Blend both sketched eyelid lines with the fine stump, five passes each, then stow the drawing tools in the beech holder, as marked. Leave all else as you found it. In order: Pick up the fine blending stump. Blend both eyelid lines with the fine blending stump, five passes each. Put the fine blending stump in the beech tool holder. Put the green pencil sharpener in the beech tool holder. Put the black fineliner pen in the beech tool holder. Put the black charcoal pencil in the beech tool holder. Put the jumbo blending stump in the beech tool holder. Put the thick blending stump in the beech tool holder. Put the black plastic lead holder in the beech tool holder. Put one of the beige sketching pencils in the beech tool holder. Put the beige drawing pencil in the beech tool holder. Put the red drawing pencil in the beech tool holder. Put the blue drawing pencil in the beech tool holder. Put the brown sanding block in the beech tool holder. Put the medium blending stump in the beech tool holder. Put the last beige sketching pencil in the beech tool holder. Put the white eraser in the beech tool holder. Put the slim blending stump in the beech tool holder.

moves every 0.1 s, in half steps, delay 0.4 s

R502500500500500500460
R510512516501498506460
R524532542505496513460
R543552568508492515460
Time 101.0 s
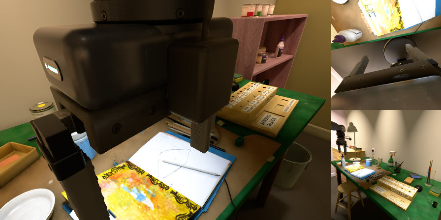C530 R494538279500600500570500572110e568460242

R553566586510486514460
R558570597506480509460
R561568601504474499460
R559564601499468488464
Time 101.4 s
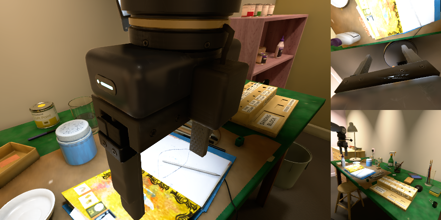C530 R498543285494600502568502573084e570459242

R555560596494464477500
R544556574493468477500
R527550543494476483500
R513536520498486490500
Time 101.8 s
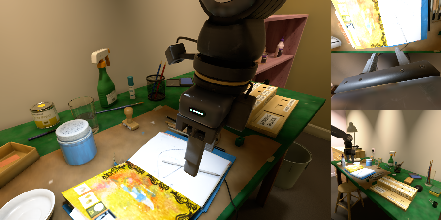C530 R510558305490599504555502584048e570460248

hold
R502500501500500498500
R502498500
R502500500500500500500
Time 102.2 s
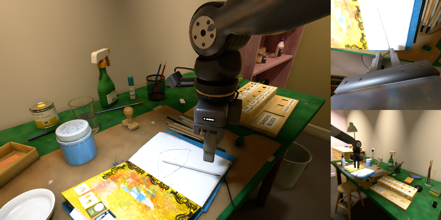C530 R518569319504600498536500593026e562466263

hold
hold
hold
R502502500500500500493
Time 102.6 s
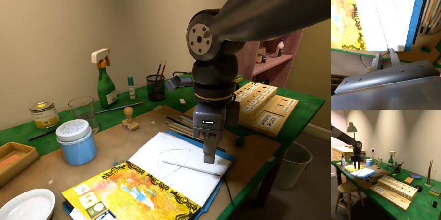C530 R518570319505600498535500594026e560467265

R502516501
R503532503
R501542504500502500500
R501542504
R502540501
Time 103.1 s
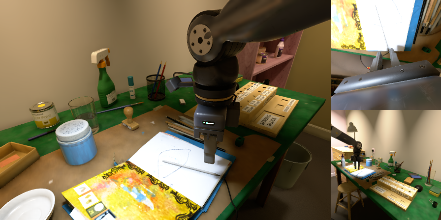C530 R518571319505600498535500594019e560467265

R502534500
R502520500
hold
hold
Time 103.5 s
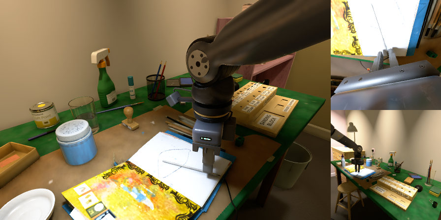C530 R519580320505600498536500593019e558470268

hold
hold
hold
R502498500
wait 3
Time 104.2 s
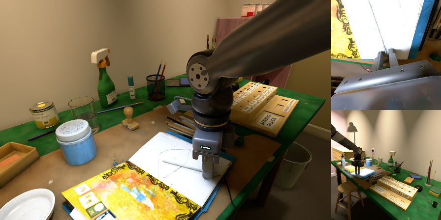C530 R519584320505600498536500593019e556471270

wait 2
R500500500
R500502500
hold
R501502498
hold
R502502500
hold
R502502500
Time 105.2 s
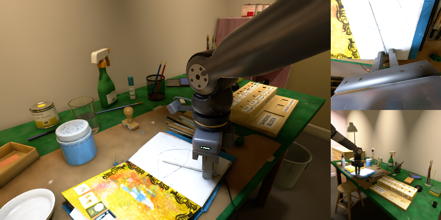C530 R519584320505600498536500593019e556471270

hold
R500502500
R502498500
hold
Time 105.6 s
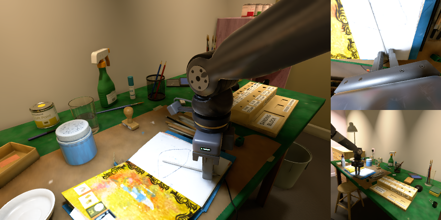C530 R519585320505600498536500593019e556472271

R500500500
R500500500
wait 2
R500498500500500500482
hold
R502500500
hold
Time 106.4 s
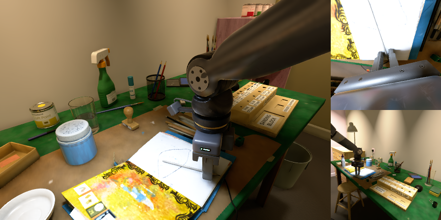C530 R519585320505600498536500593019e556472271

hold
hold
hold
hold
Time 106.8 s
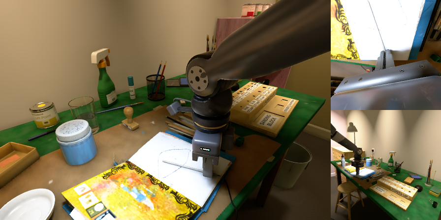C530 R519585320505600498536500593004e556472271

R487474499501496512500
R467450500504492526500
R438446498506486544500
R411458496509480555500
R403476496511480557500
R407490497513482555500
R424506499513486546500
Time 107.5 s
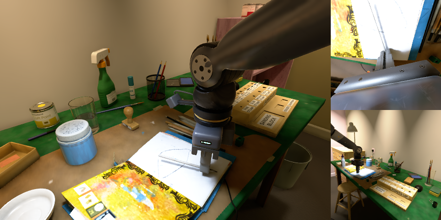C530 R515579320496600499533502594004e559469268

R440514500511488538500
R456522498509490531500
R473524500507494523500
R488516501505498513500
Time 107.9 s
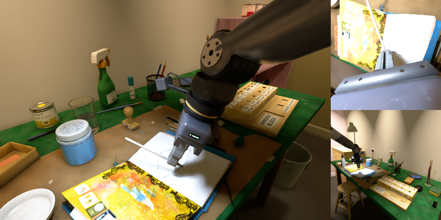C530 R496574320458590504518505598004e561468266

hold
hold
hold
hold
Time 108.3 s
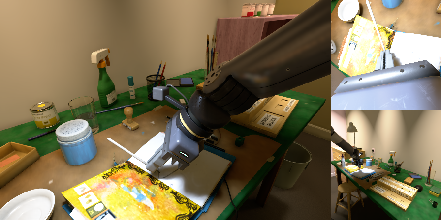C530 R486578320438578506511501599004e557471270

R500504502
R499508504
R501506504
hold
hold
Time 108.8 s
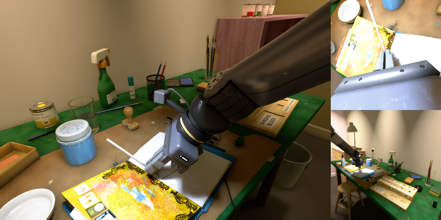C530 R485579320436577507510500599004e557471271

hold
R500500498
hold
R502500500
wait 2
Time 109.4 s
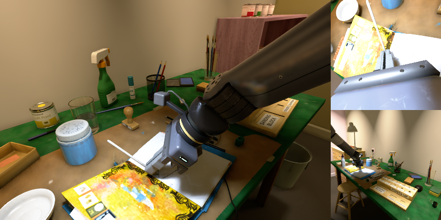C530 R485580321436577507510500599004e556472272

hold
hold
R500500500
hold
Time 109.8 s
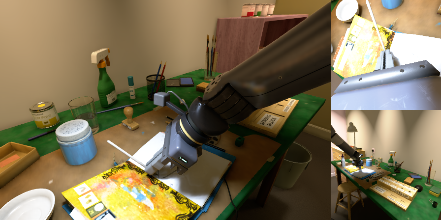C530 R485580321436577507510500599004e556472272

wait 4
R501500504
R502500508
R501502514
R500502518
R499502523
R500502525
R500502527
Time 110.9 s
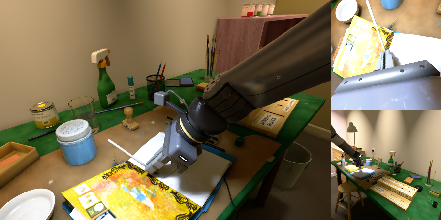C530 R485580322436577507510500599004e556472272

R500502527
R500502527
R500502525
R500502516
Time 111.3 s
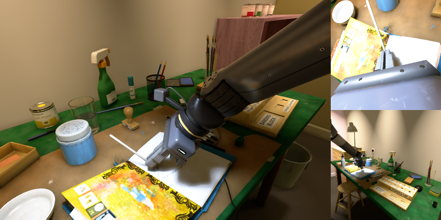C530 R485580326436577506510500599004e556474275

hold
hold
R500500510
R500500518
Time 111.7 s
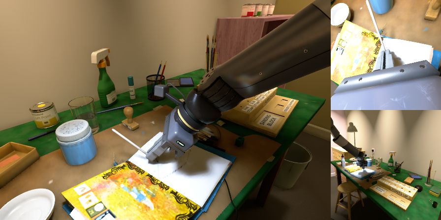C530 R485580331436577506510500599004e555476278

R501500520
R503500520
R505500519
R508500519
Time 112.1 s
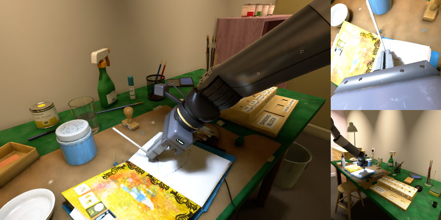C530 R485580333436577507510500599004e555476278

R510500516
R511500514
R513500511
R514500509
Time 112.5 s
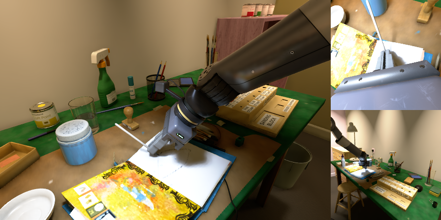C530 R485580337436577507510500599004e555478281

R512500505
hold
hold
hold
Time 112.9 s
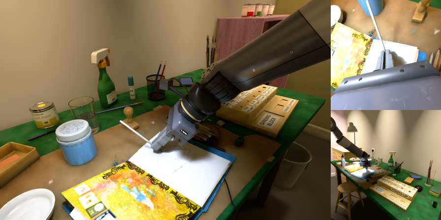C530 R488580340436577507510500599004e556478282

R509500502
R515500505
R520500506
R522500505
R521500503
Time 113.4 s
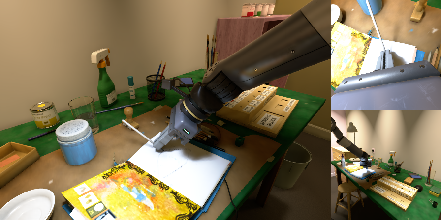C530 R489580341436577507510500599004e557478283

R521500503
R523500501
R522500499
R524500498
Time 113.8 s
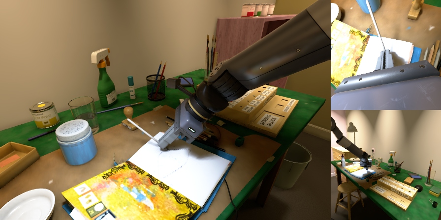C530 R492580342436577507510500599004e559478283

R524500498
R522500499
R522500499
R522500499
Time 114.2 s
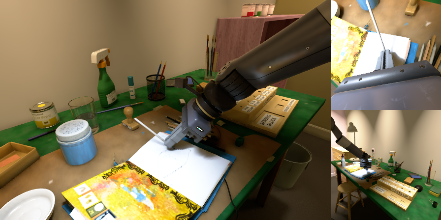C530 R497580342436577507511500599004e561477283

R520500499
R516500498
R514500497
R510500498
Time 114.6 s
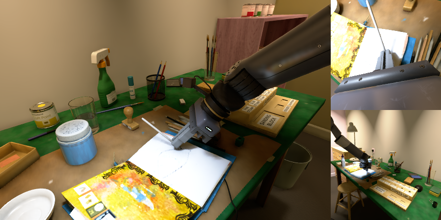C530 R501580342436577507510500599004e563476283

hold
hold
hold
R505500497
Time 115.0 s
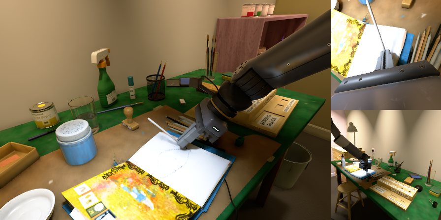C530 R505580342436577507510500599004e565475283

R506500492
R504500489
R497500488
R494500485
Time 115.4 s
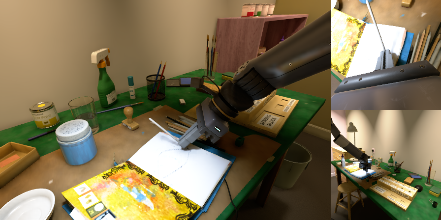C530 R505580342436577507510500599004e565475283

R492500483
R493500481
R493500479
R494500477
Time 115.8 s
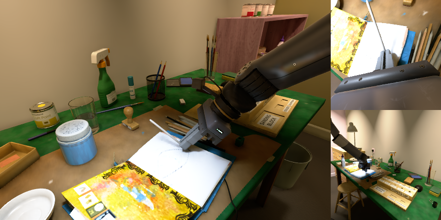C530 R506580340436577507511500599004e565474282

R492500475
R492500475
R490500476
R488500476
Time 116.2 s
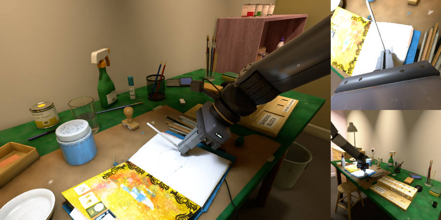C530 R504580336436577507511500599004e565473280

R486500477
R483500479
R482500484
R489500490
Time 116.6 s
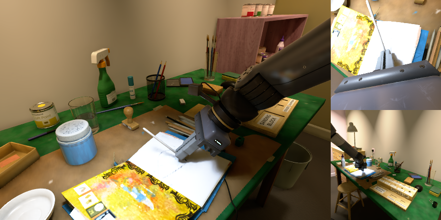C530 R502580331436577507510500599004e564472277

hold
hold
hold
R490500492
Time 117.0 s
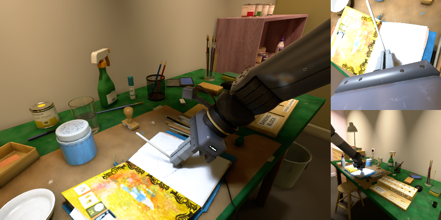C530 R499580327436577507510500599004e563471275

R482500484
R477500481
R477500481
R477500483
R477500483
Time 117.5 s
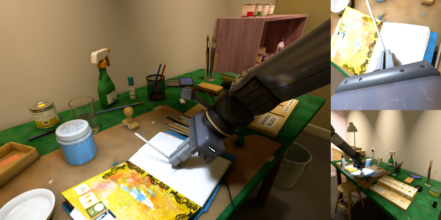C530 R498580326436577507510500599004e562471274

R480500484
R480500486
R481500490
R482500492
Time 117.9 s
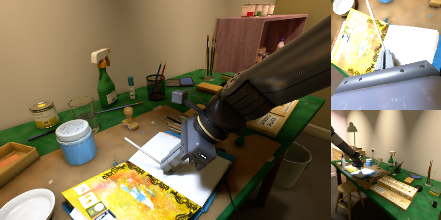C530 R493580322436577507511500599004e560471272

R485500497
R488500503
R489500507
R492500508
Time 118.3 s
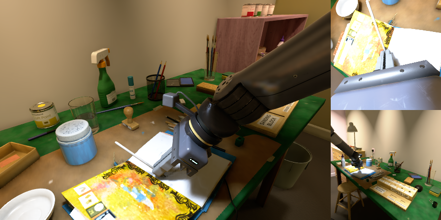C530 R489580319436577507511500599004e558471271

R495500505
hold
hold
R499500506
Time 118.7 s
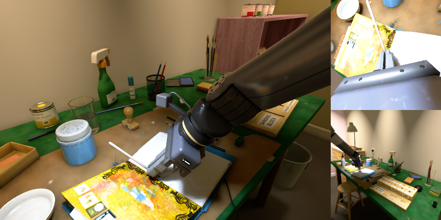C530 R486580319436577507510500599004e557472271

R499500513
R500502518
R501502520
R500502525
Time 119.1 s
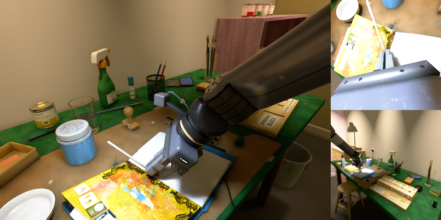C530 R485580320436577507510500599004e556472272

R500502527
R500502527
R500502527
R500502527
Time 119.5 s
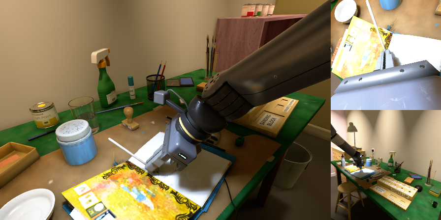C530 R485580323436577506510500599004e556473273

R500502527
R500502525
R502502524
R504502524
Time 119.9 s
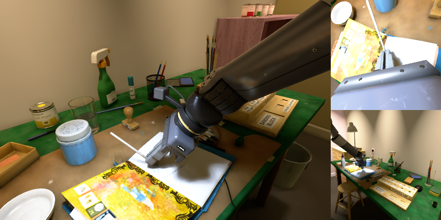C530 R485580328436577506510500599004e555475276

R503502522
R505502521
R507502519
R510502518
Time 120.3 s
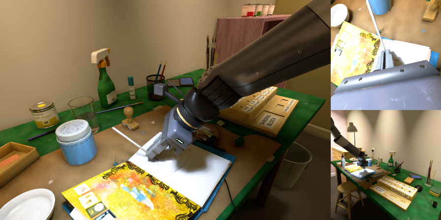C530 R485580333436577506510500599004e555476279

R512502518
R516502515
R519502510
R520502508
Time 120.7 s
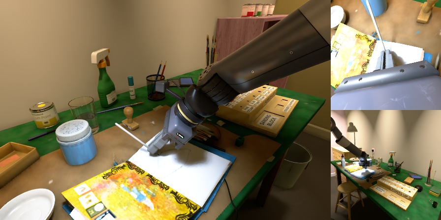C530 R485580337436577506510500599004e555478281

R520502508
R522502507
R522502505
R524502505
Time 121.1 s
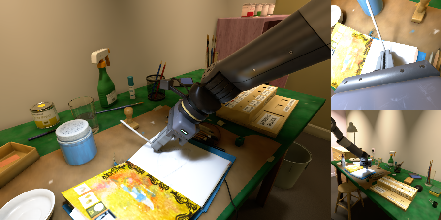C530 R488580340436576507510500599004e557478282

R525502502
R525502500
R524502498
R524502498
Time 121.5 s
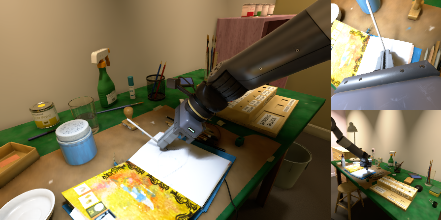C530 R492580342436576507510500599004e559478283

R526502498
R527502500
R525502500
R522502499
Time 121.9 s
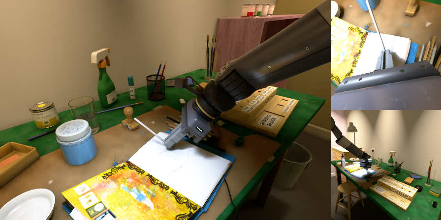C530 R496580342436576507511500599004e561477283

R522502499
R520502497
R518502496
R515502494
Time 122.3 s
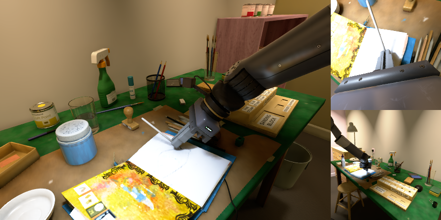C530 R501580342436576507510500599004e563476283

R512502491
R505502488
R499502486
R494502485
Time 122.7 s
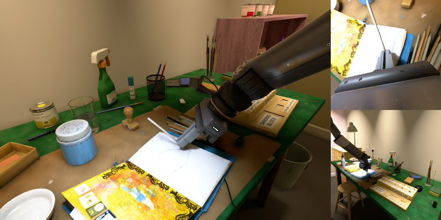C530 R505580342436576507510500599004e565475283

R494502483
R493502479
R494502477
R494502473
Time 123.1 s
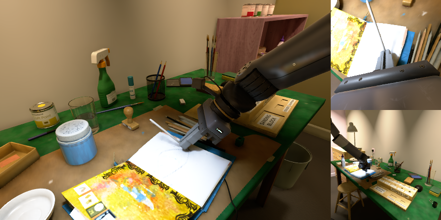C530 R506580340436577507511499599004e565475282

R494502473
R492502473
R490502474
R486502475
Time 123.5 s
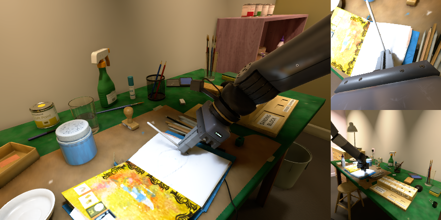C530 R504580337436577507511499599004e565473280

R484502475
R482502475
R480502478
R481502480
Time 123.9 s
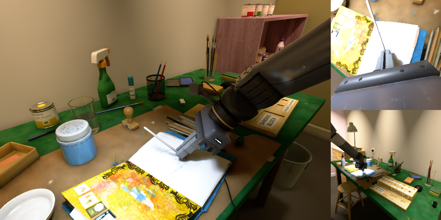C530 R503580332436577507511499599004e564472277

R479502480
R477502481
R475502479
R475502481
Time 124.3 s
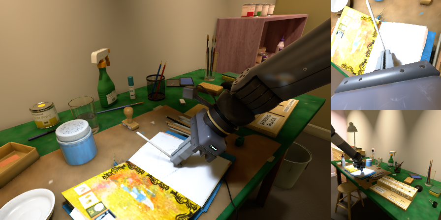C530 R499580327436577507511499599004e563471275

R477502481
R479502482
R480502484
R478502487
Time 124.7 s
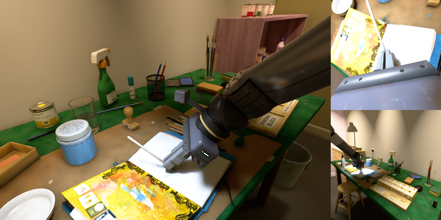C530 R494580323436577507511500599004e561471273

R479502490
R483502498
R488502503
R489502507
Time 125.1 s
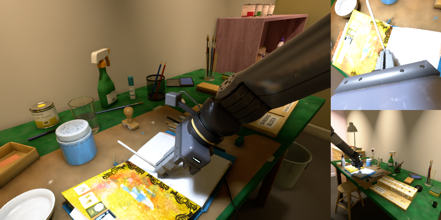C530 R490580320437577507511499599004e559471271

R490502509
R493502512
R495502514
R498502517
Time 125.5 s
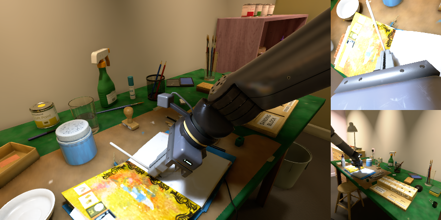C530 R487580319437577507511500599004e557471271

R499502521
R500502525
R500502527
R499502529
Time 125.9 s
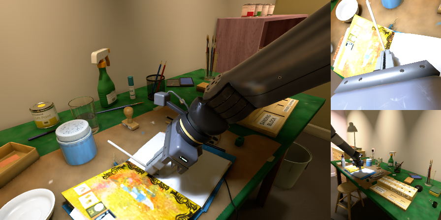C530 R485580321436577506510500599004e556472272

R498502527
R501502529
R502502526
R502502516
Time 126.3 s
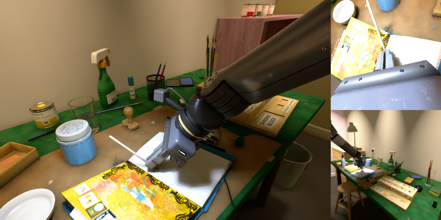C530 R485580325436577506510500599004e556474275

hold
R501502504
hold
R501502504
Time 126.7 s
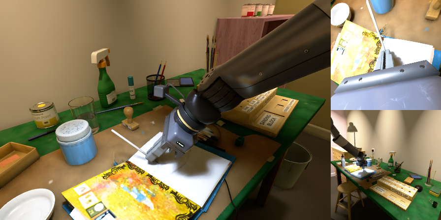C530 R485580331436577506510500599004e555476278

R501502512
R501500520
R501500522
R503500520
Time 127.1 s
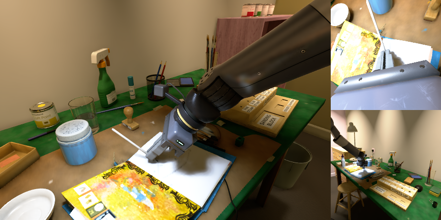C530 R485580331436577506510500599004e555476278

R507500521
R508500519
R510500516
R512500516
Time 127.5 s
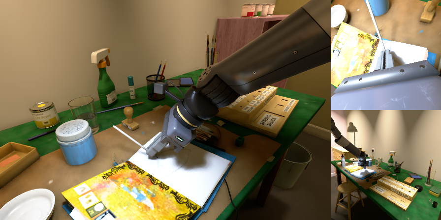C530 R485580335436577506510500599004e555477279

R514500515
R517500510
R518500508
R520500508
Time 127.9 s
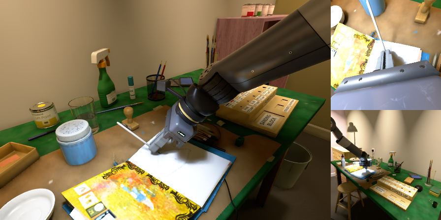C530 R486580339436577507510500599004e556478281

R520500506
R519500504
R521500503
R523500503
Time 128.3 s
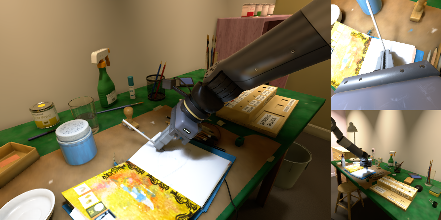C530 R489580341436577507510500599004e557478283

R523500501
R522500499
R524500498
R524500498
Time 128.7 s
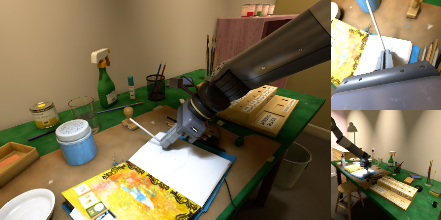C530 R494580342436577507510500599004e559478283

R524500498
R522500499
R520500499
R518500500
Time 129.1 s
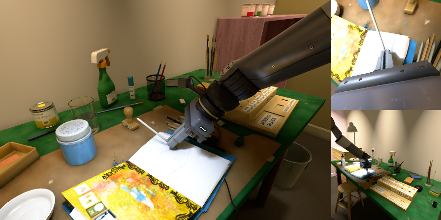C530 R498580342436577507510500599004e561477283

R518500498
R516500496
R513500495
R510500491
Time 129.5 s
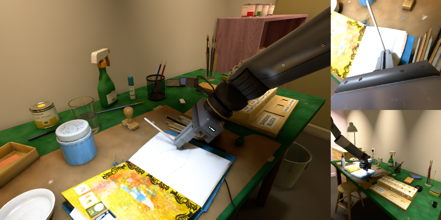C530 R503580342436577507510500599004e564476283

R504500489
R497502488
R493500487
R492500483
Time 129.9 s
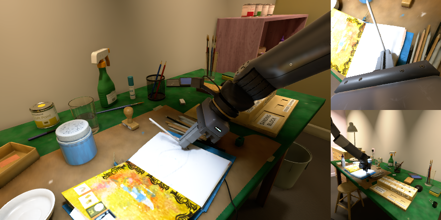C530 R506580341436577507510500599004e565475283

R493500479
R494500477
R492502475
R492502475
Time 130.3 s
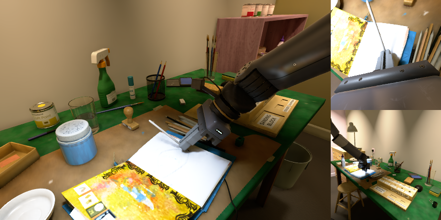C530 R505580339436577507511500599004e565474281

R492502475
R490500476
R486500475
R484500475
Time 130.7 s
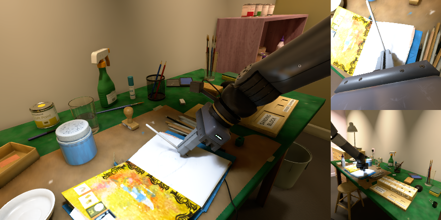C530 R504580335436577507511499599004e565473279

R482500477
R483500481
R489500490
hold
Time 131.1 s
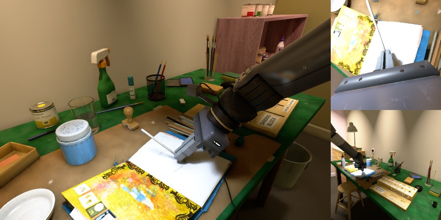C530 R501580330436577507511500599004e564472276

hold
hold
R490500492
R482500484
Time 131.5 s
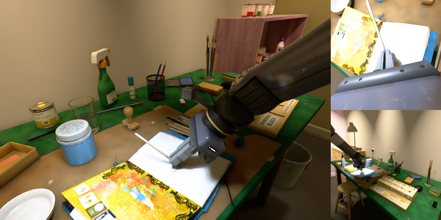C530 R499580327436577507510500599004e563471274

R477500483
R477500483
R477500483
R477500483
R480500484
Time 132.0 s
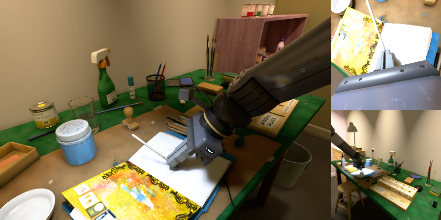C530 R497580325436577507510500599004e562471274

R482500486
R481500488
R482500492
R485500497
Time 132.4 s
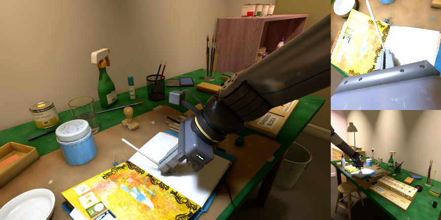C530 R492580322436577507511500599004e559471272

R488500503
R489500507
R492500508
R495500512
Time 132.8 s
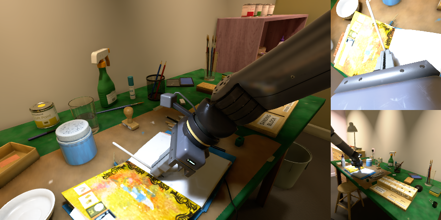C530 R488580319436577507510500599004e558471271

R497500515
R500500518
R501500520
R499500523
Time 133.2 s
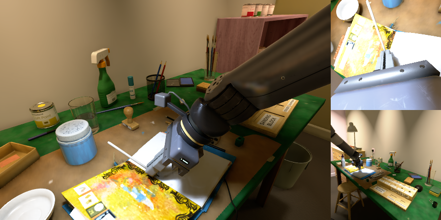C530 R485580320436577507510500599004e556472272

R499500523
R500500516
hold
hold
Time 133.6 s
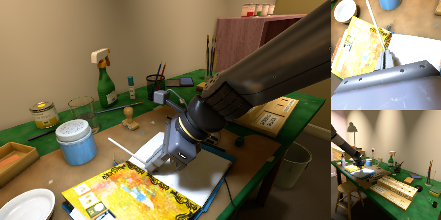C530 R485580323436577507510500599004e556473273

hold
R500500510
R501500520
R502500526
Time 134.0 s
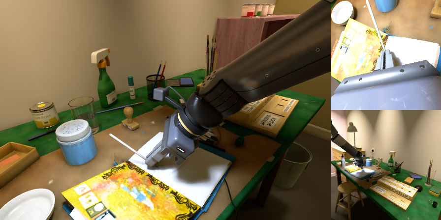C530 R485580327436577507510500599004e556474275

R502500524
R501500522
R501500520
R501500522
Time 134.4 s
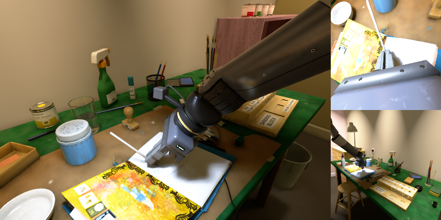C530 R485580329436577507510500599004e555475276

R503500520
R505500519
R508500517
R510500516
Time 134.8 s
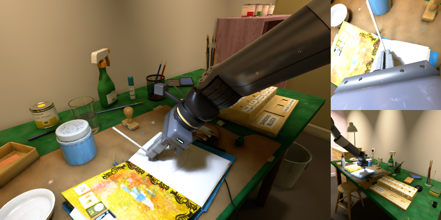C530 R485580334436577507510500599004e555476279

R512500516
R513500513
R517500510
R518500508
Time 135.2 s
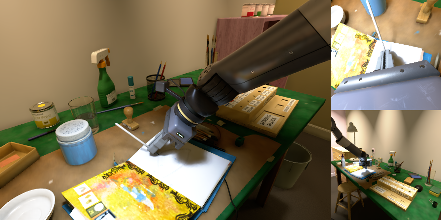C530 R486580338436577507510500599004e555478281

R518500506
R520500506
R521500503
R521500503
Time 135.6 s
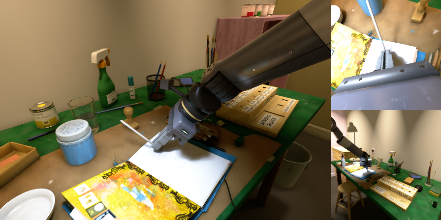C530 R488580341436577507510500599004e557478283

R523500501
R523500501
R522500499
R522500499
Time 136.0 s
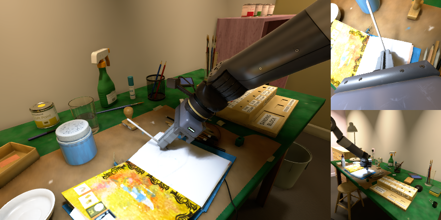C530 R492580342436577507510500599004e559478283

R524500498
R524500498
R522500499
R520500499
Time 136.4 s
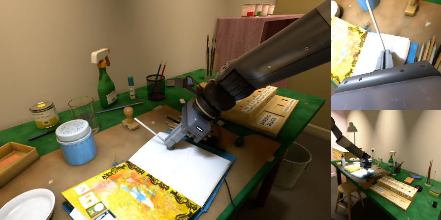C530 R496580342436577507510500599004e561477283

R520500499
R518500498
R514500497
R513500495
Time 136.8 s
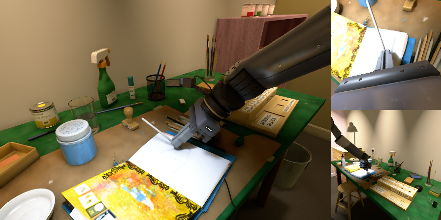C530 R501580342436577507510500599004e563476283

R510500491
R504500489
R497500486
R492500485
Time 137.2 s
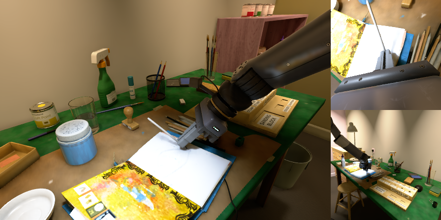C530 R505580342436577507510500599004e565475283

R492500485
R493500481
R494500477
R494500475
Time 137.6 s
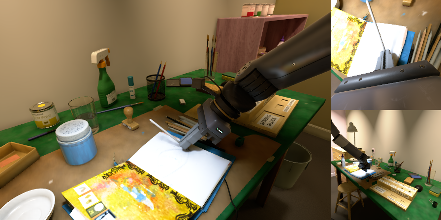C530 R506580340436577507510500599004e565475282

R492500475
R491500478
R491500478
R488500476
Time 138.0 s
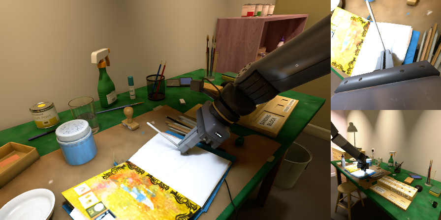C530 R504580336436577507511500599004e565473280

R486500477
R483500479
R481500480
R479500482
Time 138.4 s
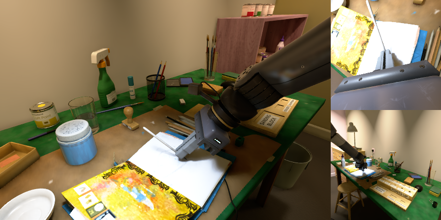C530 R502580332436577507510500599004e564472277

R479500482
R479500482
R477500481
R477500483
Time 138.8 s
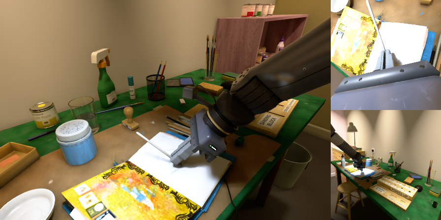C530 R499580327436577507511500599004e563471275

R478500485
R480500484
R480500486
R481500488
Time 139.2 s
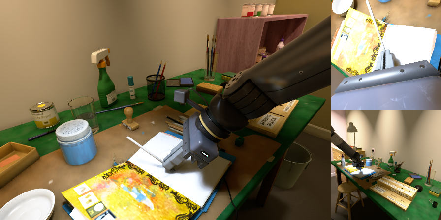C530 R494580323436577507511500599004e561471273

R482500492
R485500497
R489500505
R490500509
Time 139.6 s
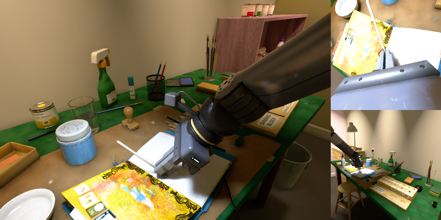C530 R490580320436577507510500599004e558471271

R490500509
R495500512
R499500513
R500500516
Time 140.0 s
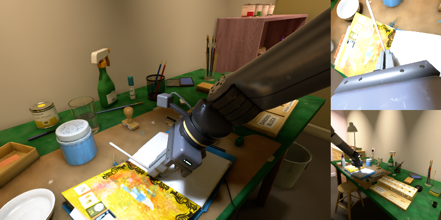C530 R486580319436577507510500599004e557471271

R499500521
R500500525
R500500525
R500500525
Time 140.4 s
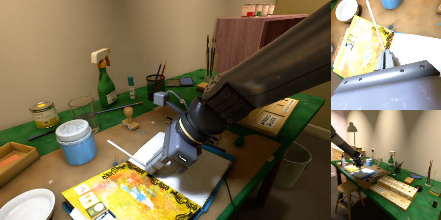C530 R485580321436577506510500599004e556472272

R500500525
R500500527
R502500524
R501500514
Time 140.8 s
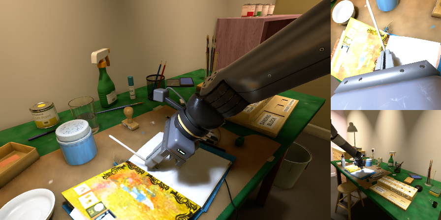C530 R485580326436577507510500599004e556474275

R501500504
hold
hold
R500500510
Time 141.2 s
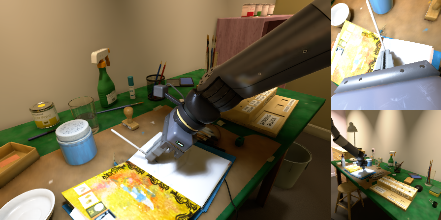C530 R485580331436577507510500599004e555476278

R502500518
R503500522
R503500520
R505500519
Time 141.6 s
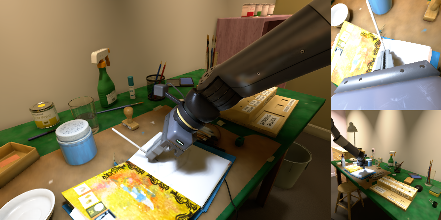C530 R485580332436577507510500599004e555476278

R506500517
R510500516
R512500516
R515500511
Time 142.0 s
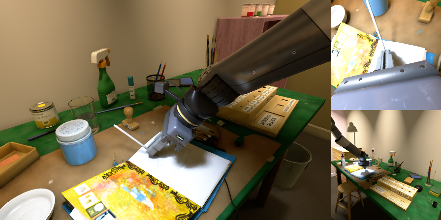C530 R485580336436577507510500599004e555477280

R516500508
R518500508
R518500508
R520500506
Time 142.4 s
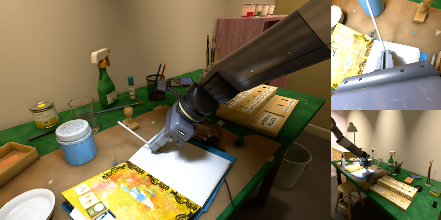C530 R487580340436577507510500599004e556478282

R521500503
R521500501
R523500501
R523500501
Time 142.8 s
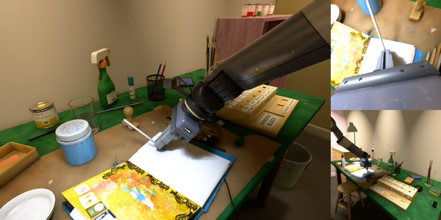C530 R490580342436577507510500599004e558478283

R522500499
R522500499
R524500498
R522500499
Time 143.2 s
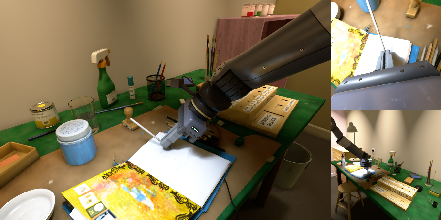C530 R494580342436577507511500599004e560478283

R522500499
R520500499
R520500499
R518500498
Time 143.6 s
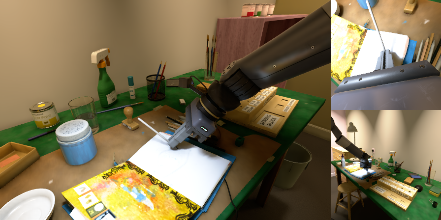C530 R499580342436577507510500599004e562477283

R516500496
R513500495
R510500491
R504500489
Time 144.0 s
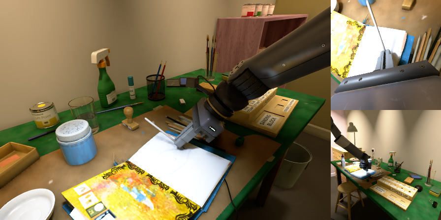C530 R503580342436577507510500599004e564476283

R497500488
R493500487
R492500485
R493500481
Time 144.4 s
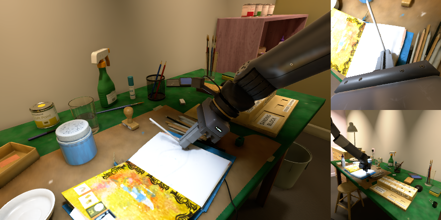C530 R506580341436577507510500599004e565475282

R494500477
R494500475
R492500475
R491500478
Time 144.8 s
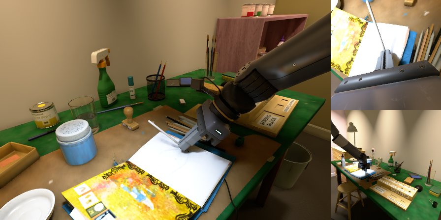C530 R505580339436577507511500599004e565474281

R490500476
R488500476
R486500477
R483500479
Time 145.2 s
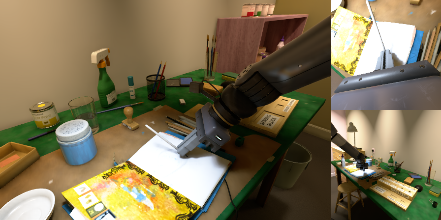C530 R503580334436577507511500599004e565473278

R481500482
R479500482
R479500480
R479500482
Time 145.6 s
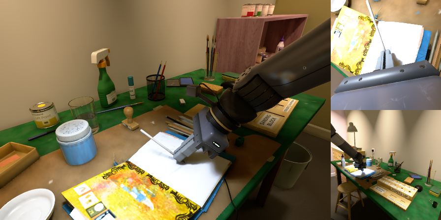C530 R501580329436577507511500599004e564472276

R477500483
R477500483
R477500483
R480500484
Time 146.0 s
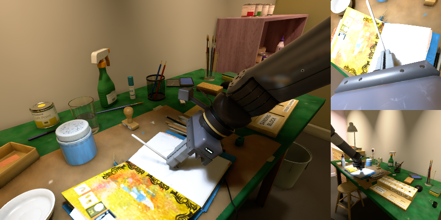C530 R497580325436577507510500599004e562471274

R481500488
R481500490
R482500492
R485500497
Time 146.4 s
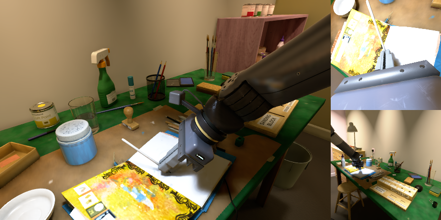C530 R492580322436577507511500599004e559471272

R488500503
R491500506
R492500508
R493500506
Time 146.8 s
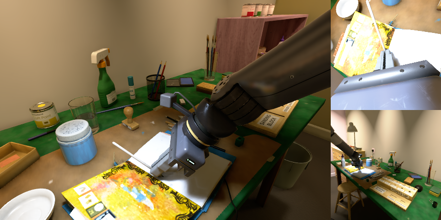C530 R488580319436577507510500599004e557471271

hold
hold
hold
R508480500497502495500
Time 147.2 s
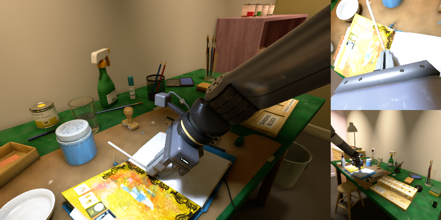C530 R485580320436577507510500599004e556472272

R520462499494504485500
R535452500492506475500
R548452501490508467500
R574460501488514458500
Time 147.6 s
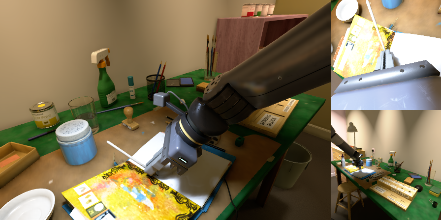C530 R485580320436577507510500599004e556472272

R598478499488518449500
R609522501488520441500
R605562502488522439500
R574574501492518450500
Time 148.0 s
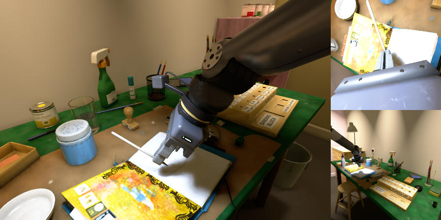C530 R492571320450587504515504599004e561468266

R545562498496512464500
R520534497498506482500
R508512498499502494500
hold
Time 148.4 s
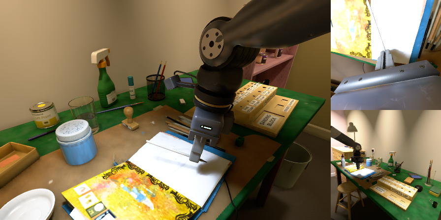C530 R513575320488599500531503595004e561467266

hold
R502504500
R502508500
R500508498
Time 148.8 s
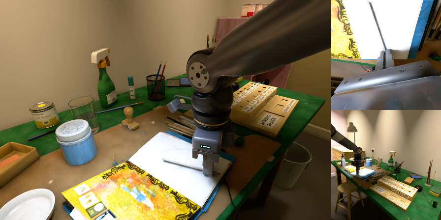C530 R519583320505600498536500593004e556471270

R500504498500500500510
hold
hold
hold
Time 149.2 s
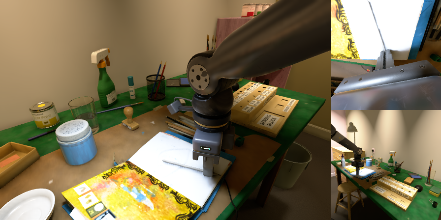C530 R519584320505600498536500593004e556471270

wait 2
R502480500500510502500
R500464500503522505500
R498468500505542511500
R496482501506560515500
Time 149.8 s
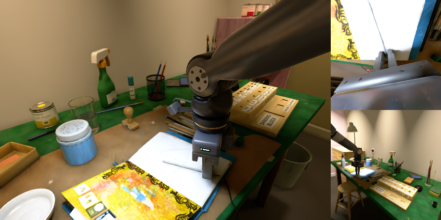C530 R519585320505600498536500593014e556472271

R497488503504568518500
R495490503502568518500
R492490502500568518500
R492490502499568521500
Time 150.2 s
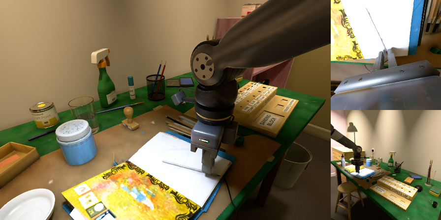C530 R518580320500600500552500585014e559469268

R491492504497568523500
R489494505493566522500
R489494505491566523500
R489494505489568525508
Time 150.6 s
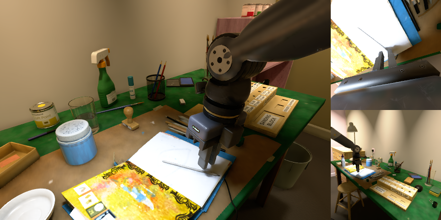C530 R517578321488599505587508549014e563467265

R489492505488568526500
R489494505486564526500
R489494505482564527500
R489494505480564527500
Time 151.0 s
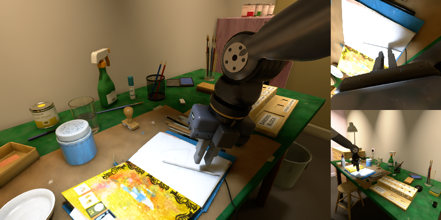C530 R514576322475596510597525500014e565465263

R489492505480560527500
R489492505478560530500
R489496505474560531500
R489498505472558531500
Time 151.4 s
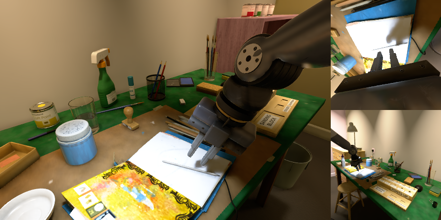C530 R512575323463592515578540451022e567464262

R490502502470556532500
R494504501469556532500
R496506501469554532500
R497506503467552533500
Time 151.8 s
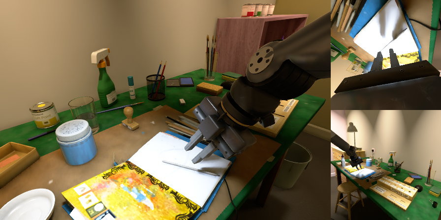C530 R509574324451585520537541416022e569464262

R499510502470544530500
R498512500475534524500
R498508500487518513500
R500502500495506505500
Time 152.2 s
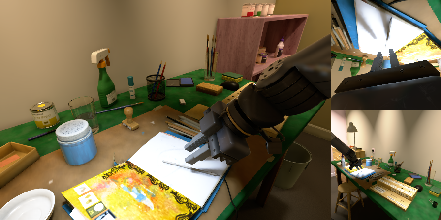C530 R507575325441577524490522403022e569465264

hold
hold
hold
R498514500
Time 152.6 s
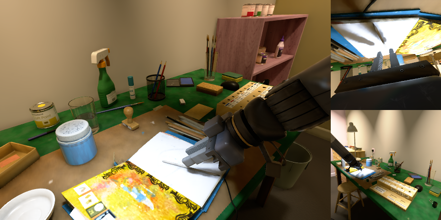C530 R507577325434571526463501407022e568466267

R496528501500502500500
R496528501
R500518500
R500510500
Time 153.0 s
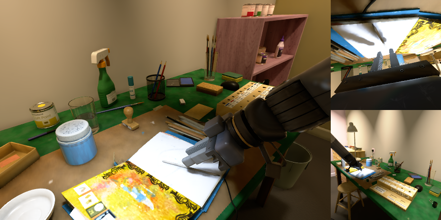C530 R507577325434570526463500407022e568466267

hold
hold
hold
hold
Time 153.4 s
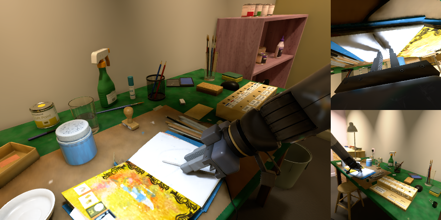C530 R506583325434570527462500407022e565469271

hold
hold
R502500500
hold
hold
R500500498
hold
hold
R502500500
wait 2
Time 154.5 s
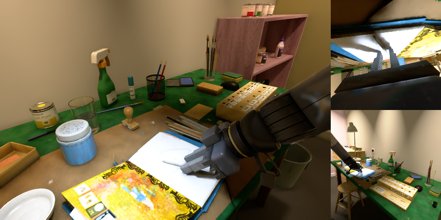C530 R506583325434570527462500407022e565469272

R500500500500500500478
hold
hold
hold
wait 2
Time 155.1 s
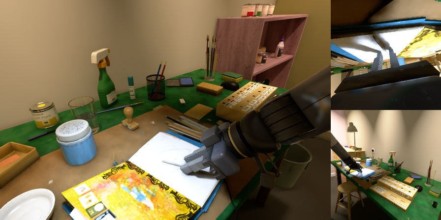C530 R506583325434570527462500407016e565469272

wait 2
R502476500501498498500
R504454501503496495500
R510448508505494488500
R518458516508490484500
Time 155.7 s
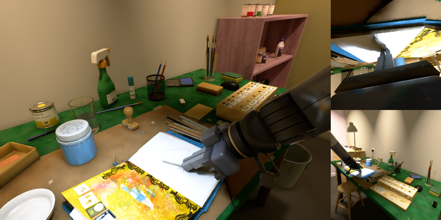C530 R506583325434570527462500407004e565469272

R529464528511486479500
R538470538512484474500
R549476550513480468500
R562480561516474463500
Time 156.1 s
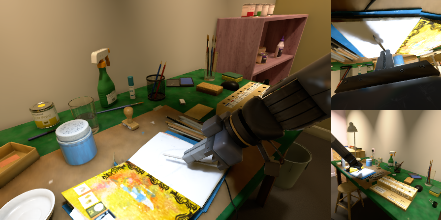C530 R507576326437573527465504406004e568466266

R578480576517468457500
R589478588515462449500
R594476595512458446500
R597476598509456444500
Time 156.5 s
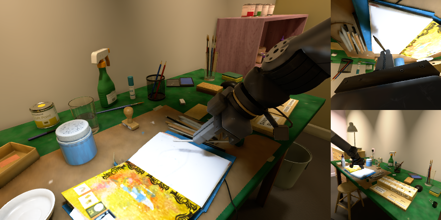C530 R515569334448581526479518404004e572464263

R599474598506454445500
R597474596502452446500
R594474593496452448500
R588478586493456452500
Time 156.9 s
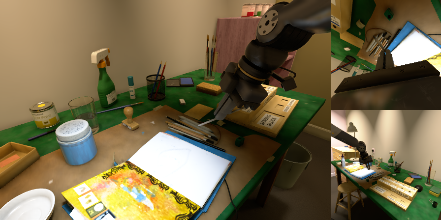C530 R533564352472593524515529405004e573466270

R567496566493466463500
R543514543494478477500
R521514520497488488500
R507504504
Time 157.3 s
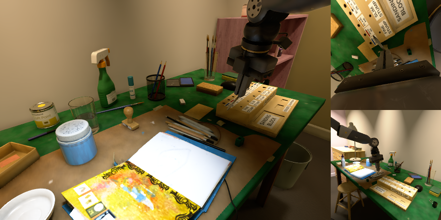C530 R554558373502598521555516418004e573474284

hold
hold
hold
hold
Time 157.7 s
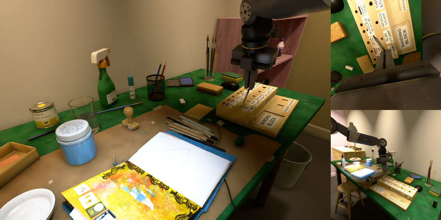C530 R565559384518597518570500429004e572482293

hold
R500500498
hold
R500498498
R500498498
hold
R500500500
R500508508
R501514514
R503514514
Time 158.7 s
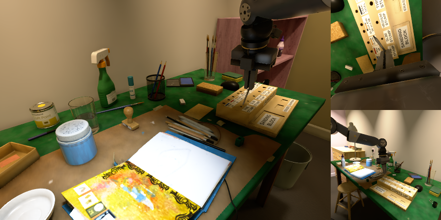C530 R564559384518597518571500429004e572482293

R504508507
R505504503
R502500500503500497500
R497498495512500489500
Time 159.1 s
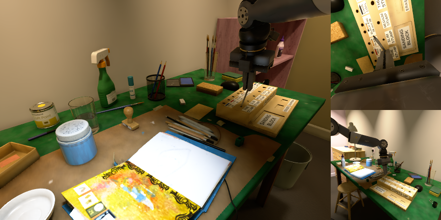C530 R564562386518597518571500429004e572484295

R491496488522500478500
R488496484527500473500
R488498484527500473500
R489502486527500473500
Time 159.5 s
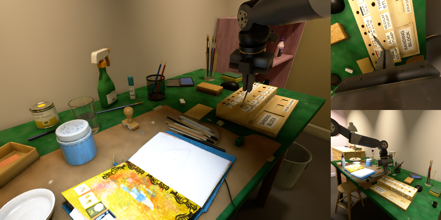C530 R565563387519596520571500429004e572484296

R489504486525500476500
R491504490515500486500
R497500497505500495500
hold
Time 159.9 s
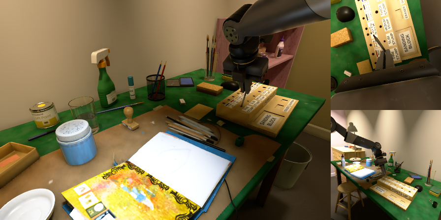C530 R562562384537585537571500429004e567480289

hold
hold
hold
hold
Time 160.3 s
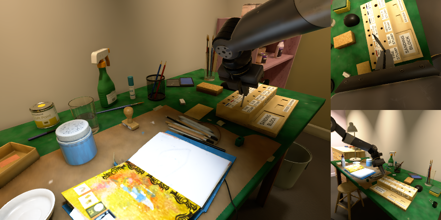C530 R561563383545578545571500429004e563479287

hold
R503498497
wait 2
R502498500
R499504496505500495500
R494512493513500487500
R492520494513500487500
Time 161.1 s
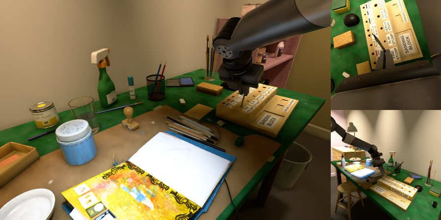C530 R561563383544578545571500429004e563479287

R495528495
R501528498502500500500
R501524498
R501514498500500500500
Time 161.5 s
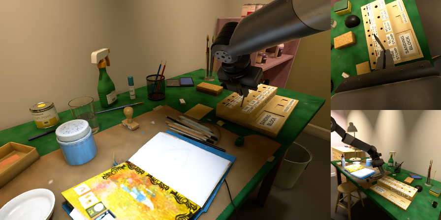C530 R560564382548574548571500429004e562479287

hold
R502500500
hold
hold
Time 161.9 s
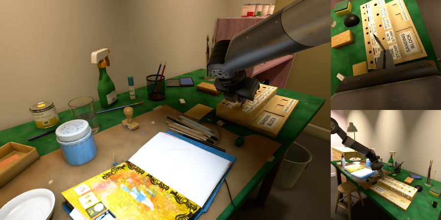C530 R560570381550571550571500429004e560481288

R502500500500500500510
hold
hold
hold
hold
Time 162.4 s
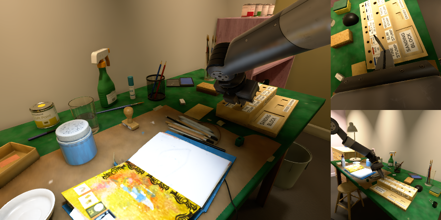C530 R560571381550571550571500429004e560482289

hold
R485486481499500502500
R470476458496502507500
R462484425482506521500
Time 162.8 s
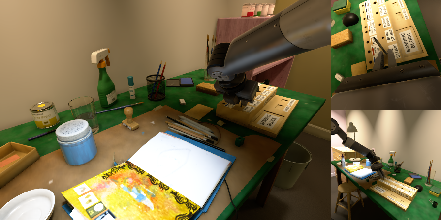C530 R560571382550571550571500429014e560482289

R466502399471512534528
R468514382465514541500
R472524379463516542500
R481532412470512532500
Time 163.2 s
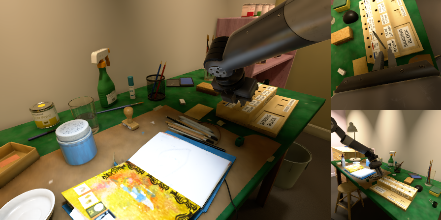C530 R555569375547575547570501429014e559479286

R490534447480508521500
R496522476488504511500
R500508492
hold
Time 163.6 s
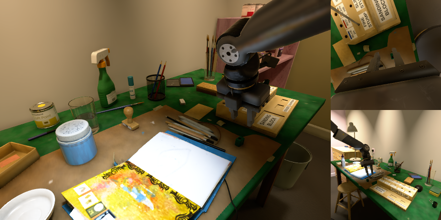C530 R549572352527594523562501422041e564471276

hold
hold
R500510500500502500488
R498522500
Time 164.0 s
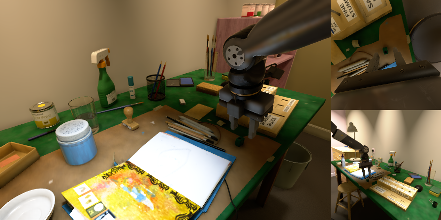C530 R548576347521597515560500420042e565471276

R496528501
R498526500500502500500
R500524500
R502524500
R502514500
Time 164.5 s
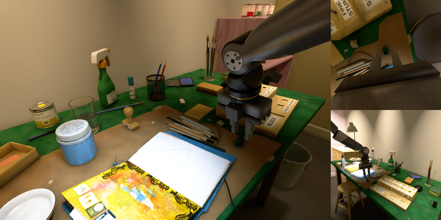C530 R547580347521597515559500420030e565472277

R500504500
hold
hold
R501498498500500500496
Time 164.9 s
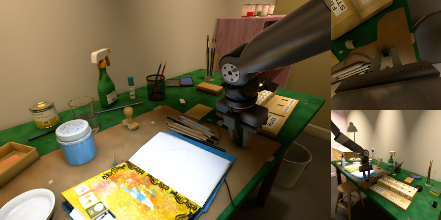C530 R547585347521597515559500419030e563474280

hold
R502500500500500500496
R500500500
R500500500500502500496
hold
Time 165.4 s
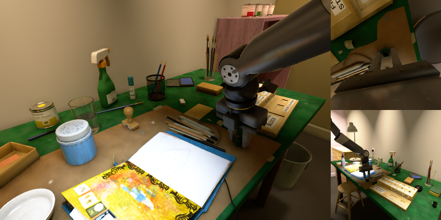C530 R547585347521597515559500419026e563474280

R502498500502500501496
hold
R501498498500500500496
hold
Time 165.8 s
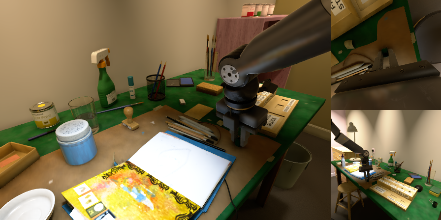C530 R547585347521597515558499419018e563475280

hold
hold
R500476500
R503450503
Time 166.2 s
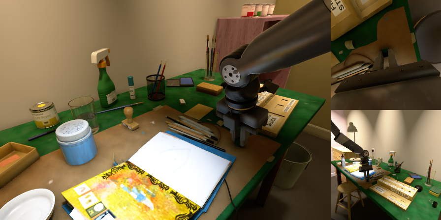C530 R547585347521597515558500419015e563474280

R518430514500498500500
R538426530500496500500
R564438553500494500500
R582460569500494500500
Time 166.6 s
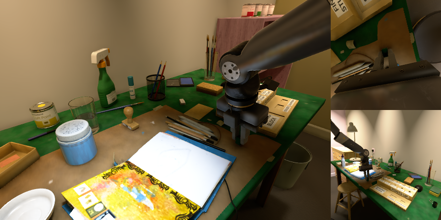C530 R547582348521597515558500419015e563474279

R593476579500494500500
R593484581500494500500
R595490580502494500500
R595492580502494500500
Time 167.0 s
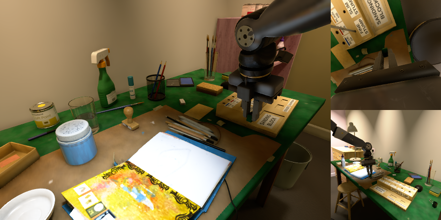C530 R557568356520597516561500421015e569470276

R593496579501494498500
R595502582500494498500
R593508581500494500500
R593512579502494500500
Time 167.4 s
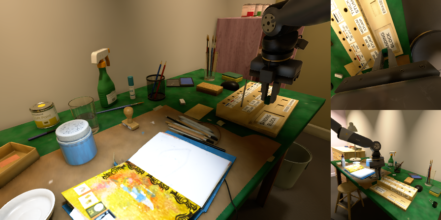C530 R578565374519597516564500423015e577475286

R590518575502494500500
R582524571502496500500
R562532553502496500500
R543538535
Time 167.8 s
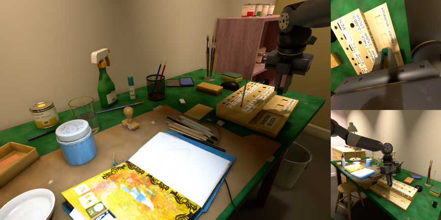C530 R598566392518597517568500426015e585485298

R521540518502498500500
R508540506
R502524500
hold
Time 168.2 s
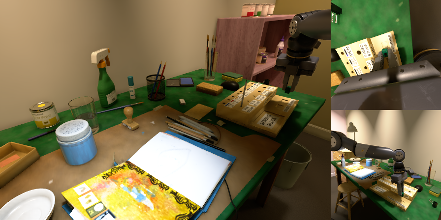C530 R614572405518597518570500429015e593502311

hold
hold
hold
hold
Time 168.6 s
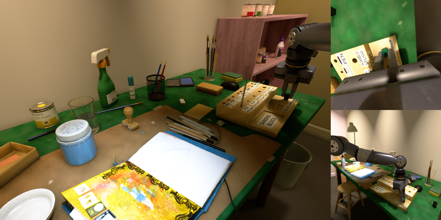C530 R616579407518597518571500429015e595507314

hold
R498498499
hold
R498496499
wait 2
R498504500
R497508503
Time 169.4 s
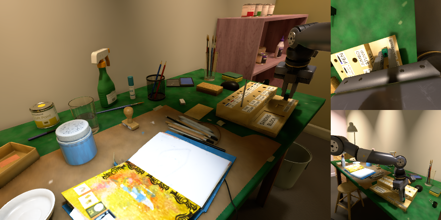C530 R616579407518597518571500429015e595507314

R497510503
R500506500
R500504498
R500504498
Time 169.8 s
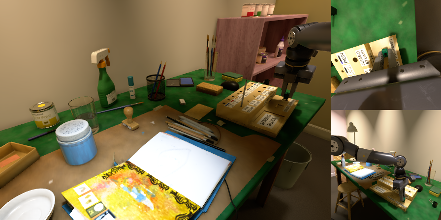C530 R616579407518597518571500429015e595507314

R500504498
R502504500
R502502500
hold
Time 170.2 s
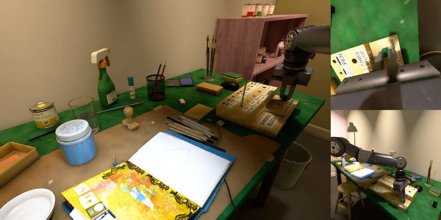C530 R615581408518597518571500429015e595508314

hold
R500500498500498500510
R500500498500498500509
hold
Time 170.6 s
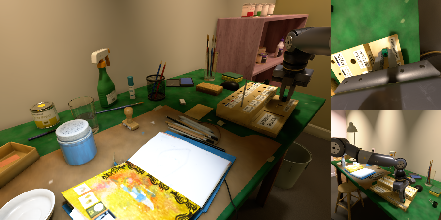C530 R615582408518597518571500429015e595509315

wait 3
R500472498
R492450494500502502500
R466444479503504505500
R436454464504506509500
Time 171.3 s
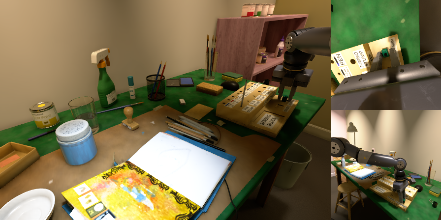C530 R615582408518597518571500430024e595509315

R410468447505508511500
R396482440503508514500
R391486437503508514500
R398490442503508512500
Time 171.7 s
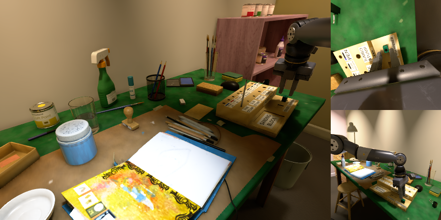C530 R612575406516597519570502429024e594504312

R414492450503506512500
R442494464500504508500
R471494480499502504500
R490496494500500502500
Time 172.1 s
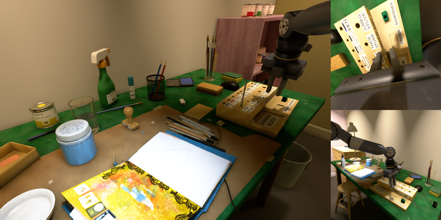C530 R591570394509597521565511425024e586488301

hold
R502500500
hold
hold
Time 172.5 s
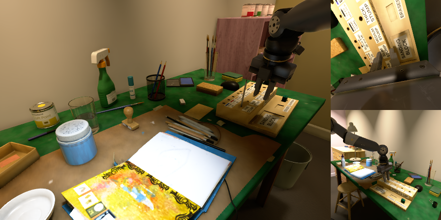C530 R577569387504597522562515423024e581482295

hold
R502500500
hold
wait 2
R500496498
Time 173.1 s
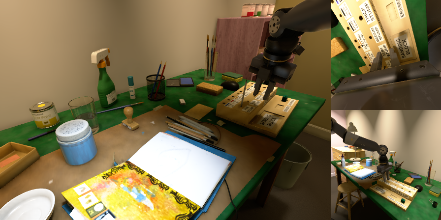C530 R577569387503597522562515423024e581482295

R500486498e500488500
R500472500e500472500
R500458500e500460500
R501450498e500456498
R501448498e501456498
R501454498e500458500
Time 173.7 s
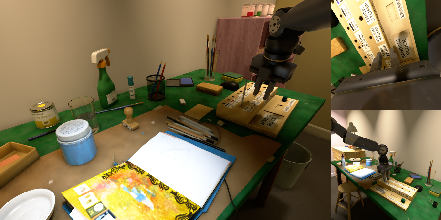C530 R577568387503597522562515423024e581481295

R500454498e500458500
R500460498e500460500
R500460500e500462502
R500458500e500460500
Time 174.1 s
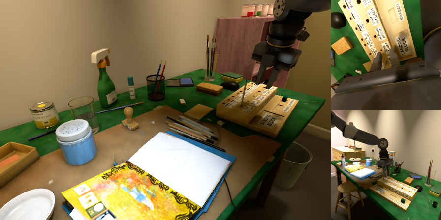C530 R577558387503597522562516423024e581472294

R501460498e500460500
R501458498e500460500
R500458498e500460500
R500460498e500460500
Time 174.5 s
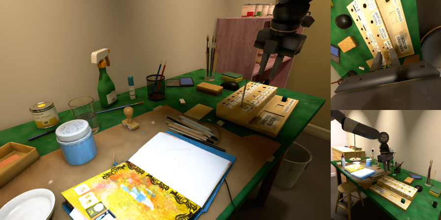C530 R577549387503597522562515423024e581463294

R500468498e501462504
R502480500e499472504
hold
hold
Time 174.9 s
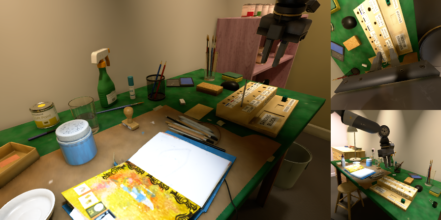C530 R577540387503597522562515423024e581454294

R500498498
hold
R500498498
B501498502
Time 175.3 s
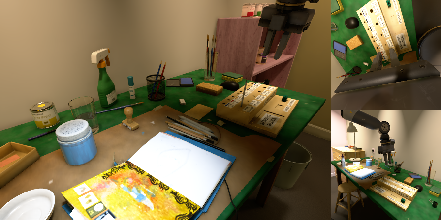C530 R578535387503597522562515423024e581448295

B506493508
B514485517
B522477526
B529470534
B535463542
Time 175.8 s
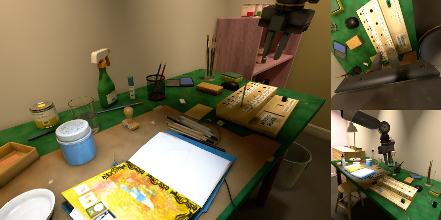C530 R577535387503597522562516423024e581448295

B539459547
B544455552
B546454555
B546454555
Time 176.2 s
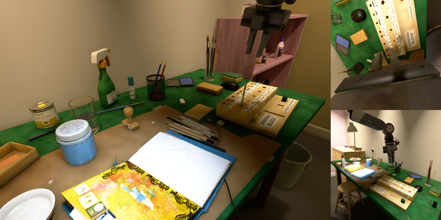C530 R565535397502597523568516428024e576448306

B546453555
B543455552
B539460547
B534465541
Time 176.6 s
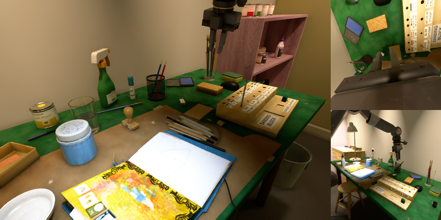C530 R538536417498597522578515439024e562448328

B528470534
B520478525
B513486517
B506494507
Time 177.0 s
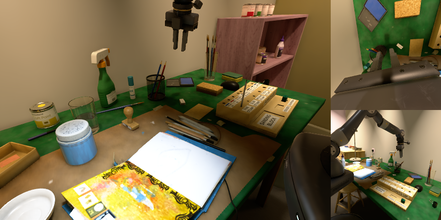C530 R507536432495597522586515452024e545448348

hold
hold
hold
hold
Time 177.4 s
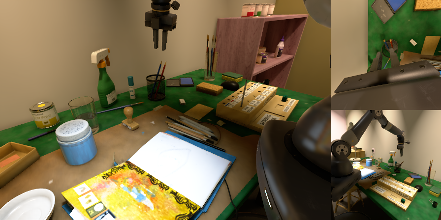C530 R490536438493597521590515459024e535448357

R475504473489506507496
R446512445479514515500
R420518422472518519500
R405520409466522522500
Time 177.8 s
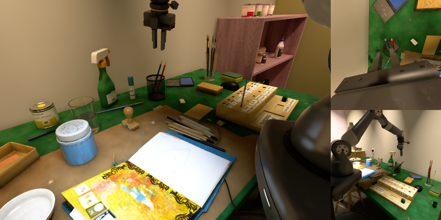C530 R489535438493597521590515459024e534448358

R397518405466522522500
R397516405468522522500
R397514403470520521500
R400510408474518519500
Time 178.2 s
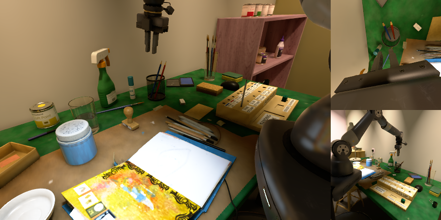C530 R479538428485598509585517450020e531450357

R396508407478518513500
R396508409484516510500
R397514411488512509500
R398522417491510506500
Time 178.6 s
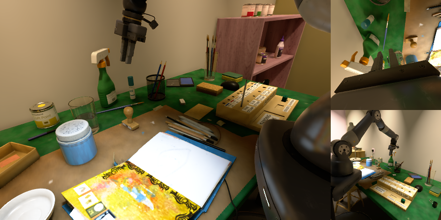C530 R456542408470595490572516433020e524452355

R400534425496508501500
R404548432502508500500
R411568445505506497500
R415582454507504496500
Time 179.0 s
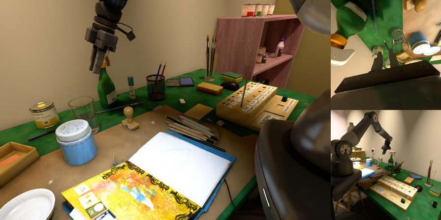C530 R434545389461590482563512423020e514455349

R426590464509502494500
R438586471511500493500
R459574483509500496500
R482552494506502499500
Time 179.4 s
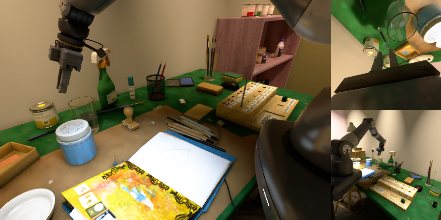C530 R413555374461591484559511420020e501466344

R496528501
hold
R502498501
hold
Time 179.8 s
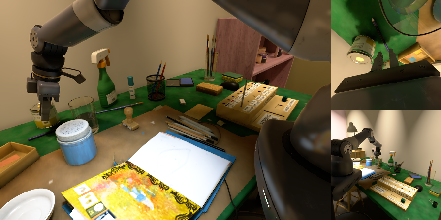C530 R399574368465593490559513420020e489485340

hold
R499510504500498500496
R496524509
R496532509
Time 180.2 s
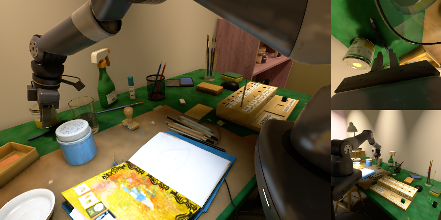C530 R398578368466593491558514420020e488487340

R499532504
R502524500
R502514500
R502506500
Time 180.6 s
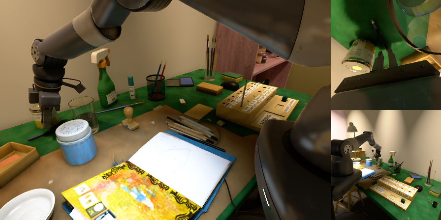C530 R397581369466594491559514420016e487491341

hold
hold
hold
R500500500
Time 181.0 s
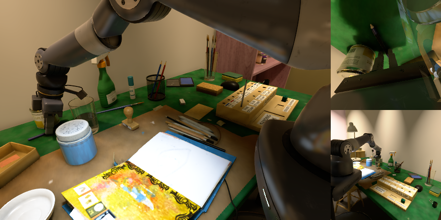C530 R397586369466594491559514420016e486495341

hold
R502500500500498500500
hold
hold
R502500500
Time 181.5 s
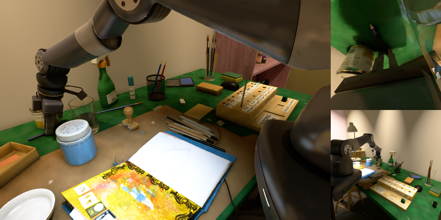C530 R397587369466593491559514420016e486495341

hold
R502502500
hold
hold
R502502500500500500484
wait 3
R502500500
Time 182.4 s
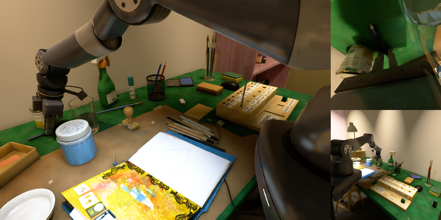C530 R397587369466593490559514421016e486496342

hold
hold
hold
R502476500
R504448501502500500500
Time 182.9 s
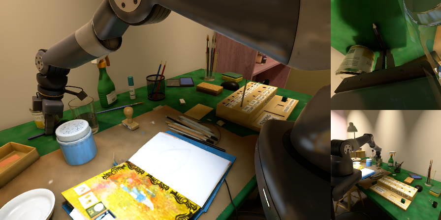C530 R397587369466593490559514421006e486496342

R511418504505500497500
R525408509510498489500
R547402518517496486500
R570402525521496483500
R585404531522496480500
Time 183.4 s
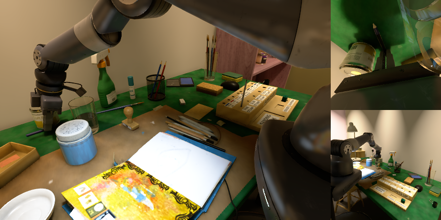C530 R397582369466594491559514421006e487492341

R595412535522496478500
R601422536519496477500
R608430538519496477500
R615448543521496477500
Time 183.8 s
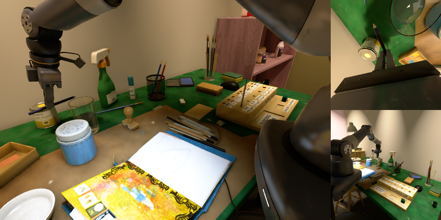C530 R406562372475597501563517424006e493474338

R622466545521496477500
R623492543519496477500
R623514543519496477500
R621536541519496475500
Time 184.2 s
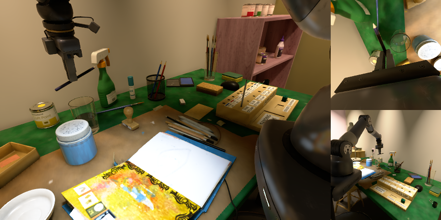C530 R427544380489598515568518429006e504457335

R617550542519496475500
R606558539517496477500
R598560534515496478500
R580552526514498480500
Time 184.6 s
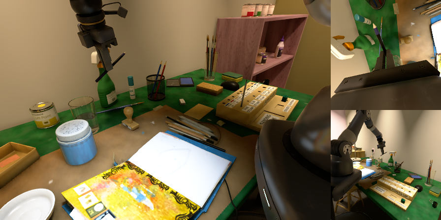C530 R453542389505595530573517434006e515446334

R556538520511498487500
R529520510
R511506502501500498500
hold
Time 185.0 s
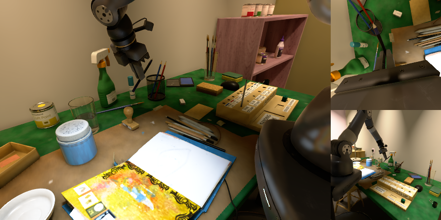C530 R477554398520589542577512438006e517446337

hold
B500500499
B497496492
B491489478
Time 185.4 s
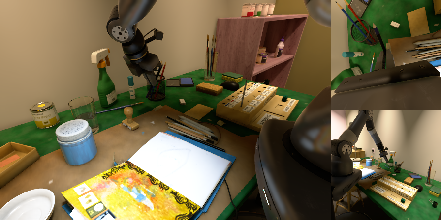C530 R484559400525585546579510439006e517447339

B485482462
B480476449
B475471438
B472468432
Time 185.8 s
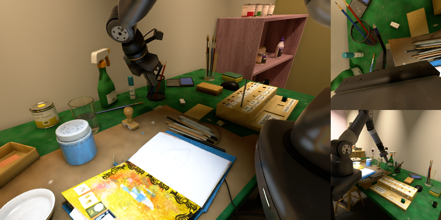C530 R485559401526585546578510438006e517448340

B472468431
B473469432
B475472436
B479476447
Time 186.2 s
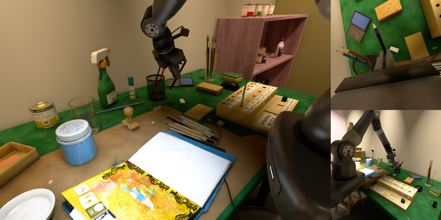C530 R512559421532585542568510427006e535448356

B484481459
B489487473
B496495488
hold
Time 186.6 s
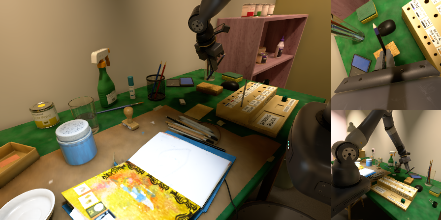C530 R554559442540585534552510415006e563448374

hold
hold
hold
R535496482501494494500
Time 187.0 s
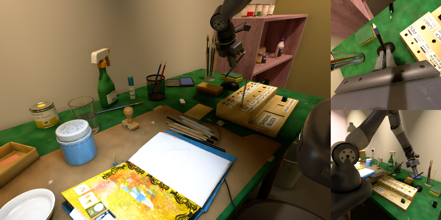C530 R573559448542585531544510411006e576448379

R569492461501488485500
R594490447501484479500
R598492446501484477500
R583506460499488480500
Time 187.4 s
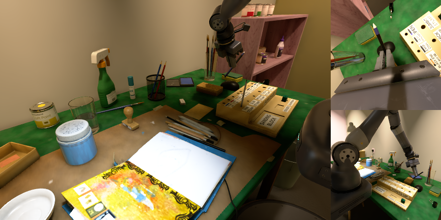C530 R572559448543585531544510411006e575448379

R556518483499492486500
R526516496
hold
hold
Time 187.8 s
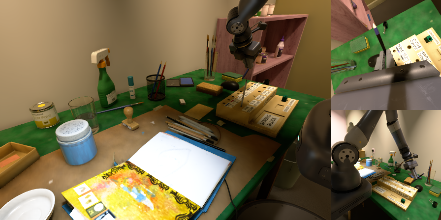C530 R590558438550579536555504416006e581442374

hold
R502500500
hold
hold
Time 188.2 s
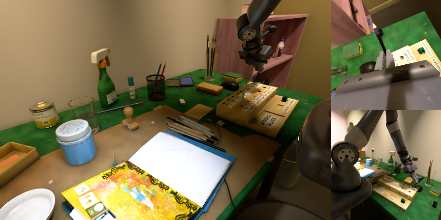C530 R597560436554576538558500418006e583442376

hold
R501506514
R503514528
R506516523
R507508511502500501500
R505504503
R502502500501500498500
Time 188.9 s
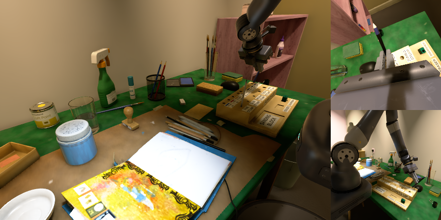C530 R597561437553576538558500418006e583443377

R497500495509500486500
R492500492517500475500
R488500491520500471500
R487498489522500470500
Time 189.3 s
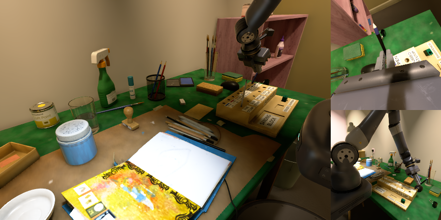C530 R598563440553576538558501418006e583445380

R487502489524500470500
R485504489522500472500
R490504492512500483500
hold
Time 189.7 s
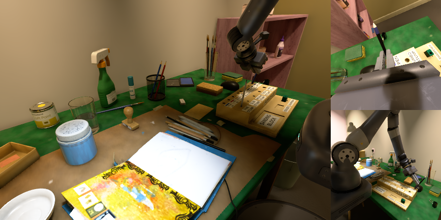C530 R597564439564563545557500418006e575450382

R501498498500500500500
hold
R500500498500500498500
R495508497506500490500
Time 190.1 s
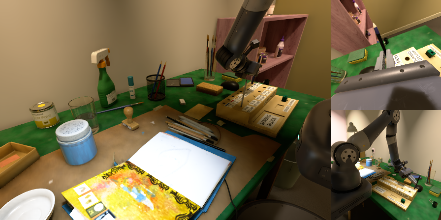C530 R594564437574542552558501418006e565459384

R492518494511500485500
R492526494509500488500
R497530497
R500526500
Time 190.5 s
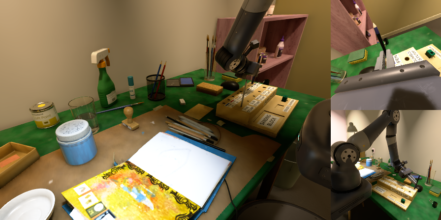C530 R594564437574542552558500418006e564459384

R502520500
R502510500
hold
hold
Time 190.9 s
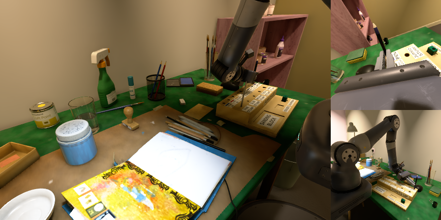C530 R592569436577532554557500418006e558468388

R501500498500500500510
R501500498500500500508
hold
hold
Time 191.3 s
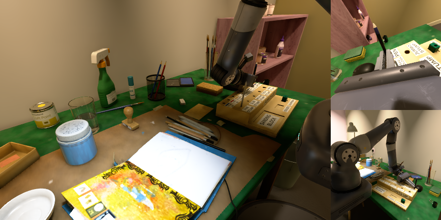C530 R592572436577532555557500418006e557471389

hold
hold
R482486486494500499500
R461474466485500495508
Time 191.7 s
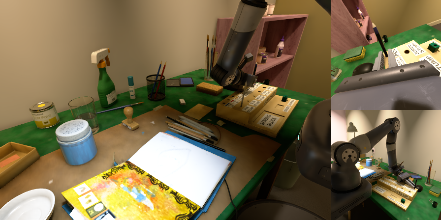C530 R592572436577532554557500418014e557471389

R448474444463500490500
R441482432443498485500
R437486422430494484500
R438492418427492486500
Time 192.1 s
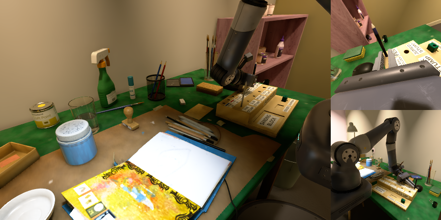C530 R591571435577533554558499418014e557470387

R437496414425492489500
R439498416428490490500
R437500416427486495500
R437502416428486499500
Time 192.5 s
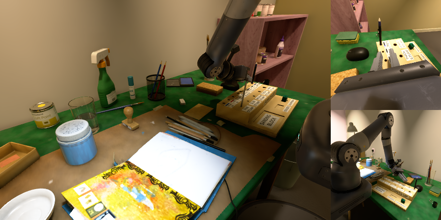C530 R578567421580543542558464427022e552462376

R437506414429484502500
R437508414428482507500
R435510415428480509500
R437512416431480512500
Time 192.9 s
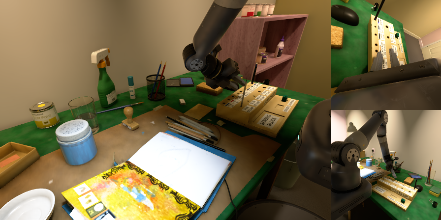C530 R564566403581555522559429462022e548459367

R435514417430480517500
R435516417431478520500
R435518417434476524500
R438520418436476525500
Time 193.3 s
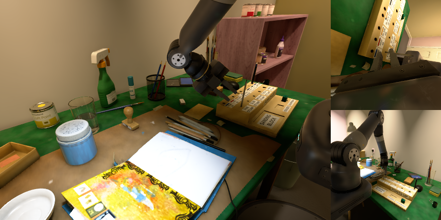C530 R550568385577564501563424511022e544459361

R436524419437476529500
R441528425442478532500
R459534446455482527500
R476536469470488519500
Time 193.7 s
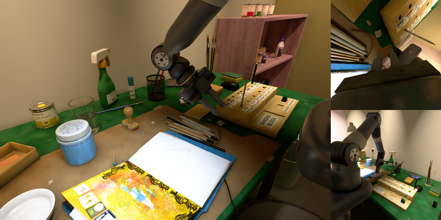C530 R535571367569570480566450556022e539462357

R490526486484494512500
hold
hold
hold
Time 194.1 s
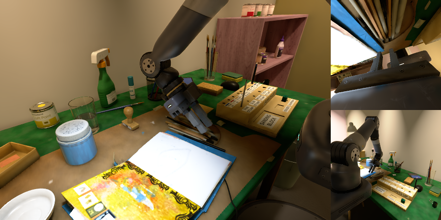C530 R523577351559571462561492579022e534467354

hold
hold
hold
R502498501
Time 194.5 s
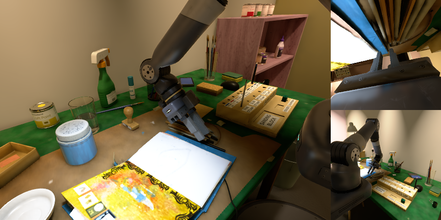C530 R521581350557571459559501581022e533470355

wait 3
R518502490500500500490
R536506477
R543506471
R541506472
R536514477
R529520483
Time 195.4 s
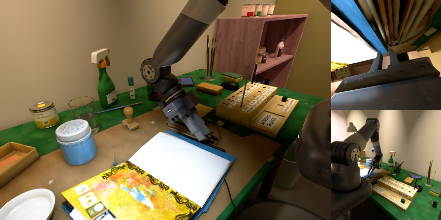C530 R523581349557571459559501581017e533469355

R516516490
R505506497
hold
hold
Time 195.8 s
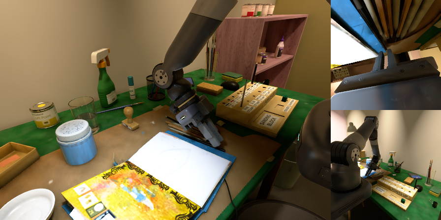C530 R531583343557571459559500581012e534467353

R500500502500500500495
hold
hold
hold
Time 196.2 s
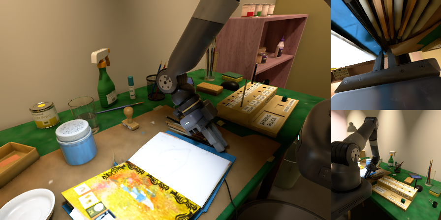C530 R533586342557571459559500581012e533467352

R509500496
R522500489500498500500
R533500484500494500500
R538500487500492500500
R540500488500490500500
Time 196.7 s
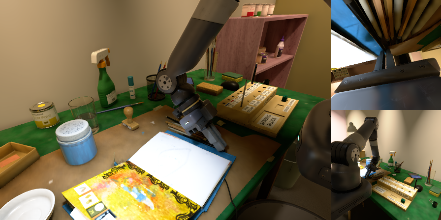C530 R533586342557571458559500581006e533468353

R539500493500486500500
R540500497500484500500
R544500502500480500500
R535500502500484500500
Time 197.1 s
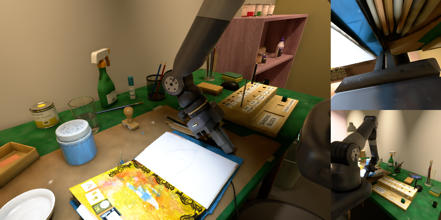C530 R538586339558571460556501583006e534466351

R518500500500492500500
R504500501500498500506
hold
hold
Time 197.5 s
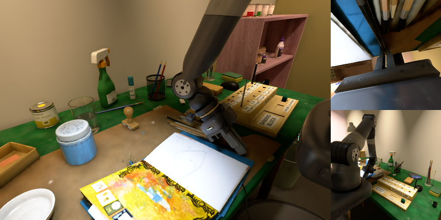C530 R547586339562571468546501589007e535464349

hold
R493500504
R478500511
R465500518
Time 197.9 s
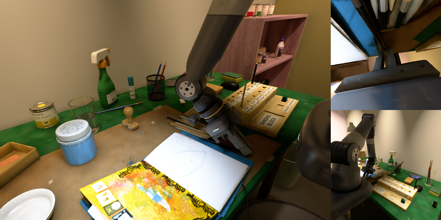C530 R549586339564571470542501591013e535463348

R461500519
R461500517
R461502519
R471502515
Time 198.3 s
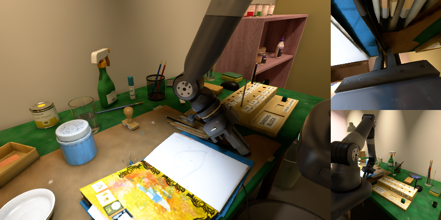C530 R546586340564571470542501591013e534464348

R485504508
R498504500
hold
hold
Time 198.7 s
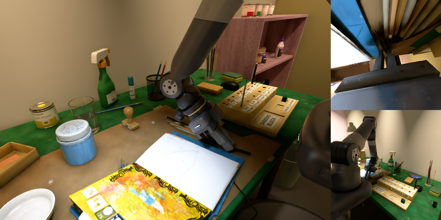C530 R538586344564571470542501591013e532467350

hold
hold
R502502500500500502488
hold
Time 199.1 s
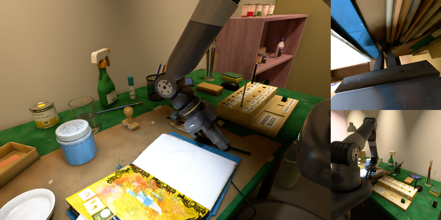C530 R535586345564571470542500591012e532469350

hold
hold
hold
hold
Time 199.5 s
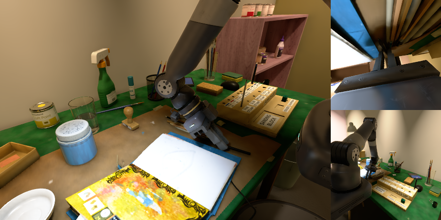C530 R535586345564571470542500591009e532468350

hold
hold
hold
R505476503
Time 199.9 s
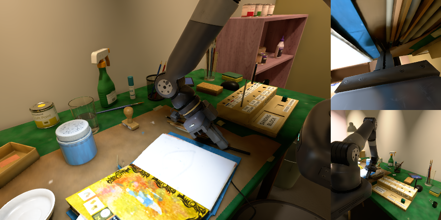C530 R535586345564571470542500591002e532468350

R507450504497500503500
R518426516490502509500
R530414530482502512500
R542408546479504517500
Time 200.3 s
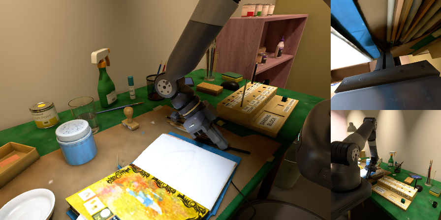C530 R535586345563571470543501590005e532468350

R551410558480506519500
R557416567482506521500
R558424573489504523500
R558430581496504526500
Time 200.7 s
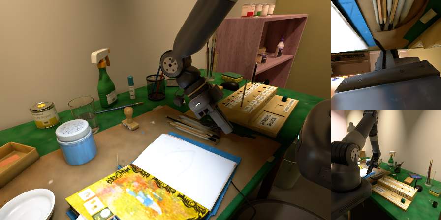C530 R538572348559572464543510590006e542456352

R556438590502504526500
R553456596511504528500
R552474607518504531500
R552496615525502535500
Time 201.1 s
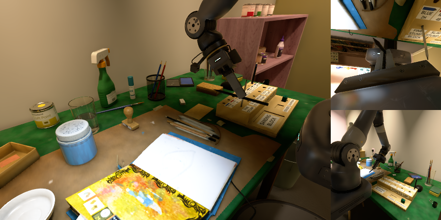C530 R550554362544576452544528585006e563442359

R550516618531500538500
R547530620540500540500
R542536617544498539500
R539540614547494540500
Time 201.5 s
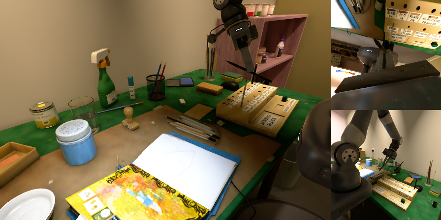C530 R562544383525587456540532586006e582434360

R533540603544494539500
R519538580536496529500
R503534547523496517500
R495524522512498509500
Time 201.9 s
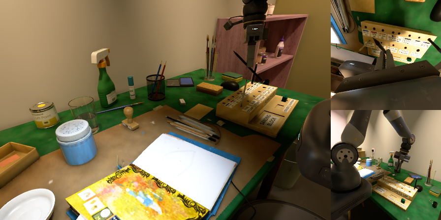C530 R572549408497598481532519593006e593432363

hold
hold
hold
hold
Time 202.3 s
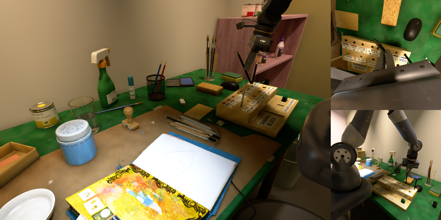C530 R576557425476597505526501597006e599435369

hold
hold
R498500499
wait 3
R490508492
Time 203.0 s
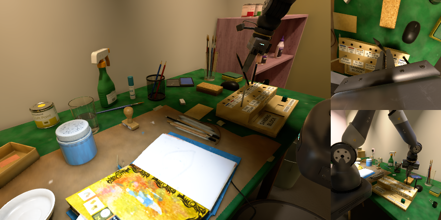C530 R576558426475597507526500597006e599435370

R479518489
R482516492
R489510496
R496506499
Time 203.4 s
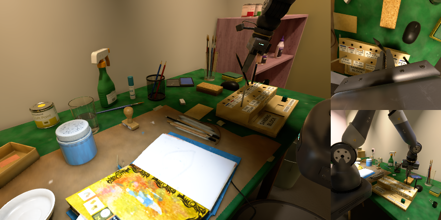C530 R576558426475596507526500597006e599436370

R498504500500500502500
R506500499504500516500
R513496495507500531500
R519496493509500537500
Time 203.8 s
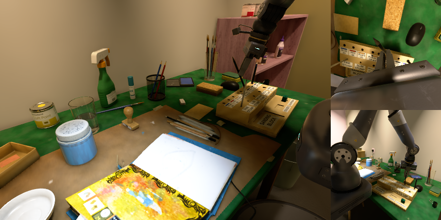C530 R572562424475597507526500597006e596437372

R519498495510500535500
R519502495510500535500
R519504495508500533500
R514502497507500521500
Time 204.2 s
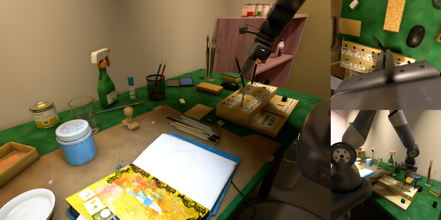C530 R574561424461591510526500597006e600437372

hold
hold
R500500500
hold
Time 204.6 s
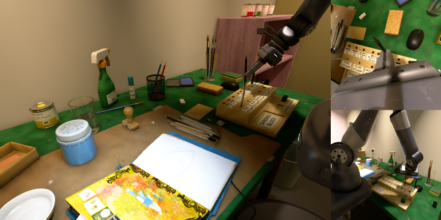C530 R578562423440578516526500596006e609439377

hold
hold
R506506499502500508500
R512514497505500519500
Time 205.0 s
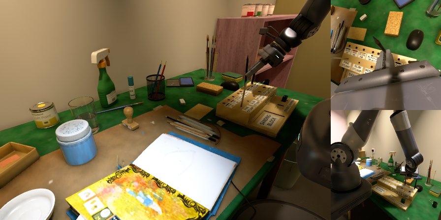C530 R578562423439578517526500596006e610440378

R512522497504500518500
R506528499
R500528500
R500524498
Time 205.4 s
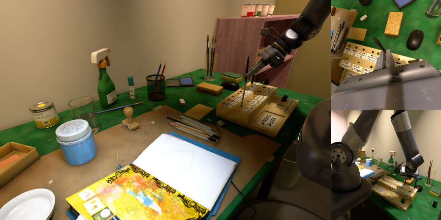C530 R579563423436575518526500597006e611441379

R500514498
hold
R500500500
hold
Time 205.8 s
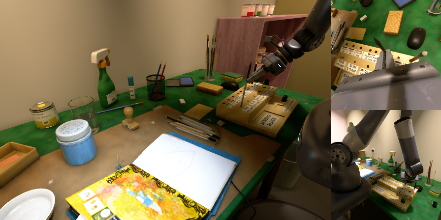C530 R580569423432571519526500597006e615447386

hold
R501500498500500502510
R501500498500500502508
hold
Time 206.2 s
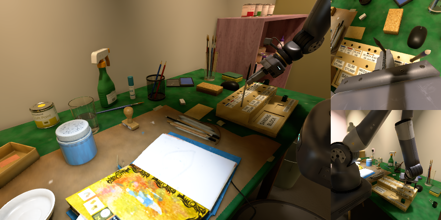C530 R580570423432571518526500597006e615448387

hold
hold
hold
R501496498
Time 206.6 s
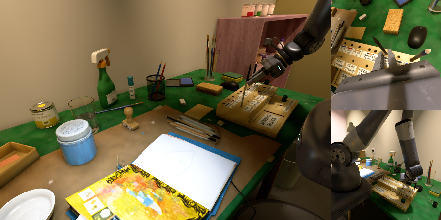C530 R580570423431570519526500597014e616448388

R518484490498500499500
R530470479493498496500
R506462457479496489500
R475460436465492484512
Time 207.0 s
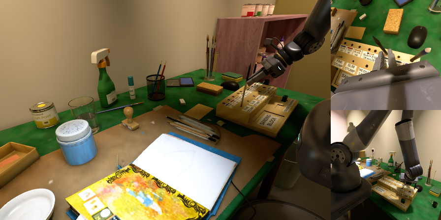C530 R580570423431570519526500597014e616448388

R448466428458490479500
R436474429457488475500
R425484433458490471500
R417496435462492468500
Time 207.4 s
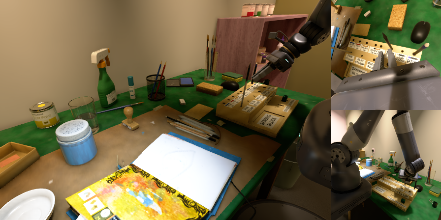C530 R582564416435576509524509597015e616443381

R413510444465494463500
R412520451468496458500
R413528455473498453500
R418530456478502450500
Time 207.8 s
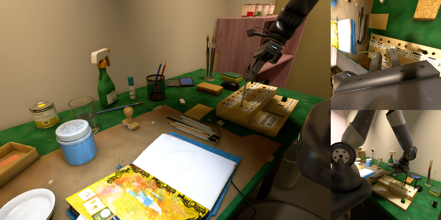C530 R568559401451585480522534592026e603436372

R422530455483506444500
R425528454486510442500
R427528453492514438500
R427528453497516435500
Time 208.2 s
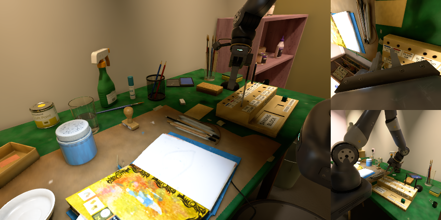C530 R549564391481589459532545584026e584440373

R430528455499516434500
R437530457502516438500
R458534471503514452500
R480536484503510469500
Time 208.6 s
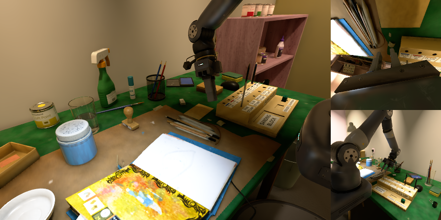C530 R532570381518586451556532577026e561451373

R495522495503506485500
R500508498
hold
hold
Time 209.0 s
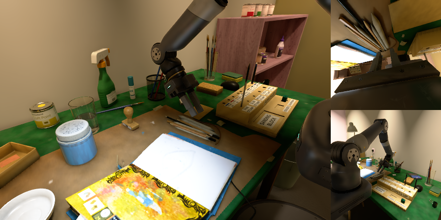C530 R520578373547572449571504570026e540471370

hold
hold
hold
R504496501
hold
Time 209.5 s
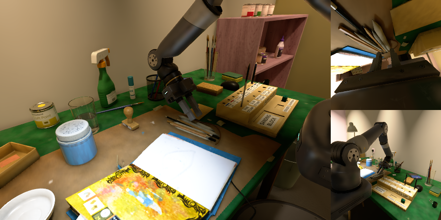C530 R520580373549571449572500569026e538475371

hold
hold
R500512510500496500494
R500522518500492500500
R501520514
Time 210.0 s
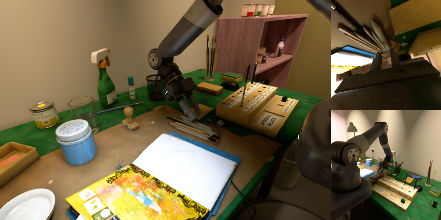C530 R520579373549571449572500569026e538475371

R501512506
R505506503
R507500504
R508498506
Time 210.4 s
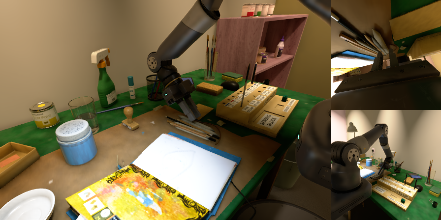C530 R520583376550571451570500571020e537478372

R510498508
R512500509
R512500509
R508510506
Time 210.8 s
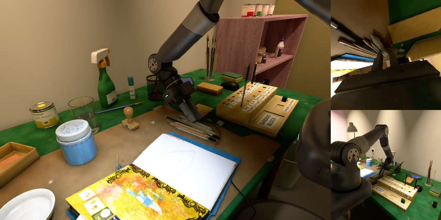C530 R521584377550571451570500572020e537479373

R505520503
R505520503
R507518504
hold
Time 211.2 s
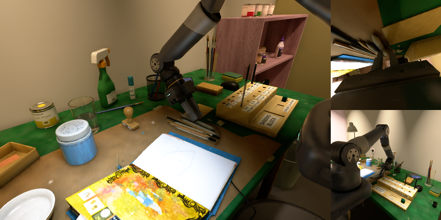C530 R522584379550571450570500571020e538479374

hold
hold
hold
hold
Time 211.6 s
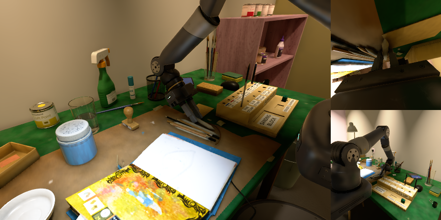C530 R522586379550571450570500571020e537481375

hold
hold
hold
hold
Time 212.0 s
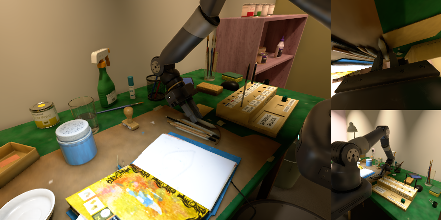C530 R523586379550571450570500571020e537481375

hold
hold
hold
hold
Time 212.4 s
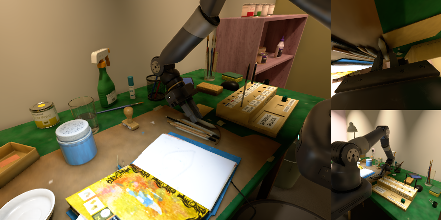C530 R523586379550571450570500571020e537481375

hold
R502502500500500500480
R502500500
hold
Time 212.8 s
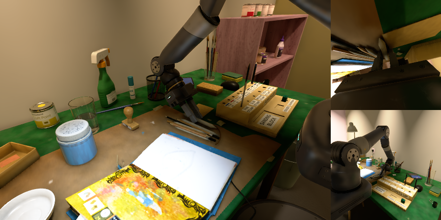C530 R523586379550571450570500571020e537481375

hold
hold
hold
R502474500499498506500
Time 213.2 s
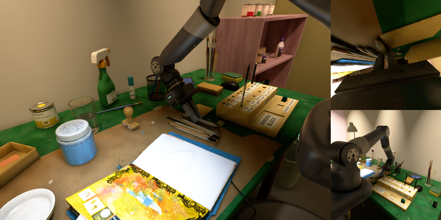C530 R523586379551571450570500571011e537481375

R507444504499496515500
R523422521501492533500
R543416541502486551500
R561416560503484563500
R574424569504486563500
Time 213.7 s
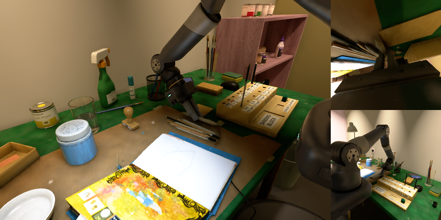C530 R523583379549572451569502572011e538479374

R582432571510486559500
R589438565513488556500
R603444554517490554500
R614454541522492548500
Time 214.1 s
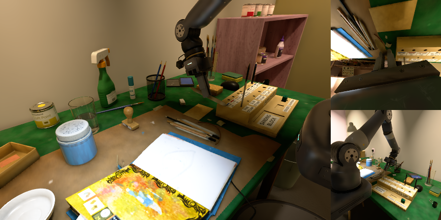C530 R533566389522587456556526579011e556455373

R622470531526494541500
R624484530529496534500
R624496545534498529500
R617504561537500524500
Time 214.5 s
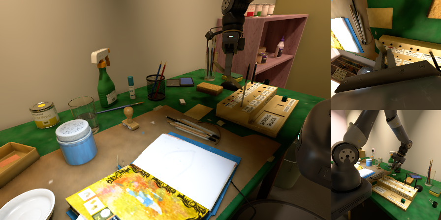C530 R553553402487593466537536586011e583439370

R610508573538500520500
R598510576539500516500
R565520559531500509500
R534528539522500505500
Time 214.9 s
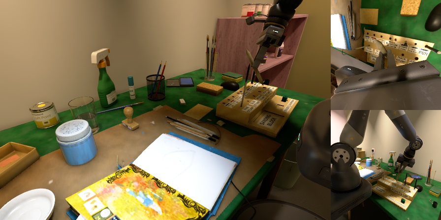C530 R580550411463592488527523593011e602432363

R509520520
hold
hold
hold
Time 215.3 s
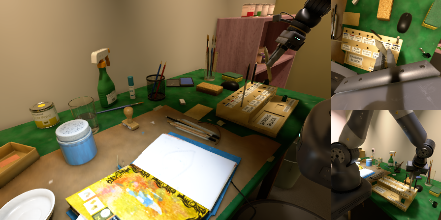C530 R598553424454588511526502596011e614434367

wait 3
R498500499
hold
R498500499
hold
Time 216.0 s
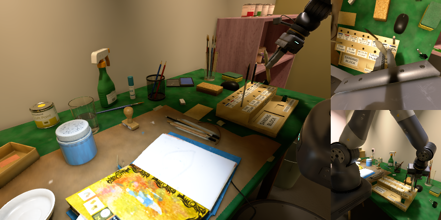C530 R599555426454588513526500596011e615435370

hold
R488504495504500507500
R479510490505500513500
R488512491504500518500
R503510495505500519500
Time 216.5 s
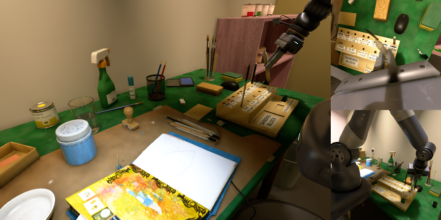C530 R598555426454588513526500596011e615435370

R514508497506500523500
R518506496506500523500
R512504497506500515500
R503502497
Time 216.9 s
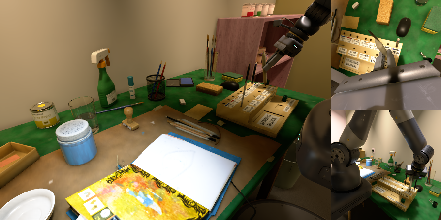C530 R596557425447583515526500596011e616437372

hold
hold
R500500500500500502500
R506510499503500512500
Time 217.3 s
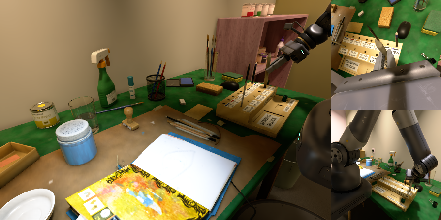C530 R599558424435574518526499596011e623441376

R514520497505500519500
R512526497503500514500
R504528499
R500528500500500500500
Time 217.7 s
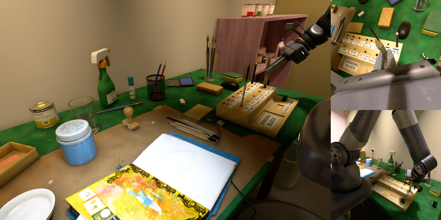C530 R598558424434573519526499596011e623441376

R500522500
hold
R500502500
hold
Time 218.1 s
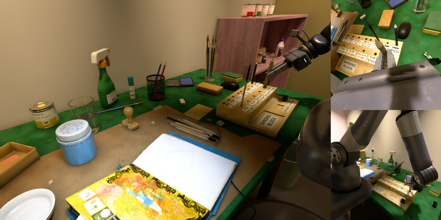C530 R600564424428566520526500596011e629447382

hold
R500498500500500500510
R500498500500500500508
hold
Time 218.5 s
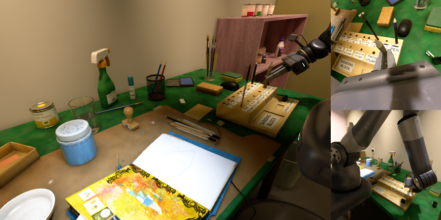C530 R600567424427566520526500596011e630449385

hold
hold
hold
R518486490498500499500
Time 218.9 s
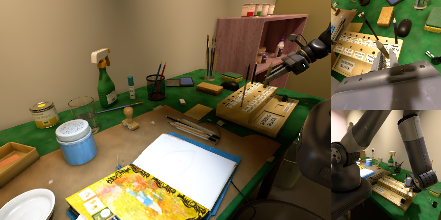C530 R600567424427566520526500596019e630449385

R532472478493500497504
R511460450478500493500
R476456425460500489500
R436460421451500485500
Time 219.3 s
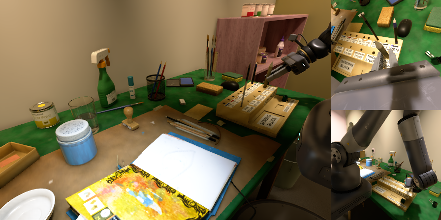C530 R600567424427566520526500596019e630449385

R410470431450500481500
R395478447454500478500
R394484459459498475500
R396490469463498474500
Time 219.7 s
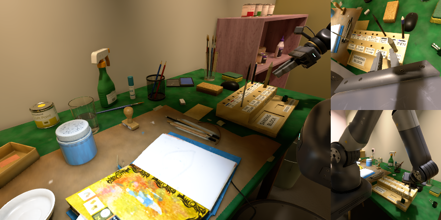C530 R602559414431572509527514595023e627441375

R398494475466498471500
R399500472471496466500
R400506466477496462500
R404516459480498458500
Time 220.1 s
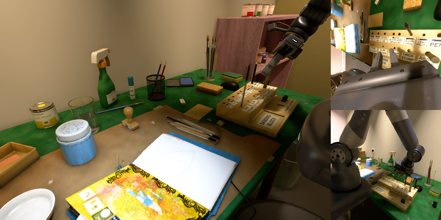C530 R581554402444581483532540586023e610434369

R407528454483498453500
R415538446486498448500
R420548439488498441500
R425554433494498438500
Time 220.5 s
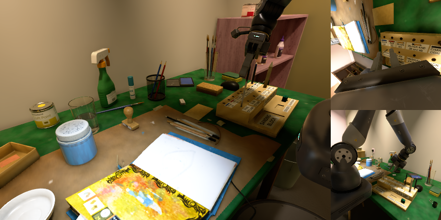C530 R559554396466587463541549577023e593436369

R431556434496500437500
R440556438498500439500
R450554446499502443500
R467546465501502459500
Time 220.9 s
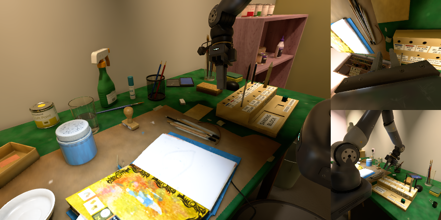C530 R539562384503588453558537573023e570444371

R485540481500502475500
R499522494500502490500
R501508498
R500500500500500500500
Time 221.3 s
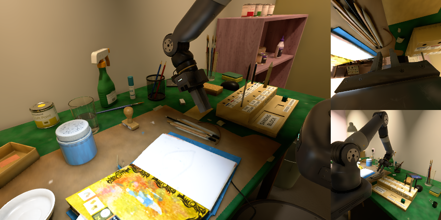C530 R526574371542576451568509573023e544464369

hold
hold
hold
hold
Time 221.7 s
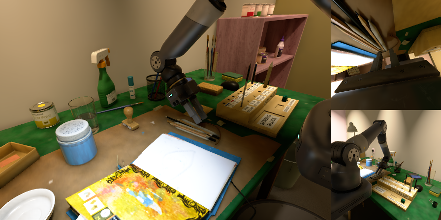C530 R523580369551571451569501572023e538473368

hold
R504496501
R506496501
hold
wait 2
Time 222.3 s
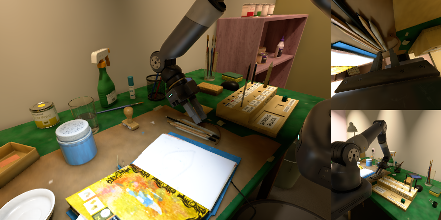C530 R523580369551571451569500572023e538473368

R498512500500500500494
R496524501
R498522500
R500512500
R502504501
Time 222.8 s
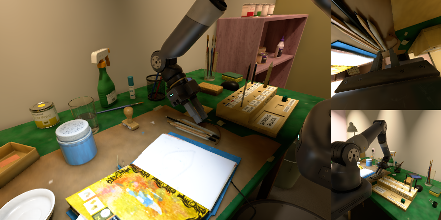C530 R524580369551571451569500572023e538472369

R507500503
R510500508
R511500510
R513498511
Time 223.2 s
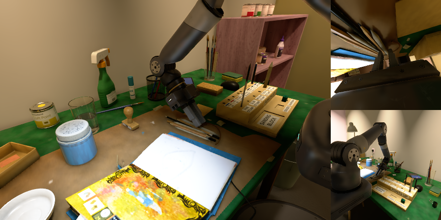C530 R523584369551571451569500572017e536476369

R512500509
R507508504
R504514501
R502510500
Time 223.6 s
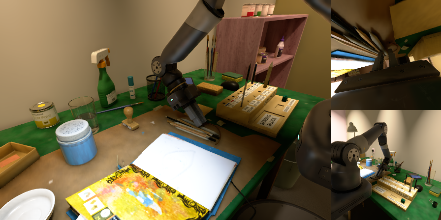C530 R524584371551571451569500572017e537476370

hold
hold
hold
hold
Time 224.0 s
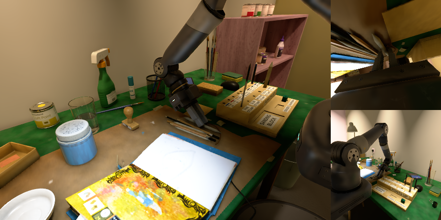C530 R526586372551571451569500572017e537477372

hold
hold
hold
hold
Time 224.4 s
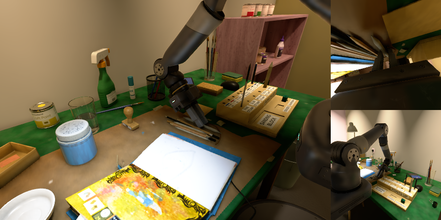C530 R526586372551571451569500572017e537477372

hold
hold
R502500500500500502484
hold
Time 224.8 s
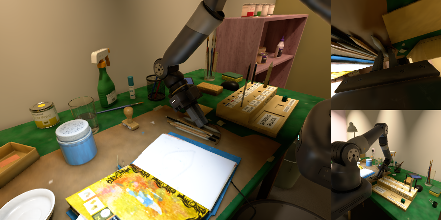C530 R526586372551571451569500572016e537477372

hold
hold
hold
hold
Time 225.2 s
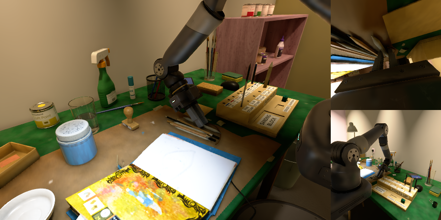C530 R526586372551571451569501572017e537477372

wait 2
R502476500501500504500
R505450505500496510500
R517432519503488528500
R529430534505482548500
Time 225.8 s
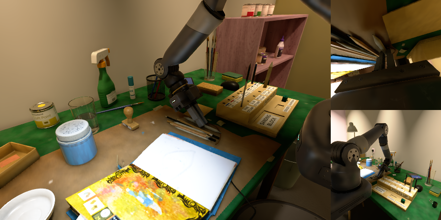C530 R526586372551571451569501572008e537477372

R541430552508480560500
R552436562508480562500
R559438568510482559500
R568438570512484561500
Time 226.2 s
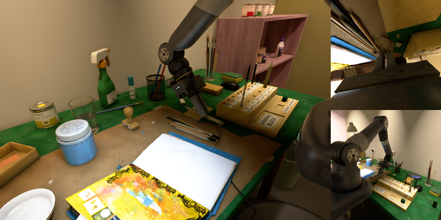C530 R528576375542579455564510576008e543467370

R581444563515490556500
R590454553518496551500
R600470542523500544500
R607488534527506535500
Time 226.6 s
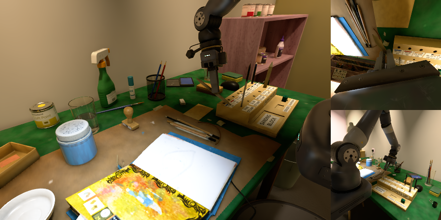C530 R539562389507593465543529585008e567444368

R608498538531510528500
R608502547534514521500
R603506554537516516500
R595508556538516512500
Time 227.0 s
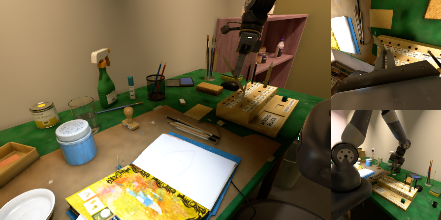C530 R560554399472594479531529591008e591433363

R562518545530512505500
R530526532519508502500
R508520517510504500500
R501506504504500501500
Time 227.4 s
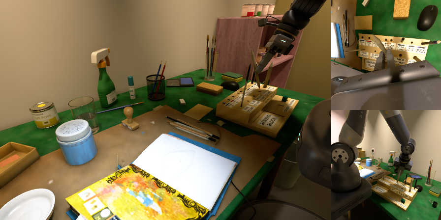C530 R583554410457590508538510592008e605430360

hold
R500500500
hold
hold
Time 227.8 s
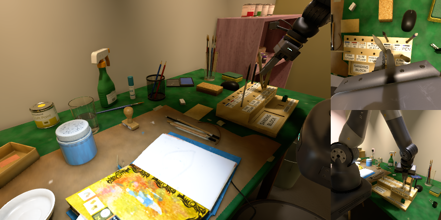C530 R589558415456587521543499590008e610432364

hold
hold
hold
R498500499
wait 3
R492506500
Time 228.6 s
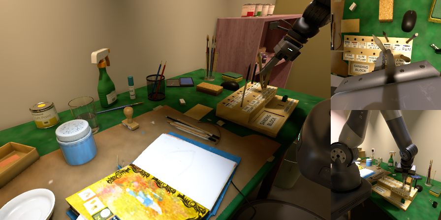C530 R589558415456587521542500591008e610432364

R485512497
R491514496501500506500
R503510495506500515500
R511510495509500520500
R513508495511500522500
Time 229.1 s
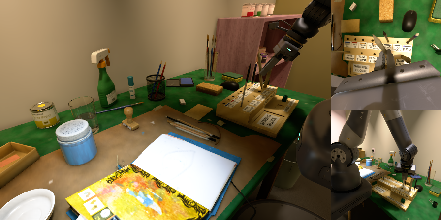C530 R588558415456587521542500591008e610432365

R510504498508500515500
R504500499
hold
hold
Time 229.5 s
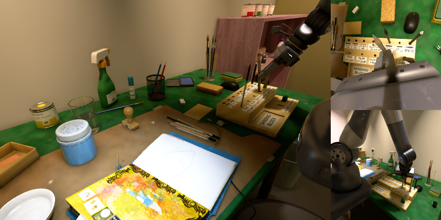C530 R588561414448582524542500591008e613435369

R501506498503500505500
R507516496508500515500
R509524496508500517500
R505528497504500509500
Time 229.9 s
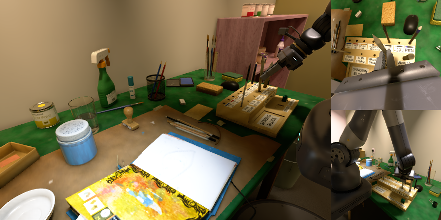C530 R589562414443577527542500591008e616437372

R500528498
R500524498
R500516498
hold
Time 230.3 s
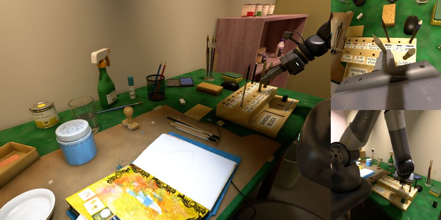C530 R590565413437571530542500591008e621441377

R500502500
hold
hold
R500500500500500500500
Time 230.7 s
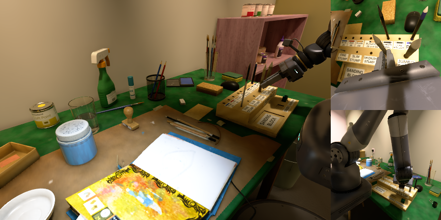C530 R590570413436571530542500591008e623445383

hold
hold
hold
hold
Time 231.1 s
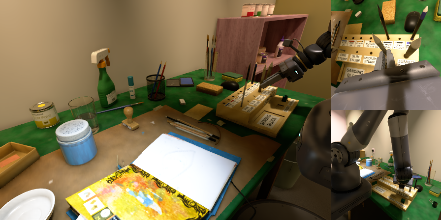C530 R590570413436570530542500591008e623445383

hold
hold
hold
R500500500500500500510
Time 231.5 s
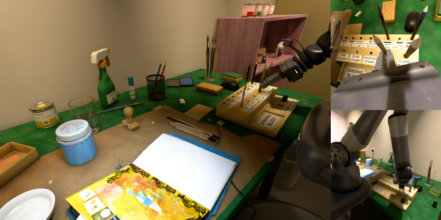C530 R591570413435570530542500591008e624446383

R500500500500500500508
hold
hold
hold
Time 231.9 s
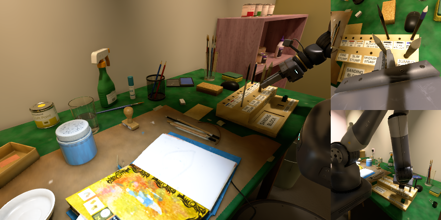C530 R591570413436570530542500591008e624446383

hold
hold
R520486489503500495500
R540472478507496488506
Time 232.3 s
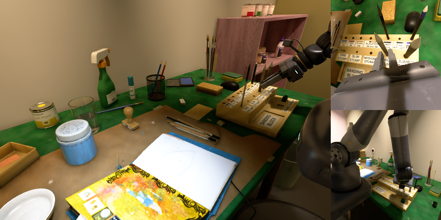C530 R591570413435570530542500591016e624446383

R549454466516484474500
R540444460523474458500
R506442457525470451500
R468450460522466452500
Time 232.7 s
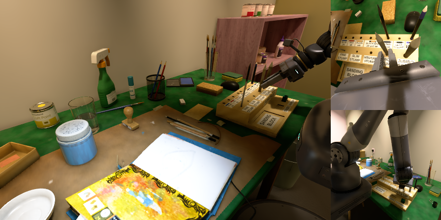C530 R592569413436571530542499591016e624444381

R448462469517466457500
R440474479514466462500
R439486486509468467500
R440492491507468470500
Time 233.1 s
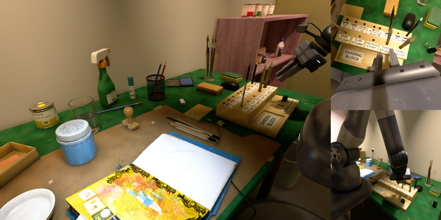C530 R599558405452581533523476594022e618431359

R448496496506470474500
R450498497505472478500
R452502499506472480500
R449506500506470480500
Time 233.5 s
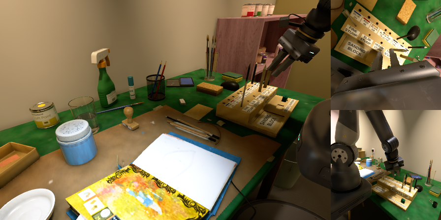C530 R587552399470590532490464593022e606425341

R438510498505464478500
R432512498507458478500
R420516490509448477500
R408522485513438476500
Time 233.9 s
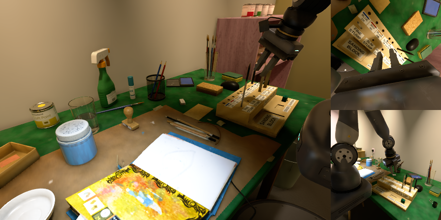C530 R576552399479593531464463586022e602425340

R407524481516436480500
R410526476517436484500
R422524475516442488500
R433522477517450492500
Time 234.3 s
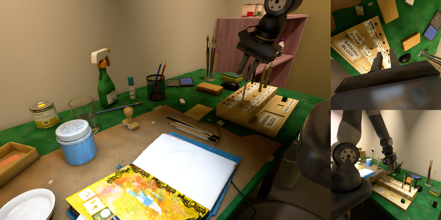C530 R560555398486594530433468567022e593427345

R444518480515456494500
R455514484514464497500
R462512486514470497500
R466510487512472497500
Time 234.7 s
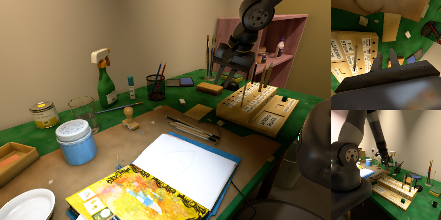C530 R541560393483592535407474525022e580431348

R466510487512472499500
R466508487514474499500
R464510486514472499500
R459512485516468500500
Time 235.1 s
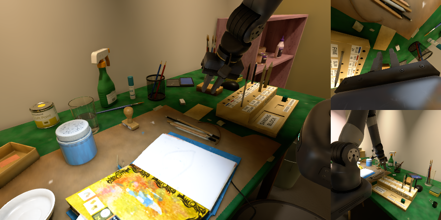C530 R530564389477589539403477495022e571434348

R455516484520466499500
R450520481522460499500
R444530480529454499500
R444540478533450500500
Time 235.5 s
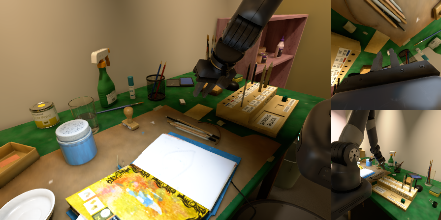C530 R522566386470586542406480473022e565437347

R459546483529456501500
R479544490523468501500
R493526497513484501500
hold
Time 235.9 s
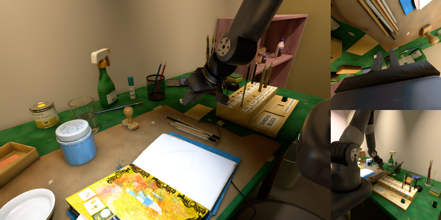C530 R511571383458578546418489444022e554443347

hold
R502500500500500500500
R502500500
hold
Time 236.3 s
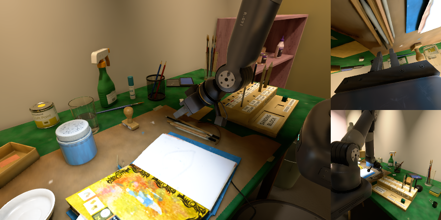C530 R505580380447570547434500425022e542454349

hold
hold
R502498501
R504498501
R504498501
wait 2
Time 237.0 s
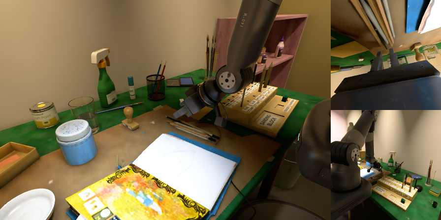C530 R505580380447570547434500425022e542455349

R488504511500500500490
R476510522
R471512527500502500500
R471512525
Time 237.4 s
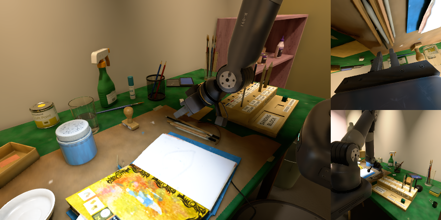C530 R506580380447570547434500425022e542454350

R478518520
R483520516
R492514510
R499506502
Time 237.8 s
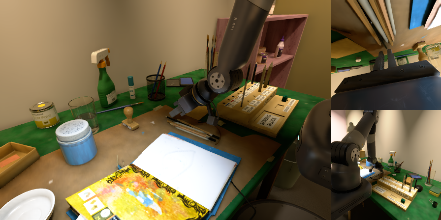C530 R500582385447570547433500426012e541457352

hold
R502500500
R502498500500500500495
hold
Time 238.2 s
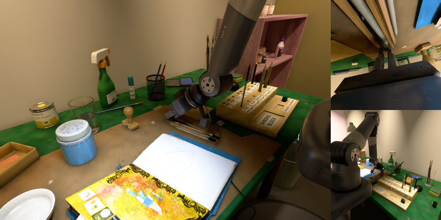C530 R497586388447570548433500426012e539461354

R502498500
R502500501500500500497
hold
hold
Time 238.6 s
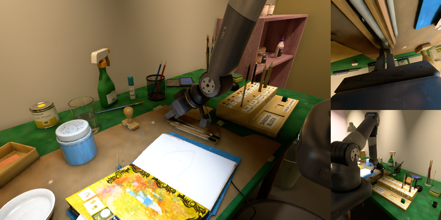C530 R497586388447570548433500426006e539461354

R500500500
R492498508
R482498519
R479500523
R479498523
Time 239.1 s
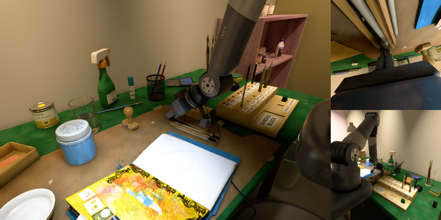C530 R497586388447570548433500426004e539461354

R479498523
R481498523
R489498513
R497498505500500500510
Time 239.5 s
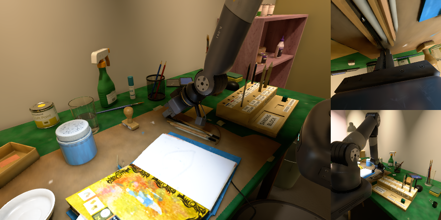C530 R494586391447570547433500426004e539462356

R502498500500500500508
hold
hold
R503498497
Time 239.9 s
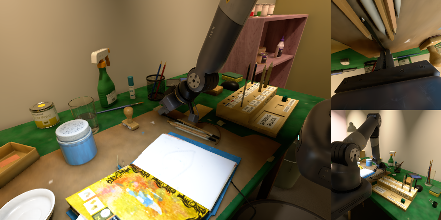C530 R490586395447571547433500426004e539463357

R519498485
R534498471
R539496464
R537498467
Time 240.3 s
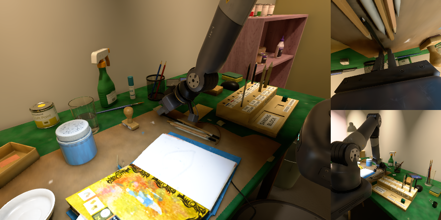C530 R490586395447571547433500426012e539463357

R524502480
R511504493
R502504500
hold
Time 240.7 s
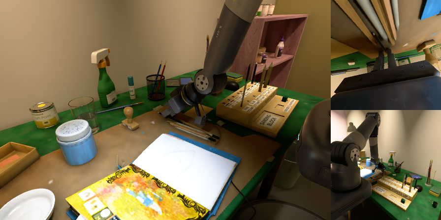C530 R495586390447571547433500426012e539461355

hold
hold
hold
R502500501
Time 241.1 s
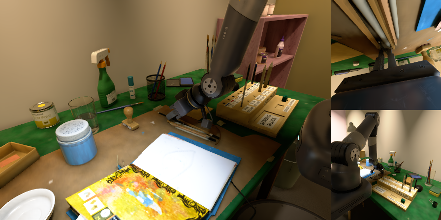C530 R498586387447571547433500426012e538461354

hold
hold
R502500501500502500488
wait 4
R500500500
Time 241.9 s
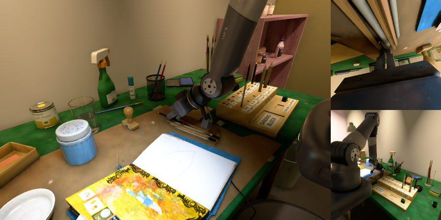C530 R498587387448570548432500426006e538461354

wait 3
R502476501499506506500
R507452504499514513500
R515446511499534523500
R523450517502552534500
R532458521505558538500
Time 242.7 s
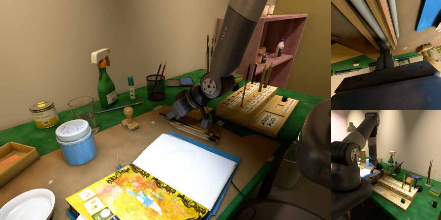C530 R498587387448570548432500426004e538461354

R540462523505560540500
R545466526510560541500
R548470528512560540500
R550474527516558541500
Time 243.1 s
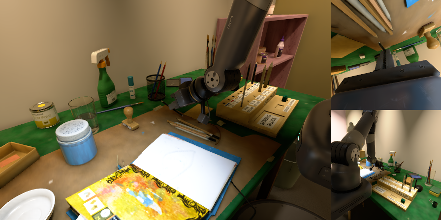C530 R501576390449562560418487444004e541456349

R552476527518556541500
R552478527520558541500
R552478527522556540500
R553480524522556542500
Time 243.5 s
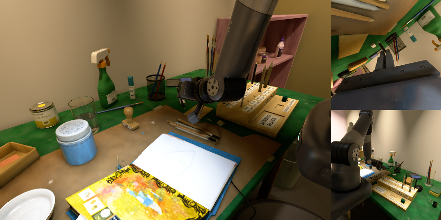C530 R510569395466544583409462482004e537459344

R553482524522554542500
R551484523524554540500
R551484523524556542500
R548484522524554542500
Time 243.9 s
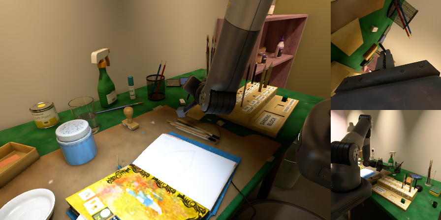C530 R521564401494524597424436511004e531466341

R548486520524552540500
R547488518524554540500
R547490518524556542500
R545490518524554542500
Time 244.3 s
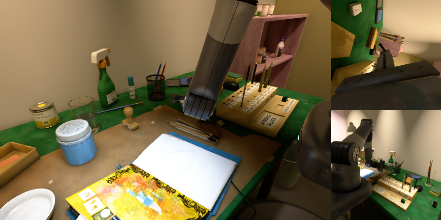C530 R531561406529511595456413523004e529471345

R545490518524554540500
R545492518525556537500
R543492519525556537500
R541492519525554537500
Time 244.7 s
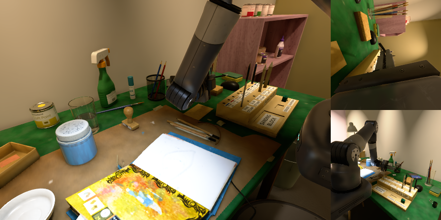C530 R541558410563509577493402517004e530473354

R541494519525554537500
R542494521525556537500
R542494523527556537500
R538494524529554536500
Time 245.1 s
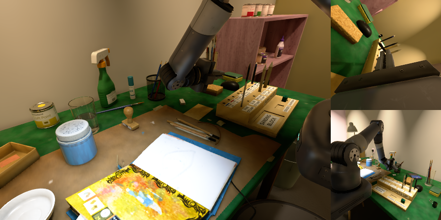C530 R551556414586519548525403494004e536472364

R539494526529554536500
R539494528531552536500
R538494530533552535500
R536494533535552535500
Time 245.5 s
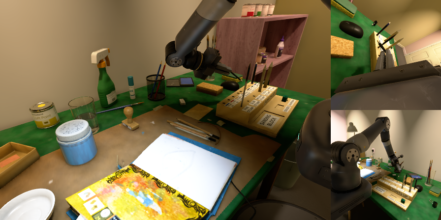C530 R559555418591537516541417461004e546467375

R539492534535552535500
R541492534536554533500
R541492534536554533500
R544494529536552531500
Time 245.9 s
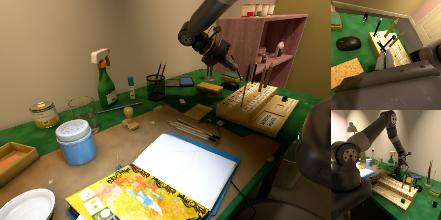C530 R567554424580560492537441428004e559461382

R548498520536554529500
R547508489535558527500
R542518461531558526500
R535528455523548521500
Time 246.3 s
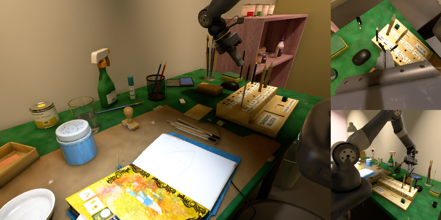C530 R575553432556581483513471405004e574453384

R524532463516538515500
R513522478508522506500
R504506493502508501500
hold
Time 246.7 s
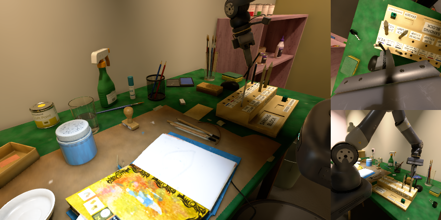C530 R585555431532594487475495403004e587443379

hold
hold
hold
hold
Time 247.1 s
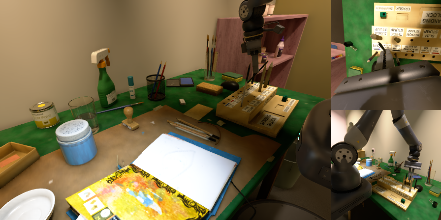C530 R588560426523597489457500410004e591441377

hold
R500500498
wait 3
R511506504
R522514507
R520514506
R510506500
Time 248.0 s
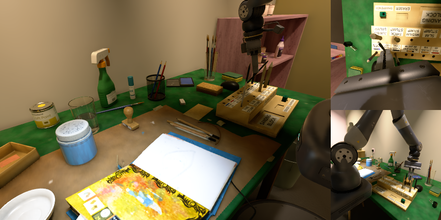C530 R588560426523597489457500410004e591441377

R505504497
R503502497500498498500
R496500501493498487500
R489498505488500474500
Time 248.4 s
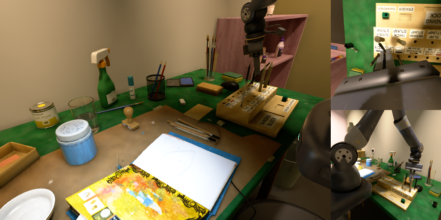C530 R591562427523597489457500410004e592442379

R483498506486500466500
R483498506485500464500
R481502507484500465500
R483506508484500469500
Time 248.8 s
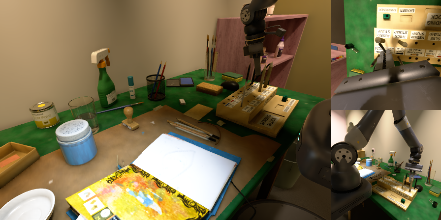C530 R592562427527596487458500409004e591443380

R491504504491500480500
hold
hold
hold
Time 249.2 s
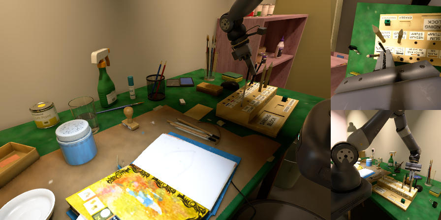C530 R588562428549584477458500409004e580453387

hold
R500500500
R494508501496500491500
R490516502492500481500
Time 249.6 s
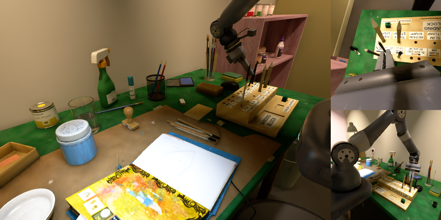C530 R586563429557578474458500409004e577457390

R492524502492500485500
R496528501
R500526500
R502520500
R502512500
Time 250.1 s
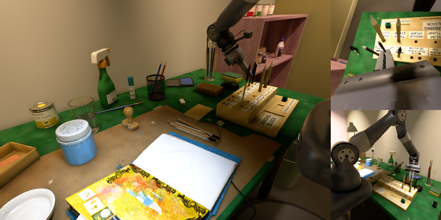C530 R585565429562573471458500409004e574462392

hold
hold
hold
R500498498500500500510
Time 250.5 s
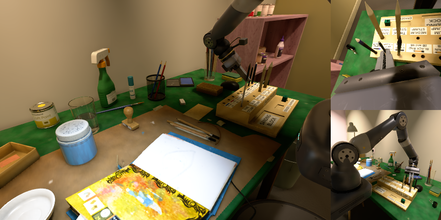C530 R585570430564571470458500409004e572467395

R500498498500500500509
hold
hold
hold
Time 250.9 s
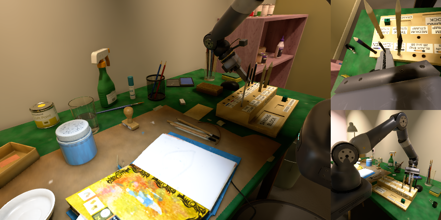C530 R585571430563571470458500409005e572467395

hold
hold
R481486505496496501500
R458474506489488505509
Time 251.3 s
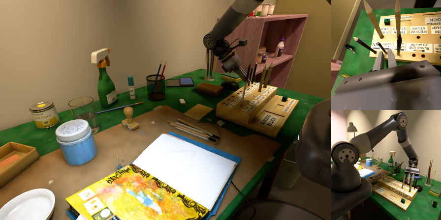C530 R585571430564571470458500409013e572467395

R444474489473474515500
R443480466460462522500
R443484450453454526500
R447490443451454526500
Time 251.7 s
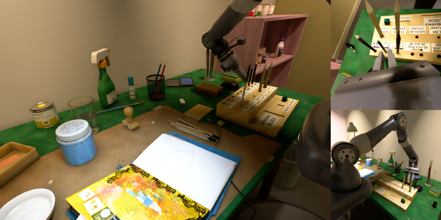C530 R582569431564571470460497408014e571467395

R449494440453454527500
R450496438453454527500
R450498438454452529500
R450502438454454529500
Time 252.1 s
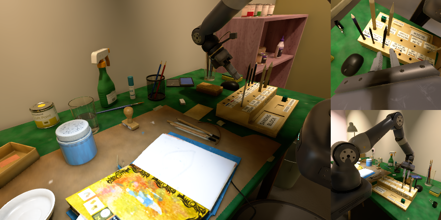C530 R569565423562571467490465407022e566465391

R451504440454454529500
R453504439454454529500
R453506439454452531500
R451508440456454533500
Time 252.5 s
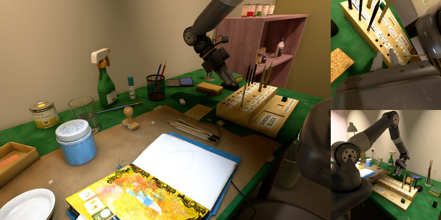C530 R558565410559572463531438428022e560463385

R453510441456456533500
R453512441456454533500
R453514441458454532500
R453516439457454535500
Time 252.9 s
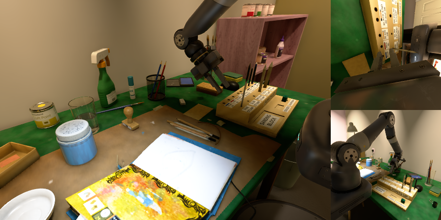C530 R547566397557572460565431469022e554463379

R453518441457454535500
R454520443459454534500
R454524443459454536500
R457526447459456536500
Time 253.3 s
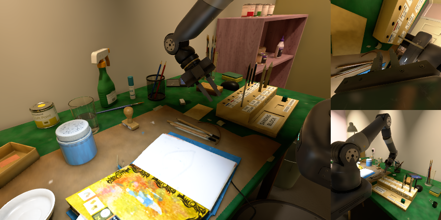C530 R536569384554572456583447516022e548464374

R468532460467464533500
R482538475477474524500
R493524487489486513500
R499508496
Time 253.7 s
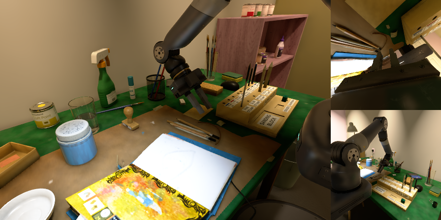C530 R526574372551571452580481557022e542468369

hold
R502498501500500500500
hold
hold
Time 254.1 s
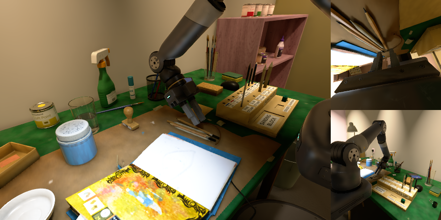C530 R522580367549571450571501571022e537473368

hold
hold
R504498499
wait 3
R489502515500500500491
R476504528
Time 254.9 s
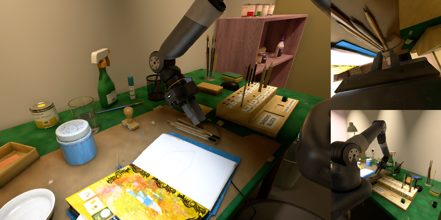C530 R522580367550571450571501571022e537473368

R470508532
R469508532
R469506532
R470508532
R477514524
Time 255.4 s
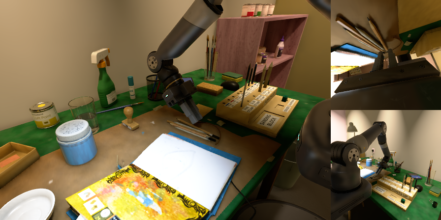C530 R519581370550571450571500571013e537475369

R482520519
R492516510
R499508504
R502502500
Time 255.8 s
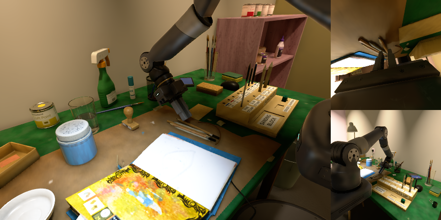C530 R512583377550571450571500571013e534483372

R502500500
R502498500500500500494
R502498500
hold
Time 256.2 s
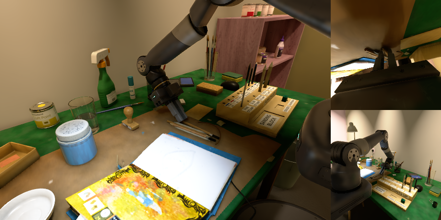C530 R510586380550571450571500571013e533489373

hold
R499498506
R497498515
R495500522
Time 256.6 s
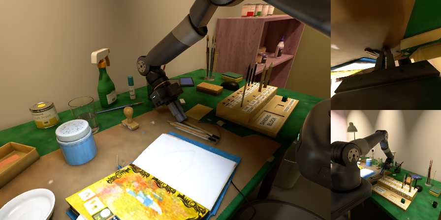C530 R510586380550571450571500571007e533489373

R495500524
R496498519500500502506
R498498509
hold
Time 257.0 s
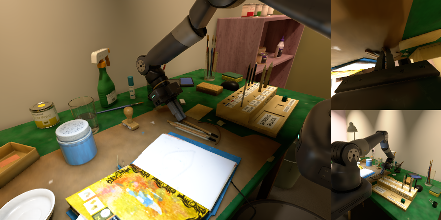C530 R509586382550571450571500571007e533490374

hold
R510498489
R527498475
R537498465
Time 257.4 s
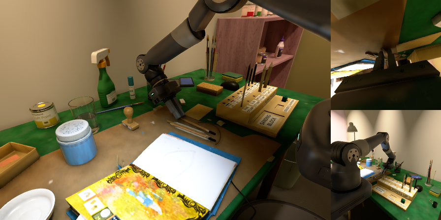C530 R508586385549571450571501571013e533492375

R540498462
R540498460
R540496460
R532498470
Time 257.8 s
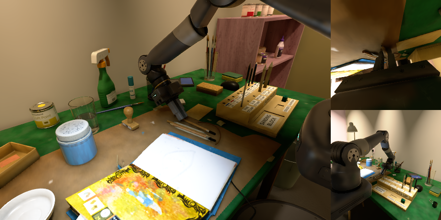C530 R511586382549571450571501571013e534489375

R517502486
R504504499
hold
hold
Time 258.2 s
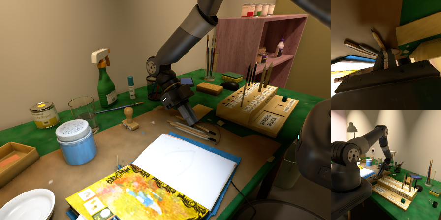C530 R519586373549571450571501571013e535481372

R500500502500500500487
hold
hold
hold
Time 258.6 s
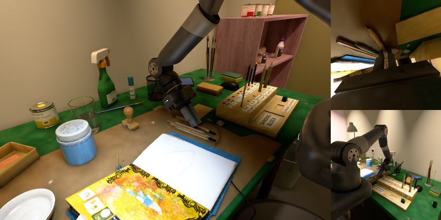C530 R520586372549571450571501571013e536480371

R501500498
hold
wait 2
R504472501505504497500
R507446503513512493500
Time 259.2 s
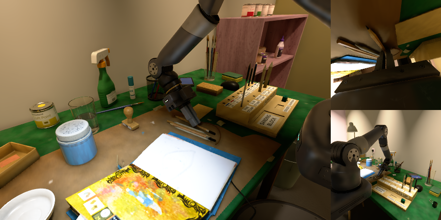C530 R520586372550571450571501571006e536480371

R515434511528528487500
R527440518539542481500
R537448526544550477500
R547454532546554477500
R549460536544554479500
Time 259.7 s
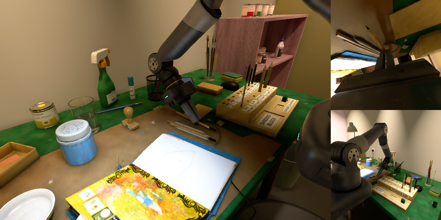C530 R521581373549572451573496568006e537475370

R552464539544554479500
R554468539542556480500
R554470539541558484500
R557472540542558486500
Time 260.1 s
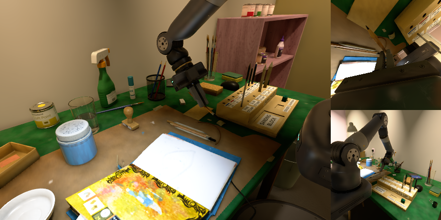C530 R528570378545579458589467532006e547461368

R557474540542558486500
R557478540540560486500
R557478540538562489500
R557482540537560491500
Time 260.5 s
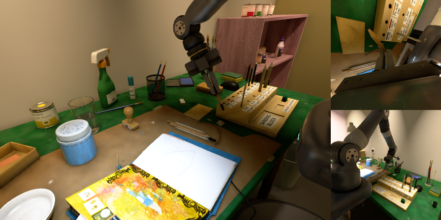C530 R539563387540585466585452480006e558450368

R557484542537562493500
R557486542536564494500
R559488542534564496500
R559492542534564498500
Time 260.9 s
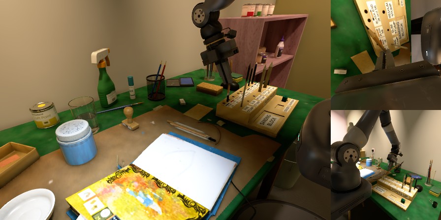C530 R551558395535590475561458433006e569443367

R559496540533564499500
R552506529527556500500
R543518519521544501500
R525514509513524501500
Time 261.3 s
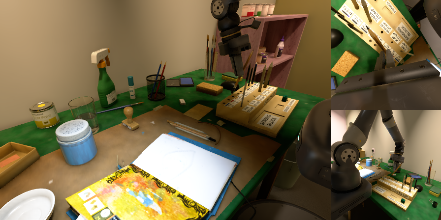C530 R564555405529594484519478404006e579438366

hold
hold
hold
hold
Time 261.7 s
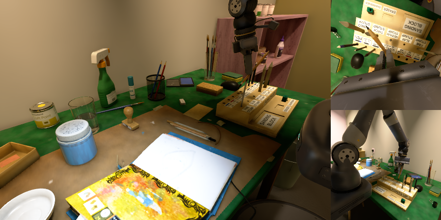C530 R575556411524597493477498403006e585436366

hold
hold
R500500500
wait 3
R510510506
R519520512
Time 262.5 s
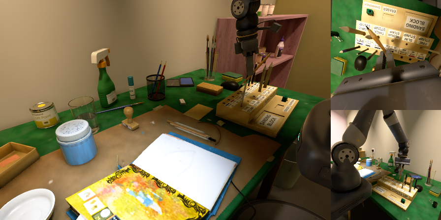C530 R576557412524597494474500403006e586436366

R520518508
R513510501
R506504499
R503502497499500496500
R496500499496500484500
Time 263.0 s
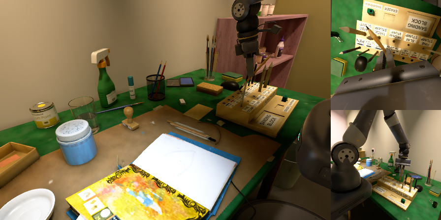C530 R578559413524597493474500403006e586437368

R486496503491500471500
R481496505490500465500
R479498505491500463500
R479502505492500465500
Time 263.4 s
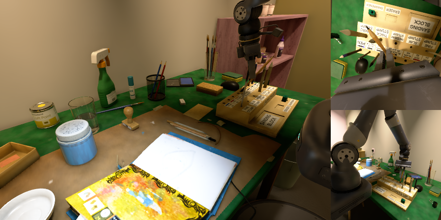C530 R579561413525597493474500403006e586438369

R481504505492500467500
R488504503495500479500
hold
hold
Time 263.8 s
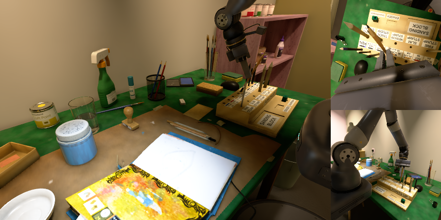C530 R576560414547587487474500403006e576444375

R502498500
hold
hold
R498504500499500494500
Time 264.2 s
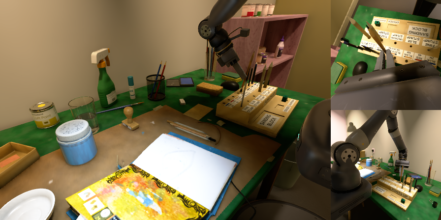C530 R573561415561578484474500403006e568451379

R490512502494500483500
R488520503494500483500
R494528501498500490500
R500528500
R502522500
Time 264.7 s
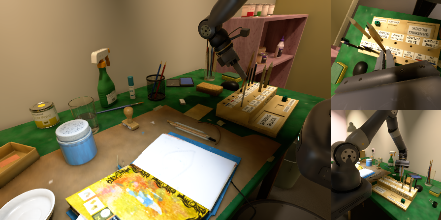C530 R572561415561577484474500403006e567452379

R501516498
hold
hold
hold
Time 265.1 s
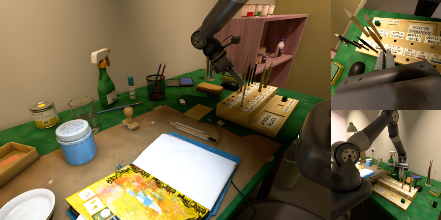C530 R571567415568571481474500404006e562459383

R502498500500500500510
R502498500500500500507
hold
hold
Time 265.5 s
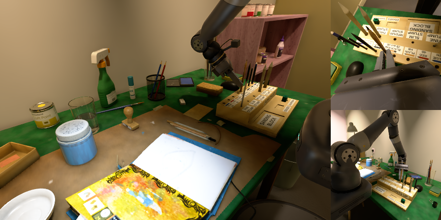C530 R571569415568571482474500403006e562461384

hold
hold
R482486502498492499500
R466474506492482494500
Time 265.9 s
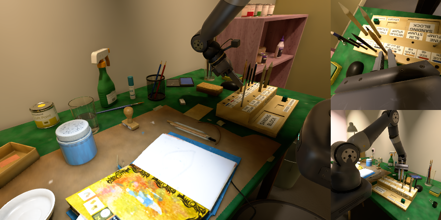C530 R571569415568571482474500403013e562461384

R466474502486464485500
R476478495478446476500
R483480490473440471500
R485482487470442468500
R486484483469444466500
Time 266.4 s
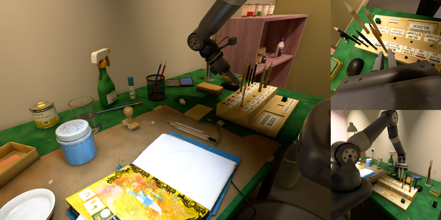C530 R567566416570569484480498402013e559461382

R486484483471446464509
R486482483470448460500
R486486483471450457500
R483486481471450454500
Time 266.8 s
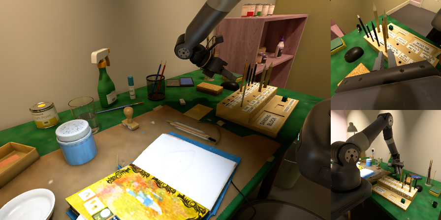C530 R562562414585552505519478404013e550464376

R483486481473454453500
R482486484472456451500
R480488484474456451500
R477490481474454449500
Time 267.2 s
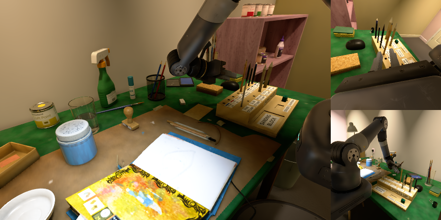C530 R559559411590530532543449426022e541468368

R477490481475456448500
R475492483477458448500
R471494482477458446500
R469498481479460445500
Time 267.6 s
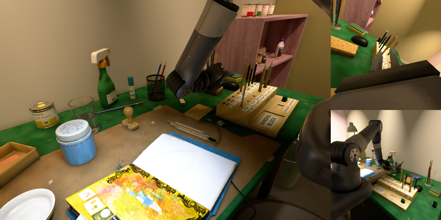C530 R554556407581508558540420455022e533473359

R467500481478460443500
R463502482478458443500
R463504482481460445500
R460508481481460445500
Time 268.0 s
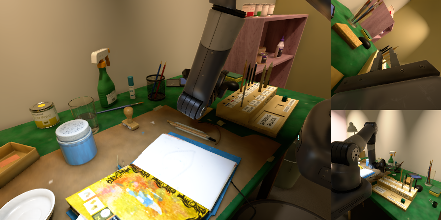C530 R548554403557492582514403481022e528476350

R458512479478458443500
R458514479479458445500
R458516479481458445500
R457520475481458447500
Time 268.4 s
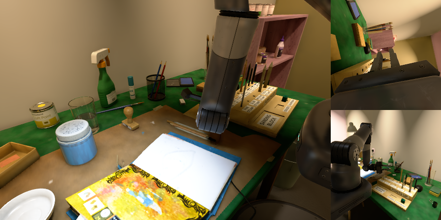C530 R540555399525489596475403495022e525477342

R456522471479456447500
R458524469479454447500
R459526466481452447500
R463528464482452449500
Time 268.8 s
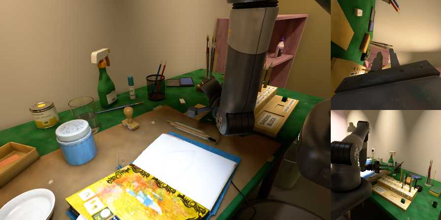C530 R530558394491501600438422495022e526474336

R464528461482450451500
R468528460487448452500
R470530460489448453500
R472534459491444453500
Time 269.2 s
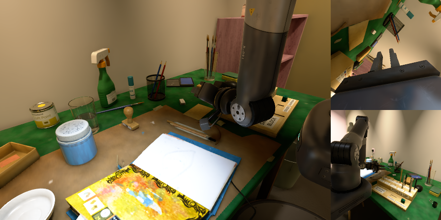C530 R520564387463524589416450479022e530466336

R476534460494444456500
R484538469497450462500
R492540481499462469500
R496526491498476482500
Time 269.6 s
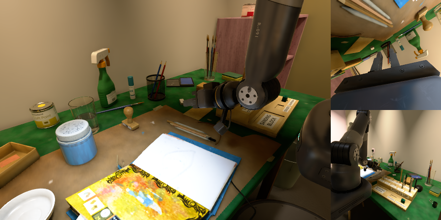C530 R513571378446550568416479449022e537457339

R500508498
hold
R502498501500502500500
hold
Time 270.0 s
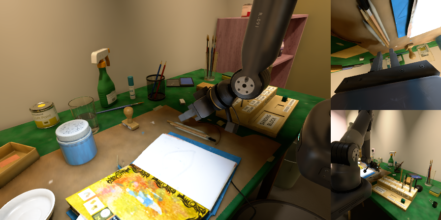C530 R509579372443568546437499423022e541454344

R500500500
R500500500
hold
R500498502500500500491
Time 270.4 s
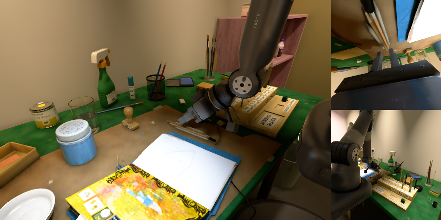C530 R508580371443570543440500420022e541454345

R488502511
R474506521
R469508526
R467506526
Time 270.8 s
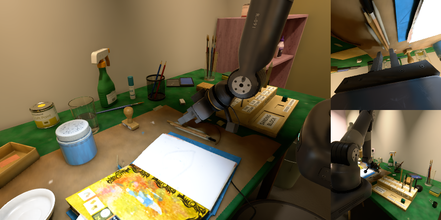C530 R508580371444570543439500421022e541454345

R469506526
R471506525
R476512520
R482520512
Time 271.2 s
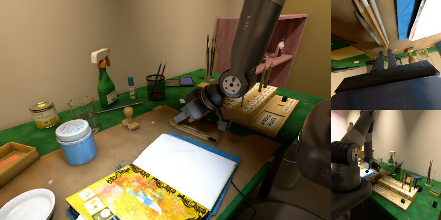C530 R503581375444570543439500420013e541456347

R491516506
R499506502
hold
hold
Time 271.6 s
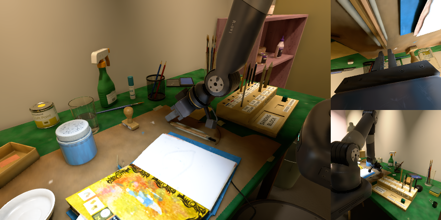C530 R497584380444571543439500420013e539458350

R502500501500498500495
hold
R502498500
R502498500500500500497
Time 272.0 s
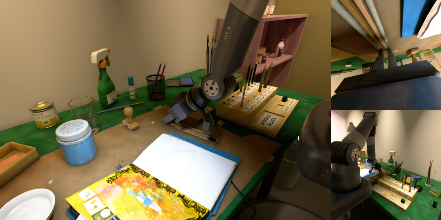C530 R495586381444570543439500421013e538461351

hold
hold
R500498502
R490498509
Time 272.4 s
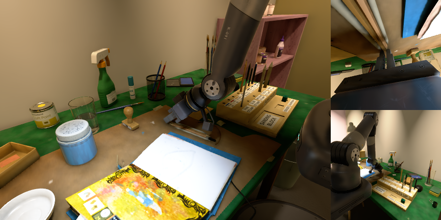C530 R495586381443571543440500420007e538461352

R485498514
hold
R499500502
hold
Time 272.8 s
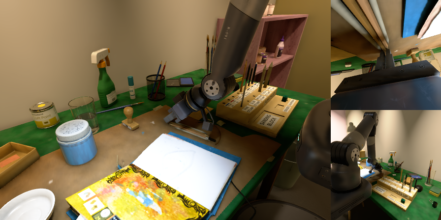C530 R495586381443571543440500420005e538461352

R502498500
R502498500500500500510
R502498500500500500507
hold
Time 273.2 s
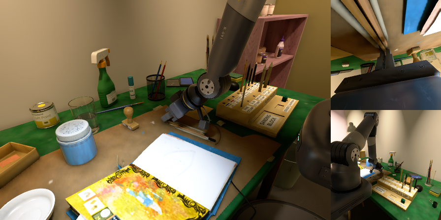C530 R493586383443571543440500420005e538461353

hold
hold
hold
hold
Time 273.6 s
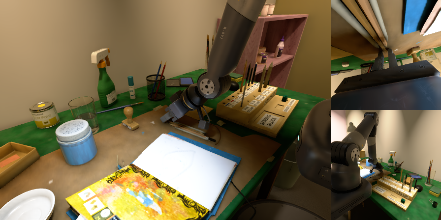C530 R493586383444571543440500420016e538461352

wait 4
R502498501
hold
hold
hold
R502500500
R502502500
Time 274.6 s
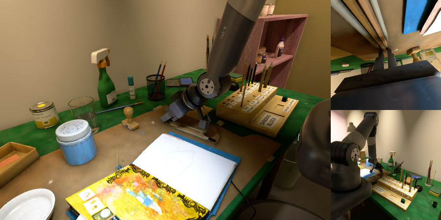C530 R493586383444571543440500420013e538461353

hold
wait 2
R502500501
R502502501
hold
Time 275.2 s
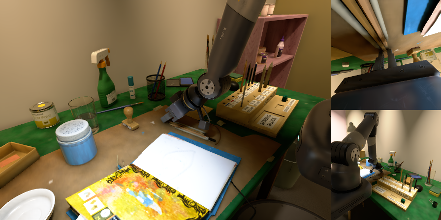C530 R493586383444571543440500420013e538461353

R502500500
hold
hold
R502500500500500500495
R502498500
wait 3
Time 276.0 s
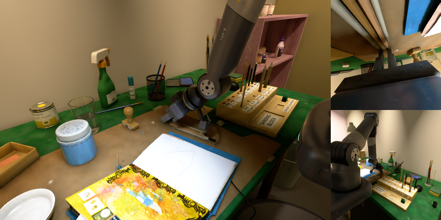C530 R493587383443570543440500420013e538462353

hold
R497498505
R490498511
R482498519
R477498524
R476498528
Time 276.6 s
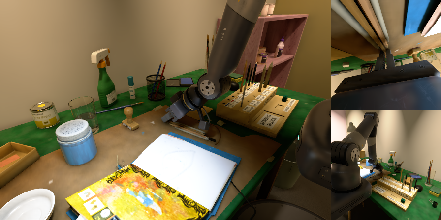C530 R493587383444571543440500420007e538462353

R476498530
R483498525
hold
R500498502500500500506
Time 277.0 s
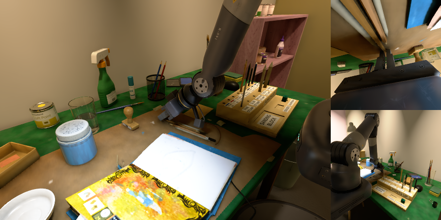C530 R489586387443571543440500420007e538462354

hold
hold
hold
R509498496
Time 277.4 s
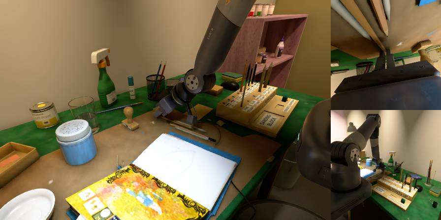C530 R486586392444571543440500420007e538463357

R523498484
R533498476
R537498473
R537498473
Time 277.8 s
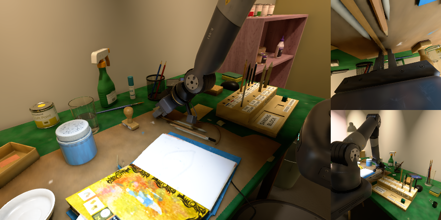C530 R486586391444571543440501420013e538463357

R537498473
R528500481
R514502490
hold
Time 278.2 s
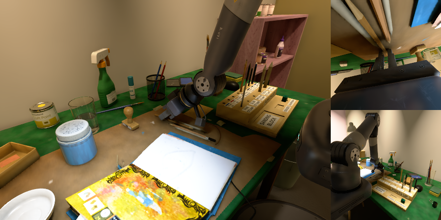C530 R493586386444571543440500420013e538462355

R502502501
R502500501
hold
hold
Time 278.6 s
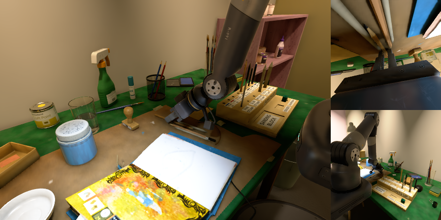C530 R497586383443571543440500420013e538461354

R502500501500500500487
hold
hold
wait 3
R502478501499506502500
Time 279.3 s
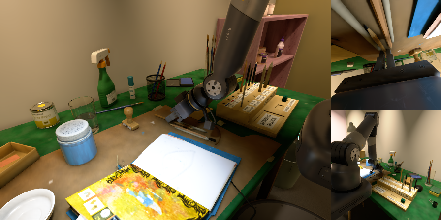C530 R497587383443571543440500420007e538461354

R504456501495516505500
R509452504488536511500
R514462507481554517500
R519468510480562521500
R523472511483562523500
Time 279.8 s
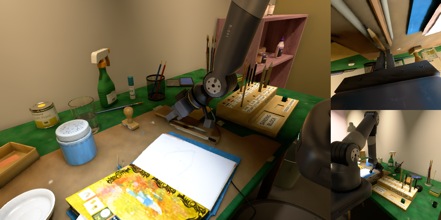C530 R497584383444570544437499422006e539460353

R527472510483564525500
R529474512486564526500
R530476514486564530500
R529478512487562532500
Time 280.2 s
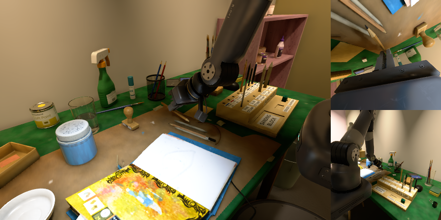C530 R500576385454570555414481453006e543453347

R531480511489560531500
R534482513491560533500
R534482513492560537500
R533482511492558537500
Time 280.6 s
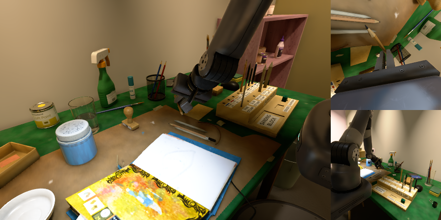C530 R506570387469569565409458500006e546449342

R533482511492556537500
R534484513493558539500
R534484513493558541500
R533484511496556542500
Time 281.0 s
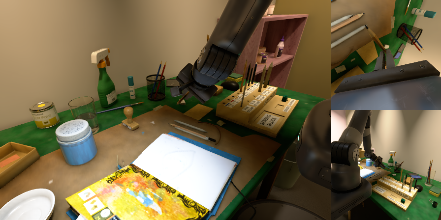C530 R513566390482567572433438541006e548447340

R535486510495554540500
R534486513495556540500
R534486513496556542500
R533486511496554542500
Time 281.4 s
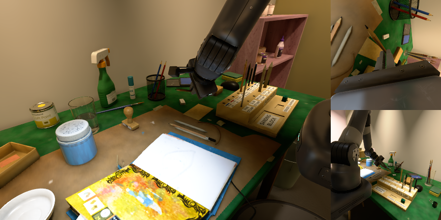C530 R520563392494567574477427565006e551444340

R535486510494554543500
R535488510494556543500
R536488512494556543500
R536490512493556541500
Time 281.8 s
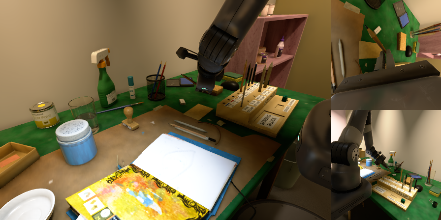C530 R527560394503569572528430566006e555442342

R536490512491558539500
R535490510491556539500
R537490510490558537500
R538492512490558535500
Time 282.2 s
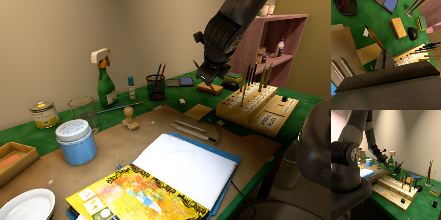C530 R534558397509575566572450547006e561438343

R538492512489560533500
R539494509489562531500
R541494507488564529500
R541496507488564526500
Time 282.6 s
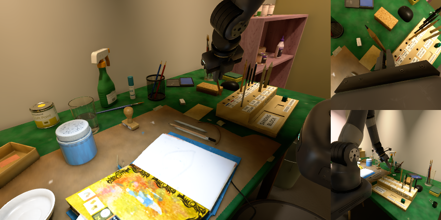C530 R542556399513582555596476512006e569434346

R543498506487564522500
R545502506486566518500
R545506506487566513500
R543508506488566509500
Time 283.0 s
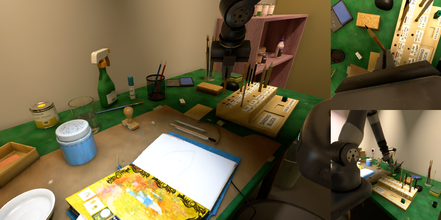C530 R550555401516590541594498467006e576432348

R538516505489558505500
R534522504492548502500
R519514504496528501500
R506504501
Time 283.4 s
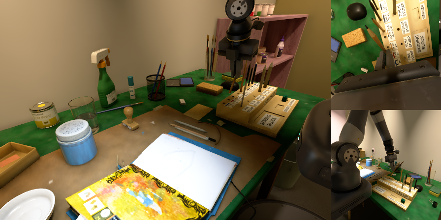C530 R559555402520595523567504426006e581431352

hold
R502500500500500500500
hold
hold
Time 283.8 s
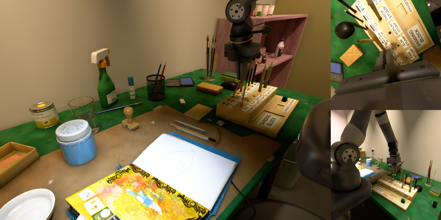C530 R565559403523597511542500409006e581433358

R504508509
R508516519
R510514516
R508508506
R507506503
R504504501501500498500
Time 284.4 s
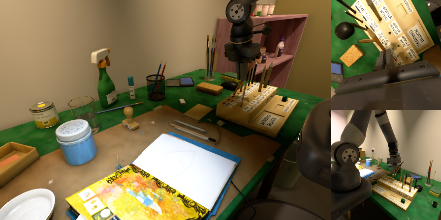C530 R565559404523597511542500409006e581434358

R497500497507500486500
R488498493512500473500
R484498492515500466500
R484498492516500465500
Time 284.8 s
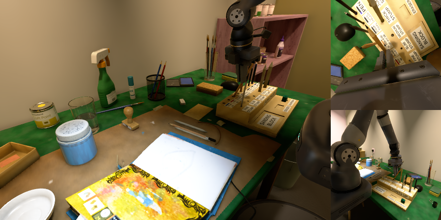C530 R567562406523597511542500409006e580435361

R484500492517500467500
R484504492515500470500
R488504495508500482500
R495502497503500493500
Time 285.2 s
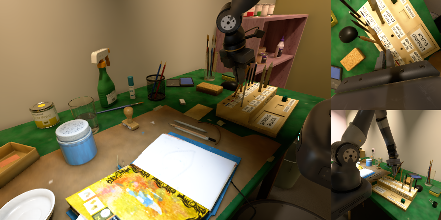C530 R564562405539590518542500409006e573438361

hold
hold
hold
R495508497504500491500
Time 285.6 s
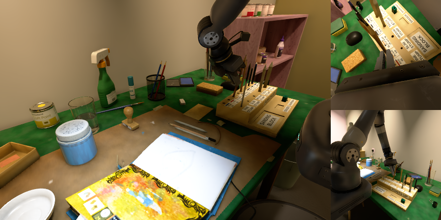C530 R561562403557578527542500409006e561444361

R490516494508500482500
R491524498507500486500
R498528500
R502526501
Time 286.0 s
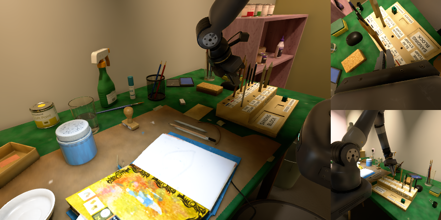C530 R561563403558577527542500409006e560444361

R502520500
R500512500
hold
R502500500
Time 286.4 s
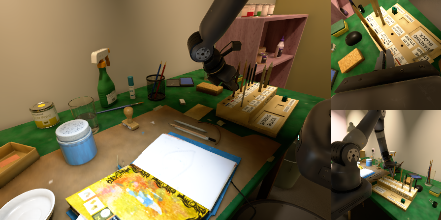C530 R559568403564571530542500409006e553451363

hold
R502500500500500500510
R502500500500500500507
hold
hold
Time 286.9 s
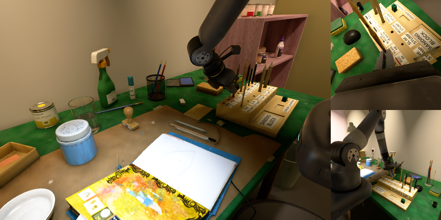C530 R559570403564571530542500409006e551453364

hold
hold
hold
R482486492497498503500
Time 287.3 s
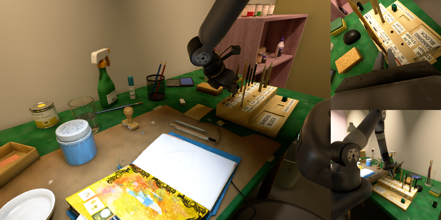C530 R559571403564571530542500409013e551453364

R460472489491494504500
R447468502476482512500
R440470522463472519500
R443472538458466524500
R445476546461462526513
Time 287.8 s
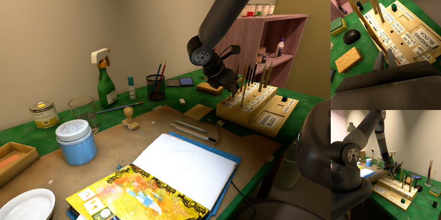C530 R558569402564571530543500410013e551452363

R448476549463460525500
R450478549467460526500
R452476548470460528500
R450474549472458529500
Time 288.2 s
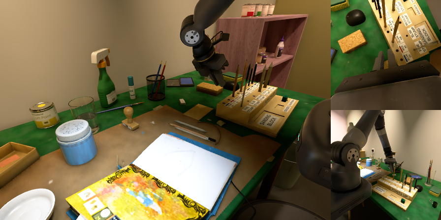C530 R545563406549584522559486421013e557447362

R448476549475456533500
R444474552477454534500
R445472554480452536500
R444470552482450539500
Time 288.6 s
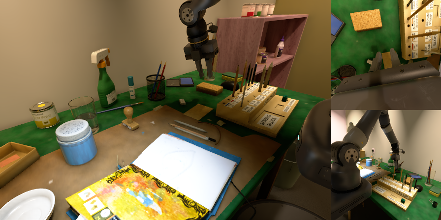C530 R534558417526596510583483446026e563446367

R443468555485450542500
R441468555488452544500
R441468555493452547500
R442474551496456546500
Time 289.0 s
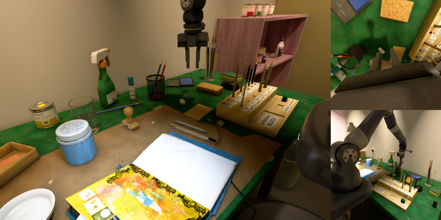C530 R522552428500600497598499479026e566449374

R451492534499466537500
R462510515500476527500
R480510503501488514500
R494502499
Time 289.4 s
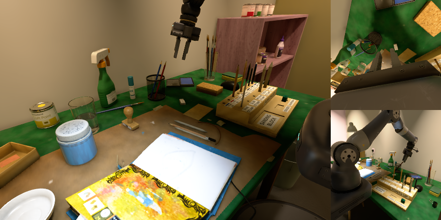C530 R509546440472594483594530513026e567457385

hold
hold
hold
hold
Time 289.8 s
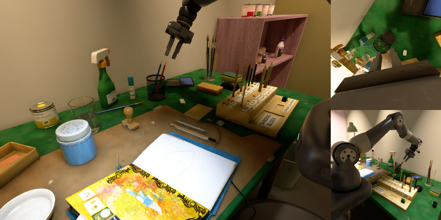C530 R500546445457587476582549530026e566466391

R495508487503508497492
R486516477507514494500
R483524479505510497500
R485532487
R484536492
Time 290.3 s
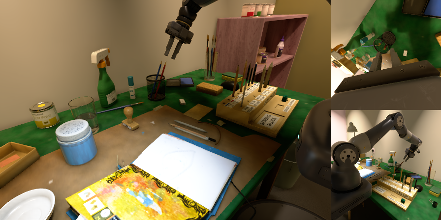C530 R500546445457587477582548530025e566466391

R484534492
R486532491
R488530493
R492518494
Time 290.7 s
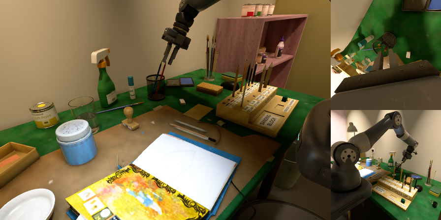C530 R496553442458589482585546526018e563464388

hold
R502498500
hold
R502498500500500500482
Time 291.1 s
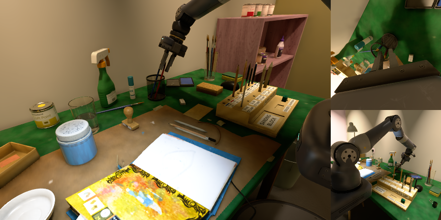C530 R493560440458589481585546526018e560468389

hold
hold
hold
hold
hold
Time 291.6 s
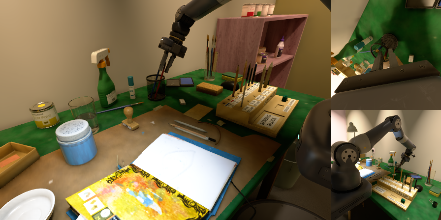C530 R493560440458589482585546526014e560469389

R505474505
R511446510
R516418517
R522398522500500498500
R533388519500498492500
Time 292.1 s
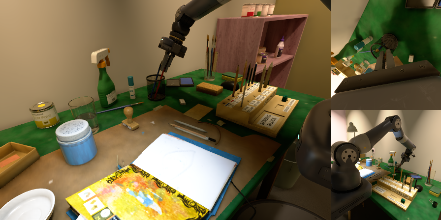C530 R492560440458589482585546526007e560468389

R545394508499494486500
R573436477499492480500
R598486444498492474500
R607518423497490472500
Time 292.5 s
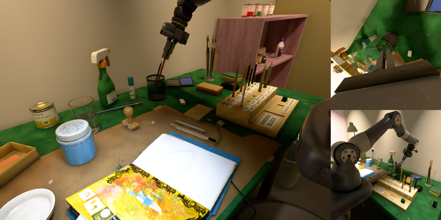C530 R496543444458589482585545526006e564463388

R607530421497488470500
R607536421497488470500
R608536419497490470500
R605534422497490472500
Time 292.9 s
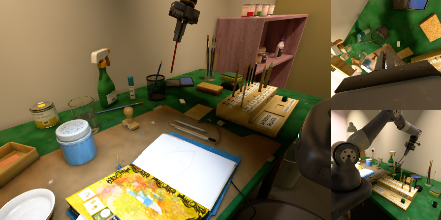C530 R510530439472594479589533530006e570453382

R595534430498490474500
R566536456497492480500
R538536479499494486500
R515524492
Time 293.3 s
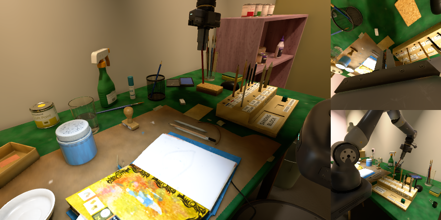C530 R533537423495597476592514537006e577442372

R505508497
hold
hold
hold
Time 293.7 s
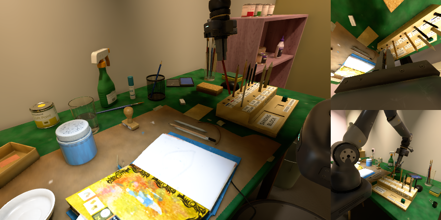C530 R548544413510596475591501542006e579439368

R495510495
R492518492
R493516496
R496508501
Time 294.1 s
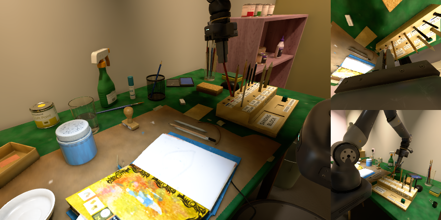C530 R549545412511596475591500542006e578439369

R497504505
R500502502502500501500
R507496488514500507500
R514488474528500514500
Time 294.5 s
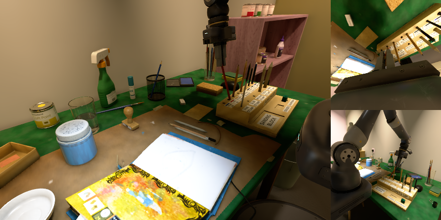C530 R547548411511596475591500542006e577440369

R516486465533500517500
R518488463532500515500
R520494462532500515500
R518498463530500514500
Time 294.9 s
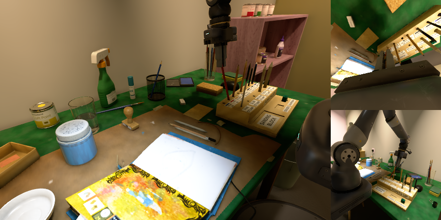C530 R547548410508598482591500542007e578439368

R511500475518500508500
hold
hold
hold
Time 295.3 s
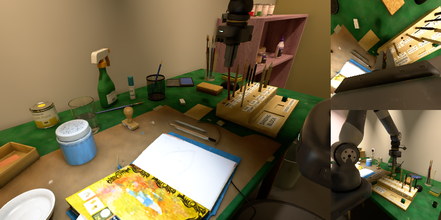C530 R551547402495600508591501542007e588429351

R503502497500500500500
R507508488509500504500
R511516479516500508500
R508522482514500505500
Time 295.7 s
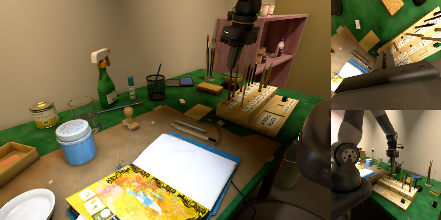C530 R552547400493599513591500542006e591427346

R503526493
R500528500
R500522500
hold
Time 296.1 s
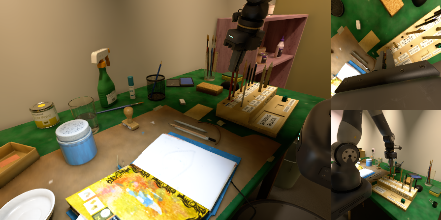C530 R553549397489597522591501543007e592427344

R502502500
hold
hold
R500500500500500500500
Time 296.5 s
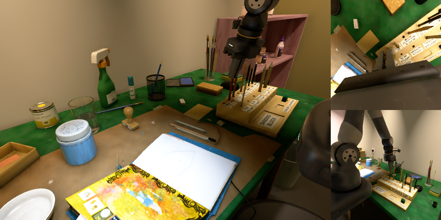C530 R553554397490597523591500542007e589428347

hold
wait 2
R502500500500500500510
R502500500500500500507
hold
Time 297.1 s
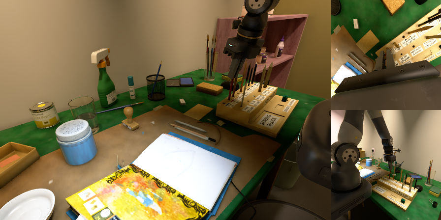C530 R553554397490597523591500542006e589428347

hold
hold
hold
R500494500
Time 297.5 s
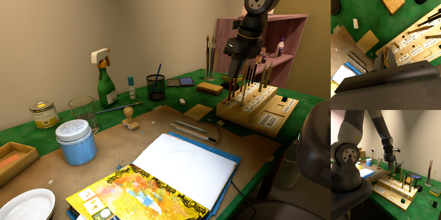C530 R553554397490597523591500542013e589428347

R501476496
R503452495
R496430507498492499500
R482422527493482496500
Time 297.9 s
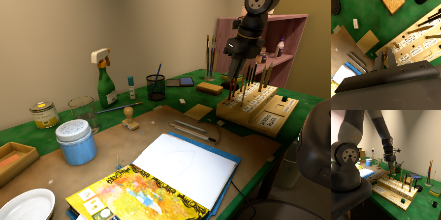C530 R553554397490597523591500542013e589428347

R460434557490478494500
R443454581490476494513
R425474592487476497500
R415492586484480502500
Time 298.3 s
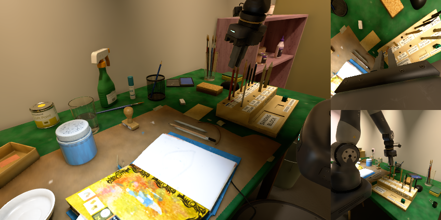C530 R552542398489597521589500546013e595426340

R408510579483484508500
R402520574482486512500
R401524568480490519500
R405524566479494523500
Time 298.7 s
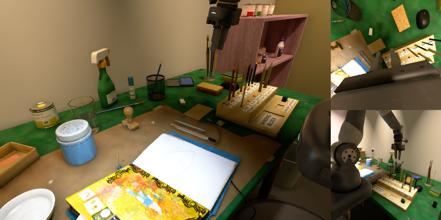C530 R539534415490599510579502561026e589429349

R413522566479496525500
R421516566480498527500
R429514566480500529500
R438514560482502529500
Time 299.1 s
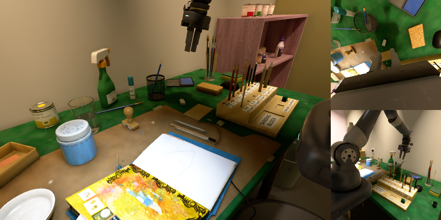C530 R517538431479598494572520566026e574442370

R451520538487502524500
R464524515492502516500
R482514502
hold
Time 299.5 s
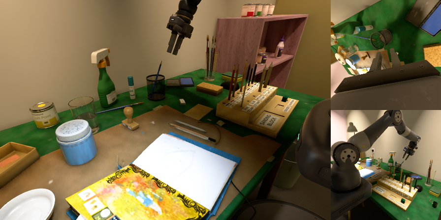C530 R501542445461590479565543563026e566461387

hold
hold
hold
R494512493500498500492
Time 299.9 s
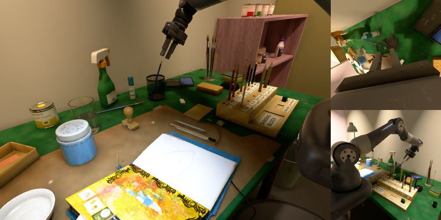C530 R494546448453584474561552560026e564472394

R489524486
R484530483498498500500
R485528487
R483530490
R483528490
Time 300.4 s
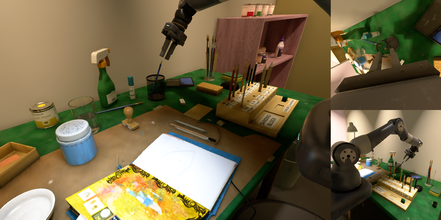C530 R493548448453584474560552560021e563472394

R485528489
R487526489
R492514494
R497504497
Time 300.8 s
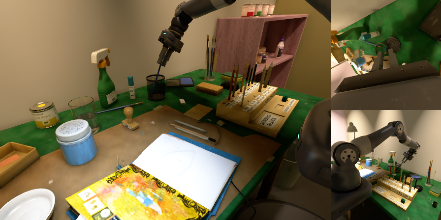C530 R490555445453584473560553560018e560476394

hold
hold
R502498500500500500482
hold
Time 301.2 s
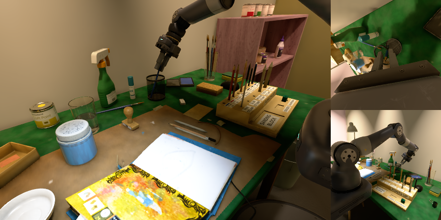C530 R487559444453584473560553560018e558478394

hold
hold
hold
hold
R505474505
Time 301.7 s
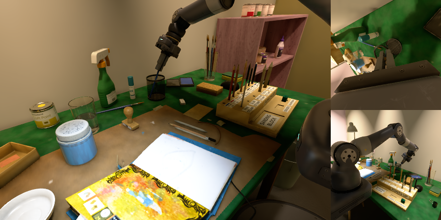C530 R487559444453584473560553560007e558478394

R511446512
R514420517
R517404521
R525390521501500494500
R538394512501500485500
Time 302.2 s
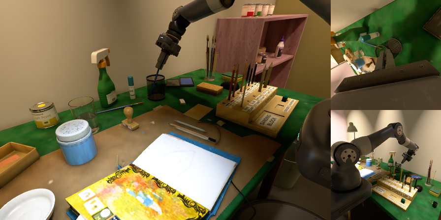C530 R488556445453584473560553560006e559478394

R551428482499500480500
R565472452498502476500
R570502432500502473500
R575518425501500471500
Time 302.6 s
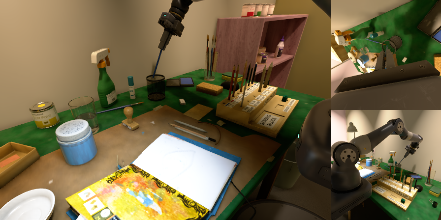C530 R492534449456586473562551560006e562473394

R581528417501500469500
R585530414500502467500
R588530410502502467500
R591528407504502466500
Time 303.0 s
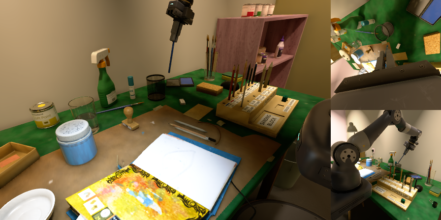C530 R506530438472592474571538559006e566459386

R588528411504502466500
R578528422503502469500
R552532449503502477500
R529532475501502485500
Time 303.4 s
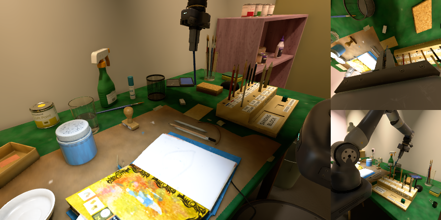C530 R524537419494597475579519559006e572445373

R511522493
R504508499500500498500
hold
hold
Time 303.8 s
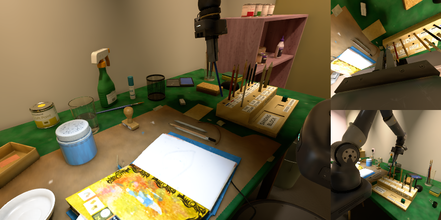C530 R538543405513597478582502557006e575438364

hold
R497508495495500497500
R493516489492500494500
R494514493
R496508501498500499500
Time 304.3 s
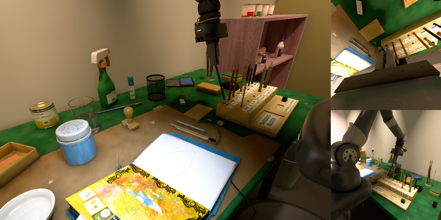C530 R539545405515596477582501557006e574439365

R499504504
R500502502502500501500
R510494489512500509500
R519488475525500519500
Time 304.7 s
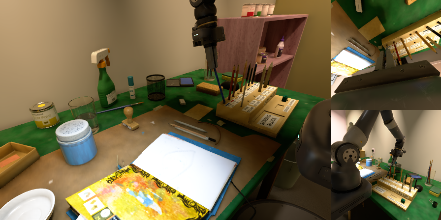C530 R538548404518595474582500557006e571442367

R523486468530500522500
R525490467530500522500
R525494467530500522500
R525498465529500520500
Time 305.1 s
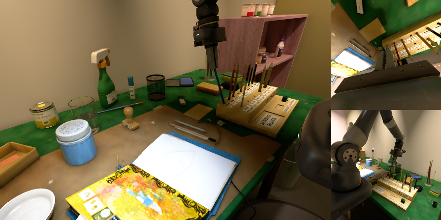C530 R539548403514597480582500557006e572440365

R515500478517500512500
R506500492505500503500
hold
hold
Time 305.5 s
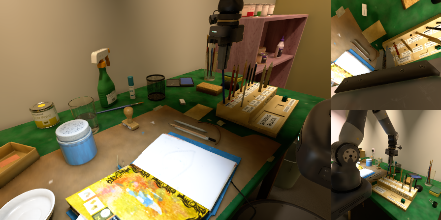C530 R544546395497600502582501557006e584430350

R504500499500500500500
R510508489510500506500
R514516480517500510500
R510522483512500507500
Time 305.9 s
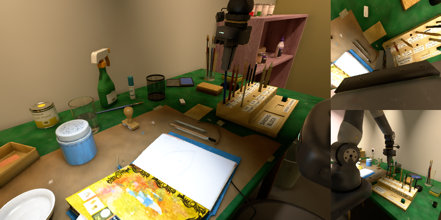C530 R545546394494600508582501557006e588428345

R504528493
R502528500
R500522500
hold
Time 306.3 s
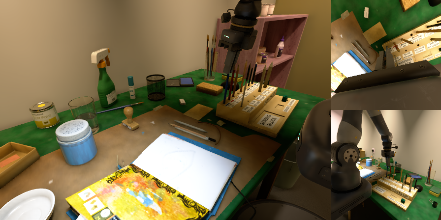C530 R547549391488598516582500557006e591427343

R502502500500500500500
hold
hold
R502500500500500500510
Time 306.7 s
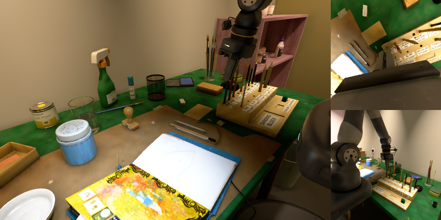C530 R547554391488598516582500557006e588428345

R502500500500500500508
hold
hold
hold
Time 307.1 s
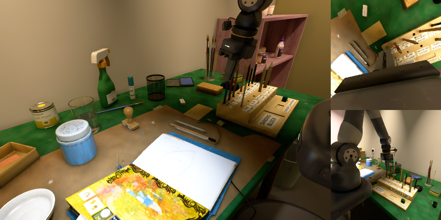C530 R547554391488598516582500557008e588428345

hold
R503474497
R503446495498500500500
R493434504488496511500
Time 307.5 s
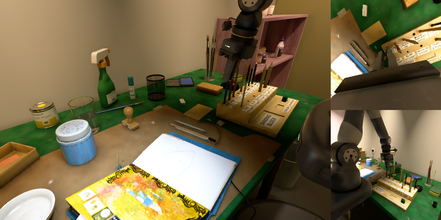C530 R547554391488598516582500557014e588428345

R481438523478490522500
R472474556473484527500
R471518587473482525540
R488550606479482517540
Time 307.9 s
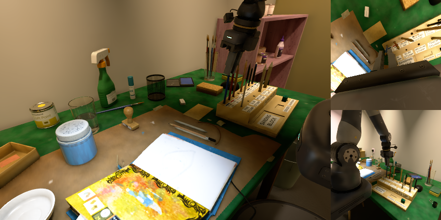C530 R547547390487598515582502558014e592426341

R510562611488482509540
R522566612499486494540
R525566615508488480540
R520558612515490468540
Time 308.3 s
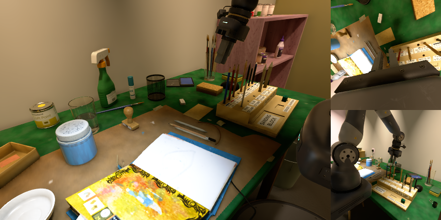C530 R541544404469595494572528563024e591429351

R516552611520492462533
R509544582517494467500
R507538548513498476500
R503522520509500488500
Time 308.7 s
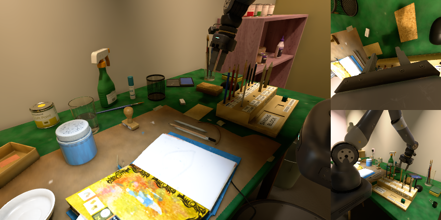C530 R546558429477597490567523571060e584442376

R501506506505500495500
hold
hold
hold
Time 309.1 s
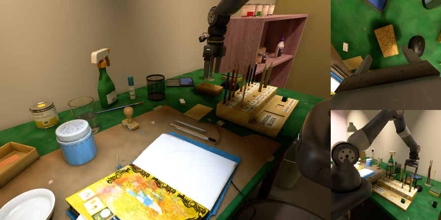C530 R548568444498600499567502574088e577453386

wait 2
R499500496
hold
R501498498
hold
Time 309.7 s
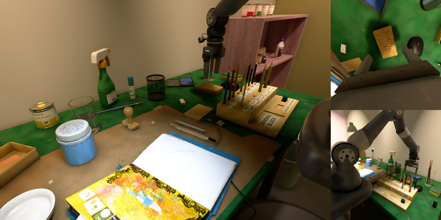C530 R548568444499600500567500574088e576454386

hold
R500512500500500500488
R500526502
R501532504
R501530504
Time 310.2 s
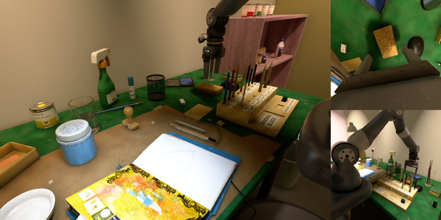C530 R548568444499600500567500574088e576454386

R502530501
R502530501
R500532502
R500532500
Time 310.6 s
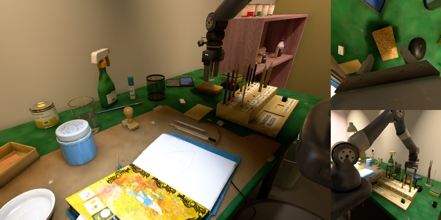C530 R547572445500600500567500574076e575457388

R502530500
R502526500
R500516500
hold
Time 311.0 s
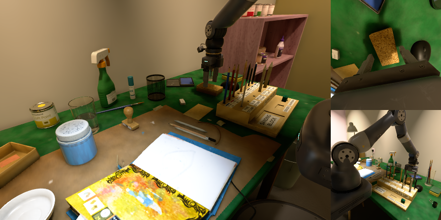C530 R548579445500600500567500574076e573461391

hold
hold
R501498498500500500496
hold
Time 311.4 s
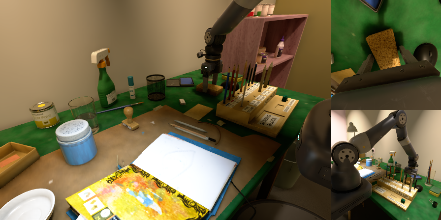C530 R548585445500600500567500574076e572464394

R502498500500500500496
hold
R502498500500500500496
hold
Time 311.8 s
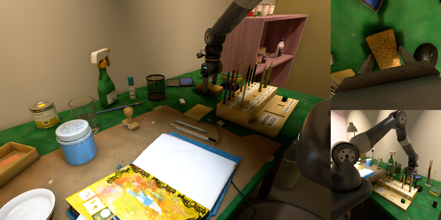C530 R547585445500600500567500574072e572464394

R501498498500500500496
hold
R500498500500500502496
R500498500
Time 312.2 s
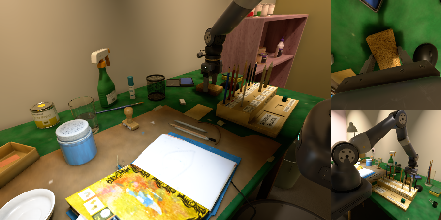C530 R548585445500600500567500574064e572464394

hold
hold
R501474498
R503444497500502498500
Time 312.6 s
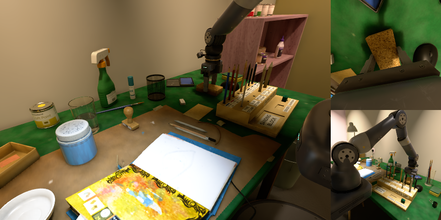C530 R547585446499600500567501574061e572464394

R508416492498508492500
R516398482497512486500
R525384467496516482500
R535384455494520483500
R542386443496522484500
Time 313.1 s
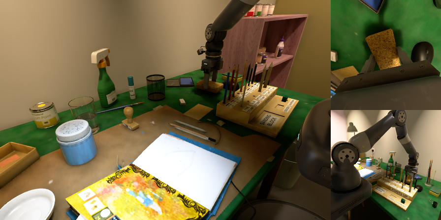C530 R548579445499600500568500574061e573461391

R548394431497522486500
R553414418500522490500
R560432404501524494500
R561458393502524500500
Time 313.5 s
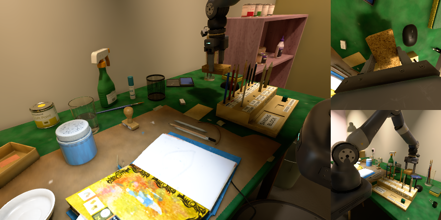C530 R552556439510599497575494565061e577448380

R564480388505526503500
R569506391506528507500
R573526399507530511500
R573546409508530515500
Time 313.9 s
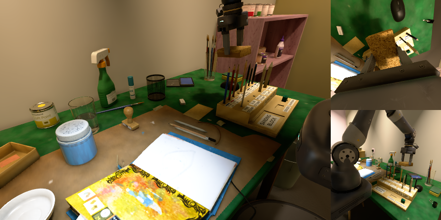C530 R563537422517598495585489552061e587434362

R568558424508528515500
R557556444505524513500
R539540464504518509500
R521520483
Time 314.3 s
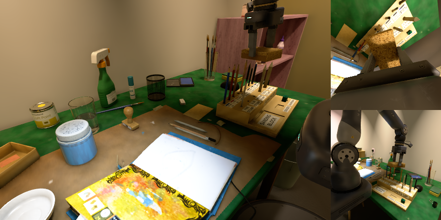C530 R578537399510599496594491533061e599425342

R507506494500502502500
R500500500
hold
hold
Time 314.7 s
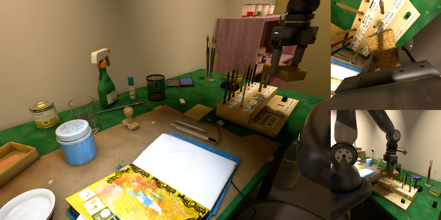C530 R590549386500600500599500515061e604424335

hold
hold
R500500502
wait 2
R500500500
hold
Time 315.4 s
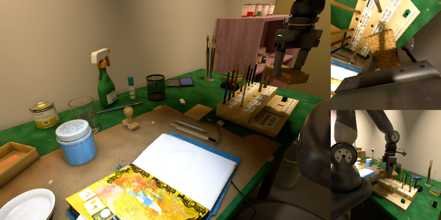C530 R591549385499600500599501514061e604424335

B499503498
B498513492
B496527483
B495541475
B494551468
B493557464
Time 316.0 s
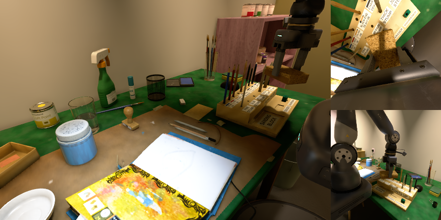C530 R591550386499600500599501514061e604424335

B492559463
B492560462
B493555465
B494546470
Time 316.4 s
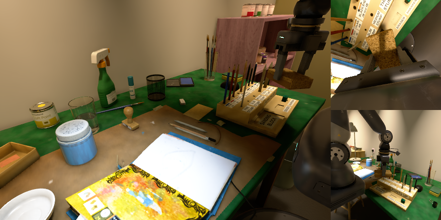C530 R586550374499600500600501507061e596424323

B496535477
B497523485
B498510494
hold
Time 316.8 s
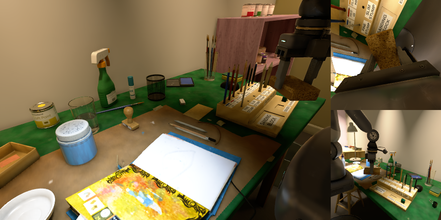C530 R577550356499600501600501496061e581424305

hold
hold
hold
hold
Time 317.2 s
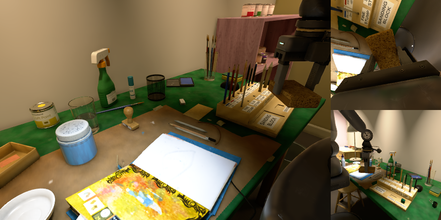C530 R573550349500600501600500491061e575424297

hold
R511518520500514500500
R520538541500532500500
R529556563500546500500
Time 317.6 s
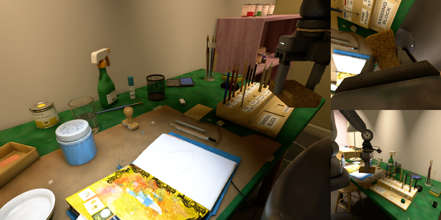C530 R573550349499600500600501491061e575424298

R535564572500554500500
R535570572500556500500
R529566563501552498500
R516558543501542498500
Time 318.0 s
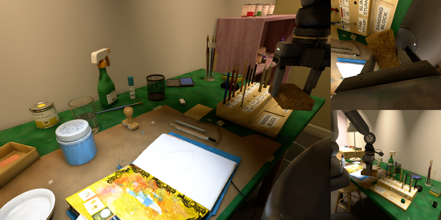C530 R576555355499600500597501475061e575426306

R504552526502532500500
R495544515502520500500
R494536508500510500500
R497520503
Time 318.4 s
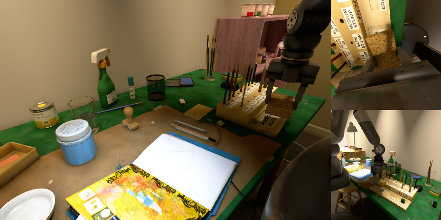C530 R583570370500600500580500440061e579434330

R498506500
hold
hold
hold
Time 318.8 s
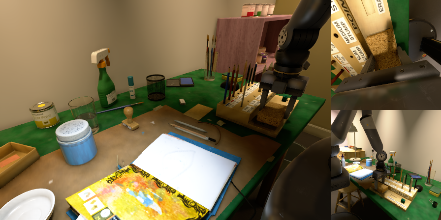C530 R582579373500600500571500429061e579441341

hold
R496502501
R494506501
R494508501
R498508500
R500508500
R502506500
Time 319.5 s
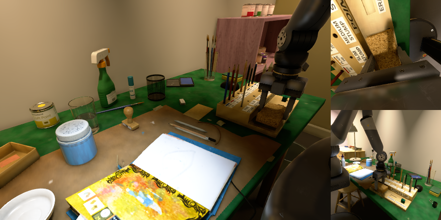C530 R582580373500600500571500430061e579442343

R500504498
R500504498
hold
hold
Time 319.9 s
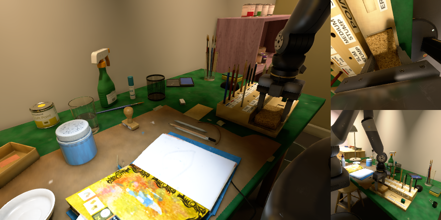C530 R581582373500600500571500430061e578444344

R502500500500500500510
R501500498500500500504
R501500498
hold
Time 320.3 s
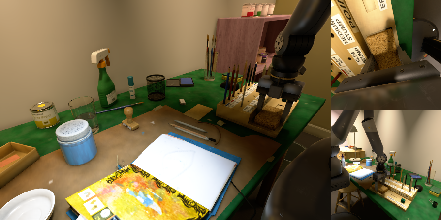C530 R581582373500600500571500430061e579444345

hold
hold
hold
hold
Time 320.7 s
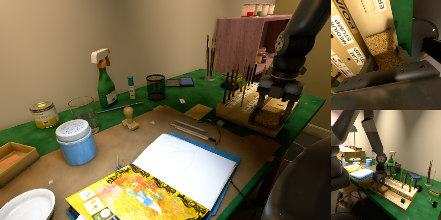C530 R581582373500600500571500430065e579444345

R501494498
R501472498
R500446498500496498500
R493420497494478491500
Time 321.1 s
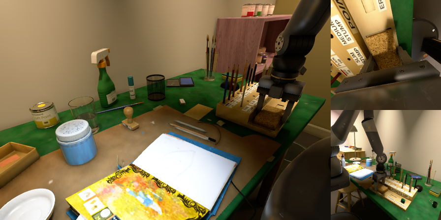C530 R581582373500600500571500430065e579444345

R485402497486456485500
R470392497479444482500
R450398497475438481460
R419436498472436484460
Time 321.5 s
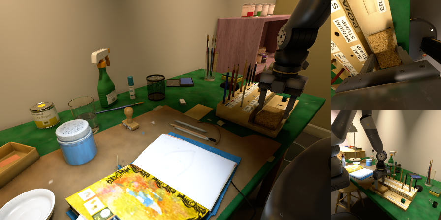C530 R582576373500600500572500430065e578440340

R395480500468436487462
R387516500464438488500
R387536500463440490500
R387546500461442493500
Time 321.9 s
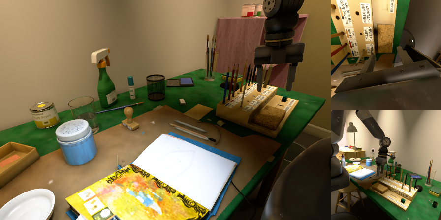C530 R575555372514598490591483463060e571432325

R389548499460444495500
R393552499456446498500
R395556498454446498500
R409560499455452500500
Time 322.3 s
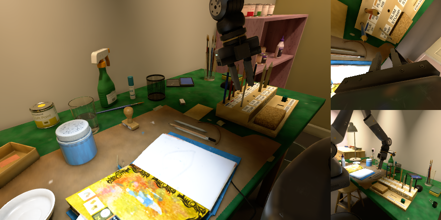C530 R552555372532592476595471514024e555439334

R424564499457458502500
R454560498468470503500
R481550498480482503500
R496528499490492502500
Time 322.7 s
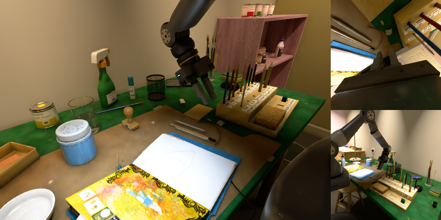C530 R528567373548581465578480560022e533458345

R500510500
R502500500
hold
hold
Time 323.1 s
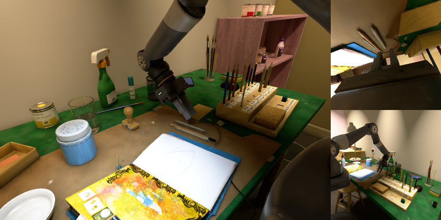C530 R516579372556571458561499579022e521478351

R502498500500500500500
hold
hold
hold
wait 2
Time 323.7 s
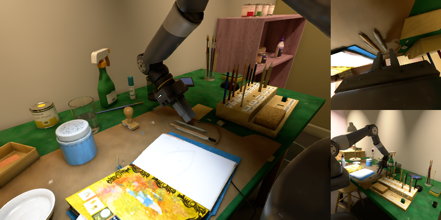C530 R516581372556571458560500580022e520479351

R502498500
hold
hold
R501516496500500500495
R499530494
R497528497
R500518498
R501510498
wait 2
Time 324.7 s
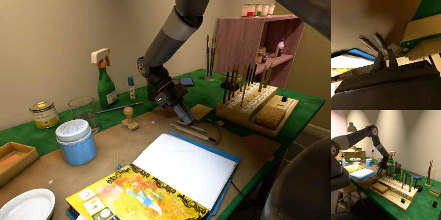C530 R516584372556571457560500580017e520481352

R502500500500502500483
hold
R502498500500500502500
hold
hold
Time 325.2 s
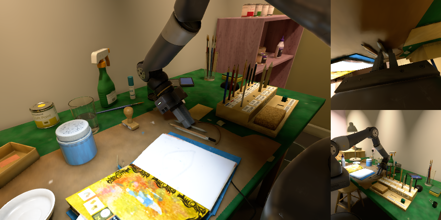C530 R515586372557571457560500580017e519483352

hold
hold
hold
R502474500499498502500
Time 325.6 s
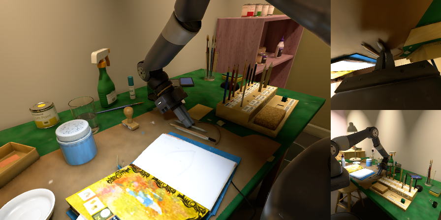C530 R515586372556571457561501580006e519483352

R508446500498494509500
R527424502491484525500
R548414503485476541500
R571412506483474551500
R586416507484476553500
R592420507486482553500
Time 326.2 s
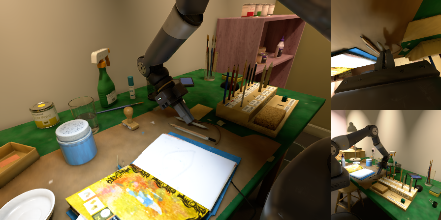C530 R516581372555572458559503581006e521478351

R594422509492488551500
R593424509499498548500
R596426514507506546500
R598450530516512543500
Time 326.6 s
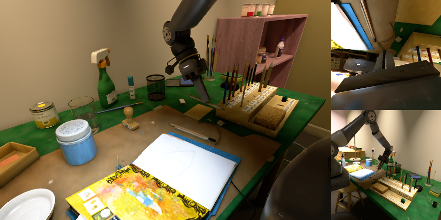C530 R530563373535584457538529588006e540454346

R600476550524520542500
R593510571533526537500
R586534585545530535500
R574546585551530531500
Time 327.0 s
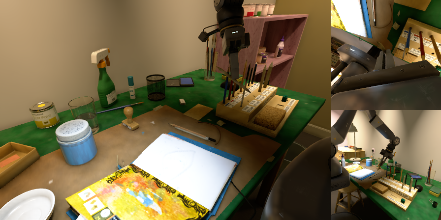C530 R550547375503590458522541589006e563439337

R564548581553528526500
R542546564543522519500
R516542541529516510500
R500526518515508503500
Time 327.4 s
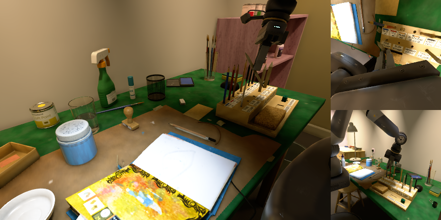C530 R570547390470594484528525593006e580437335

R499510504506502501500
hold
hold
hold
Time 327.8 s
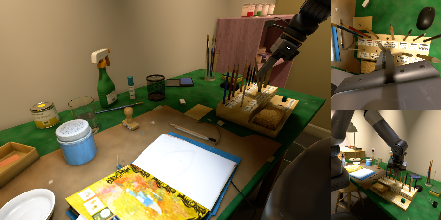C530 R580557404456588518541502591006e589441340

hold
hold
R498500499
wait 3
R487506499
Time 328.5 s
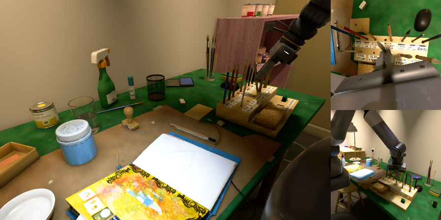C530 R580558404456587521542499591006e590442340

R479514499500500502500
R487516497504500507500
R501512496506500515500
R511510493509500520500
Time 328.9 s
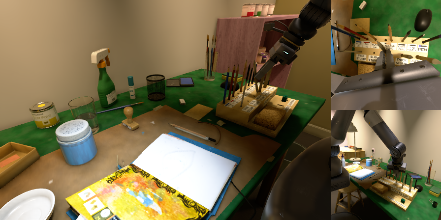C530 R580558404456587521542499591006e590442340

R513508495511500520500
R509504496508500515500
hold
hold
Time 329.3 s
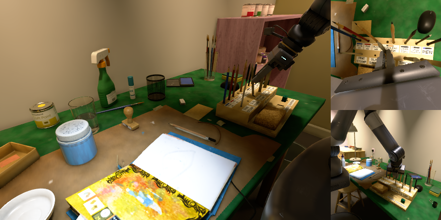C530 R578561404450583523542500591006e591444342

hold
R501506498503500505500
R507516496508500515500
R509524496508500517500
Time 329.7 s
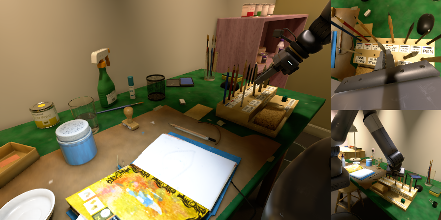C530 R579562403443578527542499591006e596446344

R505528497505500511500
R500528498
R500524500
R500516500
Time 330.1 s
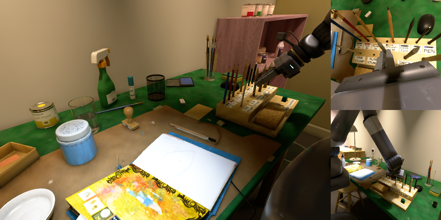C530 R580565403438573529542499591006e598448346

hold
hold
hold
R500500498500500500510
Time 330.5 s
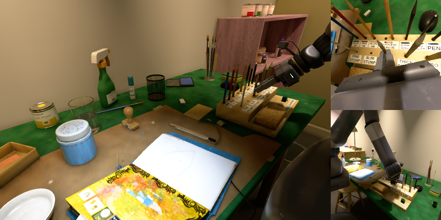C530 R581570403436570530542500591006e602454350

R500500498500500500508
hold
hold
hold
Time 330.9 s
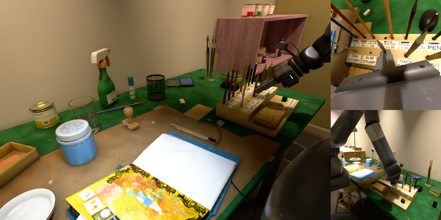C530 R581571403436571530542499591006e602454350

hold
R515484484497498497500
R524470463490496492508
R496466431475488479500
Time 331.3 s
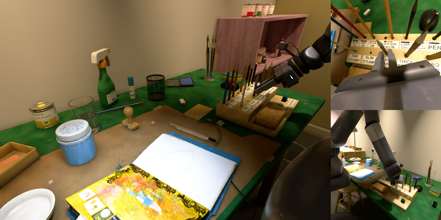C530 R581571402436571530542500591014e602454350

R455472406461478466500
R427474392457474457500
R417476392458474452500
R415476401463478449500
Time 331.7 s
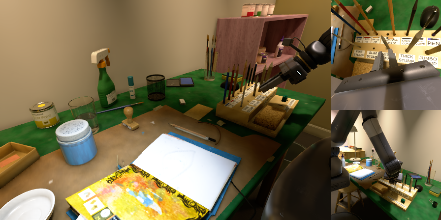C530 R584567397438575525540503592021e602451347

R421474416472484449500
R420478432478490452500
R416490448483494453500
R410512468486500450500
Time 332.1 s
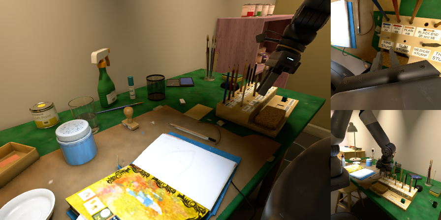C530 R568561375465593490527521594022e584438336

R404532484488506447500
R398550495491514443500
R402558501494518440500
R404562504496522439500
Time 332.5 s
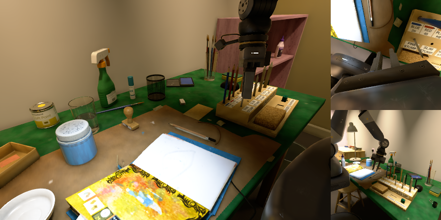C530 R550558362501596474529525592022e565434328

R418558503497524445500
R447554500497518462500
R473546500498512476500
R492526500500508490500
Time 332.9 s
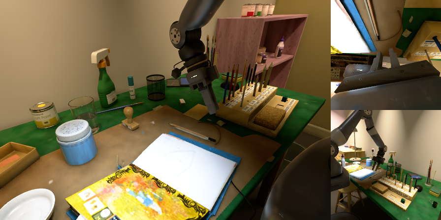C530 R528569361540585465548513587022e538449339

hold
hold
hold
R502500500500500500500
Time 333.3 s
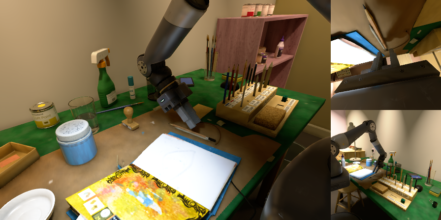C530 R518580362557571458559500580022e520472346

hold
hold
hold
hold
hold
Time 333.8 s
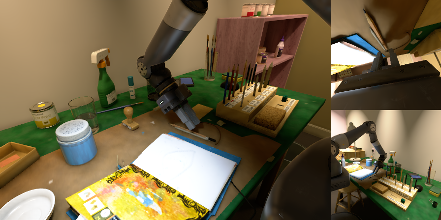C530 R517581362556571458560500580022e520473347

R504498499
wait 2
R502498500
hold
R504498499500500500491
R516502488
R530504479
R537506473
R537506473
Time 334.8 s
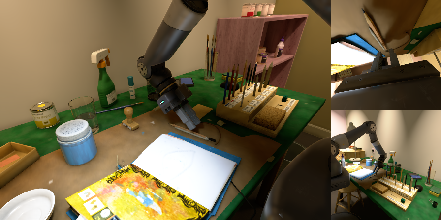C530 R518581362556571458560500580022e520473347

R537506473
R535508473
R530514479
R521518485
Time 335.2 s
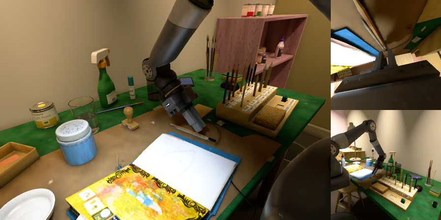C530 R523582358556571458560500580013e521471346

R512516491
R503508497
hold
hold
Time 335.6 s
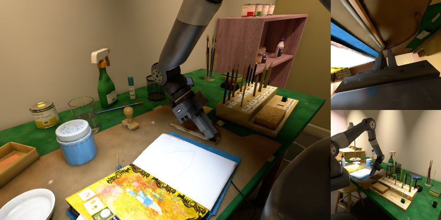C530 R530584353556571458560500580013e523468346

R502500500500500500494
hold
hold
hold
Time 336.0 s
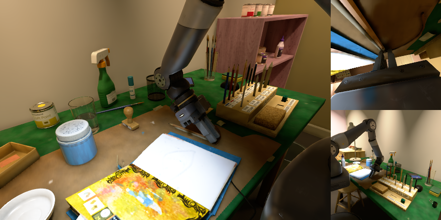C530 R531586352556571458560500580013e522470347

R502498500
R505498505
R511498510
R511500512
R511500512500500500506
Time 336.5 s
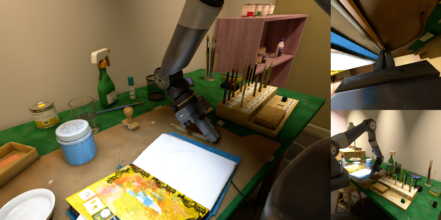C530 R531586352557571458560500580007e522470347

hold
hold
hold
R499498502
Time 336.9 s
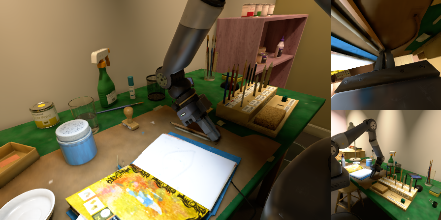C530 R532586354556571458560500580007e524470348

R484498512
R469498524
R460498530
R460498530
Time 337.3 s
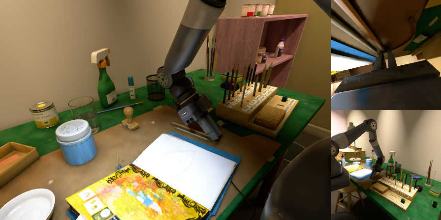C530 R533586354557571458560500580013e524470348

R460498530
R463498527
R477502516
R495504505
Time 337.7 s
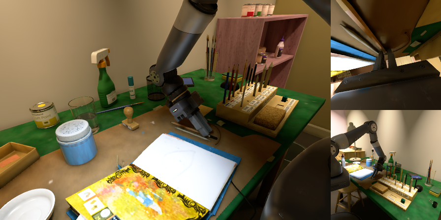C530 R526586360557571458560500580013e522473349

R502502500
hold
hold
R502500500
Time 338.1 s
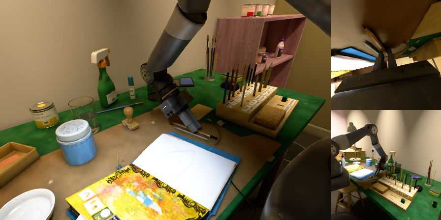C530 R519586365557571457560500580013e520478350

R502502500
hold
hold
R502500500500500502487
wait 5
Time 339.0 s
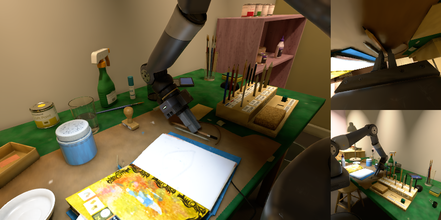C530 R519586365556571457560500580013e520478350

hold
hold
R502472500503506497500
R504444499509516494500
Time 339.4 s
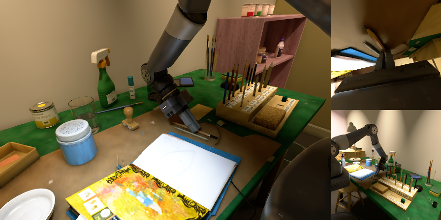C530 R519586365556571457560500580006e520478350

R516430500518534490500
R530436507525552482500
R536444531529562477500
R537454551529562477500
R533460560529560475500
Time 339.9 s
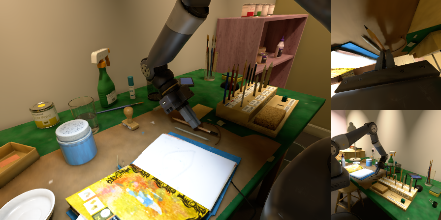C530 R520581365555571457564496576006e521474349

R529462563530562472500
R528462565530562472500
R530462567530560472500
R530462565530558470500
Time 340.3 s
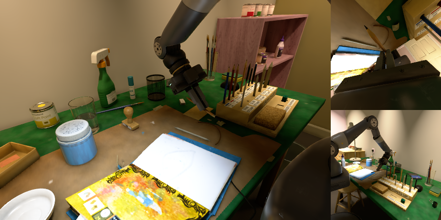C530 R526569371546573450587472540006e532466351

R528464565532558470500
R528464567532560470500
R530464565532560472500
R534464564532558472500
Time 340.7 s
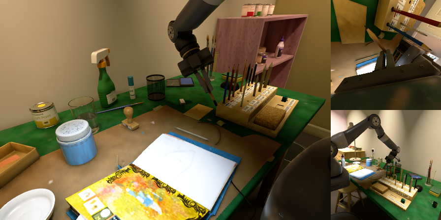C530 R533561385537576447586450489006e540465356

R536464565534558471500
R540468565535560473500
R547470559535560475500
R558478546536560477500
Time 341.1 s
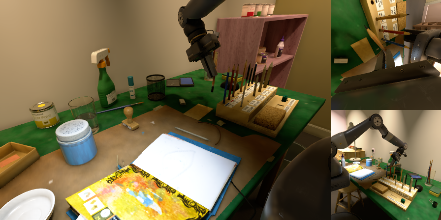C530 R538553400531581450558442443006e546466359

R564492528536560479500
R563512496535560482500
R559528470535562484500
R553536455536564485500
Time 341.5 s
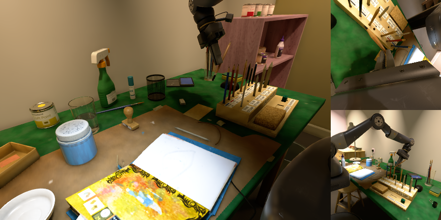C530 R547546414527586458514453413006e553467362

R548538452533562490500
R541540457527554494500
R530536468522542497500
R515522484512522499500
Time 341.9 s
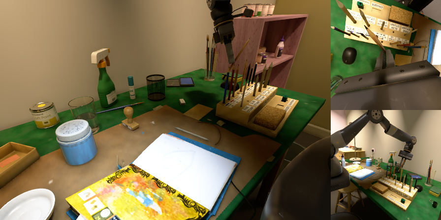C530 R561548415523592470466479408006e561458357

R505506495
hold
R500498498500500500500
hold
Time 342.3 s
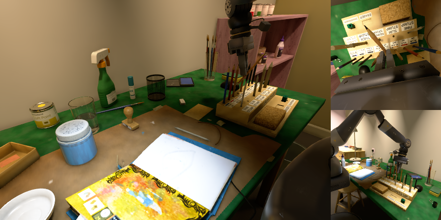C530 R569557406518596481431499427006e566449350

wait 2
R513508501
R523516501
R520516497
R509508496
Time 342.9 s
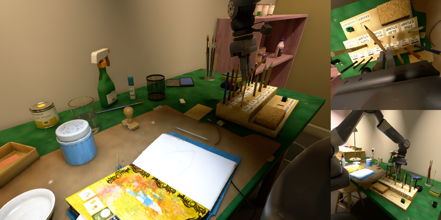C530 R570558405518597482429500429006e567449350

R505504495
R503504495497500497500
R497500503489500488500
R490496509478500478500
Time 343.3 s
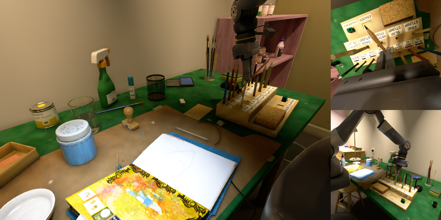C530 R573560406518597482429500429006e568450351

R486496511473500473500
R485498514473500473500
R485502514476500475500
R485504514476500477500
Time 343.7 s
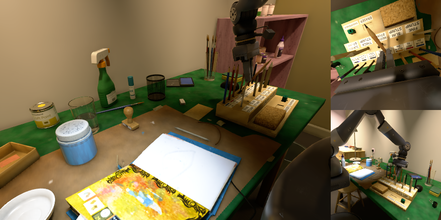C530 R573561405521595479429500429006e567452353

R492504508484500485500
hold
R501498498502500500500
hold
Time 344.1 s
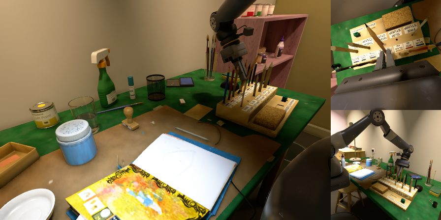C530 R570561409539584461429500429006e560465362

R500498498500500500500
hold
hold
R500504500497500497500
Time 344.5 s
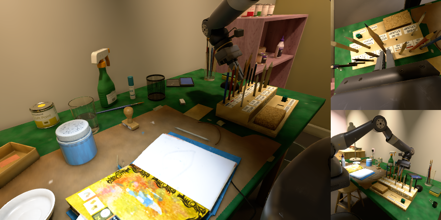C530 R569561410544578456429500429006e557471366

R495512505489500488500
R492520508487500487500
R495526503492500492500
R498526499
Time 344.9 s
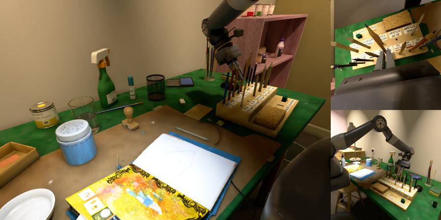C530 R569561410544578456429500429006e557471366

R500522498
R501516498
R501508498
hold
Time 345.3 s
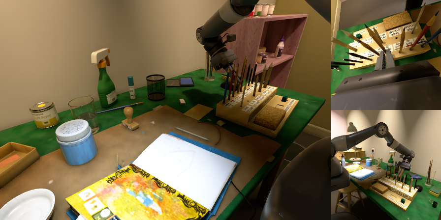C530 R567566411550571450429500429006e554481370

hold
R500500500500500500510
R500500500500500500507
hold
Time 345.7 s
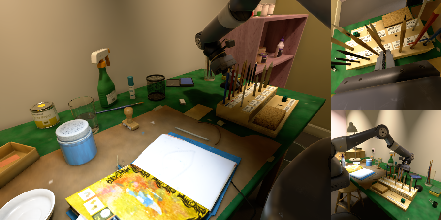C530 R567569411550571450429500429006e554483370

R501498498
hold
hold
hold
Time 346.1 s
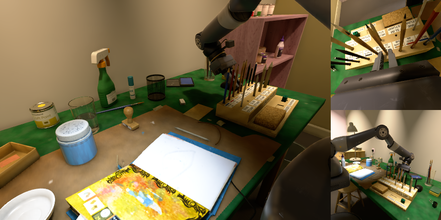C530 R567570411550571450429500429013e554483371

hold
hold
hold
R484486512499496504500
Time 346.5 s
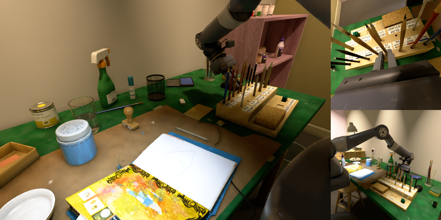C530 R567569411550571450429500429013e554483370

R469476526496488511500
R460482524492474527500
R459492516487458540500
R453498509484450545500
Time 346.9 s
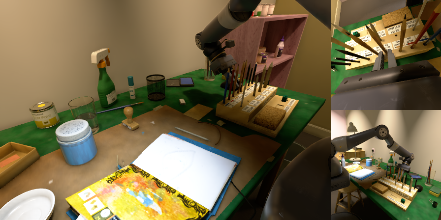C530 R567569411550571450429500429013e554483370

R449506504485446542500
R452510499487446542500
R452510499489446542500
R451510499491442539500
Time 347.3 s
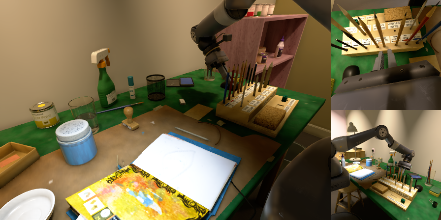C530 R559566416546577455445484418013e552483370

R452510497492442537531
R452510497494440536500
R452510499496438536500
R451510499498438533500
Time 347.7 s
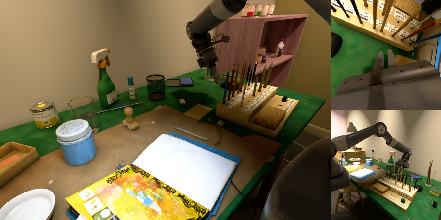C530 R549568417537586463490464407013e549478367

R451510499499438531500
R450510497501436529500
R452510499503436528500
R452510499504434526500
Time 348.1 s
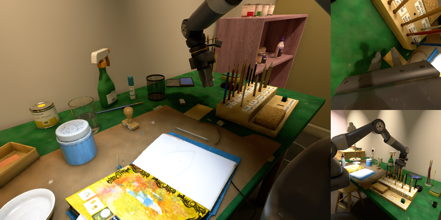C530 R538571417527593474541464416035e546473363

R452508499506434523500
R452510499507434521500
R454514498509436520500
R463520499510442516500
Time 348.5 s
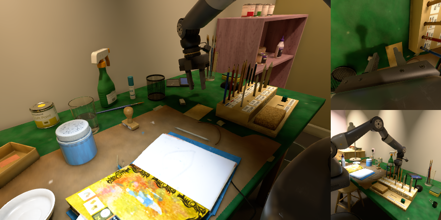C530 R527573417516597484581478446044e544469360

R475526500509452512500
R488518501506472507500
R498504499503492503500
hold
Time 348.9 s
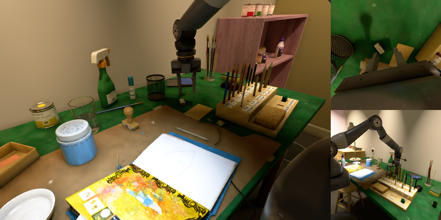C530 R516576417505600495599495491044e541467358

hold
R502500500500500500500
hold
hold
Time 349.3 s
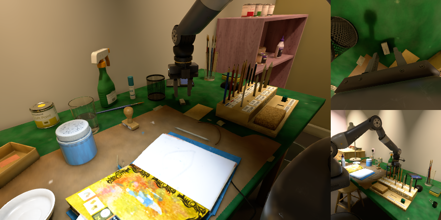C530 R513580417500600500599500514044e540467357

hold
R500512500500500500488
R500524500
R500530500500502500500
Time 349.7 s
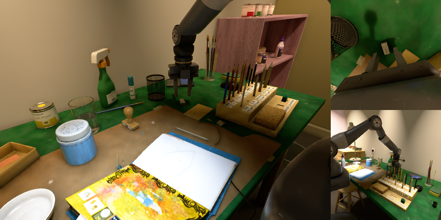C530 R513580417500600500599500514044e541467357

R502528500
R502516500
hold
hold
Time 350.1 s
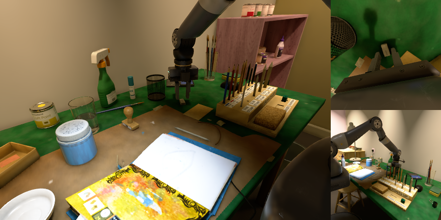C530 R513583417500600500599500514032e540469358

R502498500500500500496
hold
R502498500500500500496
hold
R500498498500500500496
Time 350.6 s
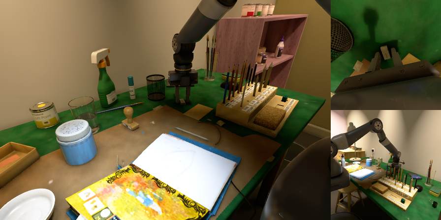C530 R513587417500600500599500513032e539472360

hold
R501500498500500500496
R502500500
R502500500500500500496
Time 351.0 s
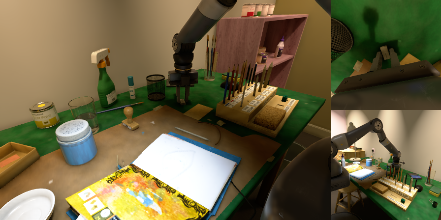C530 R513587417500600500599500513024e539472360

hold
hold
hold
R501474498
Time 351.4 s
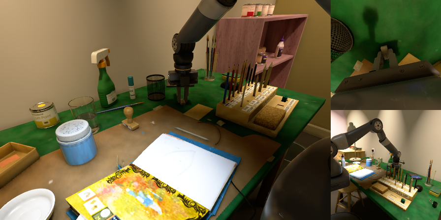C530 R513586417500600500599500513017e539472360

R503446497500502502500
R518420496503512503500
R536406494503522503500
R559400490503528503500
R577404486503530505500
R589408483503530505500
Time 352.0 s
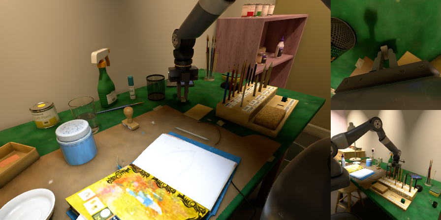C530 R513581417499600500599500513017e540468358

R592410482501530504500
R594420480501528504500
R601426476501528504500
R608440470500528502500
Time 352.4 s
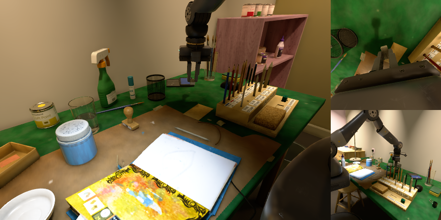C530 R524561415496600503600504494017e550452349

R613456463498526500500
R611486457496524501500
R614514453496524501500
R609542458498524499500
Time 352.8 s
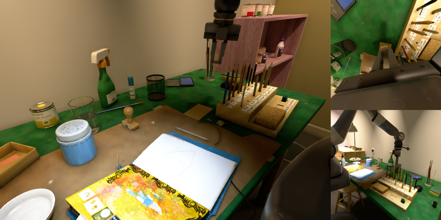C530 R545543411494600506596508472017e563439337

R605562465497522497500
R595578476495522497500
R587590484495522495500
R578596490495520495500
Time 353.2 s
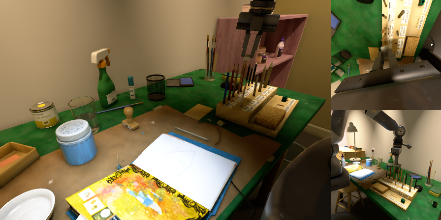C530 R569539402493600505589509454017e574434329

R570598494497518495500
R552584496497514495500
R532570497497512497500
R514556499500508498500
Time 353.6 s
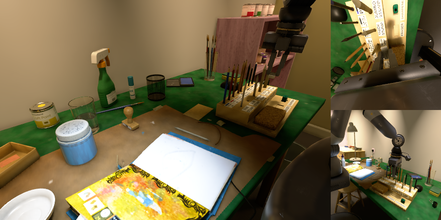C530 R590556396496600503580505440017e582437335

R506544499500504498500
R501524498
R500508498
hold
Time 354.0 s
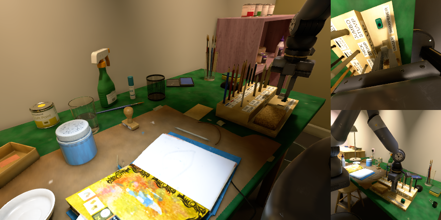C530 R602574395499600500572501431017e590447347

hold
hold
hold
hold
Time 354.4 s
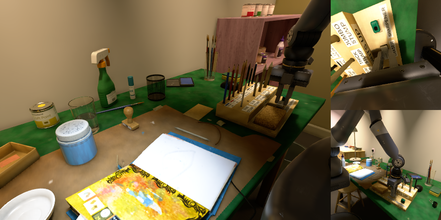C530 R603581395500600500571500430017e591451351

hold
R498498499
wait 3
R500504498
R500508498
R498510500
R498508500
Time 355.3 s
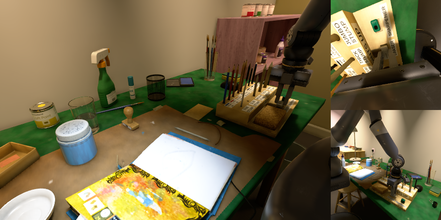C530 R602580395500600500571500430017e590451351

R500506498
R501506498
R500506500
R500504500
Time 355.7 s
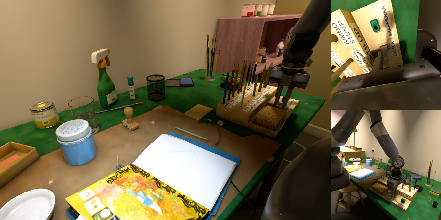C530 R602582395500600500571500430017e591452352

hold
hold
R500502498500500500510
R500500498500500500509
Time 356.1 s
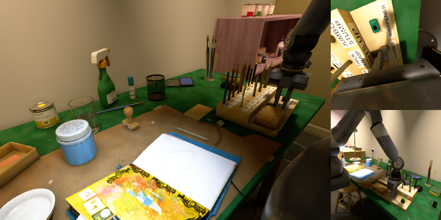C530 R602584395500600500571500430017e591453352

hold
hold
hold
hold
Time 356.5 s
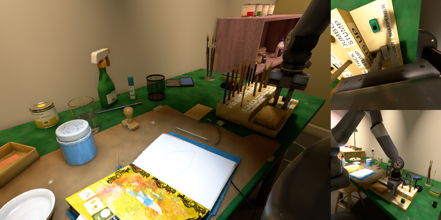C530 R602584395500600500571500430027e591453353

hold
R494472493500496500500
R482446486500486498500
R455436465499464496500
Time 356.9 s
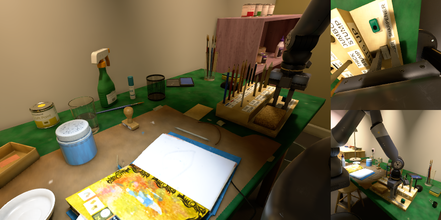C530 R602584395500600500571500430026e591453353

R427438445495444495500
R412442432492434494500
R403450428490430494496
R393460429486430493500
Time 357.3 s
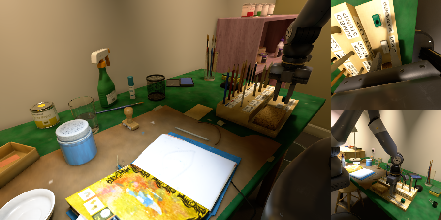C530 R599576393501600500577499436026e589449349

R388472436481434490500
R381490448476434487500
R378508461472438486500
R376524472468442485500
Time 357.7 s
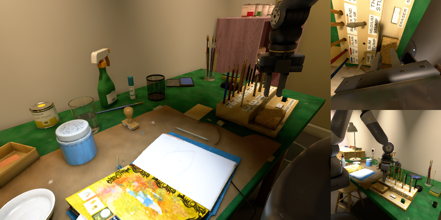C530 R580565378507600496598493480022e576437335

R375532476463444484500
R376538478457446481500
R380540479454450480500
R389542481453458482500
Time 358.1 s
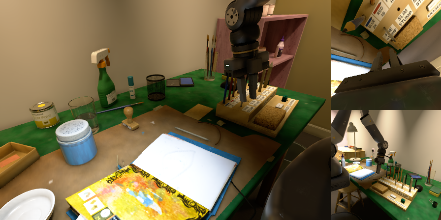C530 R554563368521596485594484529022e560436331

R403540482455464484500
R435542486464474488500
R467542491478486493500
R489528496487494499500
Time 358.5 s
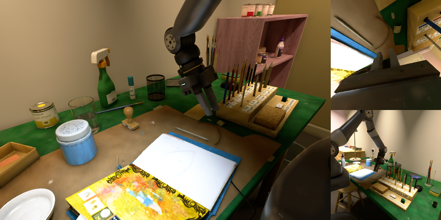C530 R528571364544584468572487568022e536452340

hold
hold
hold
hold
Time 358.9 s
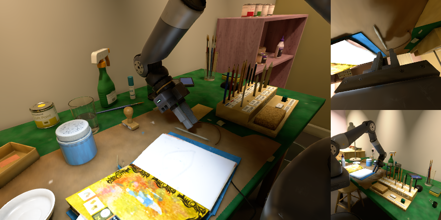C530 R515580361557571459559500581022e519472345

hold
hold
R504498501
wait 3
R500516500500502500494
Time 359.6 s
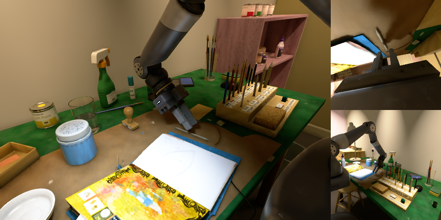C530 R515580361556571458559501581022e518474346

R500532500
R500532500
R502520500
hold
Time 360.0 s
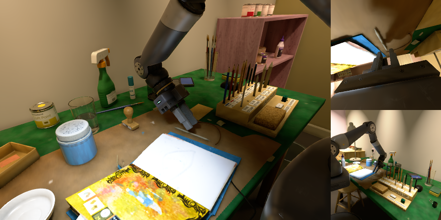C530 R515580362556571458559501581022e519474346

hold
R502500500502500500484
hold
R502500500500500500500
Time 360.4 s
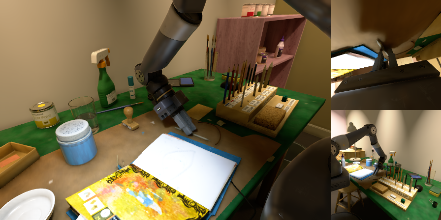C530 R515586362556571457560501580016e517478348

hold
hold
hold
hold
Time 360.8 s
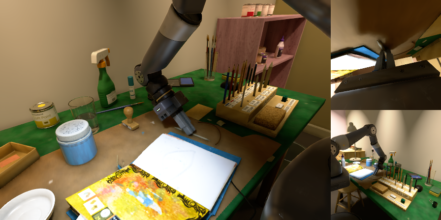C530 R515586362556571458560500580005e517478348

hold
R504474499499500504500
R510446498498496511500
R528426497497490530500
R549416497493486547500
R571416496493488557500
R590420497496490561500
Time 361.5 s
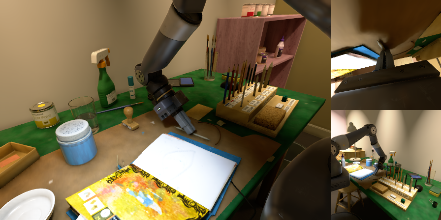C530 R515585362556571457560501580004e518477347

R599428503502494559500
R600432513507498556500
R599438528516504552500
R601446544526508547500
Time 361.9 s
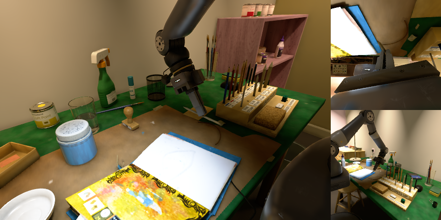C530 R525568361534584459549521584004e535453342

R597464563534512541500
R593482581544514539500
R576512597551516535500
R555536604554516530500
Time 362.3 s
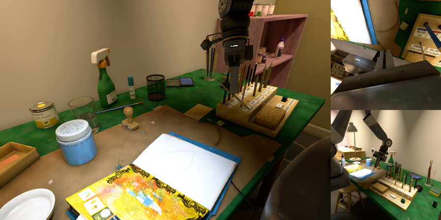C530 R546553364496594465536534587004e563435330

R527546582542512521500
R508544553530508514500
R498528525515504505500
R496510507506502501500
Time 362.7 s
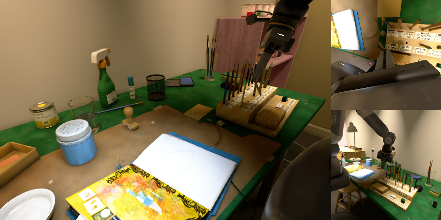C530 R566549381465594497537517591004e579432326

hold
R498500499
hold
hold
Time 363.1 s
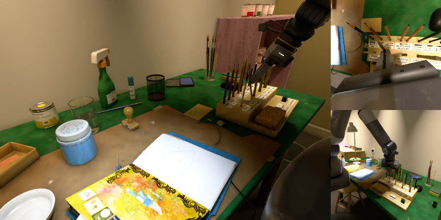C530 R570558393456587520542500591004e585437334

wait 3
R500500498
hold
hold
R492506500
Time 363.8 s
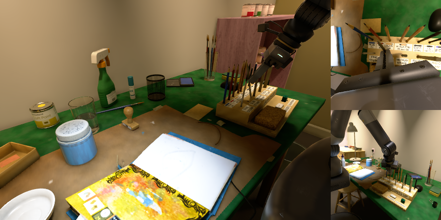C530 R569558393456587521543500590004e584437334

R488512501500500502500
R493514497504498507500
R503512495506500515500
R511510493509500520500
R513508495511500522500
R509504496508500515500
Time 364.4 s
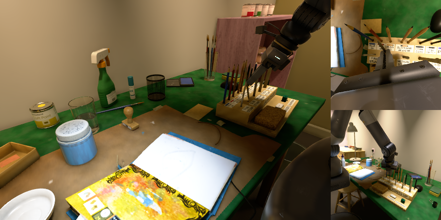C530 R567559394455587521542500591004e584438335

hold
R500500500
hold
R500502500
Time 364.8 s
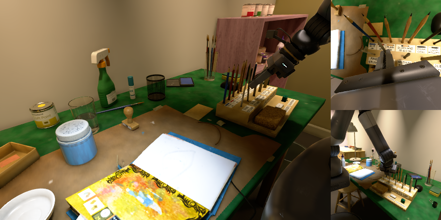C530 R570562393443578527542500591004e590441339

R503510497504500509500
R509520494508500519500
R509528496508500515500
R503530497
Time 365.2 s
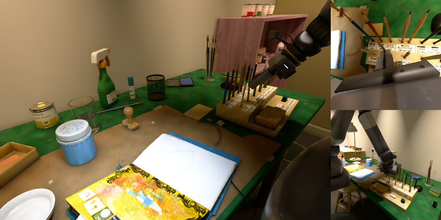C530 R570562393443577527542500591004e591442340

R500526498
R500520500
R500510500
hold
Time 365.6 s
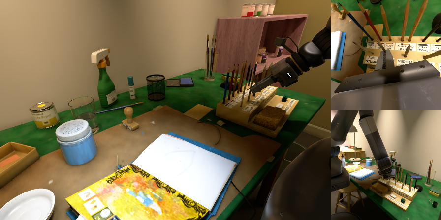C530 R571567392436571530542499591004e596446344

hold
R500500498500500500510
R500500498500500502509
hold
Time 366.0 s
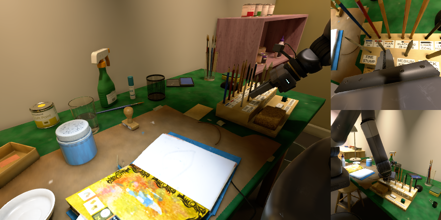C530 R571570392436571530542499591004e597450347

hold
hold
hold
R515488492
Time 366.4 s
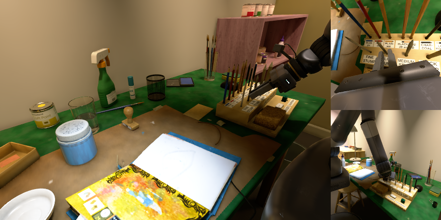C530 R571570392436570530542500591013e597450347

R533474482
R543458471
R543444465500500500537
R540432460
R537426456
R526438461
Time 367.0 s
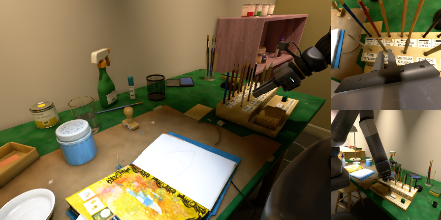C530 R574568390436570530542499591013e599448345

R518456473
R509478486
R501494496
hold
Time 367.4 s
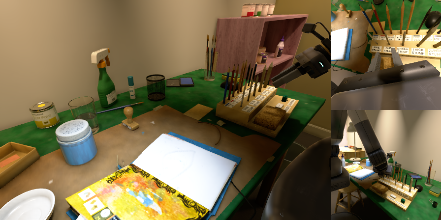C530 R583554382436570531543499590037e600438330

hold
hold
hold
hold
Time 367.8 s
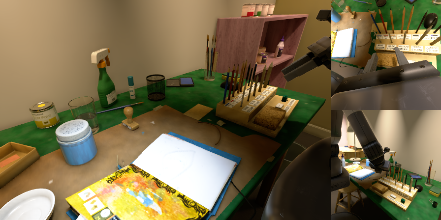C530 R586548378436570531542499591050e599435324

hold
hold
hold
hold
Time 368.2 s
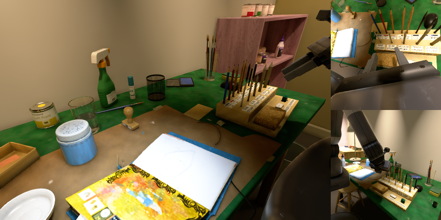C530 R586548378436570530542499591050e599435324

hold
hold
hold
hold
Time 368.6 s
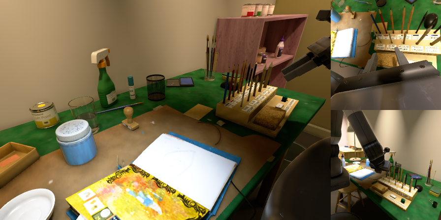C530 R586548378436570530542499591050e599435324

done
